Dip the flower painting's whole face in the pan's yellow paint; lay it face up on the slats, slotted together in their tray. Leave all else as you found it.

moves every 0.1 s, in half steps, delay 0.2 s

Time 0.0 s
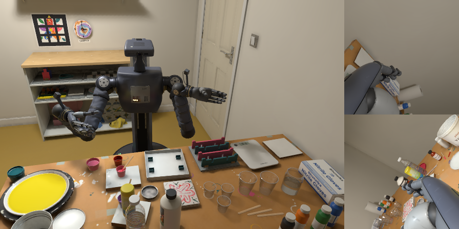C529 R416641486600491500501512401096t515488623i521606624m504606625r487607622l472604602e379708557 L559625527544483412411481459096t515512623i521394624m504394625r487393622l472396602e532707569

hold
R500496500 L500498500
R500490500e500490500 L500490500e500490500
R500480500e501480501 L500480500e500480500
R499472501e501470501 L500470503e500470503
R501462501e499462501 L500462503e500462503
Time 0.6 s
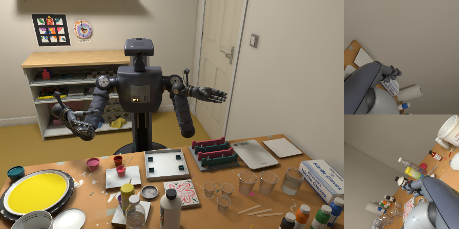C529 R416639486600491500501512401096t515488623i521606624m504606625r487607622l472604602e379707556 L559624527544483412411481459096t515512623i521394624m504394625r487393622l472396602e532706568

R501454501e499456499 L500454500e500454497
R500448500e497452494 L500448500e499450490
R500452500e499456496 L500452500e499454493
R500458500e500458500 L500458500e500458500
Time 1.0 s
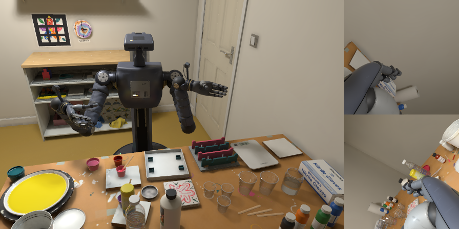C529 R416630486600491500501512401096t515488623i521606624m504606625r487607622l472604602e379699556 L559614527544483412411480459096t515512623i521394624m504394625r487393622l472396602e532697568

R500456500e500458500 L500458500e500458500
R499456501e500458500 L501456501e500458500
R499460501e501460501 L500460500e501460501
R500460500e500460500 L500460500e500460500
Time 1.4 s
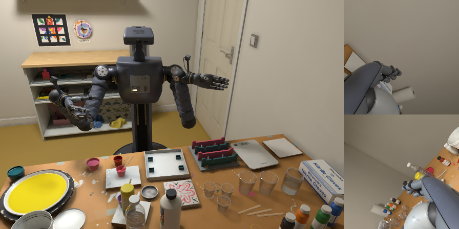C529 R416620486600491500501512401096t515488623i521606624m504606625r487607622l472604602e378690556 L559605527544483412411480459096t515512623i521394624m504394625r487393622l472396602e532687567

R500460500e500460500 L500460500e500460500
R500458500e500458500 L500458500e499458499
R500460500e500460500 L500460500e499460501
R500458500e500460500 L500458503e500460500
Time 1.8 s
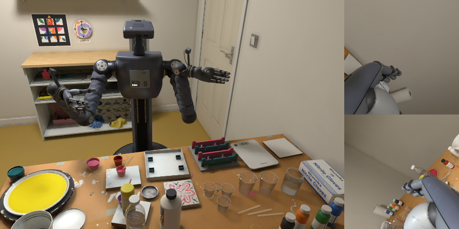C529 R416612486600491500501512401096t515488623i521606624m504606625r487607622l472604602e379681556 L559596527544483412411480459096t515512623i521394624m504394625r487393622l472396602e532678567

R500460500e500460500 L500460500e501460501
R500460500e500460500 L500460500e501460501
R500460500e500460500 L500460500e500460500
R501462501e501462501 L500462500e500462503
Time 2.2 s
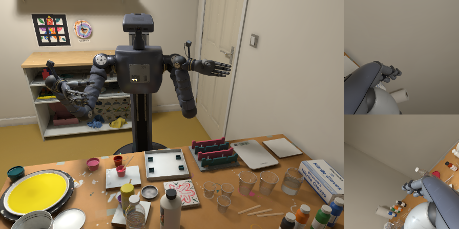C529 R416603486600491500501512401096t515488623i521606624m504606625r487607622l472604602e378672556 L559587527544483412411480459096t515512623i521394624m504394625r487393622l472396602e532669567

R501460501e500460500 L500460500e500460500
R500460500e500460500 L501460501e500460500
R500460500e500460500 L500460503e500460500
R499460501e500460500 L499460501e500460500
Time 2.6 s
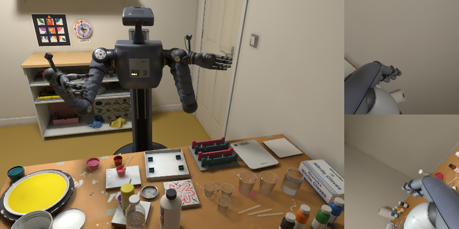C529 R416594486600491500501512401096t515488623i521606624m504606625r487607622l472604602e379663556 L559578527544483412411480459096t515512623i521394624m504394625r487393622l472396602e532661567

R499460501e500460500 L500460500e500460500
R500462500e500460500 L500462500e500462503
R500466500e501464504 L500468500e501466507
R500476500e501472507 L500476500e501474510
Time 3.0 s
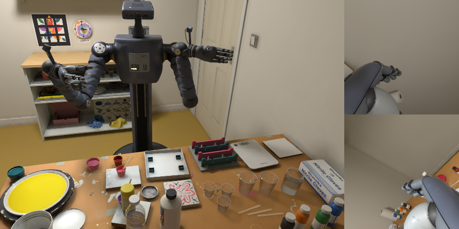C529 R416587486600491500501512401096t515488623i521606624m504606625r487607622l472604602e379655556 L559570527544483412411480459096t515512623i521394624m504394625r487393622l472396602e532652567

R500486500e501484504 L500486500e500486506
hold
hold
hold
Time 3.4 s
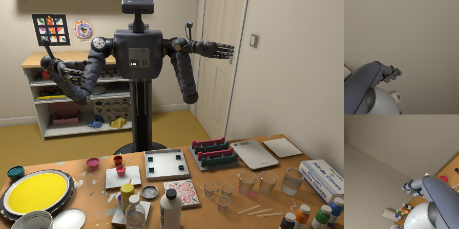C529 R416581486600491500501512401096t515488623i521606624m504606625r487607622l472604602e379648557 L559565527544483412411481459096t515512623i521394624m504394625r487393622l472396602e532647569

hold
hold
B500500502
B502500510
B506500524
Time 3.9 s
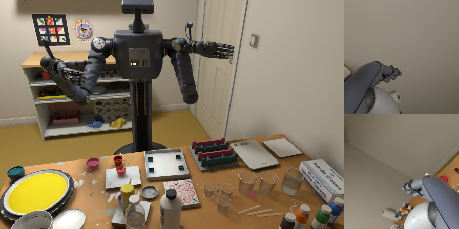C529 R416581486600491500501512401096t515488623i521606624m504606625r487607622l472604602e379648557 L559565527544483412411481459096t515512623i521394624m504394625r487393622l472396602e532647569

R504500499 L503500500 B509500538
L507502499 B512501550
R507500499 B514501560
L503500503 B516501567
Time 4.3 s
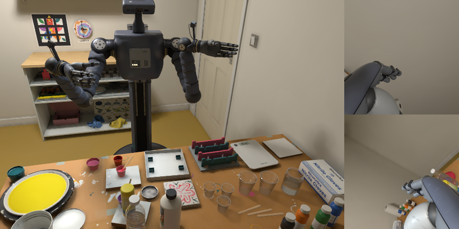C529 R429581481599491508509512401096t515488623i521606624m504606625r487607622l472604602e384648550 L568565534551483416414481452096t515512623i521394624m504394625r487393622l472396602e536647572

B517501571
R501498501 L501500501 B518501574
B518501574
B517501572
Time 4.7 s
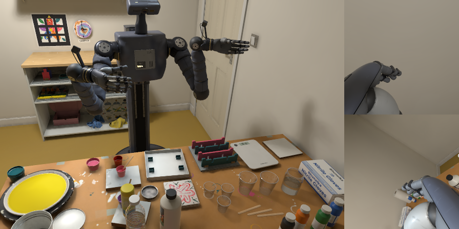C529 R464581472595491528529512405096t515488623i521606624m504606625r487607622l472604602e405648532 L589565553567483428426481436096t515512623i521394624m504394625r487393622l472396602e549647583

B515501566
B513501557
B511501546
R496500499 B509501535
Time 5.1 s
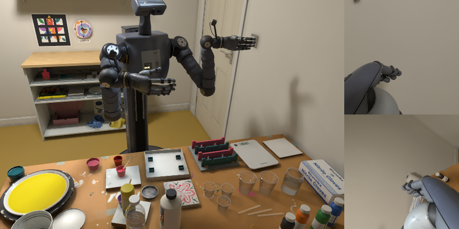C529 R500581472587491548549512413096t515488623i521606624m504606625r487607622l472604602e430648517 L606565577581484444441480421096t515512623i521394624m504394625r487393622l472396602e560647598

R496500499 L497498497 B505500521
B502500508
R493498501 L496498499
L494498500
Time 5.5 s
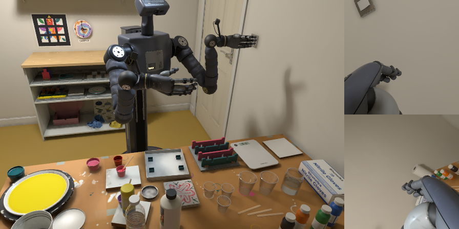C529 R516581474583491555556512418096t515488623i521606624m504606625r487607622l472604602e444648512 L611565588586484451448481417096t515512623i521394624m504394625r487393622l472396602e565647607

hold
hold
hold
hold
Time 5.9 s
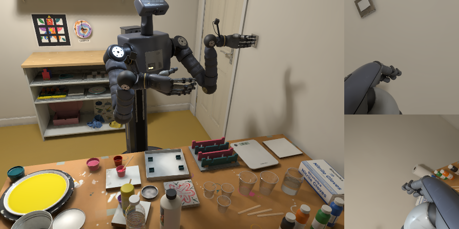C529 R515581474583491555556512418096t515488623i521606624m504606625r487607622l472604602e444648512 L610565587586483451449481416096t515512623i521394624m504394625r487393622l472396602e565647607

hold
hold
Ri501500500r500489501l500498501
Ri502500500m501500500r500458494l502476507
Rm502500500r502436467l506446496
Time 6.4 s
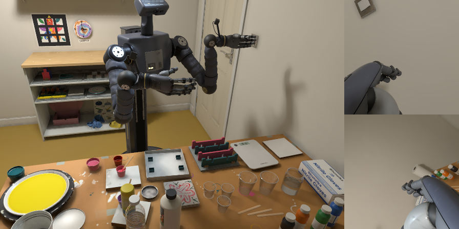C529 R515581474583491555556512418096t515488623i521606624m504606625r487607622l472604602e444648512 L610565587586483451449481416096t515512623i521394624m504394625r487393622l472396602e565647607

Ri502500500m502500500r503448447l507438468
Rr502476454l504461454
Rr501496475l502487462
Rr500500493l500501483
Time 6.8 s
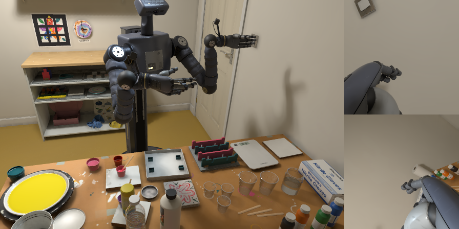C529 R515581474583491555556512418096t515488623i523605624m505606625r488551604l476565606e444648512 L611565587586483451449480416096t515512623i521394624m504394625r487393622l472396602e565647607

Rt500501500i500499500m500499500r500500496l501500495
R503508503499500504500t500509501i500488501m500491500l501500498
R508518509496502510500t500511501i500485501m500488500r500500499
R518534516491502517500t500515501i500487500m500488500l500500499
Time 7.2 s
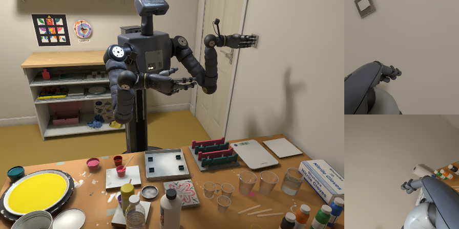C529 R515581474583491555556512418096t515488623i524605624m506606625r490540567l478539561e444648512 L611565587586483451449481416096t515512623i521394624m504394625r487393622l472396602e565647607

R527552522486502525500t500513500i500489500m500488500
R534562526483504531500t500513500i500488500m500488500
R535566527483504534500t500514500i500487500m500488500
R536566529483504534500t500513500i500488500m500488500
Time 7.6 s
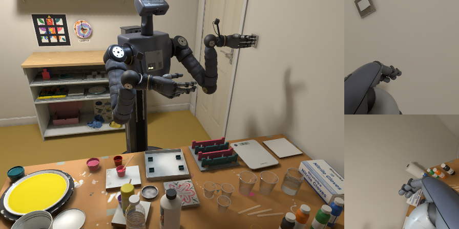C529 R519589477584505555553514417072t515503624i524588625m506592625r490540566l479539560e442650512 L610565587586483451449481416096t515512623i521394624m504394625r487393622l472396602e565647607

R536568529483504534500t500511500i500488500m500488500
R536568529483504534500t500509500i500493500m500488500
R536568529484504535500t500508500i500495500m500493500
R538568530483504534500t500502500i500497500m500495500
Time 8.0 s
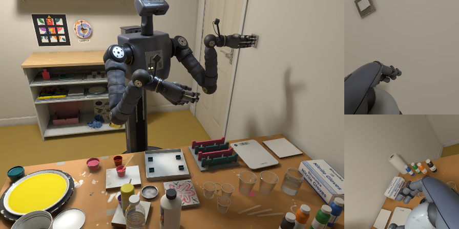C529 R526605483581533549547515413041t515519624i524573625m506577625r490540566l479539560e439651513 L610565587586483451449481416096t515512623i521394624m504394625r487393622l472396602e565647607

R539568529483504534500t500503500m500497500
R539570529483504534500t500505499i500496499m500496499r500500499
R538570530483504534500t501518495i499491498m500491497r500500497l501500498
R538572530483504534500t500505499i500497499m500497499r500501500l501500500
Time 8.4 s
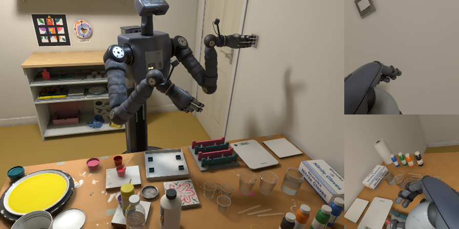C529 R534621489570558541541515410028t515525624i524567625m506568625r490540566l479539560e441650512 L610565587586483451449480416096t515512623i521394624m504394625r487393622l472396602e565647607

R539572529481504535500t500496501i500503501m500502501r500500501
R541572530481504535500l500500501
R541572530483504534500
R541574530483504534500
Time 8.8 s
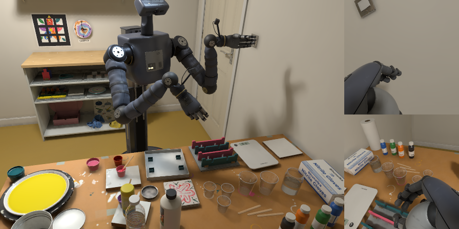C529 R542637495554579530534512407016t515533623i524563624m506564624r490540565l479539559e446649513 L610565587586483451449480416096t515512623i521394624m504394625r487393622l472396602e565647607

R539574532483504534500e542474495
R539576532483504534500e541460482
R538578527483504534500e552468499
R539580529484504532500e563484525
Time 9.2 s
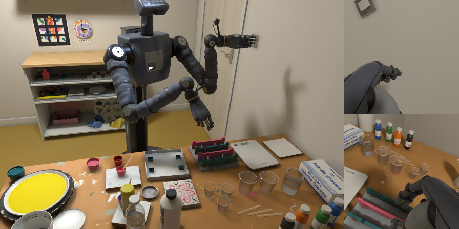C529 R550654501532593517529508405025t515527624i524567626m506567625r490540566l479539560e456646515 L611565588586483451449480416096t515512623i521394624m504394625r487393622l472396602e565647607

R539580529484504532500
R531570523487502527500
R520552517491500517500
R508530509496500507500
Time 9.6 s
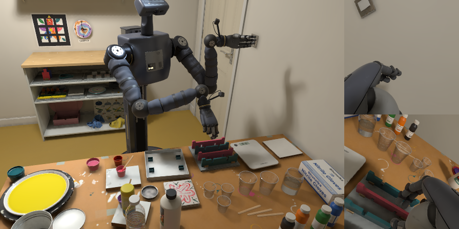C529 R557672506508600504525502403025t515527624i524567626m506567625r490540566l479539560e469642518 L611565587586483451449480416096t515512623i521394624m504394625r487393622l472396602e565647607

hold
R500502500
hold
hold
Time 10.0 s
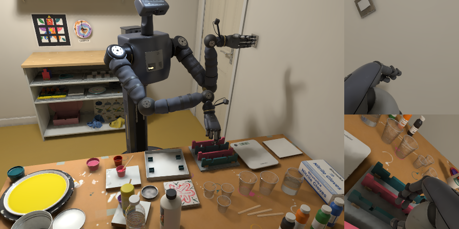C529 R560680508500600500525500403025t515527624i524567626m506567625r490540566l479539560e474642523 L611565587586483451449480416096t515512623i521394624m504394625r487393622l472396602e565647607

R500508500
R500522500t500501500i500499500m500499500
R500536500500502500500t500505500i500494500m500495500
R500544500
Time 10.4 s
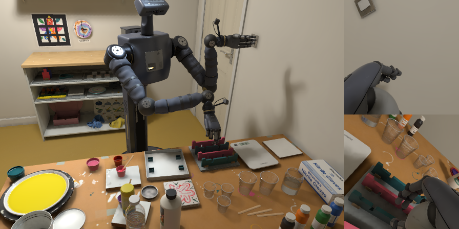C529 R560680509500600500525500403025t515527624i524567626m506567625r490540566l479539560e474642523 L611565588586483451449480416096t515512623i521394624m504394625r487393622l472396602e565647607

R500544500t500505500i500494500m500495500
R499540499t500504500i500494500m500495500
R500524500t500504500i500494500m500495500
R500510500t500504500i500494500m500495500
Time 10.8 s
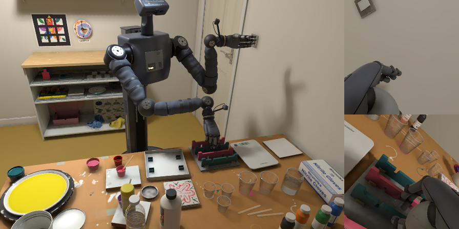C529 R560689509500600500524500403015t515531624i524561626m506562625r490540566l479539560e473645525 L611565588586483451449480416096t515512623i521394624m504394625r487393622l472396602e565647607

Rt500504500i500494500m500495500
Rt499500500m500495500
Ri500499499m500495500
Rt500506498i499495498m500498498
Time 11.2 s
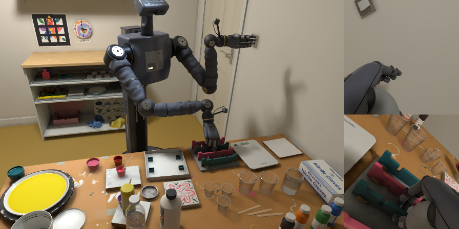C529 R560692508500600500524500403006t515535625i524555626m506556626r490540566l479539560e473645526 L611565588586483451449480416096t515512623i521394624m504394625r487393622l472396602e565647607

Rt501515495i498493497m500497497r500501498l500501498
R499492501t502522493i498490497m500494496r500500497l501500497
R499478501t502521493i497490496m500493496l501500497
R496464499t502519493i497489496m499492496r500500497l501500497
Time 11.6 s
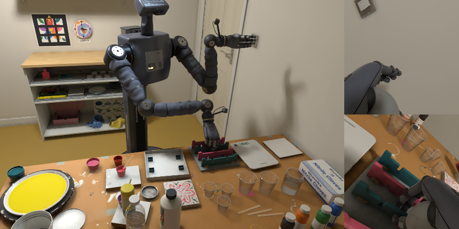C529 R560692508500600500524500403004t515535624i524553626m506554625r490540566l479539559e473645526 L611565587586483451449480416096t515512623i521394624m504394625r487393622l472396602e565647607

R487456496r500500497e490488479
R466452491l500500498e472494469
R438454485500502500500r500500497l500500498e450504463
R417462481500504500500e431510461
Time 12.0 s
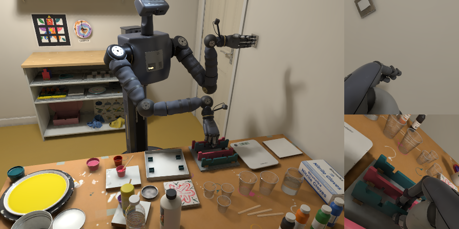C529 R559686508500600500524500403003t515536624i524554626m506555625r490540562l479539556e472644524 L611565588586483451449480416096t515512623i521394624m504394625r487393622l472396602e565647607

R407470476500504500500r500501497l500501498e424512462
R403478478501504501500e417512466
R401486476501506501500e415510471
R401492476r500501498l500501498e411506475
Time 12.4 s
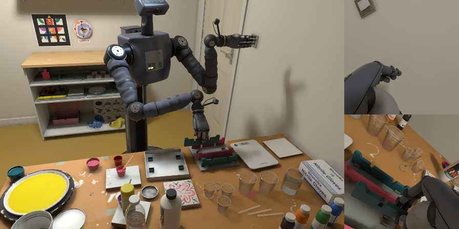C529 R543677504501600499522499402003t515536624i524554626m506555625r490540559l479540553e459646515 L610565587586483451449481416096t515512623i521394624m504394625r487393622l472396602e565647607

R401496476501504501500e407504479
R401504476501504501500e404502485
R401512476500504500500t503518493r499502499e401500490
R410524479500504500500e405498497
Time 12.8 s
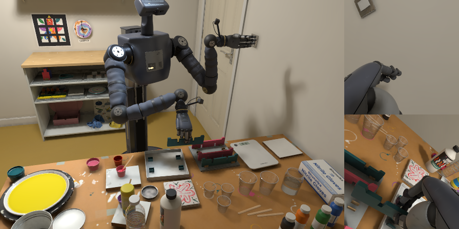C529 R521675499500600500519500402003t515536624i524554626m506555625r490541557l478541551e439647510 L611565587586483451449481416096t515512623i521394624m504394625r487393622l472396602e565647607

R420534481500504500500e414494503
R442540487
R470538493501502501500
R489526497
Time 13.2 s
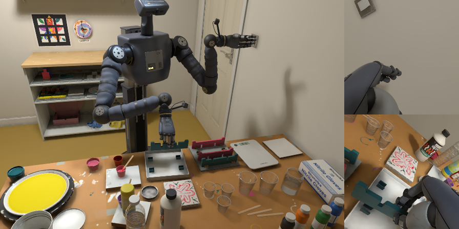C529 R504679495501600500516500401003t515536624i524554626m506555625r490543556l478541551e418647509 L610565587586483451449481416096t515512623i521394624m504394625r487393622l472396602e565647607

hold
R500502500499500501500
hold
hold
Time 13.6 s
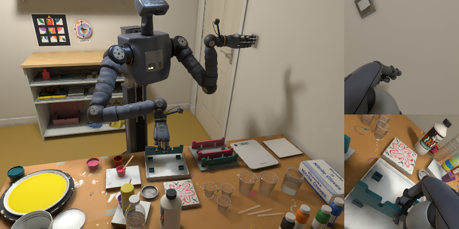C529 R497686493500600501515501401003t515536624i524554626m506555625r490543556l478541551e413647510 L611565587586483451449481416096t515512623i521394624m504394625r487393622l472396602e565647607

R501504501497502497500
R500512503493506490500
R500520503493506490500
R499522501496502496500
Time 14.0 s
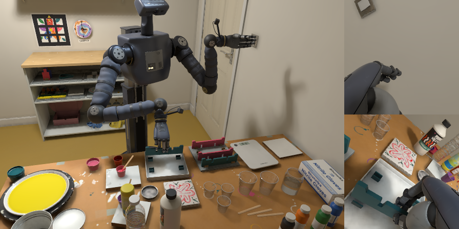C529 R498686493501600499514499401003t515536624i524554626m506555625r490543556l478541551e413648510 L611565587586483451449481416096t515512623i521394624m504394625r487393622l472396602e565647607

R500524500
R500524500
R500520500
R500516500
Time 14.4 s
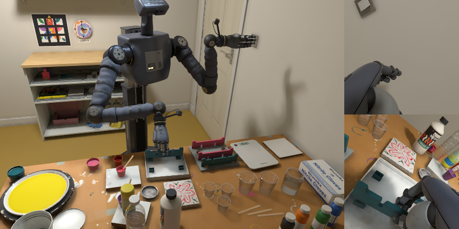C529 R498691493505600496512495401003t515536624i524554626m506555625r490543556l478541551e412649512 L610565587586483451449481416096t515512623i521394624m504394625r487393622l472396602e565647607

R500512500
hold
hold
R500500500t502513496i498492497m500495498
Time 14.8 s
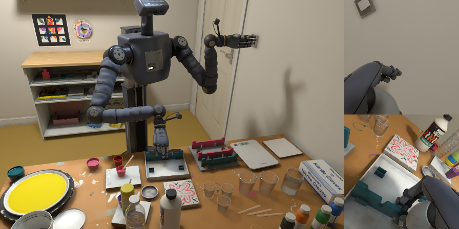C529 R498694493505600496512496401003t515536624i524554626m506555625r490543556l478541551e411650513 L610565587586483451449480416096t515512623i521394624m504394625r487393622l472396602e565647607

R499498501t501504499i499498499m500498499
Rt500499500i500501500m500501500
R500496500t500498500i500502500m500502500
R500486500t500497500i500503500m500503500
R503470500t500496500i500505500m500504500
R511452497t500491500i500512499m500510500r500499502l501498503e516486485
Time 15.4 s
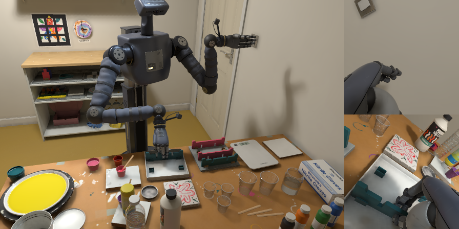C529 R497694493505600496512496401007t515534624i524555626m506556625r490543556l478541551e411650513 L611565587586483451449481416096t515512623i521394624m504394625r487393622l472396602e565647607

R528440495500498500500t500494500i500510499r500498506l501498505e533486479
R557444492501496501500r500498505l500499504e562492481
R579456490501496501500i500502500r500497504l500500503e586496485
R595468488501496501500r500498503l500500502
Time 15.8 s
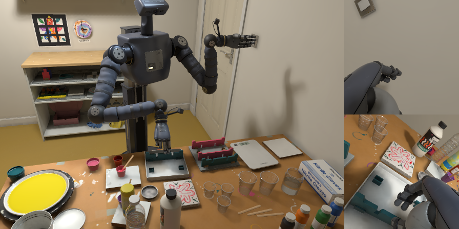C529 R500685493505600496512495401023t514527624i524565625m506565625r490542558l479540553e415648511 L610565588586483451449481416096t515512623i521394624m504394625r487393622l472396602e565647607

R599476487501496501500r500499503
R599482487501494501500l500500502
R598488486501494501500r500500502
R599492487501494501500r500501502l501500502
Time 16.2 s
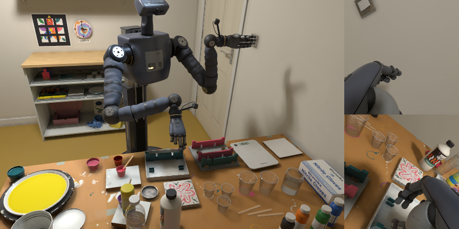C529 R520677490504600498515497401026t515526624i524567625m506567625r490539563l478539557e435647509 L611565587586484451449480416096t515512623i521394624m504394625r487393622l472396602e565647607

R599496487501494501500
R599500487500494503500e590466515
R599504487l500500501e589462519
R594508487500496500500
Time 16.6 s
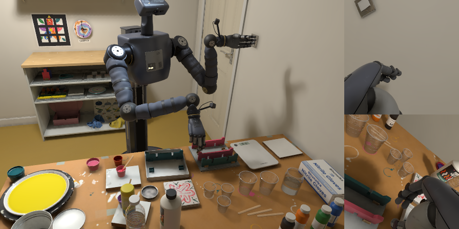C529 R541675487502600499520499402026t515526624i524567625m506567625r490540566l479539559e456643511 L610565587586484451449480416096t515512623i521394624m504394625r487393622l472396602e565647607

R582514490500496500500
R559518492500496500500
R534520495e532480516
R513514496e511488503
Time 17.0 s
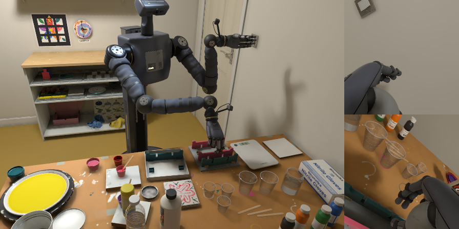C529 R561677485500600500523500403026t515526624i524567625m506567625r490540566l478539560e475634517 L611565587586484451449480416096t515512623i521394624m504394625r487393622l472396602e565647607

hold
hold
hold
R501514499
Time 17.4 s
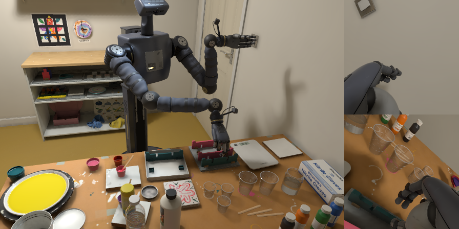C529 R566680484500600500524500403026t515526624i524567625m506567625r490540566l478539560e479631519 L611565588586483451449480416096t515512623i521394624m504394625r487393622l472396602e565647607

R501528499t500505500i500496500m500496500e503502503
R500540500i500495500m500495500e501498501
R501546499t500505500i500495500e501494501
R500542500t500505500i500495500m500495500e504496501
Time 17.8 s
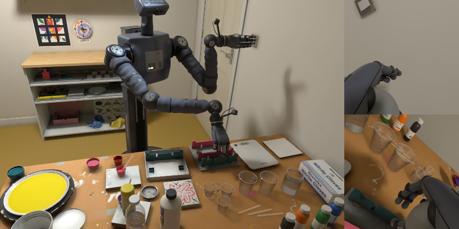C529 R566683484500600500524500403024t515527624i524566625m506566625r490540566l478539560e479632519 L611565588586483451449480416096t515512623i521394624m504394625r487393622l472396602e565647607

R500532500t500504500i500495500m500495500e503498503
R500518500t500504500i500495500m500495500e501498501
Rt500505500i500494500m500495500e500498500
Rt500505500i500494500m500495500
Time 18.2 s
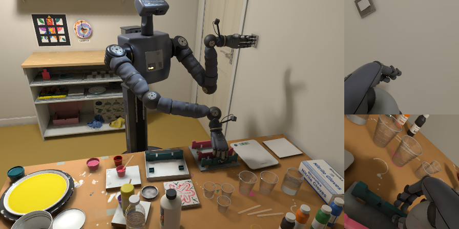C529 R566691484500600500524500403013t515533624i524561626m506561625r490540566l478539560e480631520 L611565588586483451449480416096t515512623i521394624m504394625r487393622l472396602e565647607

Rt500500499i500494500m500495500
Rt501506498i499497499m500498499
Rt502514495i498495497m500496497r500501498l500500498
R500498500t502522492i498494496m500494495r500500497l501500497
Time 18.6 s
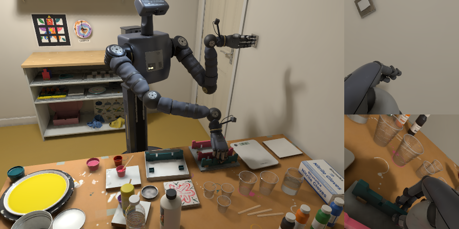C529 R566692484500600500524500403005t515535625i524555626m506555626r490540566l478539560e480631520 L611565588586483451449480416096t515512623i521394624m504394625r487393622l472396602e565647607

R500486500i498492496
R499472501i498490496m499491496r500500497l501501497
R490460498t502517494r500500497
R477452497l500500498
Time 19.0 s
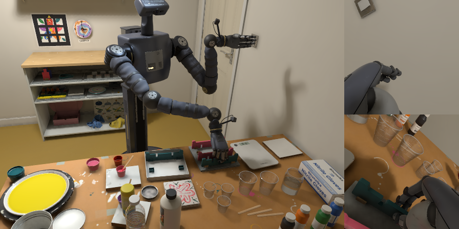C529 R566691484500600500524500403003t515538624i524555625m507556625r490540563l479539557e480630519 L611565587586483451449480416096t515512623i521394624m504394625r487393622l472396602e565647607

R449452491500502500500r500500497l500500498
R424456488500504500500
R405466483t502518493r500501497l500501498e410506445
R400474483503504500500e404504451
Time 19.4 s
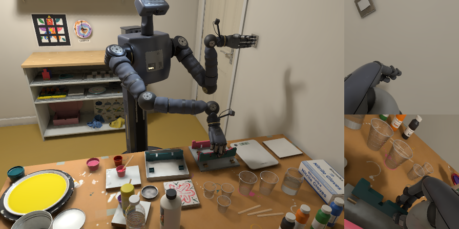C529 R561682483500600500524500403003t515537624i524555625m506555625r490540560l479540555e473630513 L611565588586483451449480416096t515512623i521394624m504394625r487393622l472396602e565647607

R398484485503504500500e406506461
R398488485501504501500r500501498l500501498e406506469
R397494483501504501500e403502475
R397500483500504500500e403500480
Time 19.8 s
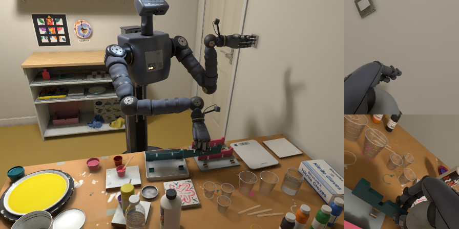C529 R540676480501600500521500402003t515537624i524555625m506555625r490541558l478541553e453632502 L610565587586483451449481416096t515512623i521394624m504394625r487393622l472396602e565647607

R397508483500506500500r499502499e403500489
R400516483e405498495
R410528485501504501500
R424538488
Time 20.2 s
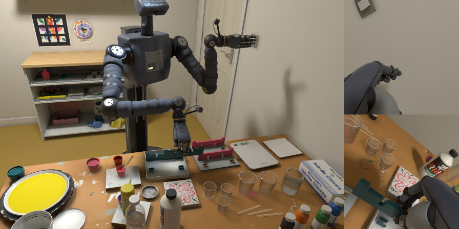C529 R518675476501600500517500402003t515537624i524555625m506555625r490542556l478542551e432632498 L610565587586483451449481416096t515512623i521394624m504394625r487393622l472396602e565647607

R451540492
R477534497
R494520500
R500506500499502501500
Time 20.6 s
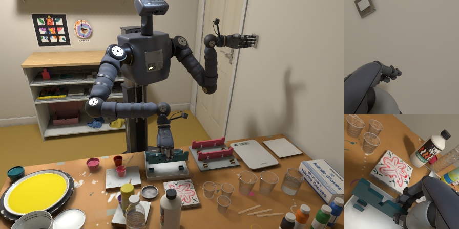C529 R501683473501600500516500401003t515537624i524555625m506555625r490543556l478542551e416632499 L610565587586483451449481416096t515512623i521394624m504394625r487393622l472396602e565647607

hold
hold
R497510503493502501500
R497520506487502501500
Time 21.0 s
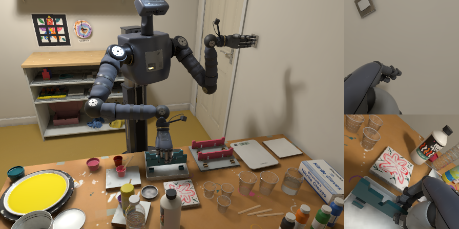C529 R501685473500600500515500401003t515537624i524555625m506555625r490543556l478542551e415633499 L611565587586483451449480416096t515512623i521394624m504394625r487393622l472396602e565647607

R500524506
R501524501
R500524500
R500522500
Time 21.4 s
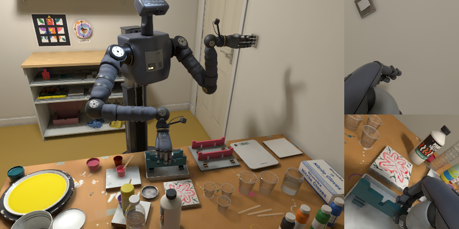C529 R500689474500600494514494401003t515537624i524555625m506555625r490543556l478542551e416635500 L611565587586483451449480416096t515512623i521394624m504394625r487393622l472396602e565647607

R500518500
R500514500
R500508500
hold
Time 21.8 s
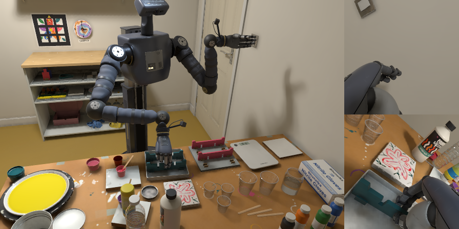C529 R500694474500600494514494401003t515537624i524555625m506555625r490543556l478542551e416637502 L610565587586483451449481416096t515512623i521394624m504394625r487393622l472396602e565647607

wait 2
R500500500t501509497i499495498m500495497
Rt500499500i500499500m500499500
Rt500499500i500502500m500502500
R500498500t500498500i500503500m500503500
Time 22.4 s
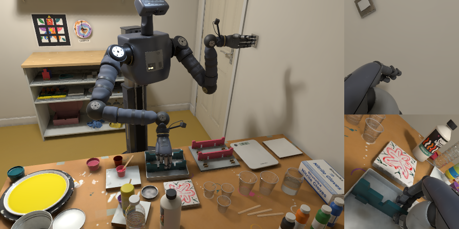C529 R500694474500600494514494401004t515536624i524555625m506555625r490543556l478542551e416637502 L611565588586483451449480416096t515512623i521394624m504394625r487393622l472396602e565647607

R500486500t500497500i500504500m500504500e500490494
R501470501t500492500i500509500m500508500r500499502l500499501e500484492
R510452504t500492500i500509500m500509500r501496503l501497503e507484490
R523442509t500495500r500499505l500499504e520486489
R549444516500498500500r500499504l501499503e545492489
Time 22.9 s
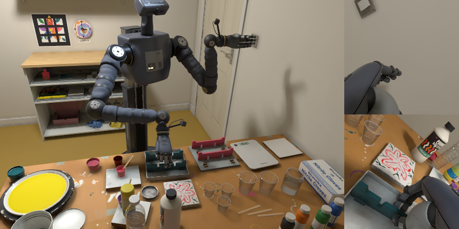C529 R500692474500600494514494401010t515534624i524559625m506559625r490543556l478542551e416636501 L611565587586483451449481416096t515512623i521394624m504394625r487393622l472396602e565647607

R573454526501496501500r500501505l500501504e572500494
R586466531503496500500i499500500r500499505l501499504e586502500
R590476532503496500500l501499504e589502505
R590484532503496500500r500500502e589502511
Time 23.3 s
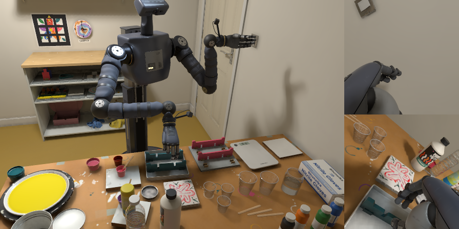C529 R510680477500600495515495401025t514527624i524567625m506567625r490541561l478540555e426634499 L610565588586483451449481416096t515512623i521394624m504394625r487393622l472396602e565647607

R592488534503496500500r500500501e590500515
R593492532503496500500r500500501e590496521
R593494532501494499500e587494527
R593498532501494499500e586492531
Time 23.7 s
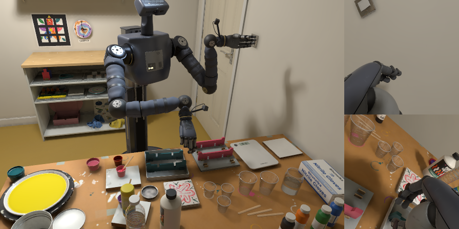C529 R530676484500600497518497402025t515527624i523567625m506567625r490541565l479539559e445634501 L610565588586483451449480416096t515512623i521394624m504394625r487393622l472396602e565647607

R590504532e584490535
R586508531501496499500
R575512528501496499500
R552516519
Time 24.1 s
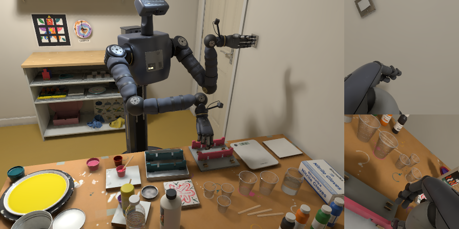C529 R550676492500600499522499402025t515527624i523567625m506567625r490540566l479539559e464632508 L610565588586483451449480416096t515512623i521394624m504394625r487393622l472396602e565647607

R531518512500498500500
R513512504
hold
hold
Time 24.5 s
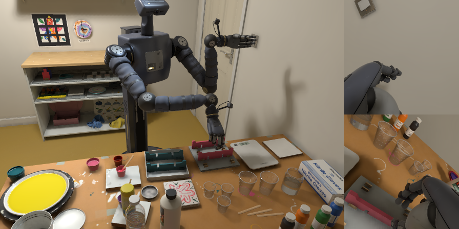C529 R563679496499600499524500403025t515527624i523567625m506567625r490540566l479539559e476631515 L611565588586483451449480416096t515512623i521394624m504394625r487393622l472396602e565647607

R500514500501500499500
R500530500t500504500i500496500m500496500
R500542500t500505500i500495500m500495500
R500546500i500495500m500495500
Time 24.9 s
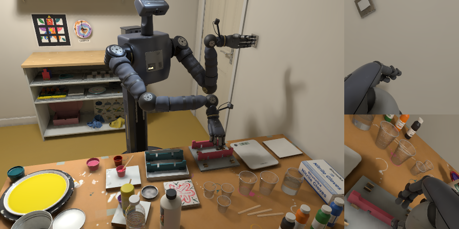C529 R563681496500600500524500403025t515527624i523567625m506567625r490540566l479539559e476632516 L610565588586483451449480416096t515512623i521394624m504394625r487393622l472396602e565647607

R499542501t500504500i500495500m500495500
R499532501t500504500i500495500m500495500
R499518499t500504500i500495500m500495500
Rt500504500i500494500m500495500
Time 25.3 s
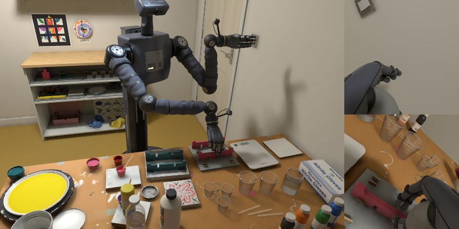C529 R563690496500600500524500403014t515532624i523561625m506562625r490540566l479539559e476635519 L611565587586483451449480416096t515512623i521394624m504394625r487393622l472396602e565647607

Rt500504500i500494500m500495500
R500500500t500499500m500495500
Rt501505499i500497499m500498499
Rt501513495i499495497m500496497r500500498l500501498
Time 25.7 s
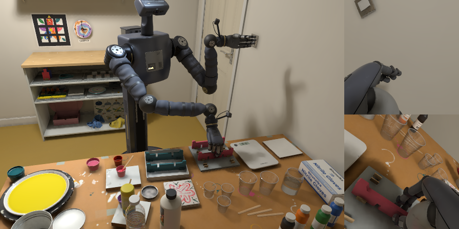C529 R563692496500600500524500403006t515535625i524556626m506556626r490540566l479539559e476636519 L611565588586483451449480416096t515512623i521394624m504394625r487393622l472396602e565647607

R500498500t502520493i498493497m500494496r500500497l501500497
R500486500t502520492i498492496m500493496
R500470500t502519493i498490496m499492496r500500497l501500497
R493458499500494500500r500500497e486484477
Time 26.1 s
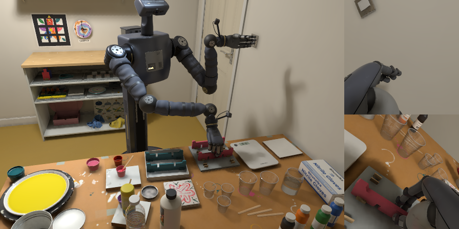C529 R563692496500600500524500403003t515537624i524555626m506555625r490540564l479539558e476636519 L611565587586483451449481416096t515512623i521394624m504394625r487393622l472396602e565647607

R483452497500486500500l500500498e471484464
R469454494500476500500r500500497l500500498
R458462491501468499500
R453470490503464500500r500501497l500501498
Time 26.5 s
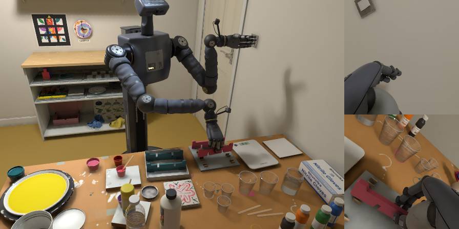C529 R561684496500600500529500404003t515537624i525554625m505555625r490540561l479539555e473634515 L611565588586483451449480416096t515512623i521394624m504394625r487393622l472396602e565647607

R452474491501464501500
R452478491500464500500
R453482490500464500500i497490496m500491495r500501498l500501499
R453484490500462500500e431482469
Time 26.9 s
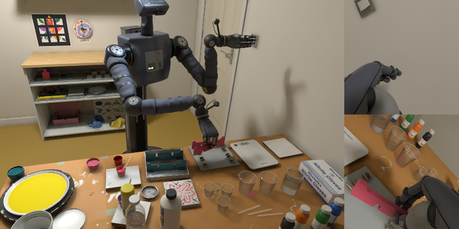C529 R553678494500600501549500413003t515537624i525554625m505555625r490541558l479540553e458633505 L610565587586483451449481416096t515512623i521394624m504394625r487393622l472396602e565647607

R452484491500462500500
R452486491500464500500m500492496r499501499l500501499
R453490490501464501500
R453490490501464501500
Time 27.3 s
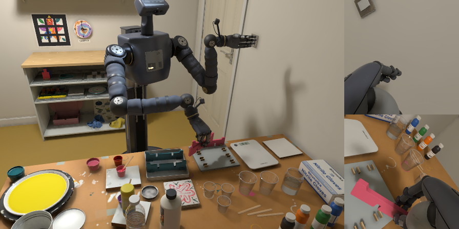C529 R543674492500600500571500430003t515537624i524554625m506555625r490542556l478541552e443630498 L611565587586483451449481416096t515512623i521394624m504394625r487393622l472396602e565647607

R453490490501464499500
R453494490501462499500
R453498490501462501500
R453498492501464501500
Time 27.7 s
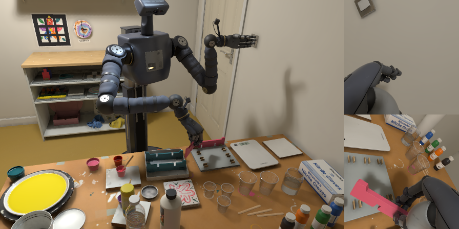C529 R533671490500600500588500452003t515537624i524554625m507555625r490542556l478542551e429626495 L611565587586483451449481416096t515512623i521394624m504394625r487393622l472396602e565647607

R452500491500464500500
R453506490500462500500
R453510490500462500500
R453518490500464500500
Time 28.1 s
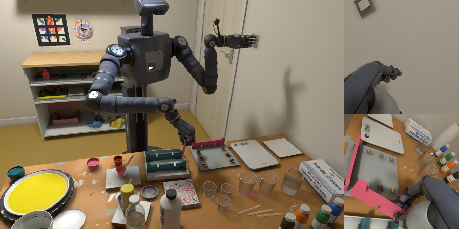C529 R521671487500600500598500481003t515537624i524554625m507555625r490542556l478542551e417622494 L611565587586483451449481416096t515512623i521394624m504394625r487393622l472396602e565647607

R458526491500468500500e472492502
R470532495500476500500
R483532497500486500500
R493522499t503518493r500501500
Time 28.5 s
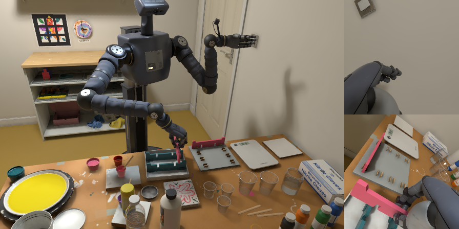C529 R511675485500600500600500507003t515537624i524554625m507555625r490542556l478542551e410620494 L610565587586483451449481416096t515512623i521394624m504394625r487393622l472396602e565647607

hold
hold
hold
R499512501501504496500
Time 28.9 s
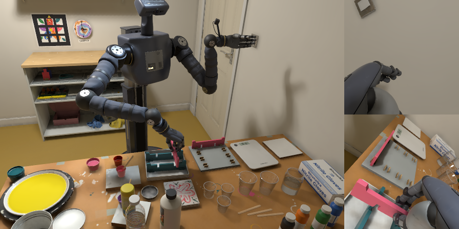C529 R509679485500600500599500514003t515537624i524554625m507555625r490543556l478542551e409621495 L611565587586483451449481416096t515512623i521394624m504394625r487393622l472396602e565647607

R497524503502506490500
R496532501
R499532501500502497500
R501530501
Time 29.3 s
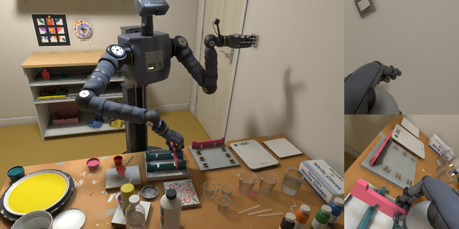C529 R509682485503600501599497511003t515537624i524554625m507555625r490543556l478542551e407622496 L611565587586483451449480416096t515512623i521394624m504394625r487393622l472396602e565647607

R500526500
R500524500
R499522501
R499520501
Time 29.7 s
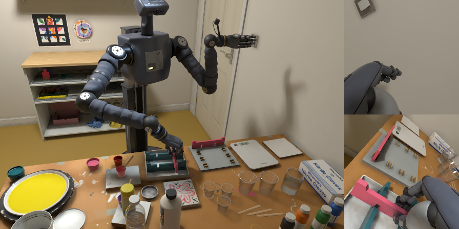C529 R509689485504600501599496510003t515537624i524554625m507555625r490543556l478542551e408625497 L611565587586483451449480416096t515512623i521394624m504394625r487393622l472396602e565647607

R500518500
R500516500
R500512500
R500506500
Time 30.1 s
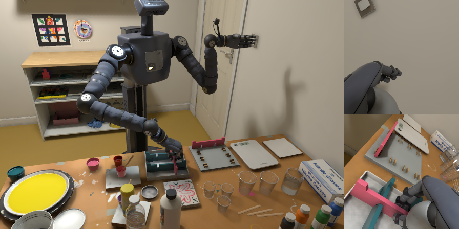C529 R509693485504600501599496511003t515537624i524554625m507555625r490543556l478542551e408627498 L610565587586483451449481416096t515512623i521394624m504394625r487393622l472396602e565647607

hold
hold
hold
Rt502509497i499495498m499496498
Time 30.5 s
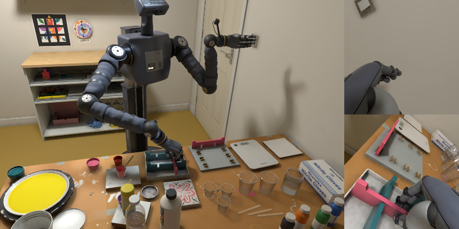C529 R509695485504600501599496510003t515537624i524554625m507555625r490543556l478542551e409628498 L610565588586483451449480416096t515512623i521394624m504394625r487393622l472396602e565647607

R500500500t500500501i500499500m500499500
Rt500499500i500502500m500502500
R500498500t500498500i500503500m500503500
R500484500t500497499i500504500m500504500
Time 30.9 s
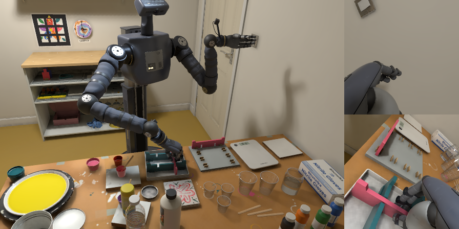C529 R509695485504600501599496510003t515536624i524554625m506555625r490543556l478542551e409628498 L610565588586483451449480416096t515512623i521394624m504394625r487393622l472396602e565647607

R501466501500502500500t500492500i500510500m500509500r500499502l500499501
R511448509500510500500t500492500m500509500r500500504l501497503
R522440517499518501500t500495500i499507500r500499504l500499504
R534448526500528503500r500498506l501499503
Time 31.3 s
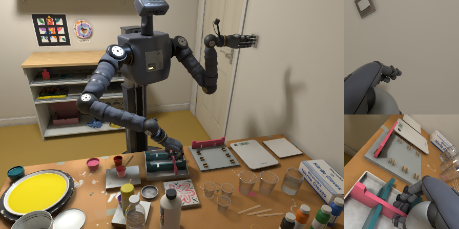C529 R509691485504600501599496510013t515532624i525560626m507560625r490543556l478542551e408627497 L611565587586483451449481416096t515512623i521394624m504394625r487393622l472396602e565647607

R543464530501536501500r500498505l500501504
R546476533500538500500r500499504l501499505
R546482533500538500500
R545486532501540501500r500500502e549520502
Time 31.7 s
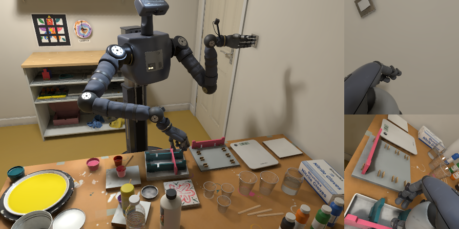C529 R515681490503600500599497490025t515527624i524566626m507567625r490541563l478540555e411625496 L610565588586483451449480416096t515512623i521394624m504394625r487393622l472396602e565647607

R545486532501540501500
R546488533500538500500
R545492534500538500500
R543496533501538501500
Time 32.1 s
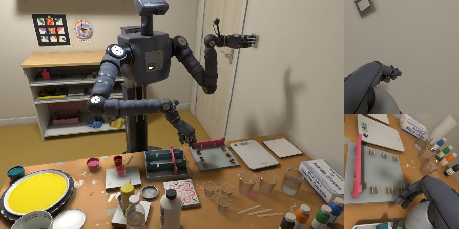C529 R524677496503600500594498466025t515527624i524567626m507567625r490540565l479539559e421629497 L610565587586483451449480416096t515512623i521394624m504394625r487393622l472396602e565647607

R545496532500538503500
R546498533500538503500
R545498534500538500500
R545500534500538500500
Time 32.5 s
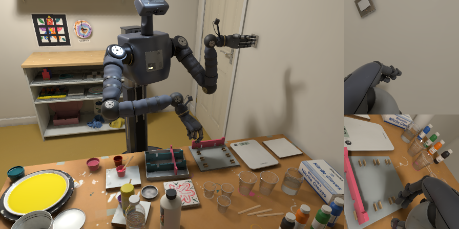C529 R535676504502600500578499438025t515527624i524567626m507567625r490540566l479539559e436636500 L610565587586483451449481416096t515512623i521394624m504394625r487393622l472396602e565647607

R543502533500538503500e583508534
R543504533500538503500
R546504533500538500500
R545508532500538500500
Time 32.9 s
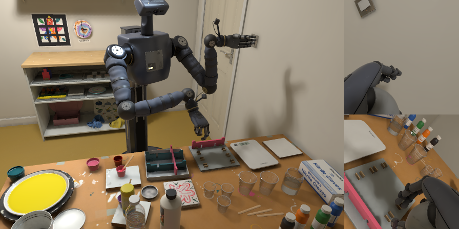C529 R545676512501600500557500418025t515527624i524567626m507567625r490540566l479539559e454639507 L610565588586483451449480416096t515512623i521394624m504394625r487393622l472396602e565647607

R541512530500534503500
R531516523500526503500
R520516514500518500500
R508512506
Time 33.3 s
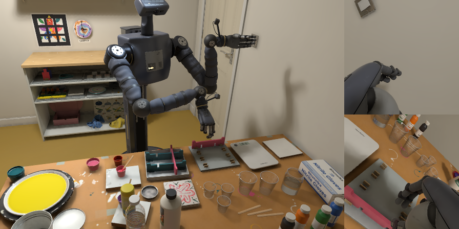C529 R554678519500600500532500405025t515527624i524567626m507567625r490540566l479539559e470641518 L611565588586483451449480416096t515512623i521394624m504394625r487393622l472396602e565647607

R501504501
R500500500500500500500
hold
R500502500
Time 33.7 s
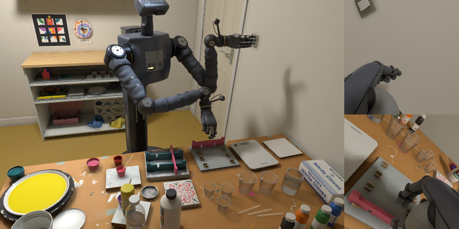C529 R557680520500600500524500403025t515527624i524567626m507567625r490540566l479539559e474641522 L611565587586483451449480416096t515512623i521394624m504394625r487393622l472396602e565647607

R500512500
R497526500t500503500i500495500m500496500
R499538501t500504500i500494500m500495500
R500546500t500504500i500494500m500495500e494510506
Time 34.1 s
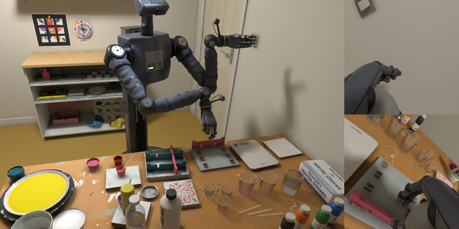C529 R557681520499600500524500403025t515527624i524567626m507567625r490540566l479539559e474642522 L611565588586483451449480416096t515512623i521394624m504394625r487393622l472396602e565647607

R500542500t500504500i500494500m500495500
R500532500t500503500i500494500m500495500
R499518501t500503500i500494500m500495500
Rt500504500i500494500m500495500
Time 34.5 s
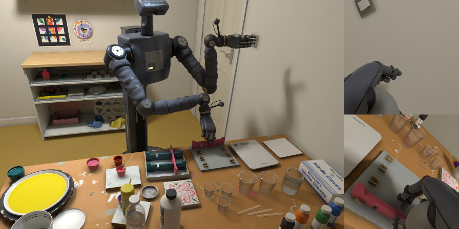C529 R557690520499600500524500403015t515531624i524560626m507561625r490540566l479539559e473644524 L611565588586483451449480416096t515512623i521394624m504394625r487393622l472396602e565647607

Rt500504500i500494499m500495500
Rt500499500i500498499m500495500
Rt500501500i499497499m500499500
Rt501509497i498494498m499498498r500500499l500500499
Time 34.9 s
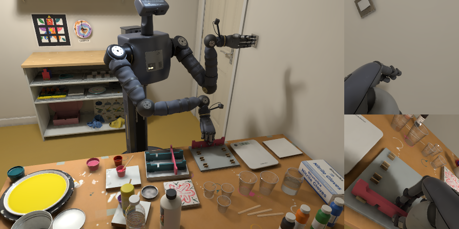C529 R557692521499600500524500403006t515534624i524554626m507555626r490540566l479539559e472645524 L611565588586483451449480416096t515512623i521394624m504394625r487393622l472396602e565647607

R500498500t501518494i498492497m499496496r500500497l500500497
R500486500t502521493i498490496m499493496l501500497
R500470500t502519493r500500497
R494456497499496499500i497489496r500500497l501501497
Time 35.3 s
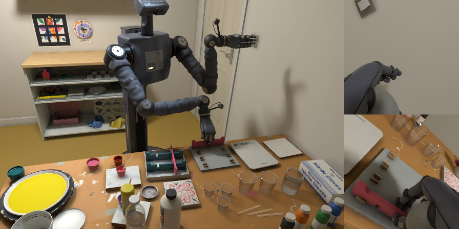C529 R557692521499600500524500403004t515535624i524553626m506554625r490540565l479539558e472645524 L611565587586483451449480416096t515512623i521394624m504394625r487393622l472396602e565647607

R486448491500492500500
R468446481500482500500t502517494m500492496r500500497
R451448473500470500500r500501497l500500498e438484440
R440460467500464500500e423482435
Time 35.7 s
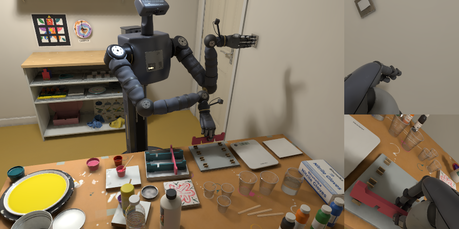C529 R555684520500600500527500404003t515536624i524553626m506555625r490540561l479540555e471643521 L611565588586483451449480416096t515512623i521394624m504394625r487393622l472396602e565647607

R440472467501462501500
R441482465501462501500r500501498l500501498
R442486467500464500500
R440490467500464500500
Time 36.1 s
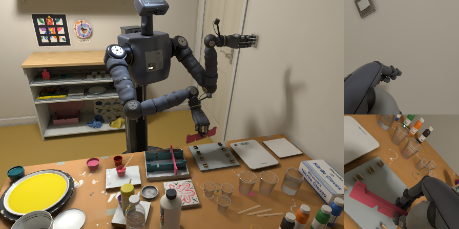C529 R545675514500600500547500412003t515536624i524553626m507554625r490541558l479540553e456640509 L611565587586483451449481416096t515512623i521394624m504394625r487393622l472396602e565647607

R440492467500464500500r499501499l500501499
R441494465501464499500e407470471
R441498465503462500500
R440500467501462501500
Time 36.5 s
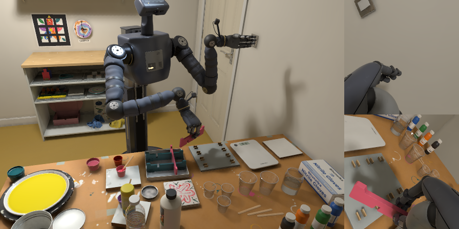C529 R531672506500600499572500430003t515536624i524553626m507554625r490542557l478541551e436636501 L611565587586483451449481416096t515512623i521394624m504394625r487393622l472396602e565647607

R441500468500464500500
R440502467500464500500
R441504465500462500500
R441506465500462500500
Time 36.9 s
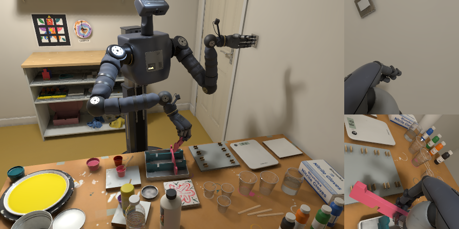C529 R518672498500600500588500453003t515536624i524553626m507554625r489542556l478542551e417629497 L611565587586483451449481416096t515512623i521394624m504394625r487393622l472396602e565647607

R440506467501462501500
R440508467501464501500
R442510467500464500500
R442516467500464500500
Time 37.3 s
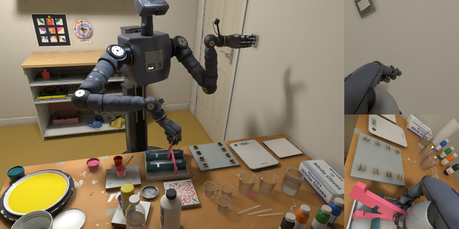C529 R505673491499600500598501480003t515536624i524553626m507554625r489542556l478542551e402621497 L610565587586483451449481416096t515512623i521394624m504394625r487393622l472396602e565647607

R445518470500466500500
R459520478500474500500
R475520486500482500500
R487514493500490500500
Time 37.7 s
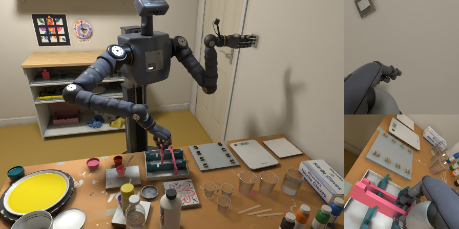C529 R493676484500600500600500505003t515536624i524553626m507554625r489542556l478542551e393617499 L610565587586483451449481416096t515512623i521394624m504394625r487393622l472396602e565647607

R496504499
hold
hold
R500510503504506496500
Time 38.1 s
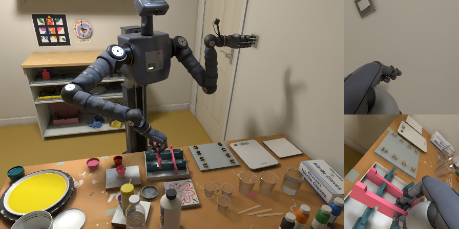C529 R489679482500600500599500514003t515536624i524553626m507554625r489542556l478542551e392617500 L611565587586483451449481416096t515512623i521394624m504394625r487393622l472396602e565647607

R500524503506512492500
R499532501504510493500
R500532500e501506501
R500530500
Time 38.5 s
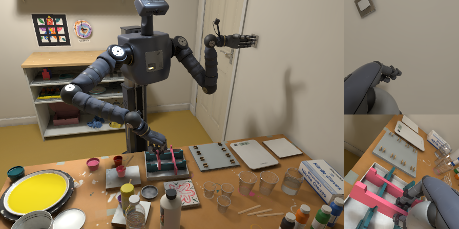C529 R489682482503600502600497509003t515536624i524553626m507554625r489542556l478542551e391618501 L611565587586483451449480416096t515512623i521394624m504394625r487393622l472396602e565647607

R500526500
R500524503
R500520500
R500520500
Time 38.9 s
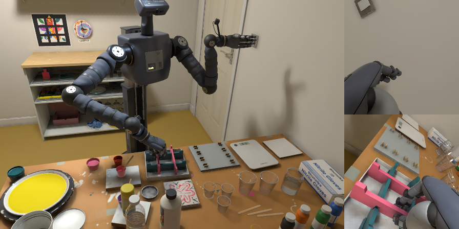C529 R489689482504600503600496508003t515536624i524553626m507554625r489542556l478542551e392619501 L611565587586483451449480416096t515512623i521394624m504394625r487393622l472396602e565647607

R500520500
R500516500
R500512500
hold
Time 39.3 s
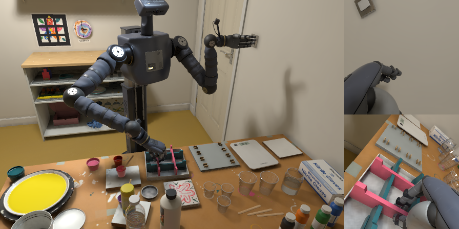C529 R489693482504600503600496508003t515536624i524553626m507554625r489542556l478542551e393622501 L610565587586483451449481416096t515512623i521394624m504394625r487393622l472396602e565647607

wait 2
Rt502513496i499492497m499494497
R500500500t501504499i500497499m500498499
Rt500499500i500501500m500501500
R500498500t500498500i499503500m500502500
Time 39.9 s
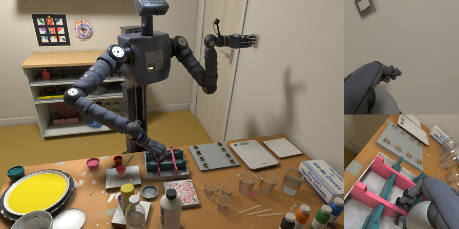C529 R489694482504600503600496508003t515536624i524553626m507554625r489542556l478542551e393622501 L610565588586483451449480416096t515512623i521394624m504394625r487393622l472396602e565647607

R500486500t500497500i499504500m500503500
R500472500t500496500i500504500m500504500
R500450500t500491500i500512500m500510500r500499502l500499504
R500432500t500494500r500498506l500499503
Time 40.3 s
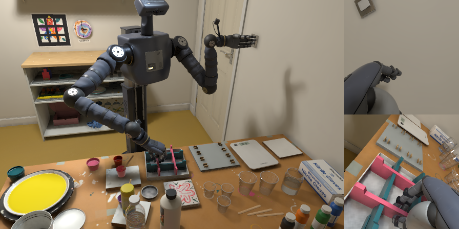C529 R489694482504600503600496508007t515533624i524555626m507556625r489542556l478542551e393622501 L611565587586483451449481416096t515512623i521394624m504394625r487393622l472396602e565647607

R500416500t500497500i500508499r500500505l501498506
R501406501r500499503l501500503
R500408500r500500502l500500503
R500418500r500500502l500500502
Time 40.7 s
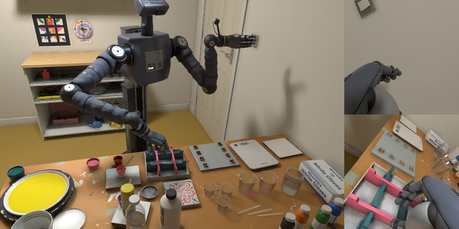C529 R489679482504600503600496508025t515526624i524567626m507566625r490541561l478540554e390617501 L610565587586483451449481416096t515512623i521394624m504394625r487393622l472396602e565647607

R499440501m499500500r500500502e496474496
R500460500i500499500r500500502
R500480500r500500502l501500501
hold
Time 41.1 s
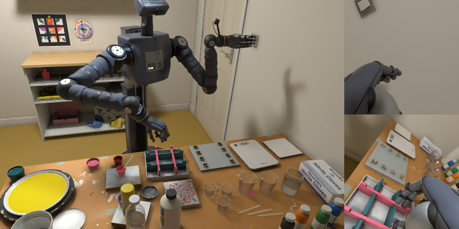C529 R489662482504600503600496508025t515527624i524567625m507567625r490541563l478540558e388610500 L610565588586483451449480416096t515512623i521394624m504394625r487393622l472396602e565647607

Rr500500501
Rr500499501l500499501
hold
B500500495
B501500485
B502500473
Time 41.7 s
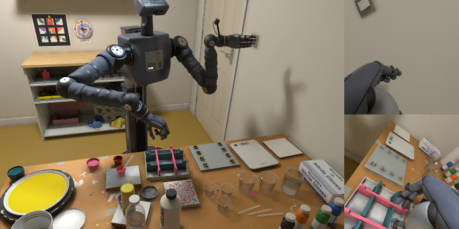C529 R489660482504600503600496508025t515527624i524566625m506567625r490540566l479539559e388609500 L610565587586483451449481416096t515512623i521394624m504394625r487393622l472396602e565647607

L497500497 B503500463
R496500499 B504500454
B504500446
L499498499 B505500439
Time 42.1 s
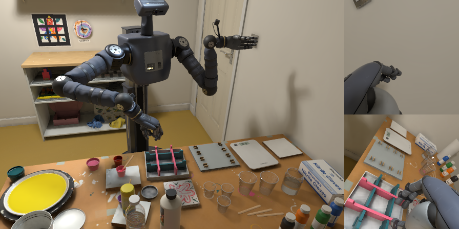C529 R480660480504600502600496501025t515527624i524566625m506567625r490540566l478539560e380609504 L608565576582483445443480420096t515512623i521394624m504394625r487393622l472396602e564647599

L499498499 B505500433
B506500427
L499500499 B506500423
R497500500 B506500421
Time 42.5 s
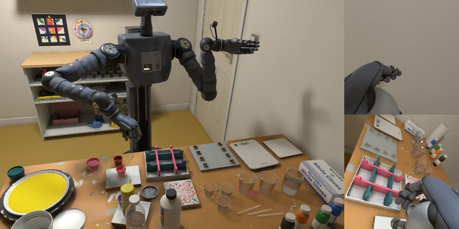C529 R455659477505600502598496483025t515527624i524566625m506567625r490540566l478539560e362609519 L599565548571483431430480432096t515512623i521394624m504394625r487393622l472396602e560647578

B506500420
B506499420
B506500423
B506500427
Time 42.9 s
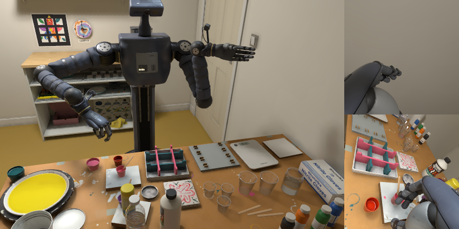C529 R427660479505600501593496463025t515527624i524566625m506567625r490540566l478539560e342609543 L583565519555483418417481448096t515512623i521394624m504394625r487393622l472396602e548647554

B506500432
B505500437
R503500500 B504500445
B504500454
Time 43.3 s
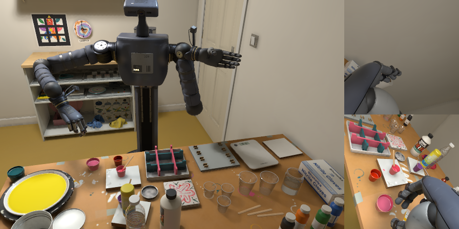C529 R394660489505600499580496441025t515527624i524566625m506567625r490540566l478539560e329609568 L555565489533483407407481470096t515512623i521394624m504394625r487393622l472396602e533647533

L503500503 B503500464
B502500473
R501498499 B501500484
R504498499 L504500501
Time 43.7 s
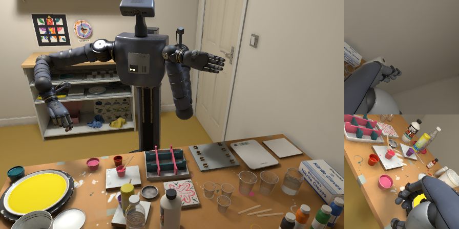C529 R377660498505600499571495430025t515527624i524566625m506567625r490540566l478539560e324609586 L535565475519483403403481484096t515512623i521394624m504394625r487393622l472396602e520647522

hold
hold
hold
hold
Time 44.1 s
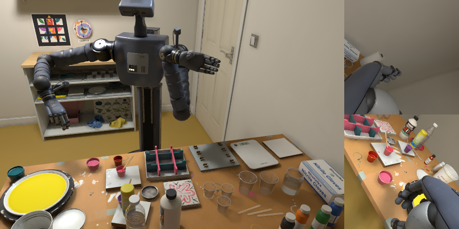C529 R374660500505600499569495428025t515527624i524566625m506567625r490540566l478539560e323609590 L532565473516483403403481487096t515512623i521394624m504394625r487393622l472396602e518647521

R500498500 L500502500
R503484497499500499500 L497514497506500500500
R507466493494502497500 L496530493514500500500
R514442486489502491500 L492552486524502502500
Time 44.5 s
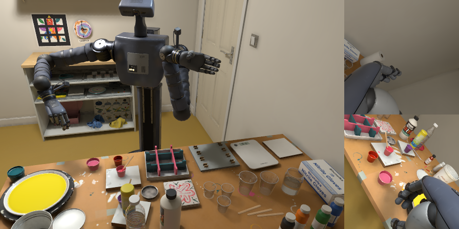C529 R374659500505600499569496428025t515527624i524566625m506567625r490540566l478539560e323609589 L532565473516483403403481487096t515512623i521394624m504394625r487393622l472396602e518647521

R520422480485504487500 L487572481531504503500e494522520
R526412475480504486500 L488582479534502503500e495524524
R529408472479504484500 L489584477535502502500e493524524
R531406469478504483500 L486586474538504502500e490522521
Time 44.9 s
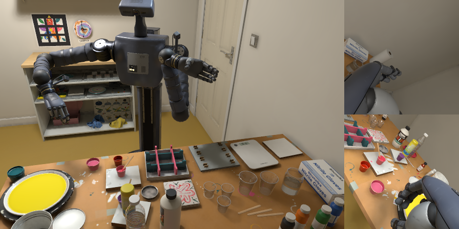C529 R377650498509599493568488428025t515527624i524566625m506567625r490540566l478539560e323608590 L531574471516496401403481485096t515512623i521394624m504394625r487393622l472396602e517650524

R531408469478506483500 L485588476538504502500e491518520
R531408469476506481500 L485586476538502502500e491516520
R531408469476504481500 L488586476538502502500e488514517
R531410469476504481500 L488588476537502503500e490514515
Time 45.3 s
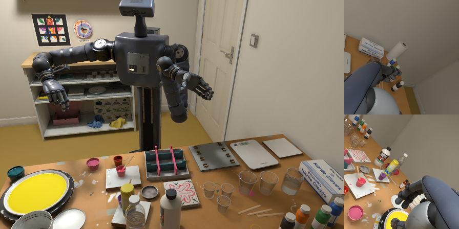C529 R383630491520595476563469429025t515527624i524566625m506567625r490540566l478539560e323606588 L528594466513523404403484483096t515512623i521394624m504394625r487393622l472396602e515655529

R530410468476506481500 L486588474537502503500e490510513
R531410469476506481500 L488586473538504502500e490508510
R533410468476506481500 L488588473538504502500e489506508
R533410468476506481500 L486588474535502502500e489504506
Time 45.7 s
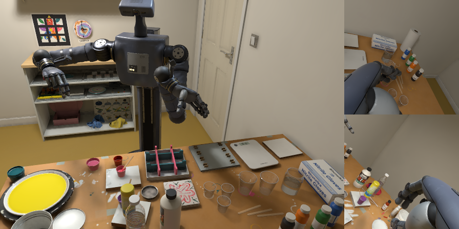C529 R390610483532586460554449434025t515527624i524566625m506567625r490540566l478539560e324605583 L525614461511549414403487480096t515512623i521394624m504394625r487393622l472396602e513658532

R532410466476506481500 L485588473535502502500e487500501
R530416468476504481500 L486590472537504503500e487498498
R529424472478504483500 L488590473537504503500e487494493
R521442479483504488500 L488590473537502503500
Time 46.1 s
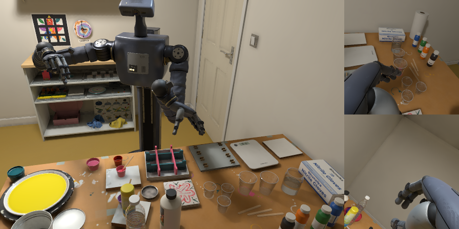C529 R399587475542570442542429443025t515527624i524566625m506567625r490540566l478539560e327604575 L521637455509573433402492479096t515512623i521394624m504394625r487393622l472396602e510659534

R514462486489504491500 L486590472537502503500
R507480493493502496500 L485592473537504500500
L485592473535504502500
L486590474534502503500
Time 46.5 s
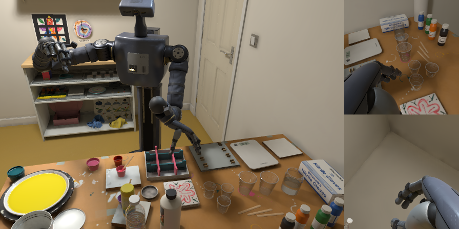C529 R404573470546558433533419452025t515527624i524566625m506567625r490540566l478539560e330604567 L518658449505589456402495479096t515512623i521394624m504394625r487393622l472396602e507657532

R500500500 L489584477531502503500
L492566483523502500500
L494544489514502500500
L499522496
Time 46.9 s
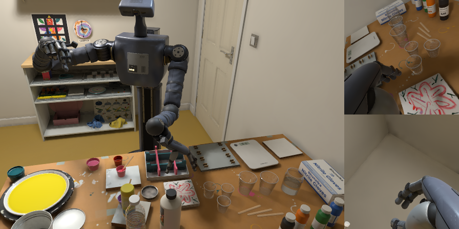C529 R404573469546557432532418453025t515527624i524566625m506567625r490540566l478539560e330604567 L515678445503598480402499481096t515512623i521394624m504394625r487393622l472396602e503652526

hold
hold
hold
hold
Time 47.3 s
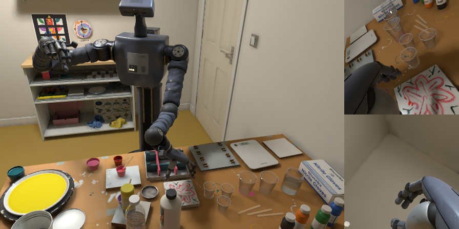C529 R404573469546557432532418453025t515527624i524566625m506567625r490540566l478539560e330604567 L515684443503599486402500481096t515512623i521394624m504394625r487393622l472396602e502649524

Lt500503499i500496498m500498499
Lt500511495i500486493m500491496r500495498l500498499
Lt500518489i500481488m500485491r500489494l499493495
Lt504521485i500480486m500484489r500480487l498485488
Lt500514488i500486487m500485487r500484488l498483485
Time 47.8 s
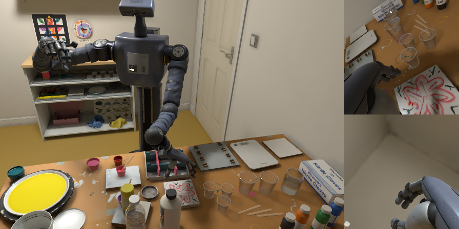C529 R404573469546557432532418453025t515527624i524566625m506567625r490540566l478539560e330604567 L515684443503599486402500481096t515518621i521389622m504389623r487391621l472395602e502649524

Lt501508493m500489491r500491492l499488488
Lt497503497r500494494
Ll499496495
L500502500t499499500m500501500r500499499l499497497
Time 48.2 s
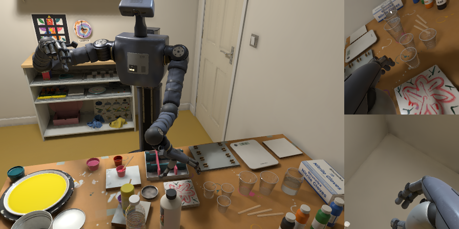C529 R404573469546557432532418453025t515527624i524566625m506567625r490540566l478539560e330604567 L515684443503599486402500481096t516536607i521371608m504371609r487373608l470379588e502649524

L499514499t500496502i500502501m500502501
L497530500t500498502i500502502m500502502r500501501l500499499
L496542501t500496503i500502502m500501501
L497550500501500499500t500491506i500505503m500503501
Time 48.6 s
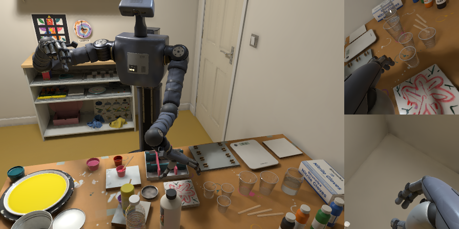C529 R404573469546557432532418453025t515527624i524566625m506567625r490540566l478539560e330604567 L515686443503599486402500481096t515534608i521371607m504371609r487371606l470377586e502650524

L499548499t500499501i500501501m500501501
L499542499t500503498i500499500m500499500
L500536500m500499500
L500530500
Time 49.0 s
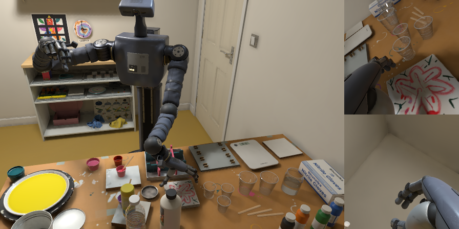C529 R404573469546557432532418453025t515527624i524566625m506567625r490540566l478539560e330604567 L514696443504599487402501481096t515530611i521374610m504373611r487371606l470377585e501650525

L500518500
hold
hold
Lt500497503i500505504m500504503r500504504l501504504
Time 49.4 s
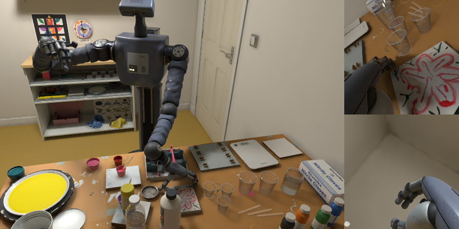C529 R404573469546557432533418453025t515527624i524566625m506567625r490540566l478539560e330604567 L514702443504599487402501481096t515534608i521372609m504372610r487371606l470377585e501650524

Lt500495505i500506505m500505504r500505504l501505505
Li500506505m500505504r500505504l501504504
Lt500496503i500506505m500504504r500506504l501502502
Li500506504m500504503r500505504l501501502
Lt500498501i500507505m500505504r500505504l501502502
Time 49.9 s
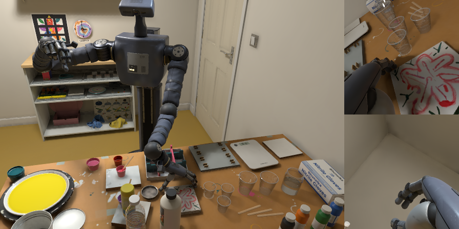C529 R404573469546557432532418453025t515527624i524566625m506567625r490540566l478539560e330604567 L514701443503599487402501481096t515531612i521377613m504376613r487375610l471381590e501650524

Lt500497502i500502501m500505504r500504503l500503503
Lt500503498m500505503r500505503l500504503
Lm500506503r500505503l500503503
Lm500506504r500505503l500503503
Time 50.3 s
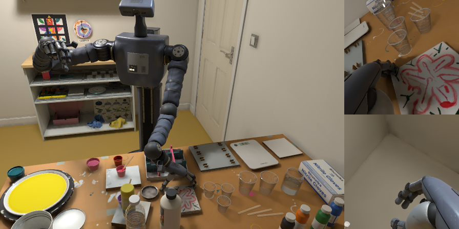C529 R404573469546557432533418453025t515527624i524566625m506567625r490540566l478539560e330604567 L514701443504599487402501481096t515528614i521382617m504381618r488381614l472383592e501650524

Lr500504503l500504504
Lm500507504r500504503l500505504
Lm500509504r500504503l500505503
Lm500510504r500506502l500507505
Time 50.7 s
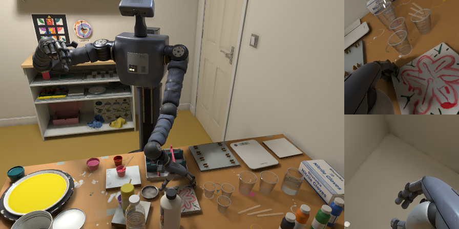C529 R404572470546557432532418453025t515527624i524566625m506567625r490540566l478539560e330604567 L514701443504599487402502481096t515531612i521382617m504383621r488387618l472387596e501650524

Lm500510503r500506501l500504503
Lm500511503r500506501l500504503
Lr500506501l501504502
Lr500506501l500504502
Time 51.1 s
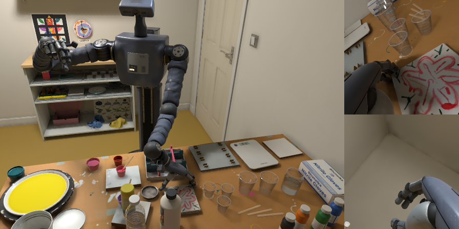C529 R404572470546557432533418453025t515527624i524566625m506567625r490540566l478539560e330604567 L514701443505599487402502481096t515531612i521382617m504385623r488393621l471394601e501649524

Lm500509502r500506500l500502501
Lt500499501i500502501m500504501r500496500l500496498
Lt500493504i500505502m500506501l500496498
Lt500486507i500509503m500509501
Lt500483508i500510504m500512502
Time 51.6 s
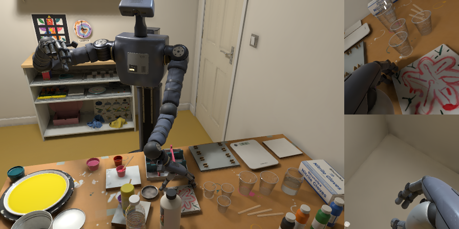C529 R404572470546557432533418453025t515527624i524566625m506567625r490540566l478539560e330604567 L514700443505599487402503481096t515531612i521382617m504388624r488398621l472398603e501649524

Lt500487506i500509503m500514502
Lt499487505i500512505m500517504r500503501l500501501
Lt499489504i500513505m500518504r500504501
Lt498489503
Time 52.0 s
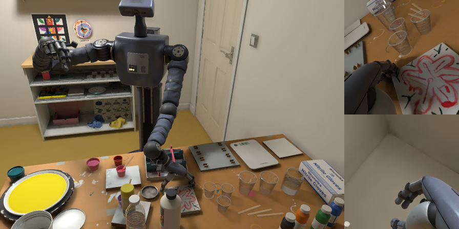C529 R404572470546557432532418453025t515527624i524566625m506567625r490540566l478539560e330604567 L514700443504599487402502482096t516525616i521385618m504386623r488392621l472395602e501650524

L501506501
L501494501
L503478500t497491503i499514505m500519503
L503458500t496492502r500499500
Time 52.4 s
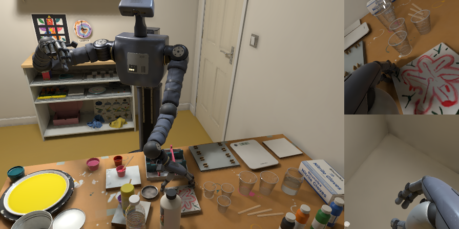C529 R404573469546557432532418453025t515527624i524566625m506567625r490540566l478539560e330604567 L513700443504599487402502482096t517523617i521384618m504385623r488394622l472396602e501650524

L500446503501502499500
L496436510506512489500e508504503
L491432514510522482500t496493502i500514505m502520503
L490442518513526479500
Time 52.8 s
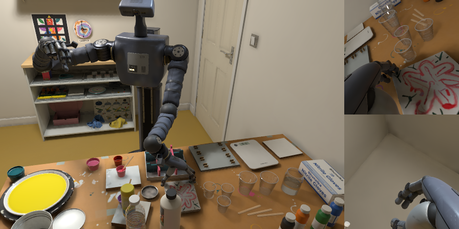C529 R404573469546557432533418453025t515527624i524566625m506567625r490540566l478539560e330604567 L514691444505599488401503483096t516523617i521385619m503385623r488394622l472396602e501650525

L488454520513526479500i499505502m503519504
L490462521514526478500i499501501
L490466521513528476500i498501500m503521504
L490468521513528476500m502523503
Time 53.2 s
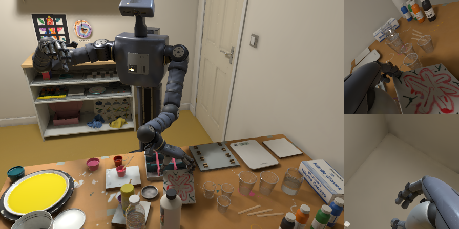C529 R404573469546557432533418453025t515527624i524566625m506567625r490540566l478539560e330604567 L512679448519598495402519503096t515523617i522394622m503385623r488394622l472396602e503652526

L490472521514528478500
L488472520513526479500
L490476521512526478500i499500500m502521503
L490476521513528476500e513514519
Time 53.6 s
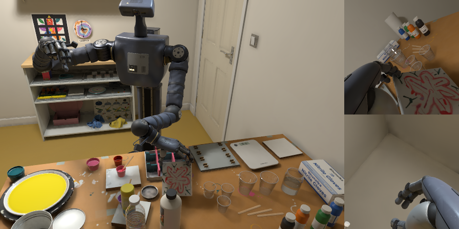C529 R404573469546557432533418453025t515527624i524566625m506567625r490540566l478539560e330604567 L510673453535594499410534526096t515523617i521394622m504385624r488394622l472396602e506655529

L490478521514528478500e513514519
L490480521513526479500
L490480521512526478500m501522504
L490482521513526476500
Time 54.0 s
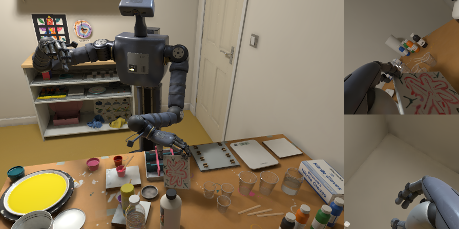C529 R404573469546557432533418453025t515527624i524566625m506567625r490540566l478539560e330604567 L509668457549587500422543545096t515523617i520394622m505385623r488394622l472396602e510658533

L490482521514526478500
L490484524514528478500
L491484523512528478500
L491486523512526478500e520514523
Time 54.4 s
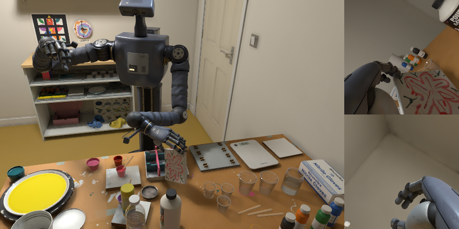C529 R404573469546557432533418453025t515527624i524566625m506567625r490540566l478539560e330604567 L507663462564577497444550566096t515523617i520394622m505385624r488394622l472396602e515660535

L491486523514526478500e512518527
L490486524514526478500e510522533
L490486524512528478500t497494502i501500500m500522503e514518534
L493488524513528479500e511520540
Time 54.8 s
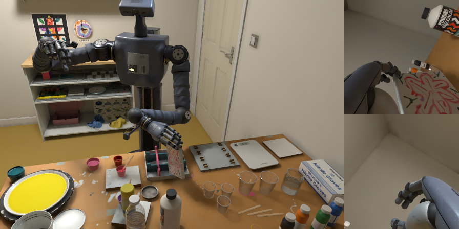C529 R404573469546557432533418453025t515527624i524566625m506567625r490540566l478539560e330604567 L506660466574567490465550579096t516523617i520394622m505385624r488394622l472396602e520663540

L493490524514526478500e514518537
L491492523513526476500m500523503e511518540
L491490523512526478500e518514538
L493492524513526479500
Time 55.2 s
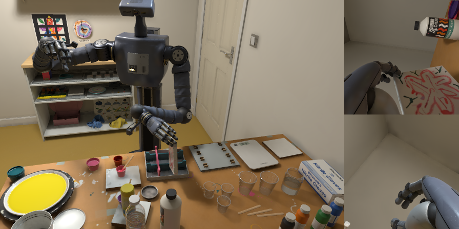C529 R404573469546557432533418453025t515527624i524566625m506567625r490540566l478539560e330604567 L504657471582554479494544590096t516523617i522394622m504385624r488394622l472396602e522667548

L494494525514528478500
L494494525514528478500
L494494525513526476500
L493496524513526476500
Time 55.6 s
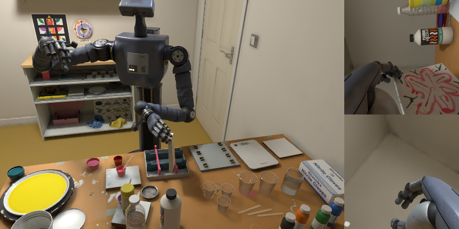C529 R404573469546557432533418453025t515527624i524566625m506567625r490540566l478539560e330604567 L502655475584542467519534592096t517524617i522394622m503386624r488394622l472396602e528669554

L493500524514526478500
L494502525513526479500
L495504524513528479500t494493502i499500500m502522503
L495510524513526479500
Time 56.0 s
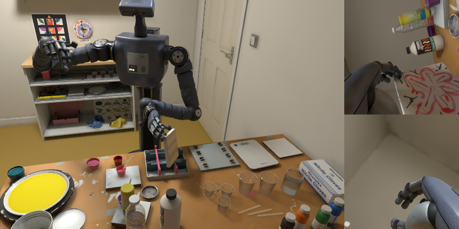C529 R404573469546557432532418453025t515527624i524566625m506567625r490540566l478539560e330604567 L501654480583533455540521589096t517524617i522393622m503386624r488394622l472396602e537668557

L496516521513524479500
L496522516509518483500m501521503
L498522510504512490500
L500516506
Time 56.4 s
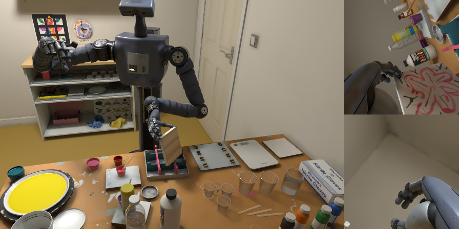C529 R404573469546557432533418453025t515527624i524566625m506567625r490540566l478539560e330604567 L499656484577525442559505581096t516523617i522393622m504385624r488394622l472396602e546665560

hold
hold
hold
L500498500501500501500e503496492
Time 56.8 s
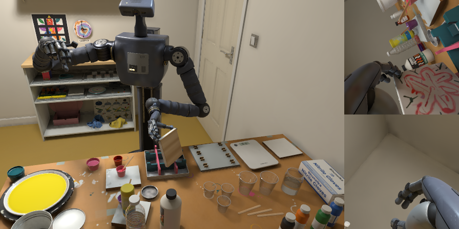C529 R404573469546557432533418453025t515527624i524566625m506567625r490540566l478539560e330604567 L499660485575523438563500577096t516523617i522393622m504385624r488394622l472396602e549664562

L500496500504502504500
L499494501508502509500
L497494503511502511500
L496492501511502514500
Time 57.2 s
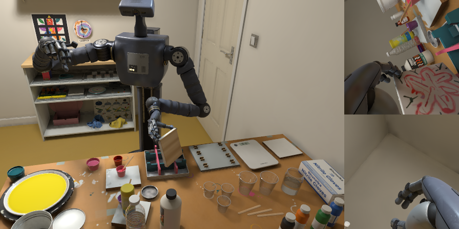C529 R404573469546557432532418453025t515527624i524566625m506567625r490540566l478539560e330604567 L499659485575526438564500577096t516523617i522393622m504385624r488394622l472396602e550664561

L496490501514504517500
L497490503515504519500
L497492503515504519500
L497492503513504516500
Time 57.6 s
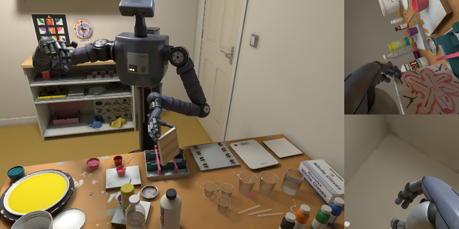C529 R404573469546557432532418453025t515527624i524566625m506567625r490540566l478539560e330604567 L498658486570539440565500576096t516523617i522393622m504385624r488394622l472396602e549664560

L499492501511502514500
L499494501507502510500i499499500
L499496501504502507500
hold
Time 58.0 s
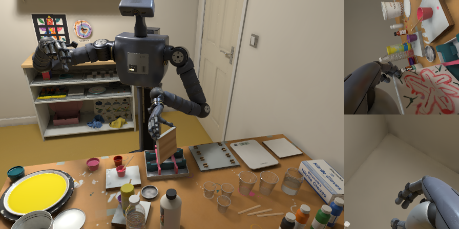C529 R404573469546557432533418453025t515527624i524566625m506567625r490540566l478539560e330604567 L497657486562554443567501574096t516523617i522393622m504385624r488394622l472396602e549664560

hold
hold
L500500500501500501500
L500504500503500503500
L500504500504500504500
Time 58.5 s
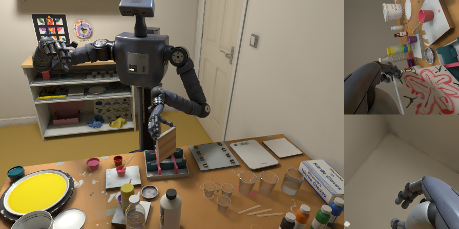C529 R404573469546557432533418453025t515527624i524566625m506567625r490540566l478539560e330604567 L497657486560556443568501574096t516523617i522392622m504385624r488394622l472396602e549663560

L501506501503500506500
L501506501503500506500
hold
L500500500501498501500
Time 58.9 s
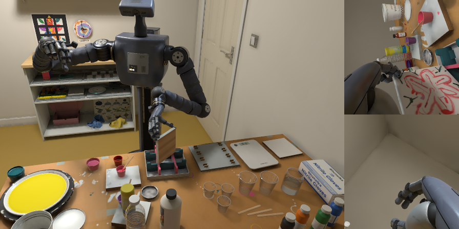C529 R404573469546557432533418453025t515527624i524566625m506567625r490540566l478539560e330604567 L497659486558560445568502574096t516523617i521392622m504385624r488394622l472396602e550664560

hold
L500500500500500500500
hold
hold
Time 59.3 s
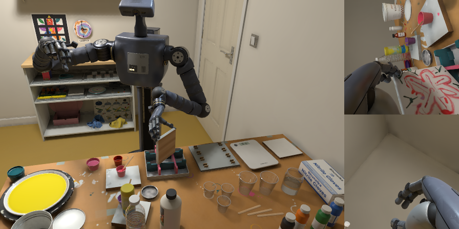C529 R404573469546557432533418453025t515527624i524566625m506567625r490540566l478539560e330604567 L497659486558561446567502574096t516523617i521392622m504385624r488394622l472396602e550664560

Lt496494503m501516503
Lt498498501m500505501
Lt500500499i500499499m500499499r500499500l500499499
Lt499502499i500497499m500498499r500497499l500498498
Lt501503498i500496498m500497498r500496498l500496497
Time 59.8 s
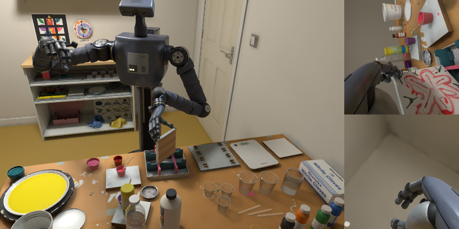C529 R404573469546557432533418453025t515527624i524566625m506567625r490540566l478539560e330604567 L497659486558561446567502574096t515524617i521392622m504385624r488394622l472396602e550664560

Lt499504497i500495497m500497497r500495497l500495497
Lt499508493i500486490m500488488r500483488l499487489
Lt498509491i500485489m500491489l498484486
Lt500506494i500487491m500491490
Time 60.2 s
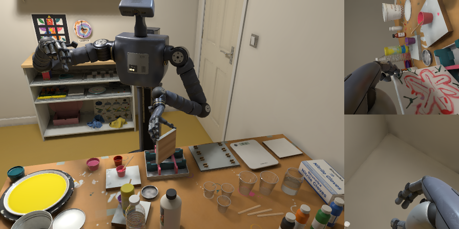C529 R404573469546557432533418453025t515527624i524566625m506567625r490540566l478539560e330604567 L497659486558561446567502574096t516527616i521389620m504382622r488391621l472393600e550664560

Lm500497496r500492494
Lr500495496
Ll500499499
hold
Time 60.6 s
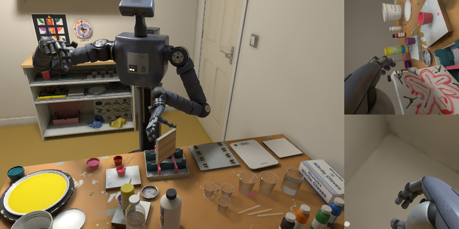C529 R404573469546557432532418453025t515527624i524566625m506567625r490540566l478539560e330604567 L497659486558561446567502574096t515536607i522373609m504371610r488374609l470377586e550664560

Li499499500
hold
L500500500501500501500
L497496503504500504500
R500498500 L496492504510500510500
L493486507517500517500
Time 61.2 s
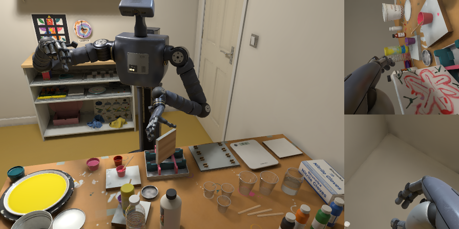C529 R404573469546557432532418453025t515527624i524566625m506567625r490540566l478539560e330604567 L497659486557562446567502574096t515535608i521372609m504371610r488371606l470376585e550664560

R500500500 L493480507522500523500
L493476507525500529500
L496474504525498529500
L500476500527498527500
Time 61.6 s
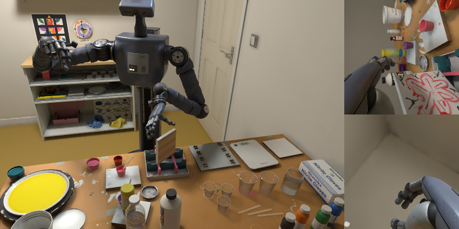C529 R404572469546557432532418453025t515527624i524566625m506567625r490540566l478539560e330604567 L495657488549574454567501574096t515535608i521372609m504371610r488371606l470376585e547664558

R501502501 L504480496528500529500
R510512504 L507482493528500529500
R521524510500498500500 L510486490527500527500e489494477
R539542517500496500500 L513492487525498529500e512486480
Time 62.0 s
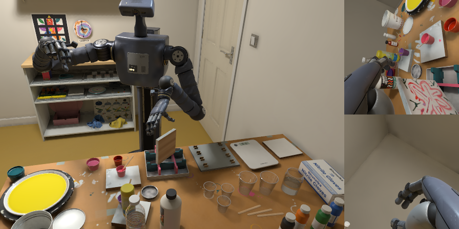C529 R404573469546557432532418453025t515527624i524566625m506567625r490540566l478539560e330604567 L494653489532590470566501575096t515535608i521372609m504371610r488371606l470376585e541664552

R552558522500496500500 L516496487525498529500e536478485
R560568528500494500500 L517500486527500527500e545474489
R565574529501494499500 L517502486527500527500e550472494
R566576530501494499500 L517506486527498530500e550474499
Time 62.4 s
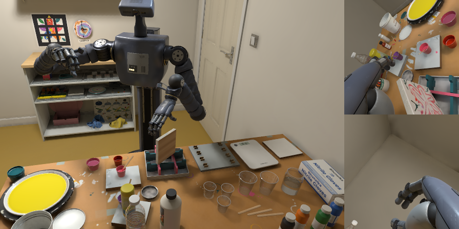C529 R412581473548557433534418454025t515527624i524566625m506567625r490540566l478539560e331610567 L496651487512599489566501575096t515535608i521372609m504371610r488371606l470376585e543662548

R566574530500494500500 L517508486525498531500e532484505
R565572529500494500500 L517508486524500530500
R566574528500494500500 L516508487525500529500
R566576528500494500500 L514512486525500529500
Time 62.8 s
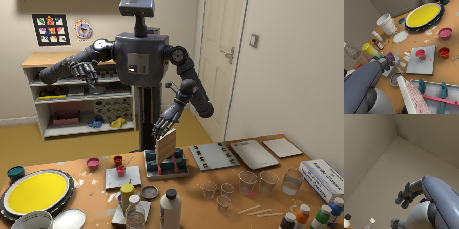C529 R424596479551557435535418455025t515527624i524566625m506567625r490540566l478539560e336624567 L499652485493600507565500576096t515535608i521372609m504371610r488371606l470376585e553657548

R566576528500494500500 L514514486525500529500
R566574528501492501500 L516514487525500529500
R566574528501492501500 L514514489525498529500
R565574529500494500500 L514516489525498529500
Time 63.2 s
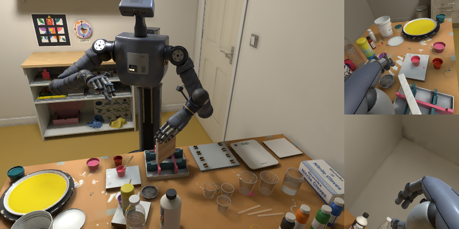C529 R438612485553557437537418457025t515527624i524566625m506567625r490540566l478539560e346640568 L501654483471592525565500576096t515535608i521372609m504371610r488371606l470376585e551658548

R565574529500494500500 L513518490525500529500e508496500
R566574528500494500500 L513520490524500530500e511494500
R568574526500494500500 L513522490525498529500
R569574528500494500500 L510522490525498529500
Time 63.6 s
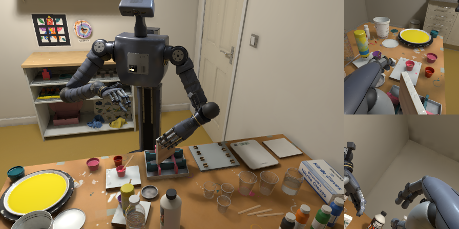C529 R453628491556557440539418458025t515527624i524566625m506567625r490540566l478539560e356653572 L504656481452577541565500576096t515535608i521372609m504371610r488371606l470376585e550658547

R568572526500494500500 L509522492525500529500
R566572525500494500500 L507522493525500529500
R568572526500494500500 L507524493525500529500
R569572525500494500500 L507524496524500527500e497496491
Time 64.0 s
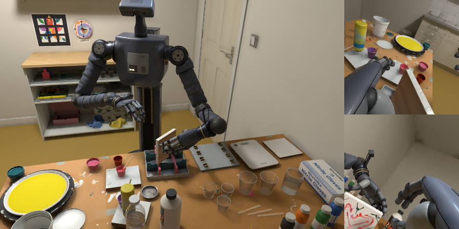C529 R470646498559557443541418460025t515527624i524566625m506567625r490540566l478539560e369664578 L506661479435553555564500576096t515535608i521372609m504371610r488371606l470376585e548658546

R569572522500494500500 L507524496524500527500e501494493
R566568519500494500500 L506524497524498527500
R562560515 L503524497524498527500
R549544508501496501500 L501518499518500521500
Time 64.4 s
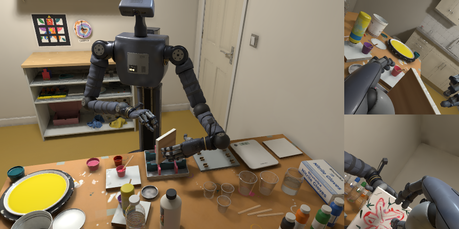C529 R485662504562557446543418462025t515527624i524566625m506567625r490540566l478539560e381670584 L507665478426527562564500577096t515535608i521372609m504371610r488371606l470376585e547658544

R535526502 L500512500511500514500
R516510499 L500506500506500506500
R504504501
hold
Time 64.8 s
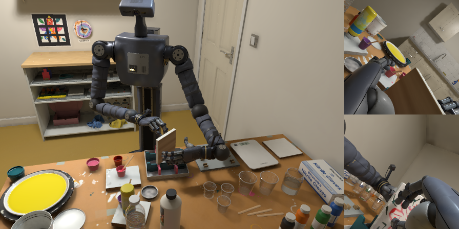C529 R496672505563558448544418463025t515527624i524566625m506567625r490540566l478539560e391673586 L507668478423506564564500577096t515535608i521372609m504371610r488371606l470376585e543658542

hold
R503498489 L491502506501502501500t500499501i500502501m500501500r500501501l501501501
R506498477499502499500 L484504513503502503500t500498501m500502501
R507500473 L479506518503502503500l500501501
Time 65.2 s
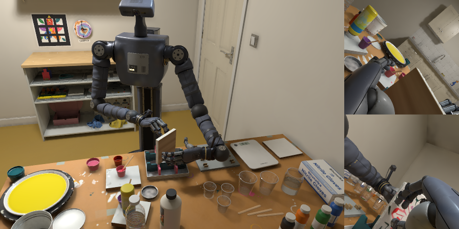C529 R496672506563558448544418463025t515527624i524566625m506567625r490540566l478539560e391673586 L507668478423505564564500577096t515535608i521372609m504371610r488371606l470376585e543658541

R506500472500502500500 L479504521503502503500
R507498470500502500500 L479502521
R507498476 L479500518
R504498487 L480498517
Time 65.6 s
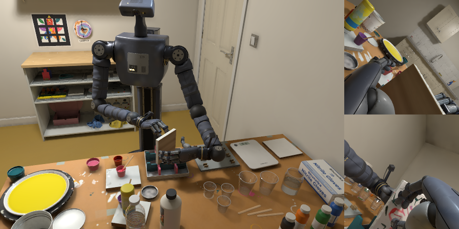C529 R498672500563557447543418463025t515527624i524566625m506567625r490540566l478539560e394672582 L503669481424502565565500576096t515533609i521373610m504373610r488372607l470377586e541661545

R501498496 L484498515
L491500508
hold
hold
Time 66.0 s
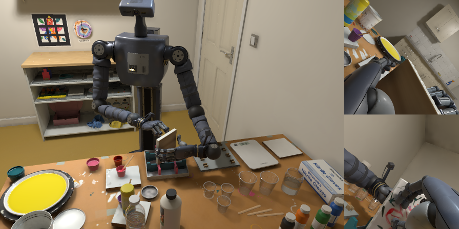C529 R499672497562557446543418463025t515527624i524566625m506567625r490540566l478539560e396671579 L499669485424502565565500576096t515533609i521373610m504373610r488372607l470377586e540664549

Lt500499502i500504503m500503503r500505504l501502502
Lt500497504i500505504m500504504l501502503
Lt500497504m500504504r500505504
Lt500496503i501504504m500505504r500505504l501502502
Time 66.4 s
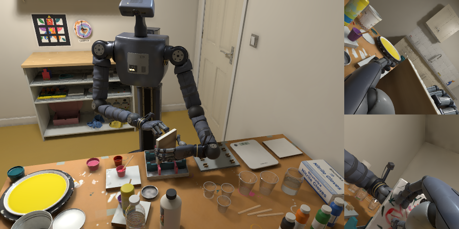C529 R499672497562557446543418463025t515527624i524566625m506567625r490540566l478539560e396672579 L499669485424501565565500576096t515533609i521373610m504373610r488372607l470377586e540664549

Lt500502498i501504503m500505504r500505504l501504504
Li500505504m500505504r500505504
Li500501500m500505504r500505504
Li500499499m500506503r500506504l500503503
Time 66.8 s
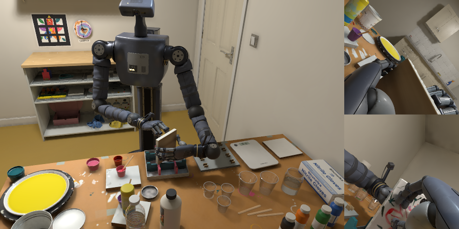C529 R499672497562557446543418463025t515527624i524566625m506566625r490540566l478539560e396672579 L499669485424501565565500576096t516530612i521379615m504379616r488380613l471381590e540664549

Lm500506504r500506504l500504503
Lm500503502r500501500l500504504
Lt500493505i500504502m500501500r500503501l500505504
L499500501t500486508i500508504m500502499
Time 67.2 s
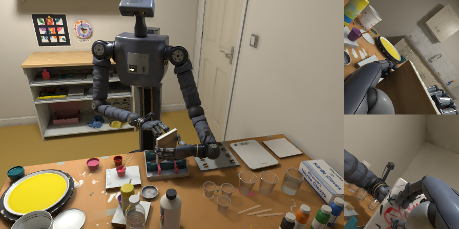C529 R499672497562557446543418463025t515527624i524566625m506566625r490540566l478539560e396672579 L499669485424501565565500576096t515534610i521380615m504385621r488385618l472385594e540664549

Rm501501500 Lt500482509i500510504m500505500r500504501
Lt499487506m500508501r500506502
Rm501501501 Lt498487505i500512505m500513503r500508503l500503502
Lt497489505r500508503
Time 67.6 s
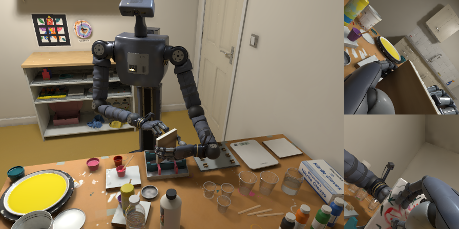C529 R499672497562557446543418463025t515527624i524566625m506566625r490540566l478539560e396672579 L499669485424501565565500576096t517526615i521383616m504384620r488383617l472390598e540664549

Rm500501501 Li500513506m501513504
R499502501 L499498501t496492503
R487502510m500502500 L499488501
R473500518 L499476501
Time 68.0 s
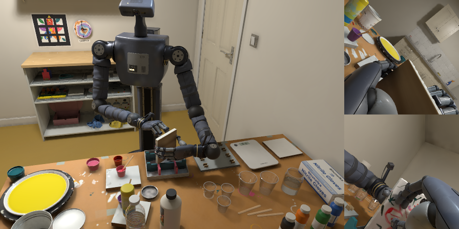C529 R499672497562557446543418463025t515527624i524566625m507566625r490540566l478539560e396672579 L499669485424501565565500576096t517524617i521382617m504384620r488383617l472393600e540664549

R455488519500502500500 L500464500t496493502m501513503r501509503
R435476513m500499500 L500456500
R421464502500502500500 L500442500
R412456490500502500500t500496500i500505500m500504500 L500430500t495494502i500514505
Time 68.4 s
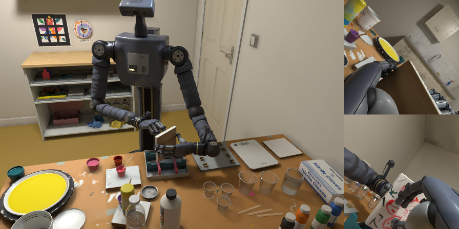C529 R495672499562557446543418463025t515527624i524566625m507568626r490540566l478539560e390672583 L499666485424501565565500576096t517523617i521382617m503384621r487384617l472393600e540664550

R410450485500502500500t500487500i500513500m500513500 L500424500
R410448482500504500500t500479500i500521500m500521500 L500424500
R411448481t500474500i500525500m499525500 L500440500
R411450481500502500500t500473499i500523501m499526500 L500462500m501514503r501510504
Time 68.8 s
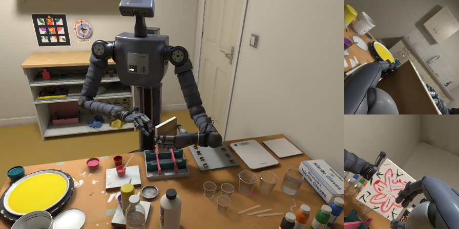C529 R475662498561557445542418462034t515523624i524571625m507572626r490540566l478539560e373667582 L499651485424502565565500576096t516524617i521383617m503384621r488384617l472393600e542663550

R411450481499502499500t500480498i500516499m500519499 L500482500
R413448479499504499500i500508499m500511499
R413448479500504500500i500506499 Lt496494502i500514505r501512504
R413448479
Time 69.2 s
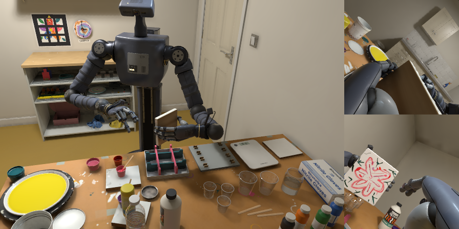C529 R455651494560557444541418461095t515491624i524600626m506602626r490540566l478539560e355656580 L499642485424502565565500576096t516524617i521383617m503384621r488384617l472393600e543662548

R413448479500502500500
R413448479500504500500
R413448479500504500500
R413450479500504500500
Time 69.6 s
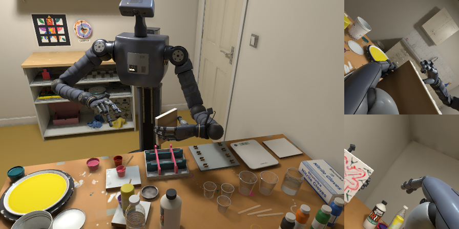C529 R439641490559557443541418460096t515488623i524606624m506606625r490540566l478539560e340640579 L499642485424501565565500576096t516524617i521383617m503384621r488384617l472393600e543662548

R415452479
R425454481500502500500 L500498500
R442464484
R462478490500502500500
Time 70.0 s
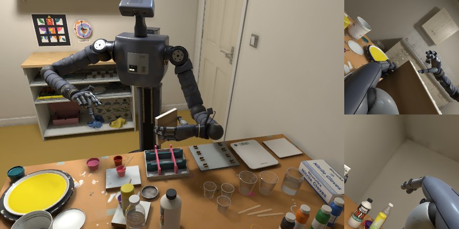C529 R417629484557557441539418459096t515488623i524606624m506606625r490540566l478539560e328620582 L499642485424501565565500576096t516524617i521383617m503384621r488384617l472393600e543662548

R482490496
R494498500
hold
hold
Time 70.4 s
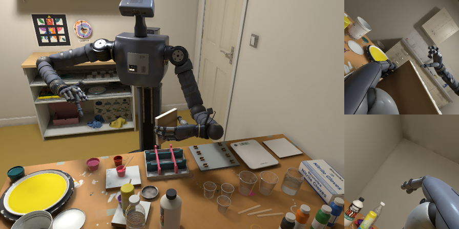C529 R408623482556557440539418458096t515488623i524606624m506606625r490540566l478539560e325611584 L499642485424501565565500576096t516524617i521383617m503384621r488384617l472393600e543662548

hold
B503500495
B512500483
R499500499 B525499465
R494504494 L494502494501502499500 B536498449
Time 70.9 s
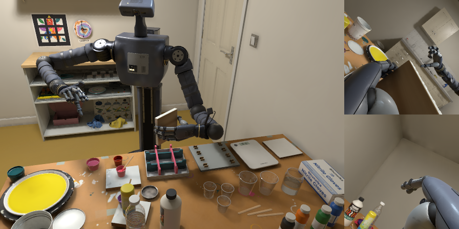C529 R408623482556557440539418458096t515488623i524606624m506606625r490540566l478539560e325611584 L498642485424501565565500576096t516524617i521383617m503384621r488384617l472393600e542662548

B543498439
L493500496 B545497438
R499498504 B542498440
Lt496492502i500515505m502514503 B535498450
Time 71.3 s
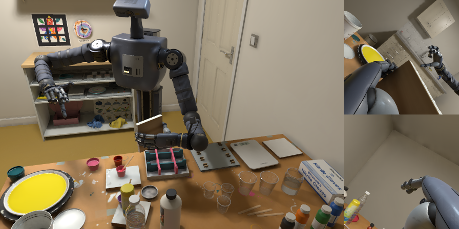C529 R391623478549557434534418454096t515488623i524606624m506606625r490540566l478539560e319610589 L481642470433501574574499567096t516524617i521383617m503385621r488384617l472393600e529662523

L503498506 B525499465
R504496501 L504498504 B513499482
R507496501 L507498504
R508496503 L510496504
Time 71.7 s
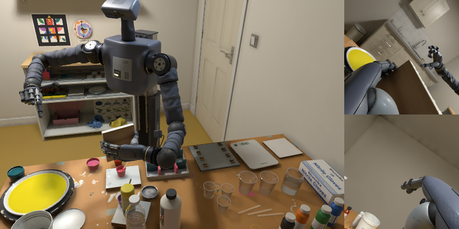C529 R362624475537557426525418449096t515488623i524606624m506606625r490540566l478539560e313610597 L450642451447501585585499553096t517524617i521383617m504384621r488384617l472393600e511662499

hold
hold
hold
hold
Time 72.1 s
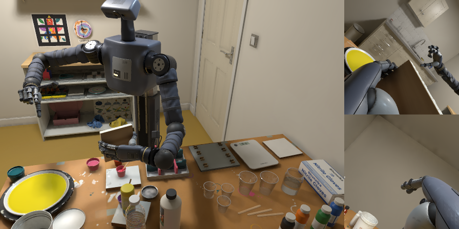C529 R363623475536557426525418449096t515488623i524606624m506606625r490540566l478539560e313610597 L450642451448502585585500552096t517523617i521383617m504384621r488384617l472393600e510662498

hold
hold
hold
L489494497494502497500
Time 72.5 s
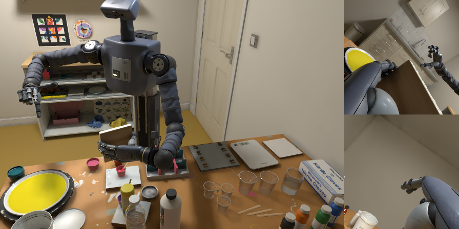C529 R362623475536557426525418449096t515488623i524606624m506606625r490540566l478539560e313611597 L450642451448501585585499552096t517523617i521383617m504384621r488384617l472393600e510662498

L476492495487502496500
L460496494477504494500
L446504491472506491500
L438510488468508490500
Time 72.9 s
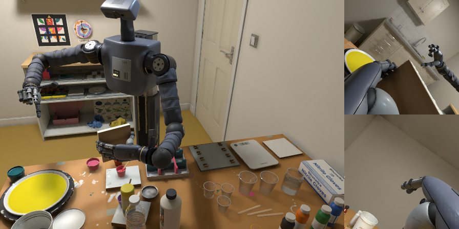C529 R362623475536557426525418449096t515488623i524606624m506606625r490540566l478539560e313611597 L448641451448505586586500552096t517523617i521383617m504384621r488384617l472393600e509661496

L435514488466508488500
L435516488465506490500
L435518488465506490500
L436518489465508490500
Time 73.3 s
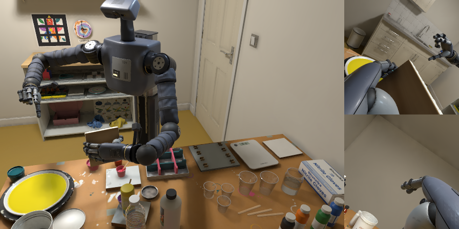C529 R362623475536557426525418449096t515488623i524606624m506606625r490540566l478539560e313611597 L435644448455529584589505546096t517523617i521383617m504384621r488384617l472393600e503657489

L435518491465506490500
L435522491465506490500
L435522491465506490500
L435522491466508491500t494493502i500515506r501511504
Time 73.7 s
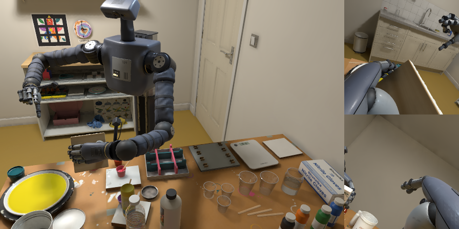C529 R362623475536557426525418449096t515488623i524606624m506606625r490540566l478539560e313611597 L423649445462551577591509539096t517523617i521383617m504384621r488384617l472393600e495653483

L435524491465508490500
L435524491465506490500
L435524491465506490500
L434526492465506490500
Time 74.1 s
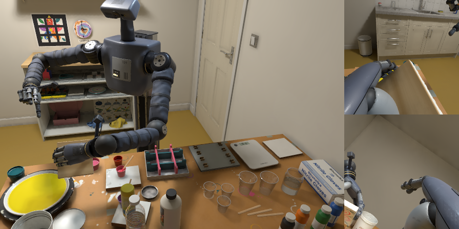C529 R362623475536557426525418449096t515488623i524606624m506606625r490540566l478539560e313611597 L407656442472574561595511530096t517523617i521383617m504384621r488384617l472393600e487649479

L435528494465506490500
L435530494465508490500
L436530492465508490500
L436532492465506490500
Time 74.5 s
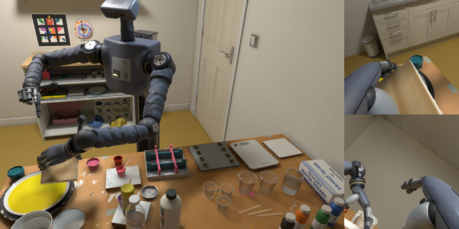C529 R362623475536557426525418449096t515488623i524606624m506606625r490540566l478539560e313611597 L393662439482589541597509523096t517524617i521383617m504384621r488384617l472393600e478645477

L435534494466506491500
L435534494466508491500
L441536494469508491500
L456534495475504494500
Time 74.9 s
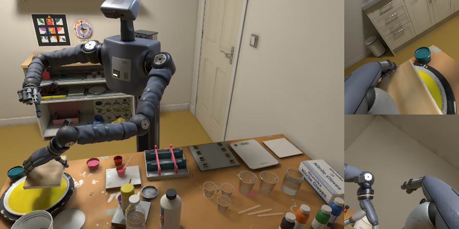C529 R362623475536557426525418449096t515488623i524606624m506606625r490540566l478539560e313611597 L379670437491598518599506515096t517524617i522383617m504384621r488384617l472393600e468641478

L473528498483502497500
L489516500
L497504500497500500500
hold
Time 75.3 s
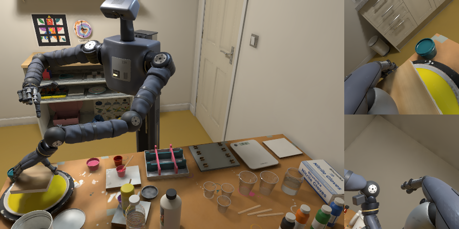C529 R362623475536557426525418449096t515488623i524606624m506606625r490540566l478539560e313611597 L370677435497600501599503510096t517524617i522383617m504384621r488384617l472393600e460638480

hold
hold
hold
hold
hold
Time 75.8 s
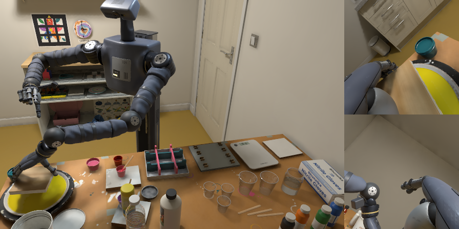C529 R362623475536557426525418449096t515488623i524606624m506606625r490540566l478539560e313611597 L369679435497600499599503510096t517524617i522383617m504384621r488384617l472393600e459638480

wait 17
Rt500497499i499504498m500502499r500500501
Rt499489495i499512494m499508496r500502514l501500505
Rt499482490i498519488m499513492r497525542l499507530
Rt502480486i498518486m498519486r495565545l495541545
Rt501486488i498512489m498514489r495587522l489578525
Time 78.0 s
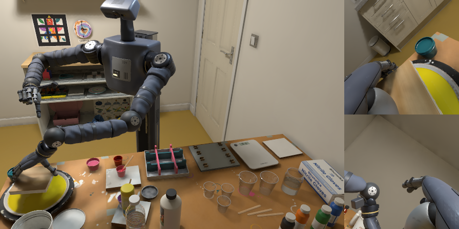C529 R362623475536557426525418449096t514481620i523613621m506611623r490540574l479538563e313611597 L369679435497600499599503510096t517524617i522383617m504384621r488384617l472393600e459638480

Rt500493492i499507493m499511491r500568499l490575499
Rl496549479
Rt500499499r503510494l500518485
Rl501507492
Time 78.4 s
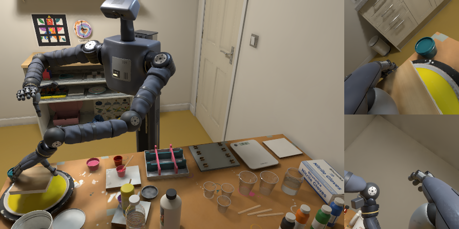C529 R362623475536557426525418449096t515464607i521629608m504628610r486625608l468614595e313611597 L369679435497600499599503510096t517524617i522383617m504384621r488384617l472393600e459638480

L500510500501500499500
Rr500501500 L500522497
L500532497503502497500
L499534499
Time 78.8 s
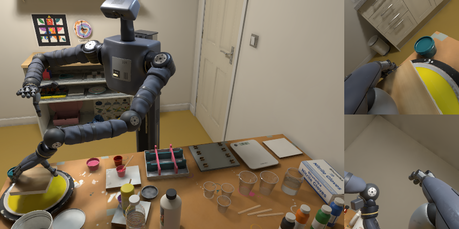C529 R362623475536557426525418449096t515464607i521630607m504630608r488631604l470623586e313611597 L369680435498600499599502510096t517524617i522383617m504384621r488384617l472393600e459638480

L497530500
L500526500501500499500
L501524501
L500522500
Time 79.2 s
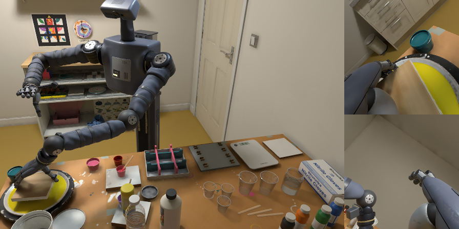C529 R362623475536557426525418449096t515464607i521630607m504630608r488631604l470623586e313611597 L369687434499600501600501509096t517524617i522383617m504384621r488384617l472393600e457638481

L500522500e500498497
L500518500e503496494
L501508499499500501500e506500497
L503502500t498481506i499515506m500513504r499506502l500503503
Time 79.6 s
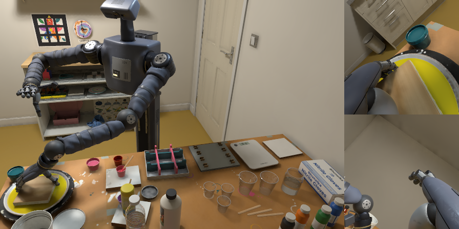C529 R362623475536557426525418449096t515464607i521630607m504630608r488631604l470623586e313611597 L369693434499600501600500509096t517524617i522383617m504384621r488384617l472393600e455637481

L503502500499500504500
L503502500500500506500
L503500500500500506500
L503500500499500504500
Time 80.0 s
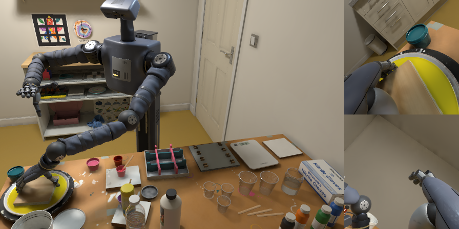C529 R362623475536557426525418449096t515464607i521630607m504630608r488631604l470623586e313611597 L369693434496600501600504509096t518523617i521382617m503384622r487384617l471395602e457638481

hold
hold
L500492500t497480506i500516507m501515504r501506502l500501501
L500480500
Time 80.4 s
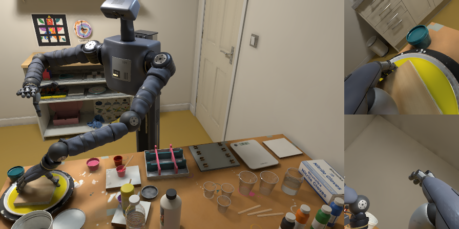C529 R362623475536557426525418449096t515464607i521630607m504630608r488631604l470623586e313611597 L369693434494600500599506509096t518523617i521382617m503384622r487384617l472396602e458640481

L500470500500500503500
L500466500
L500460500
L500450500
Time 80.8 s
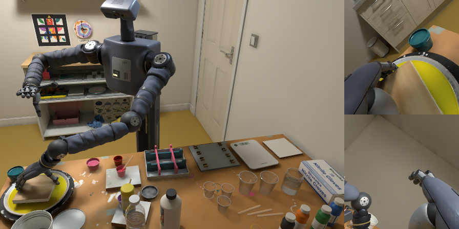C529 R362623475536557426525418449096t515464607i521630607m504630608r488631604l470623586e313611597 L369689434494600501599506509096t519523617i521382618m503384623r487384617l472397603e459640481

L500430500
L500412500
L500402500
L500402500
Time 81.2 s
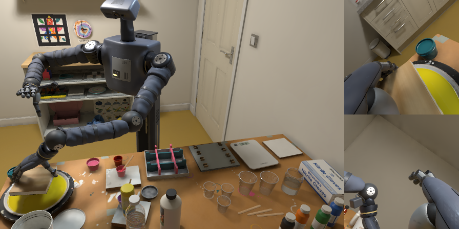C529 R362623475536557426525418449096t515464607i521630607m504630608r488631604l470623586e313611597 L369676434493600500599507509096t519523617i521382618m503384623r487384617l472397603e461638479

L500406500
L500414500
L500434500
L500456503
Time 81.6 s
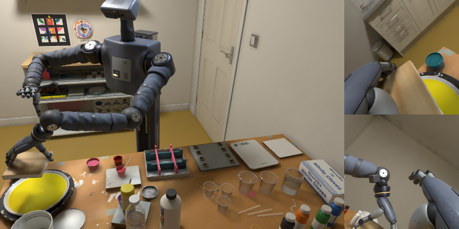C529 R362623475536557426525418449096t515464607i521630607m504630608r488631604l470623586e313611597 L369656434494600500599506509096t519523617i521382618m503384623r487384617l472397603e461632474

L500480503
L500492500
hold
hold
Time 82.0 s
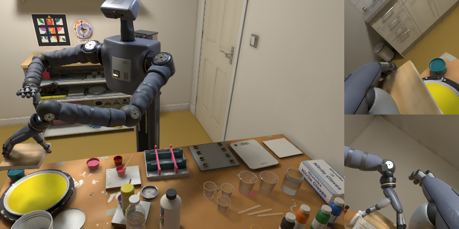C529 R362623475536557426525418449096t515464607i521630607m504630608r488631604l470623586e313611597 L369648434494600500599506509096t519523617i521382618m503384623r487384617l472397603e460627473

B500500501
B501500508
B504500522
R501500499 L501500499 B506500540
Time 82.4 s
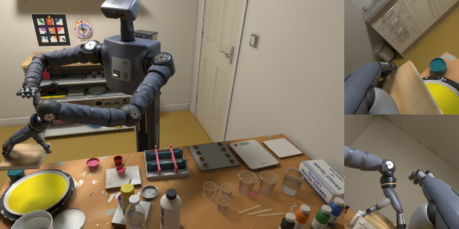C529 R362623475536557426525418449096t515464607i521630607m504630608r488631604l470623586e313611597 L369648434494600500599506509096t519523617i521382618m503384623r487384617l472397603e460627473

R503502494 L504502496 B508500556
R506500494 B510501566
R506498497 L506498497 B511501572
B511501576
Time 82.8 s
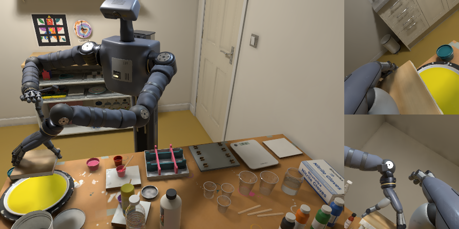C529 R374623462545557431531418452096t515464607i521630607m504630608r488631604l470623586e311611581 L386649423494600500598506521096t519523617i521382618m503384623r487384617l472397603e470627472

R501500501 B511501575
B511501570
B510501562
B508500549
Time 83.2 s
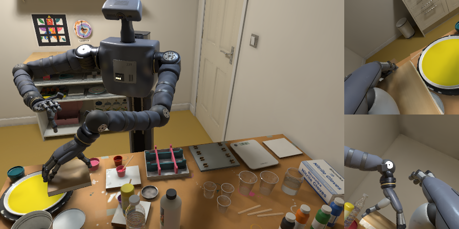C529 R396623446556557440539418459096t515464607i521630607m504630608r488631604l470623586e313611548 L415649410494600499592506538096t519523617i521382618m503384623r487384617l472397603e490627474

R497498503 L497498503 B506500533
R496498504 L496496504 B503500516
R493498504 L493496504
hold
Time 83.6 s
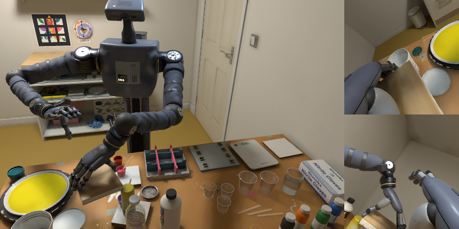C529 R417623436565557450545418465096t515464607i521630607m504630608r488631604l470623586e318611525 L441649403494600498585507552096t519523617i521382618m503384623r487384617l472397603e505627478

hold
hold
hold
R501500501
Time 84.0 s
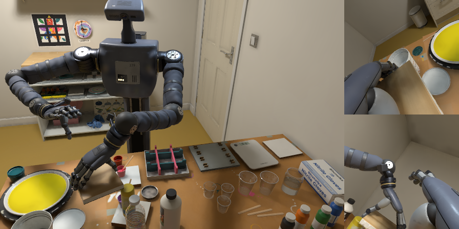C529 R416623437565557450545418465096t515464607i521630607m504630608r488631604l470623586e318610524 L440648403494600498585506552096t519523617i521382618m503384623r487384617l472397603e505627478

hold
hold
hold
R514498506496498499500 L507494504504496501500
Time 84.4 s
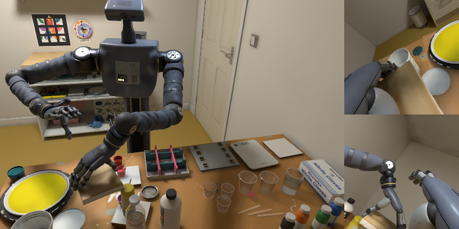C529 R416623437565557449545418465096t515464607i521630607m504630608r488631604l470623586e318611524 L440648403494600498585506552096t519523617i521382618m503384623r487384617l472397603e505627478

R531494515489494497500 L511488509511492503500
R552490525480490494500 L520482514520486506500
R569488531473488493500 L528476517527482507500
R580486533472488491500 L534472520530480507500
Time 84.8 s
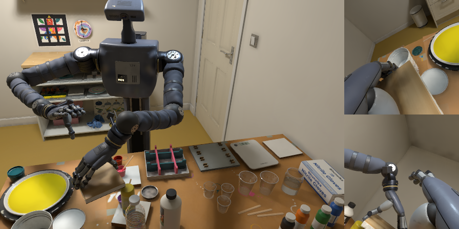C529 R420622439567553448544415471096t515464607i521630607m504630608r488631605l470623586e319614524 L441647405492600503583505556096t519523617i521382618m503384623r487384617l472397603e505627478

R584484535469486491500 L532472522530480507500
R586484536468486490500 L532472522530480507500
R586486536468486490500 L532472522531478509500
R586486534469486491500 L532472522531478509500
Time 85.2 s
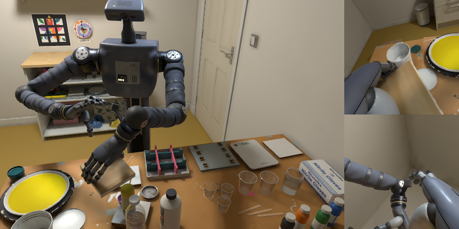C529 R436619445574539446541409492096t515464607i521630607m504630608r488631605l470623586e327628520 L447642409485597520575497566096t519523617i521382618m503384623r487384617l472397603e509626477

R590486532469484491500 L532474522530480507500e534490500
R592486531469484491500 L532474522530480507500e550482499
R593486529470486490500 L534474523531480509500e545486501
R589486525472488491500 L534474523531480509500e531494503
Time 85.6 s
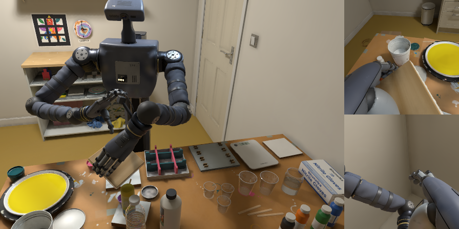C529 R457615453583518448533408521096t515464607i521630607m504630608r488631605l470623586e340640513 L454635415473587540562484577096t519523617i521382618m503384623r487384617l472397603e514625477

R582486521476488493500 L531474523531478509500
R562490512482492496500 L531476523531478509500
R542496503489496497500 L531476523531480509500
R520498500496498499500 L532474524530480507500
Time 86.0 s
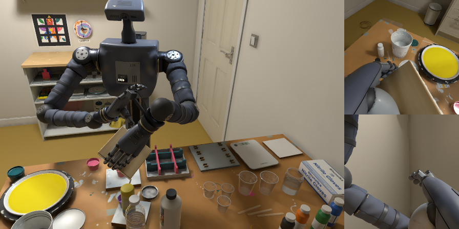C529 R476611459589502454524412542096t515464607i521630607m504630608r488631605l470623586e356646504 L461630421459574554551469580096t519523617i521382618m503384623r487384617l472397603e522624478

L532474524530480507500
L532476524531480509500e538502513
L531476526531480509500e554492515
R500500500 L534476526530478507500e554494518
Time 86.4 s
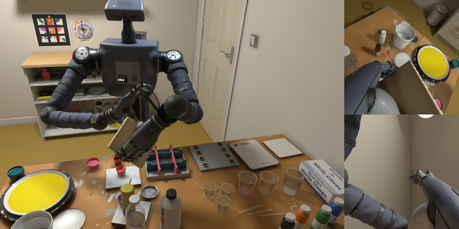C529 R480611459589500455523414545096t515464607i521630607m504630608r488631605l470623586e362646501 L467624426448560561542456580096t518523617i521382618m503384623r487384617l472397603e527626480

L534474526530478507500e544500519
L532476524531480509500e545498520
L531476526531480509500e546496522
L531476526531480509500
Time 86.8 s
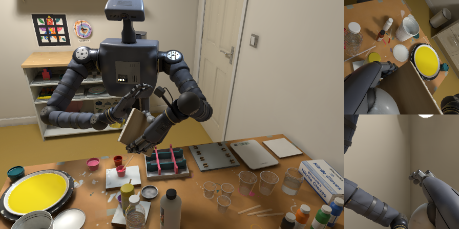C529 R480611459589500455523413545096t515464607i521630607m504630608r488631605l470623586e362646501 L474618432433539562532439573096t518523617i521382618m503384623r487384617l472397603e537625484

L532474527531480509500
L532476527531480509500
L532476527530478507500t498479506i500517506r500506502
L529478527530480507500
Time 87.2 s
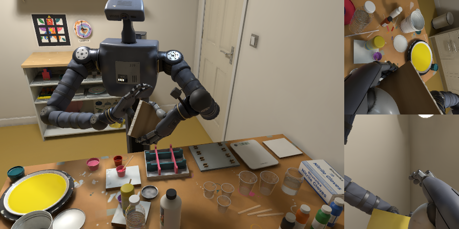C529 R480611459589500455523413545096t515464607i521630607m504630608r488631605l470623586e362646501 L480613437422522559527427563096t518523617i521382618m503384623r487384617l472397603e546626490

L528478526528482509500
L522482520521486507500
L515488513514490503500
L507494507507496501500
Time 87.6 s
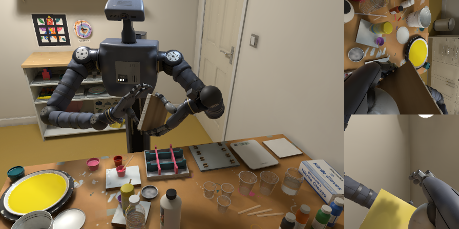C529 R480611459589500455523413545096t515464607i521630607m504630608r488631605l470623586e361646501 L486607443412504548523415548096t519523617i521382618m503384623r487384617l472397603e553628496

hold
hold
R511500494501506499500t500503503i500497503m500497503r500497503l501500500 L500498500500500500500
R524500490501510499500t500503502i500498501m500499500
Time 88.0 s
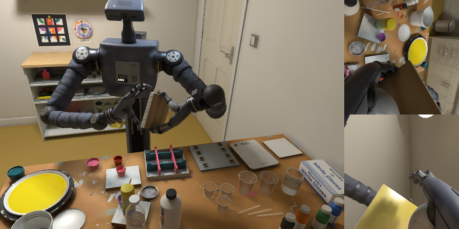C529 R480611459589500455523413545096t515464607i521630607m504630608r488631605l470623586e362646501 L488606444411500545522413545096t519523617i521382618m503384623r487384617l472397603e555629498

R536502488501514499500i500497502m500498502r500497502
R540502484501516499500t500504503i500497502l500500499
R536500482500510497500t500500501i500499501
R528500483t500504502i500499501m500499500
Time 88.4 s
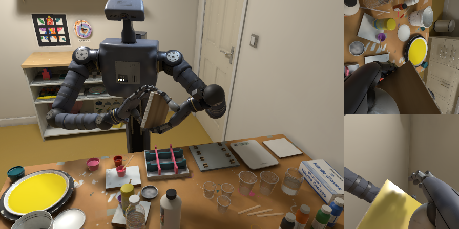C529 R486611456585500448525413542096t515466609i521627609m504628610r488628607l470622587e367650502 L488605444411500545522413545096t519523617i521382618m503384623r487384617l472397603e555629498

R526500486500502500500t500499499i500501500
R523500489t500499499
R513500493
Rm500501501
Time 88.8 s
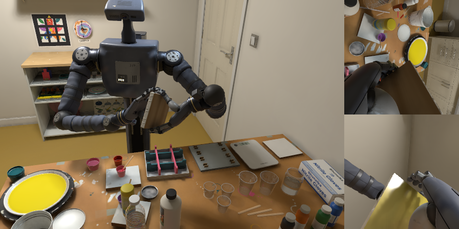C529 R492611452583499445526412541096t515469610i521626610m504627610r488628607l471620589e376652501 L488605444411500545522414545096t519523617i521382618m503384623r487384617l472397603e555629498

hold
Rt500502502i500495504m500497503r500496503l501495505
Rt500505504i500494504m500494504r500495504
Ri500494505m500494505l501494505
Ri500495504m500495504r500496504l500495504
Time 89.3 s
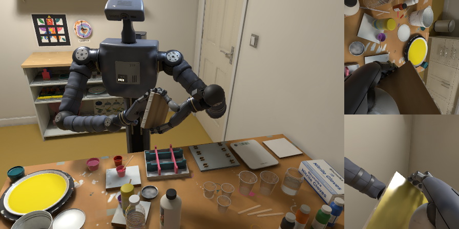C529 R493611452583499445526412541096t515467610i521626611m504627612r488627608l471619590e378652501 L488605444411500545522414545096t519523617i521382618m503384623r487384617l472397603e555629498

Ri500501500m500495504r500496504l500495504
Rt500496498i500501499m500494504r500495504l499492506
Rm500494503r500494504l499492505
Rt500501501i500495503m500499500r500494504l499504497
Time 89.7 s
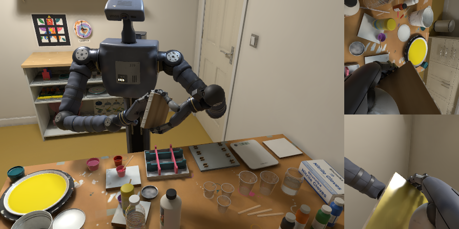C529 R493611452583499445526412541096t515471613i521621615m504620617r488621613l473609599e378652501 L488605444411500545522414545096t519523617i521382618m503384623r487384617l472397603e555629498

Rt500509505i500491505m500497500r500497501l500507495 Lt499480506i499517507
Rt500516508i500488506m500495500r500495502
Rt500515507i500489504m500495501r500495502
Rt500515506i500487506m500492503r500495502l499501499
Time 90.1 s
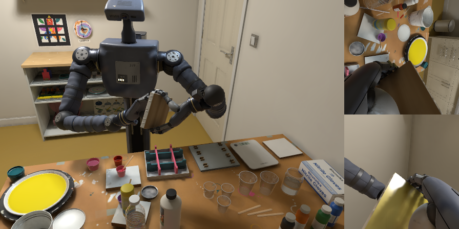C529 R493611452583499445526413541096t515471614i521619616m504618618r488618616l472606601e378652501 L488606444411500545523414545096t519523617i521382618m503384623r487384617l472397603e555629498

Rt500515505i499486506m500491503l499499500
Rt499514505m500490503r500494502
Ri499485506m500490503
Rt498512504i500484506
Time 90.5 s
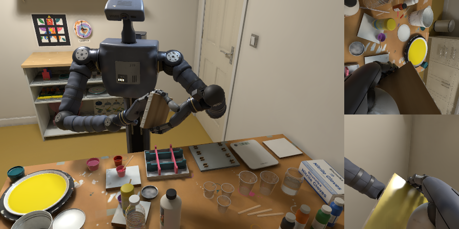C529 R493611452583499445526413541096t516477617i521618617m504617619r488617616l472606601e378652501 L488606444411500545523414545096t519523617i521382618m503384623r487384617l472397603e555629498

hold
hold
Re493488490
Rt498511504r500493503e486478483
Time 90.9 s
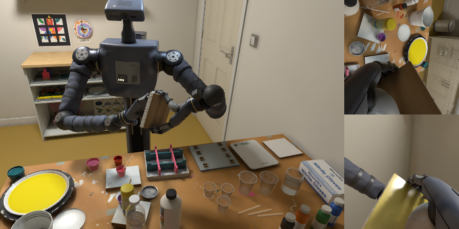C529 R493611452583499445526413541096t516478617i521618617m504617619r488617616l472604602e378652501 L488606444411500545523414545096t519523617i521382618m503384623r487384617l472397603e555629498

Re485476481 L499498501
Re486474480
Re485472479
Rt498511503r500493503e486468477
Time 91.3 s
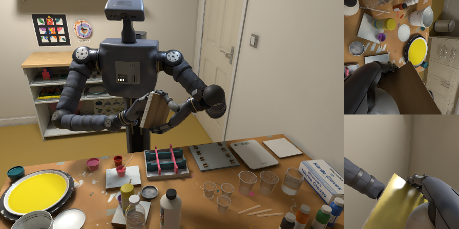C529 R493611452583499445526413541096t516477617i521618617m504617619r488617616l472604602e375648498 L488606444411500545523414545096t519523617i521382618m503384623r487384617l472397603e555629498

Re485464476 Lt497481506
Re486460474
Rt497509503r500491503e488456473
Re490458476
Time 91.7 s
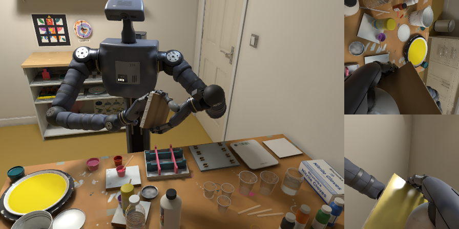C529 R493611452583499445526413541096t516478617i521618617m504617619r488617616l472604602e372642493 L488606444411500545523414545096t519523617i521382618m503384623r487384617l472397603e555629498

hold
hold
Lt498481506i499516506m502515503
Lt498491503i499507503m501507501r500503501
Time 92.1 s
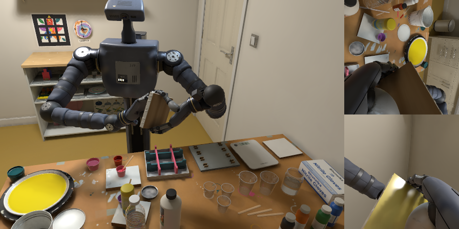C529 R493611452583499445526413541096t516477617i521618617m504617619r488617616l472604602e370634488 L488606444411500545523414545096t519523617i521382618m503384623r487384617l472397603e555629498

Rt497508502i499484506m501490503 L500498500t500501500i500499500m500499500r500499500
Lt499502499i500499499m500498499r500498499l500499499
Lt500503498i500498498m500498498r500498498l500497498
L499498501t500504497i500496497m500498497r500497497l500496497
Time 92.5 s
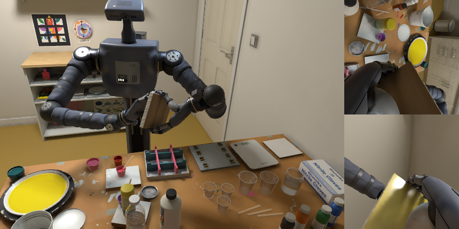C529 R493611452583499445526413541096t516477617i521618617m504617619r488617616l472604602e370634488 L488605444411500545523414545096t519523617i521380617m502383622r487382616l472397603e555629498

R499500501 L500498500t500507495i500493494m501491491r500494494l499486490
R487500510 L513498496t497511490i501487485m501487486r501490491l497478481
R477500520501498501500 L528500489t497508492i501488485m502489486
R480512525506498511500 L537500483499494496500i501492490m501495493r500494494
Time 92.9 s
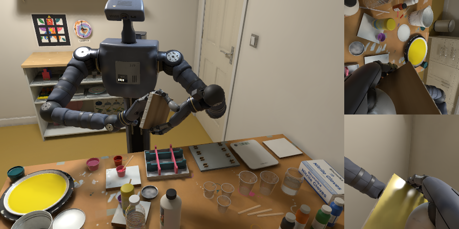C529 R493612452583499444526413541096t516478617i521618617m504617620r488616616l472605602e370634488 L488605444411500545523413545096t519528614i520377616m502378618r487378613l472394601e555629498

R493528527511496520500 L541500482496488493500i500500499m501500499
R502538531514494528500t494508502r501491503 L543498484493482487500i500503504m500501502
R508542531515494533500 L538496485490476481500i500504504m500501502
R507544530517496534500 L536494488490474479500
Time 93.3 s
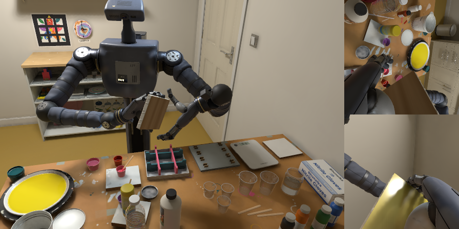C529 R489615456584508446533413537096t518477617i521618617m504616620r488616616l472605602e364635491 L495605440409503541518414547096t516536606i521366603m504368606r488370604l469376585e557626499

R507546530518496533500 L533496488490474479500
R508546531517494531500 L533496488489474480500
R510546530517494534500t493508502i500484506r501490504 L533498488489472480500
R508546528517494534500 L536498488489472480500
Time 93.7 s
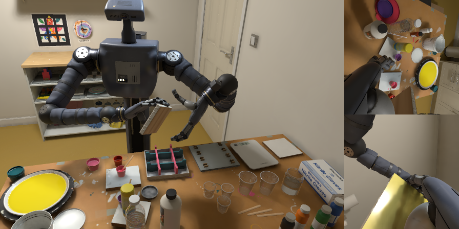C529 R491626463580535452553420528096t517477617i521618617m504616620r488616616l472605602e364643497 L503605436405519523496416554096t516536606i521370607m504369608r487369604l469376585e563622503

R507548527517496534500 L534496489489474480500
R508548528517496534500 L533496488489474480500
R510548530517494534500r501489504 L531496486490474479500
R510550527517494534500 L531496486489472480500
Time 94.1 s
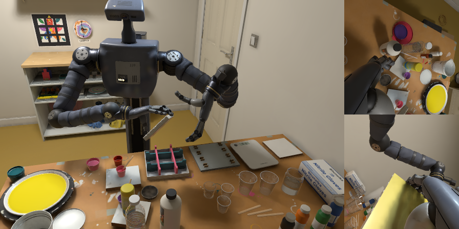C529 R492638469570560461571432522096t517477617i521617617m504616620r488616617l472605602e370651502 L511605433406535502473423558096t516536606i521370607m504369608r487369604l469376585e569619508

R510550527518496533500 L530496488489472480500
R511550528518496533500t492509502i500484506r501488504 L528498489490474481500
R511550528517494534500 L528498489490476481500
R511552528517494534500 L521498490492482486500
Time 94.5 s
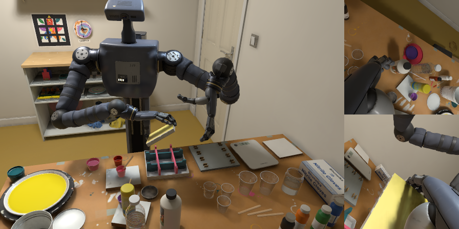C529 R494650476553580472585450517096t517477617i521617617m504616620r488616617l472605602e375649499 L518605429415548480450434555096t516536606i521370607m504369608r487369604l469376585e572616511

R511554526515494533500 L514498495496488490500
R511556528517494534500 L506500497499494496500
R511556528517496534500
R512558527517496531500
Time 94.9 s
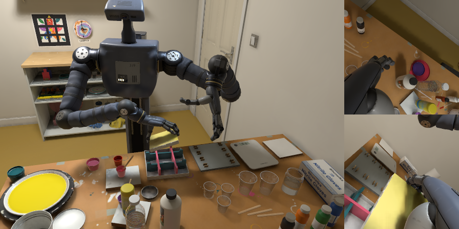C529 R496662482531594485594471516096t516477617i521617617m504616620r488616617l472605602e383647494 L523605427424555466435443551096t516536606i521370607m504369608r487369604l469376585e573614512

R511558526515496530500
R508550520511496523500
R504536513507498513500
R501520504503498506500 L499498501
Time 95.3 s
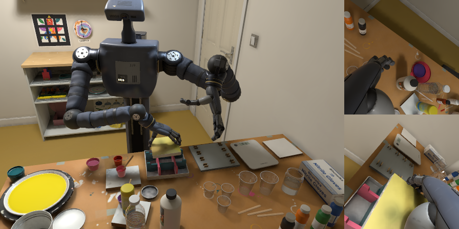C529 R497674488510599496598490516096t516477617i521617617m504616620r488616617l472606601e393645492 L523605426425556465435443550096t516536606i521370607m504369608r487369604l469376585e573614512

R500506503
R500498500500500500500
Rt494509502i500483506m501490502r501487504
R500500500
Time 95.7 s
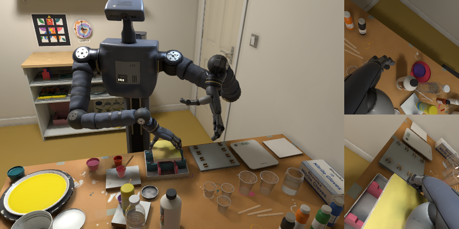C529 R498681490501600501598499518096t516477617i521617617m504616620r488616617l472606601e396645493 L523605426425556465435443550096t516536606i521370607m504369608r487369604l469376585e573614512

R499512501497500497500
R500526503494500497500
R500532503
R500530503499500499500
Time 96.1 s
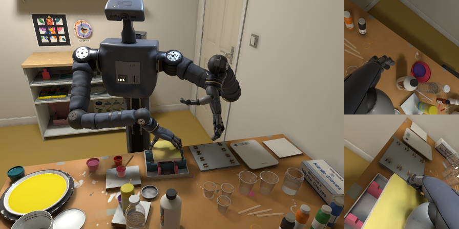C529 R498682490502600500598498518096t516477617i521617617m505616620r488616617l472606601e396646493 L523605426425556465435443550096t516536606i521370607m504369608r487369604l469376585e573614512

R500526500
R499522499
R500512500t495509502
hold
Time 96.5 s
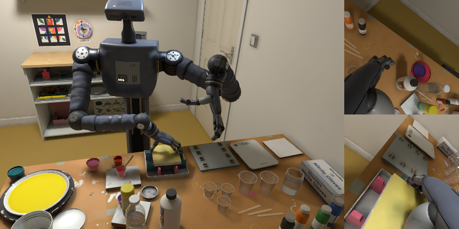C529 R498689491503600499598498518096t516477617i521617617m505616620r488616617l472606601e395649495 L523605426425556465435443550096t516536606i521370607m504369608r487369604l469376585e573614512

hold
Rt500507503i500487505m500493502r500491503
R500498500t498502501i500496502m500498501r500497501l500501500
Rt499499500i500501500m500501500r500501499
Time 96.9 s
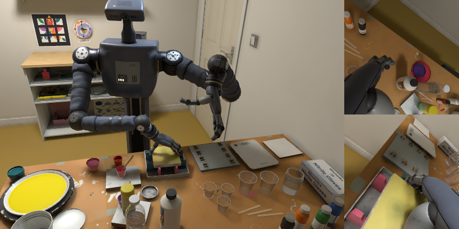C529 R498690491503600499598498518096t516477617i521617617m505616620r488616617l472606601e395649496 L523605426425556465435443550096t516536606i521370607m504369608r487369604l469376585e573614512

Rt498499498i500502498m500502498r500503498l500502498
Rt502497498i500503498m500503497r500503498l500504497
R500496500t498496497i500503497m500504496r500504497l500505497
R499484501t496491492i500509492m500510491r500508493l499514488
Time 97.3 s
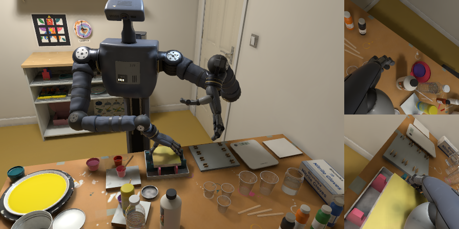C529 R498690491503600499598498518096t517476617i521620617m505618620r488617616l472606601e395649496 L523605426425556465435443550096t516536606i521370607m504369608r487369604l469376585e573614512

R499468501499500499500t497493493i500506494m500508493l499512488
R497450503497500497500t499496496i500504497m500505496r500506494l499509491
R493438504496500493500t501500499l499504495
R484432510489500483500
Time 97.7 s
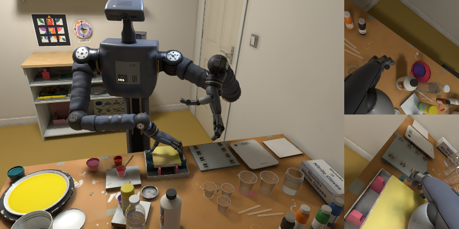C529 R498687491503600498598497518096t515467610i522627610m505627611r488625610l471619591e395648495 L523605426425556465435443550096t516536606i521370607m504369608r487369604l469376585e573614512

R474436514483500474500
R470444518481500469500i500499500
R469454519481500469500
R471460519481500469500
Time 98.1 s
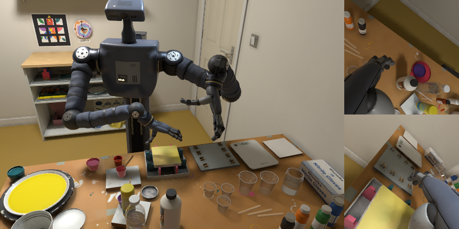C529 R495673492515598490597487519096t515466609i521627610m505628611r488628607l471621589e388647494 L524605426424555465435443550096t516536606i521370607m504369608r487369604l469376585e573614512

R473464518481500469500
R473466518481500469500
R472468517481500469500
R472470517479500470500
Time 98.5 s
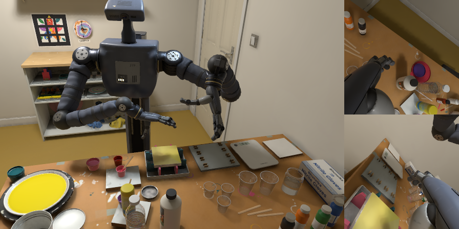C529 R490663496538589476592467522096t515467609i521626610m505628611r488628607l471620589e374652501 L523605426424555465435443550096t516536606i521370607m504369608r487369604l469376585e573614512

R473472518479500470500
R476476518481500469500
R476478515482500470500
R480482511486500477500
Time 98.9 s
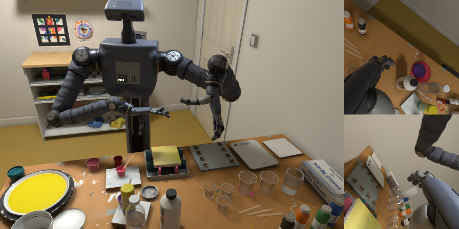C529 R484655499557573464582450528096t515467609i521626610m505628611r488628607l471620589e362655512 L523605426425556465435443550096t516536606i521370607m504369608r487369604l469376585e573614512

R487488510490500484500
R494496506
hold
hold
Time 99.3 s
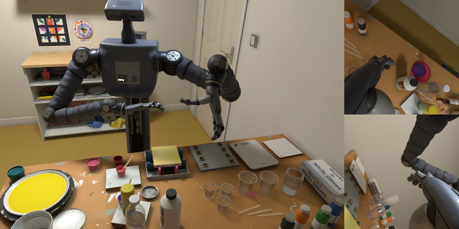C529 R480651501569558457572440534096t515467609i521626610m505628611r488628607l471621589e353656520 L523605426425556465435443550096t516536606i521370607m504369608r487369604l469376585e573614512

hold
hold
hold
hold
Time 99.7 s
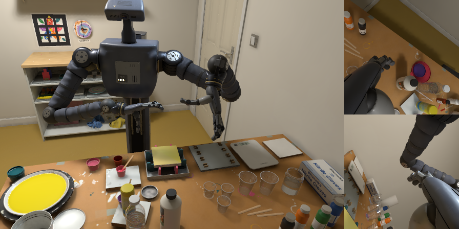C529 R480651502569557456572439534096t515467609i521626610m505628611r488628607l471621589e353656520 L523605426425556465435443550096t516536606i521370607m504369608r487369604l469376585e573614512

hold
hold
hold
hold
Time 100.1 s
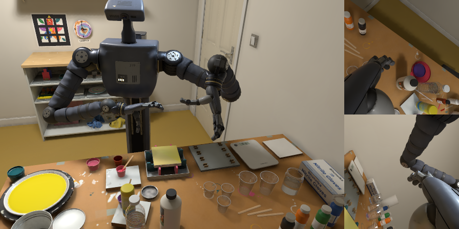C529 R480651502569557456572439534096t515467609i521626610m505628611r488628607l471621588e353656520 L523605426425556465435443550096t516536606i521370607m504369608r487369604l469376585e573614512

hold
hold
hold
hold
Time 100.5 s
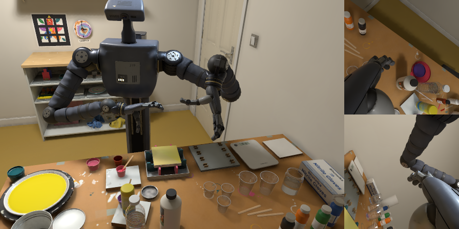C529 R480651502569557456572439534096t515467609i521626610m505628611r488628607l471621588e353656520 L523605426425556465435443550096t516536606i521370607m504369608r487369604l469376585e573614512

hold
hold
hold
hold
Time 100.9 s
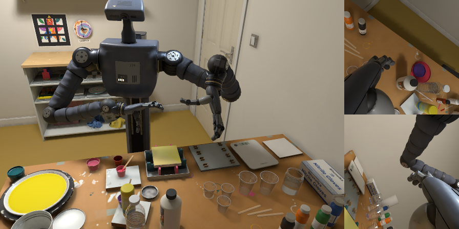C529 R480651502569557456572439534096t515467609i521626610m505628611r488628607l471621588e353656520 L523605426425556465435443550096t516536606i521370607m504369608r487369604l469376585e573614512

done
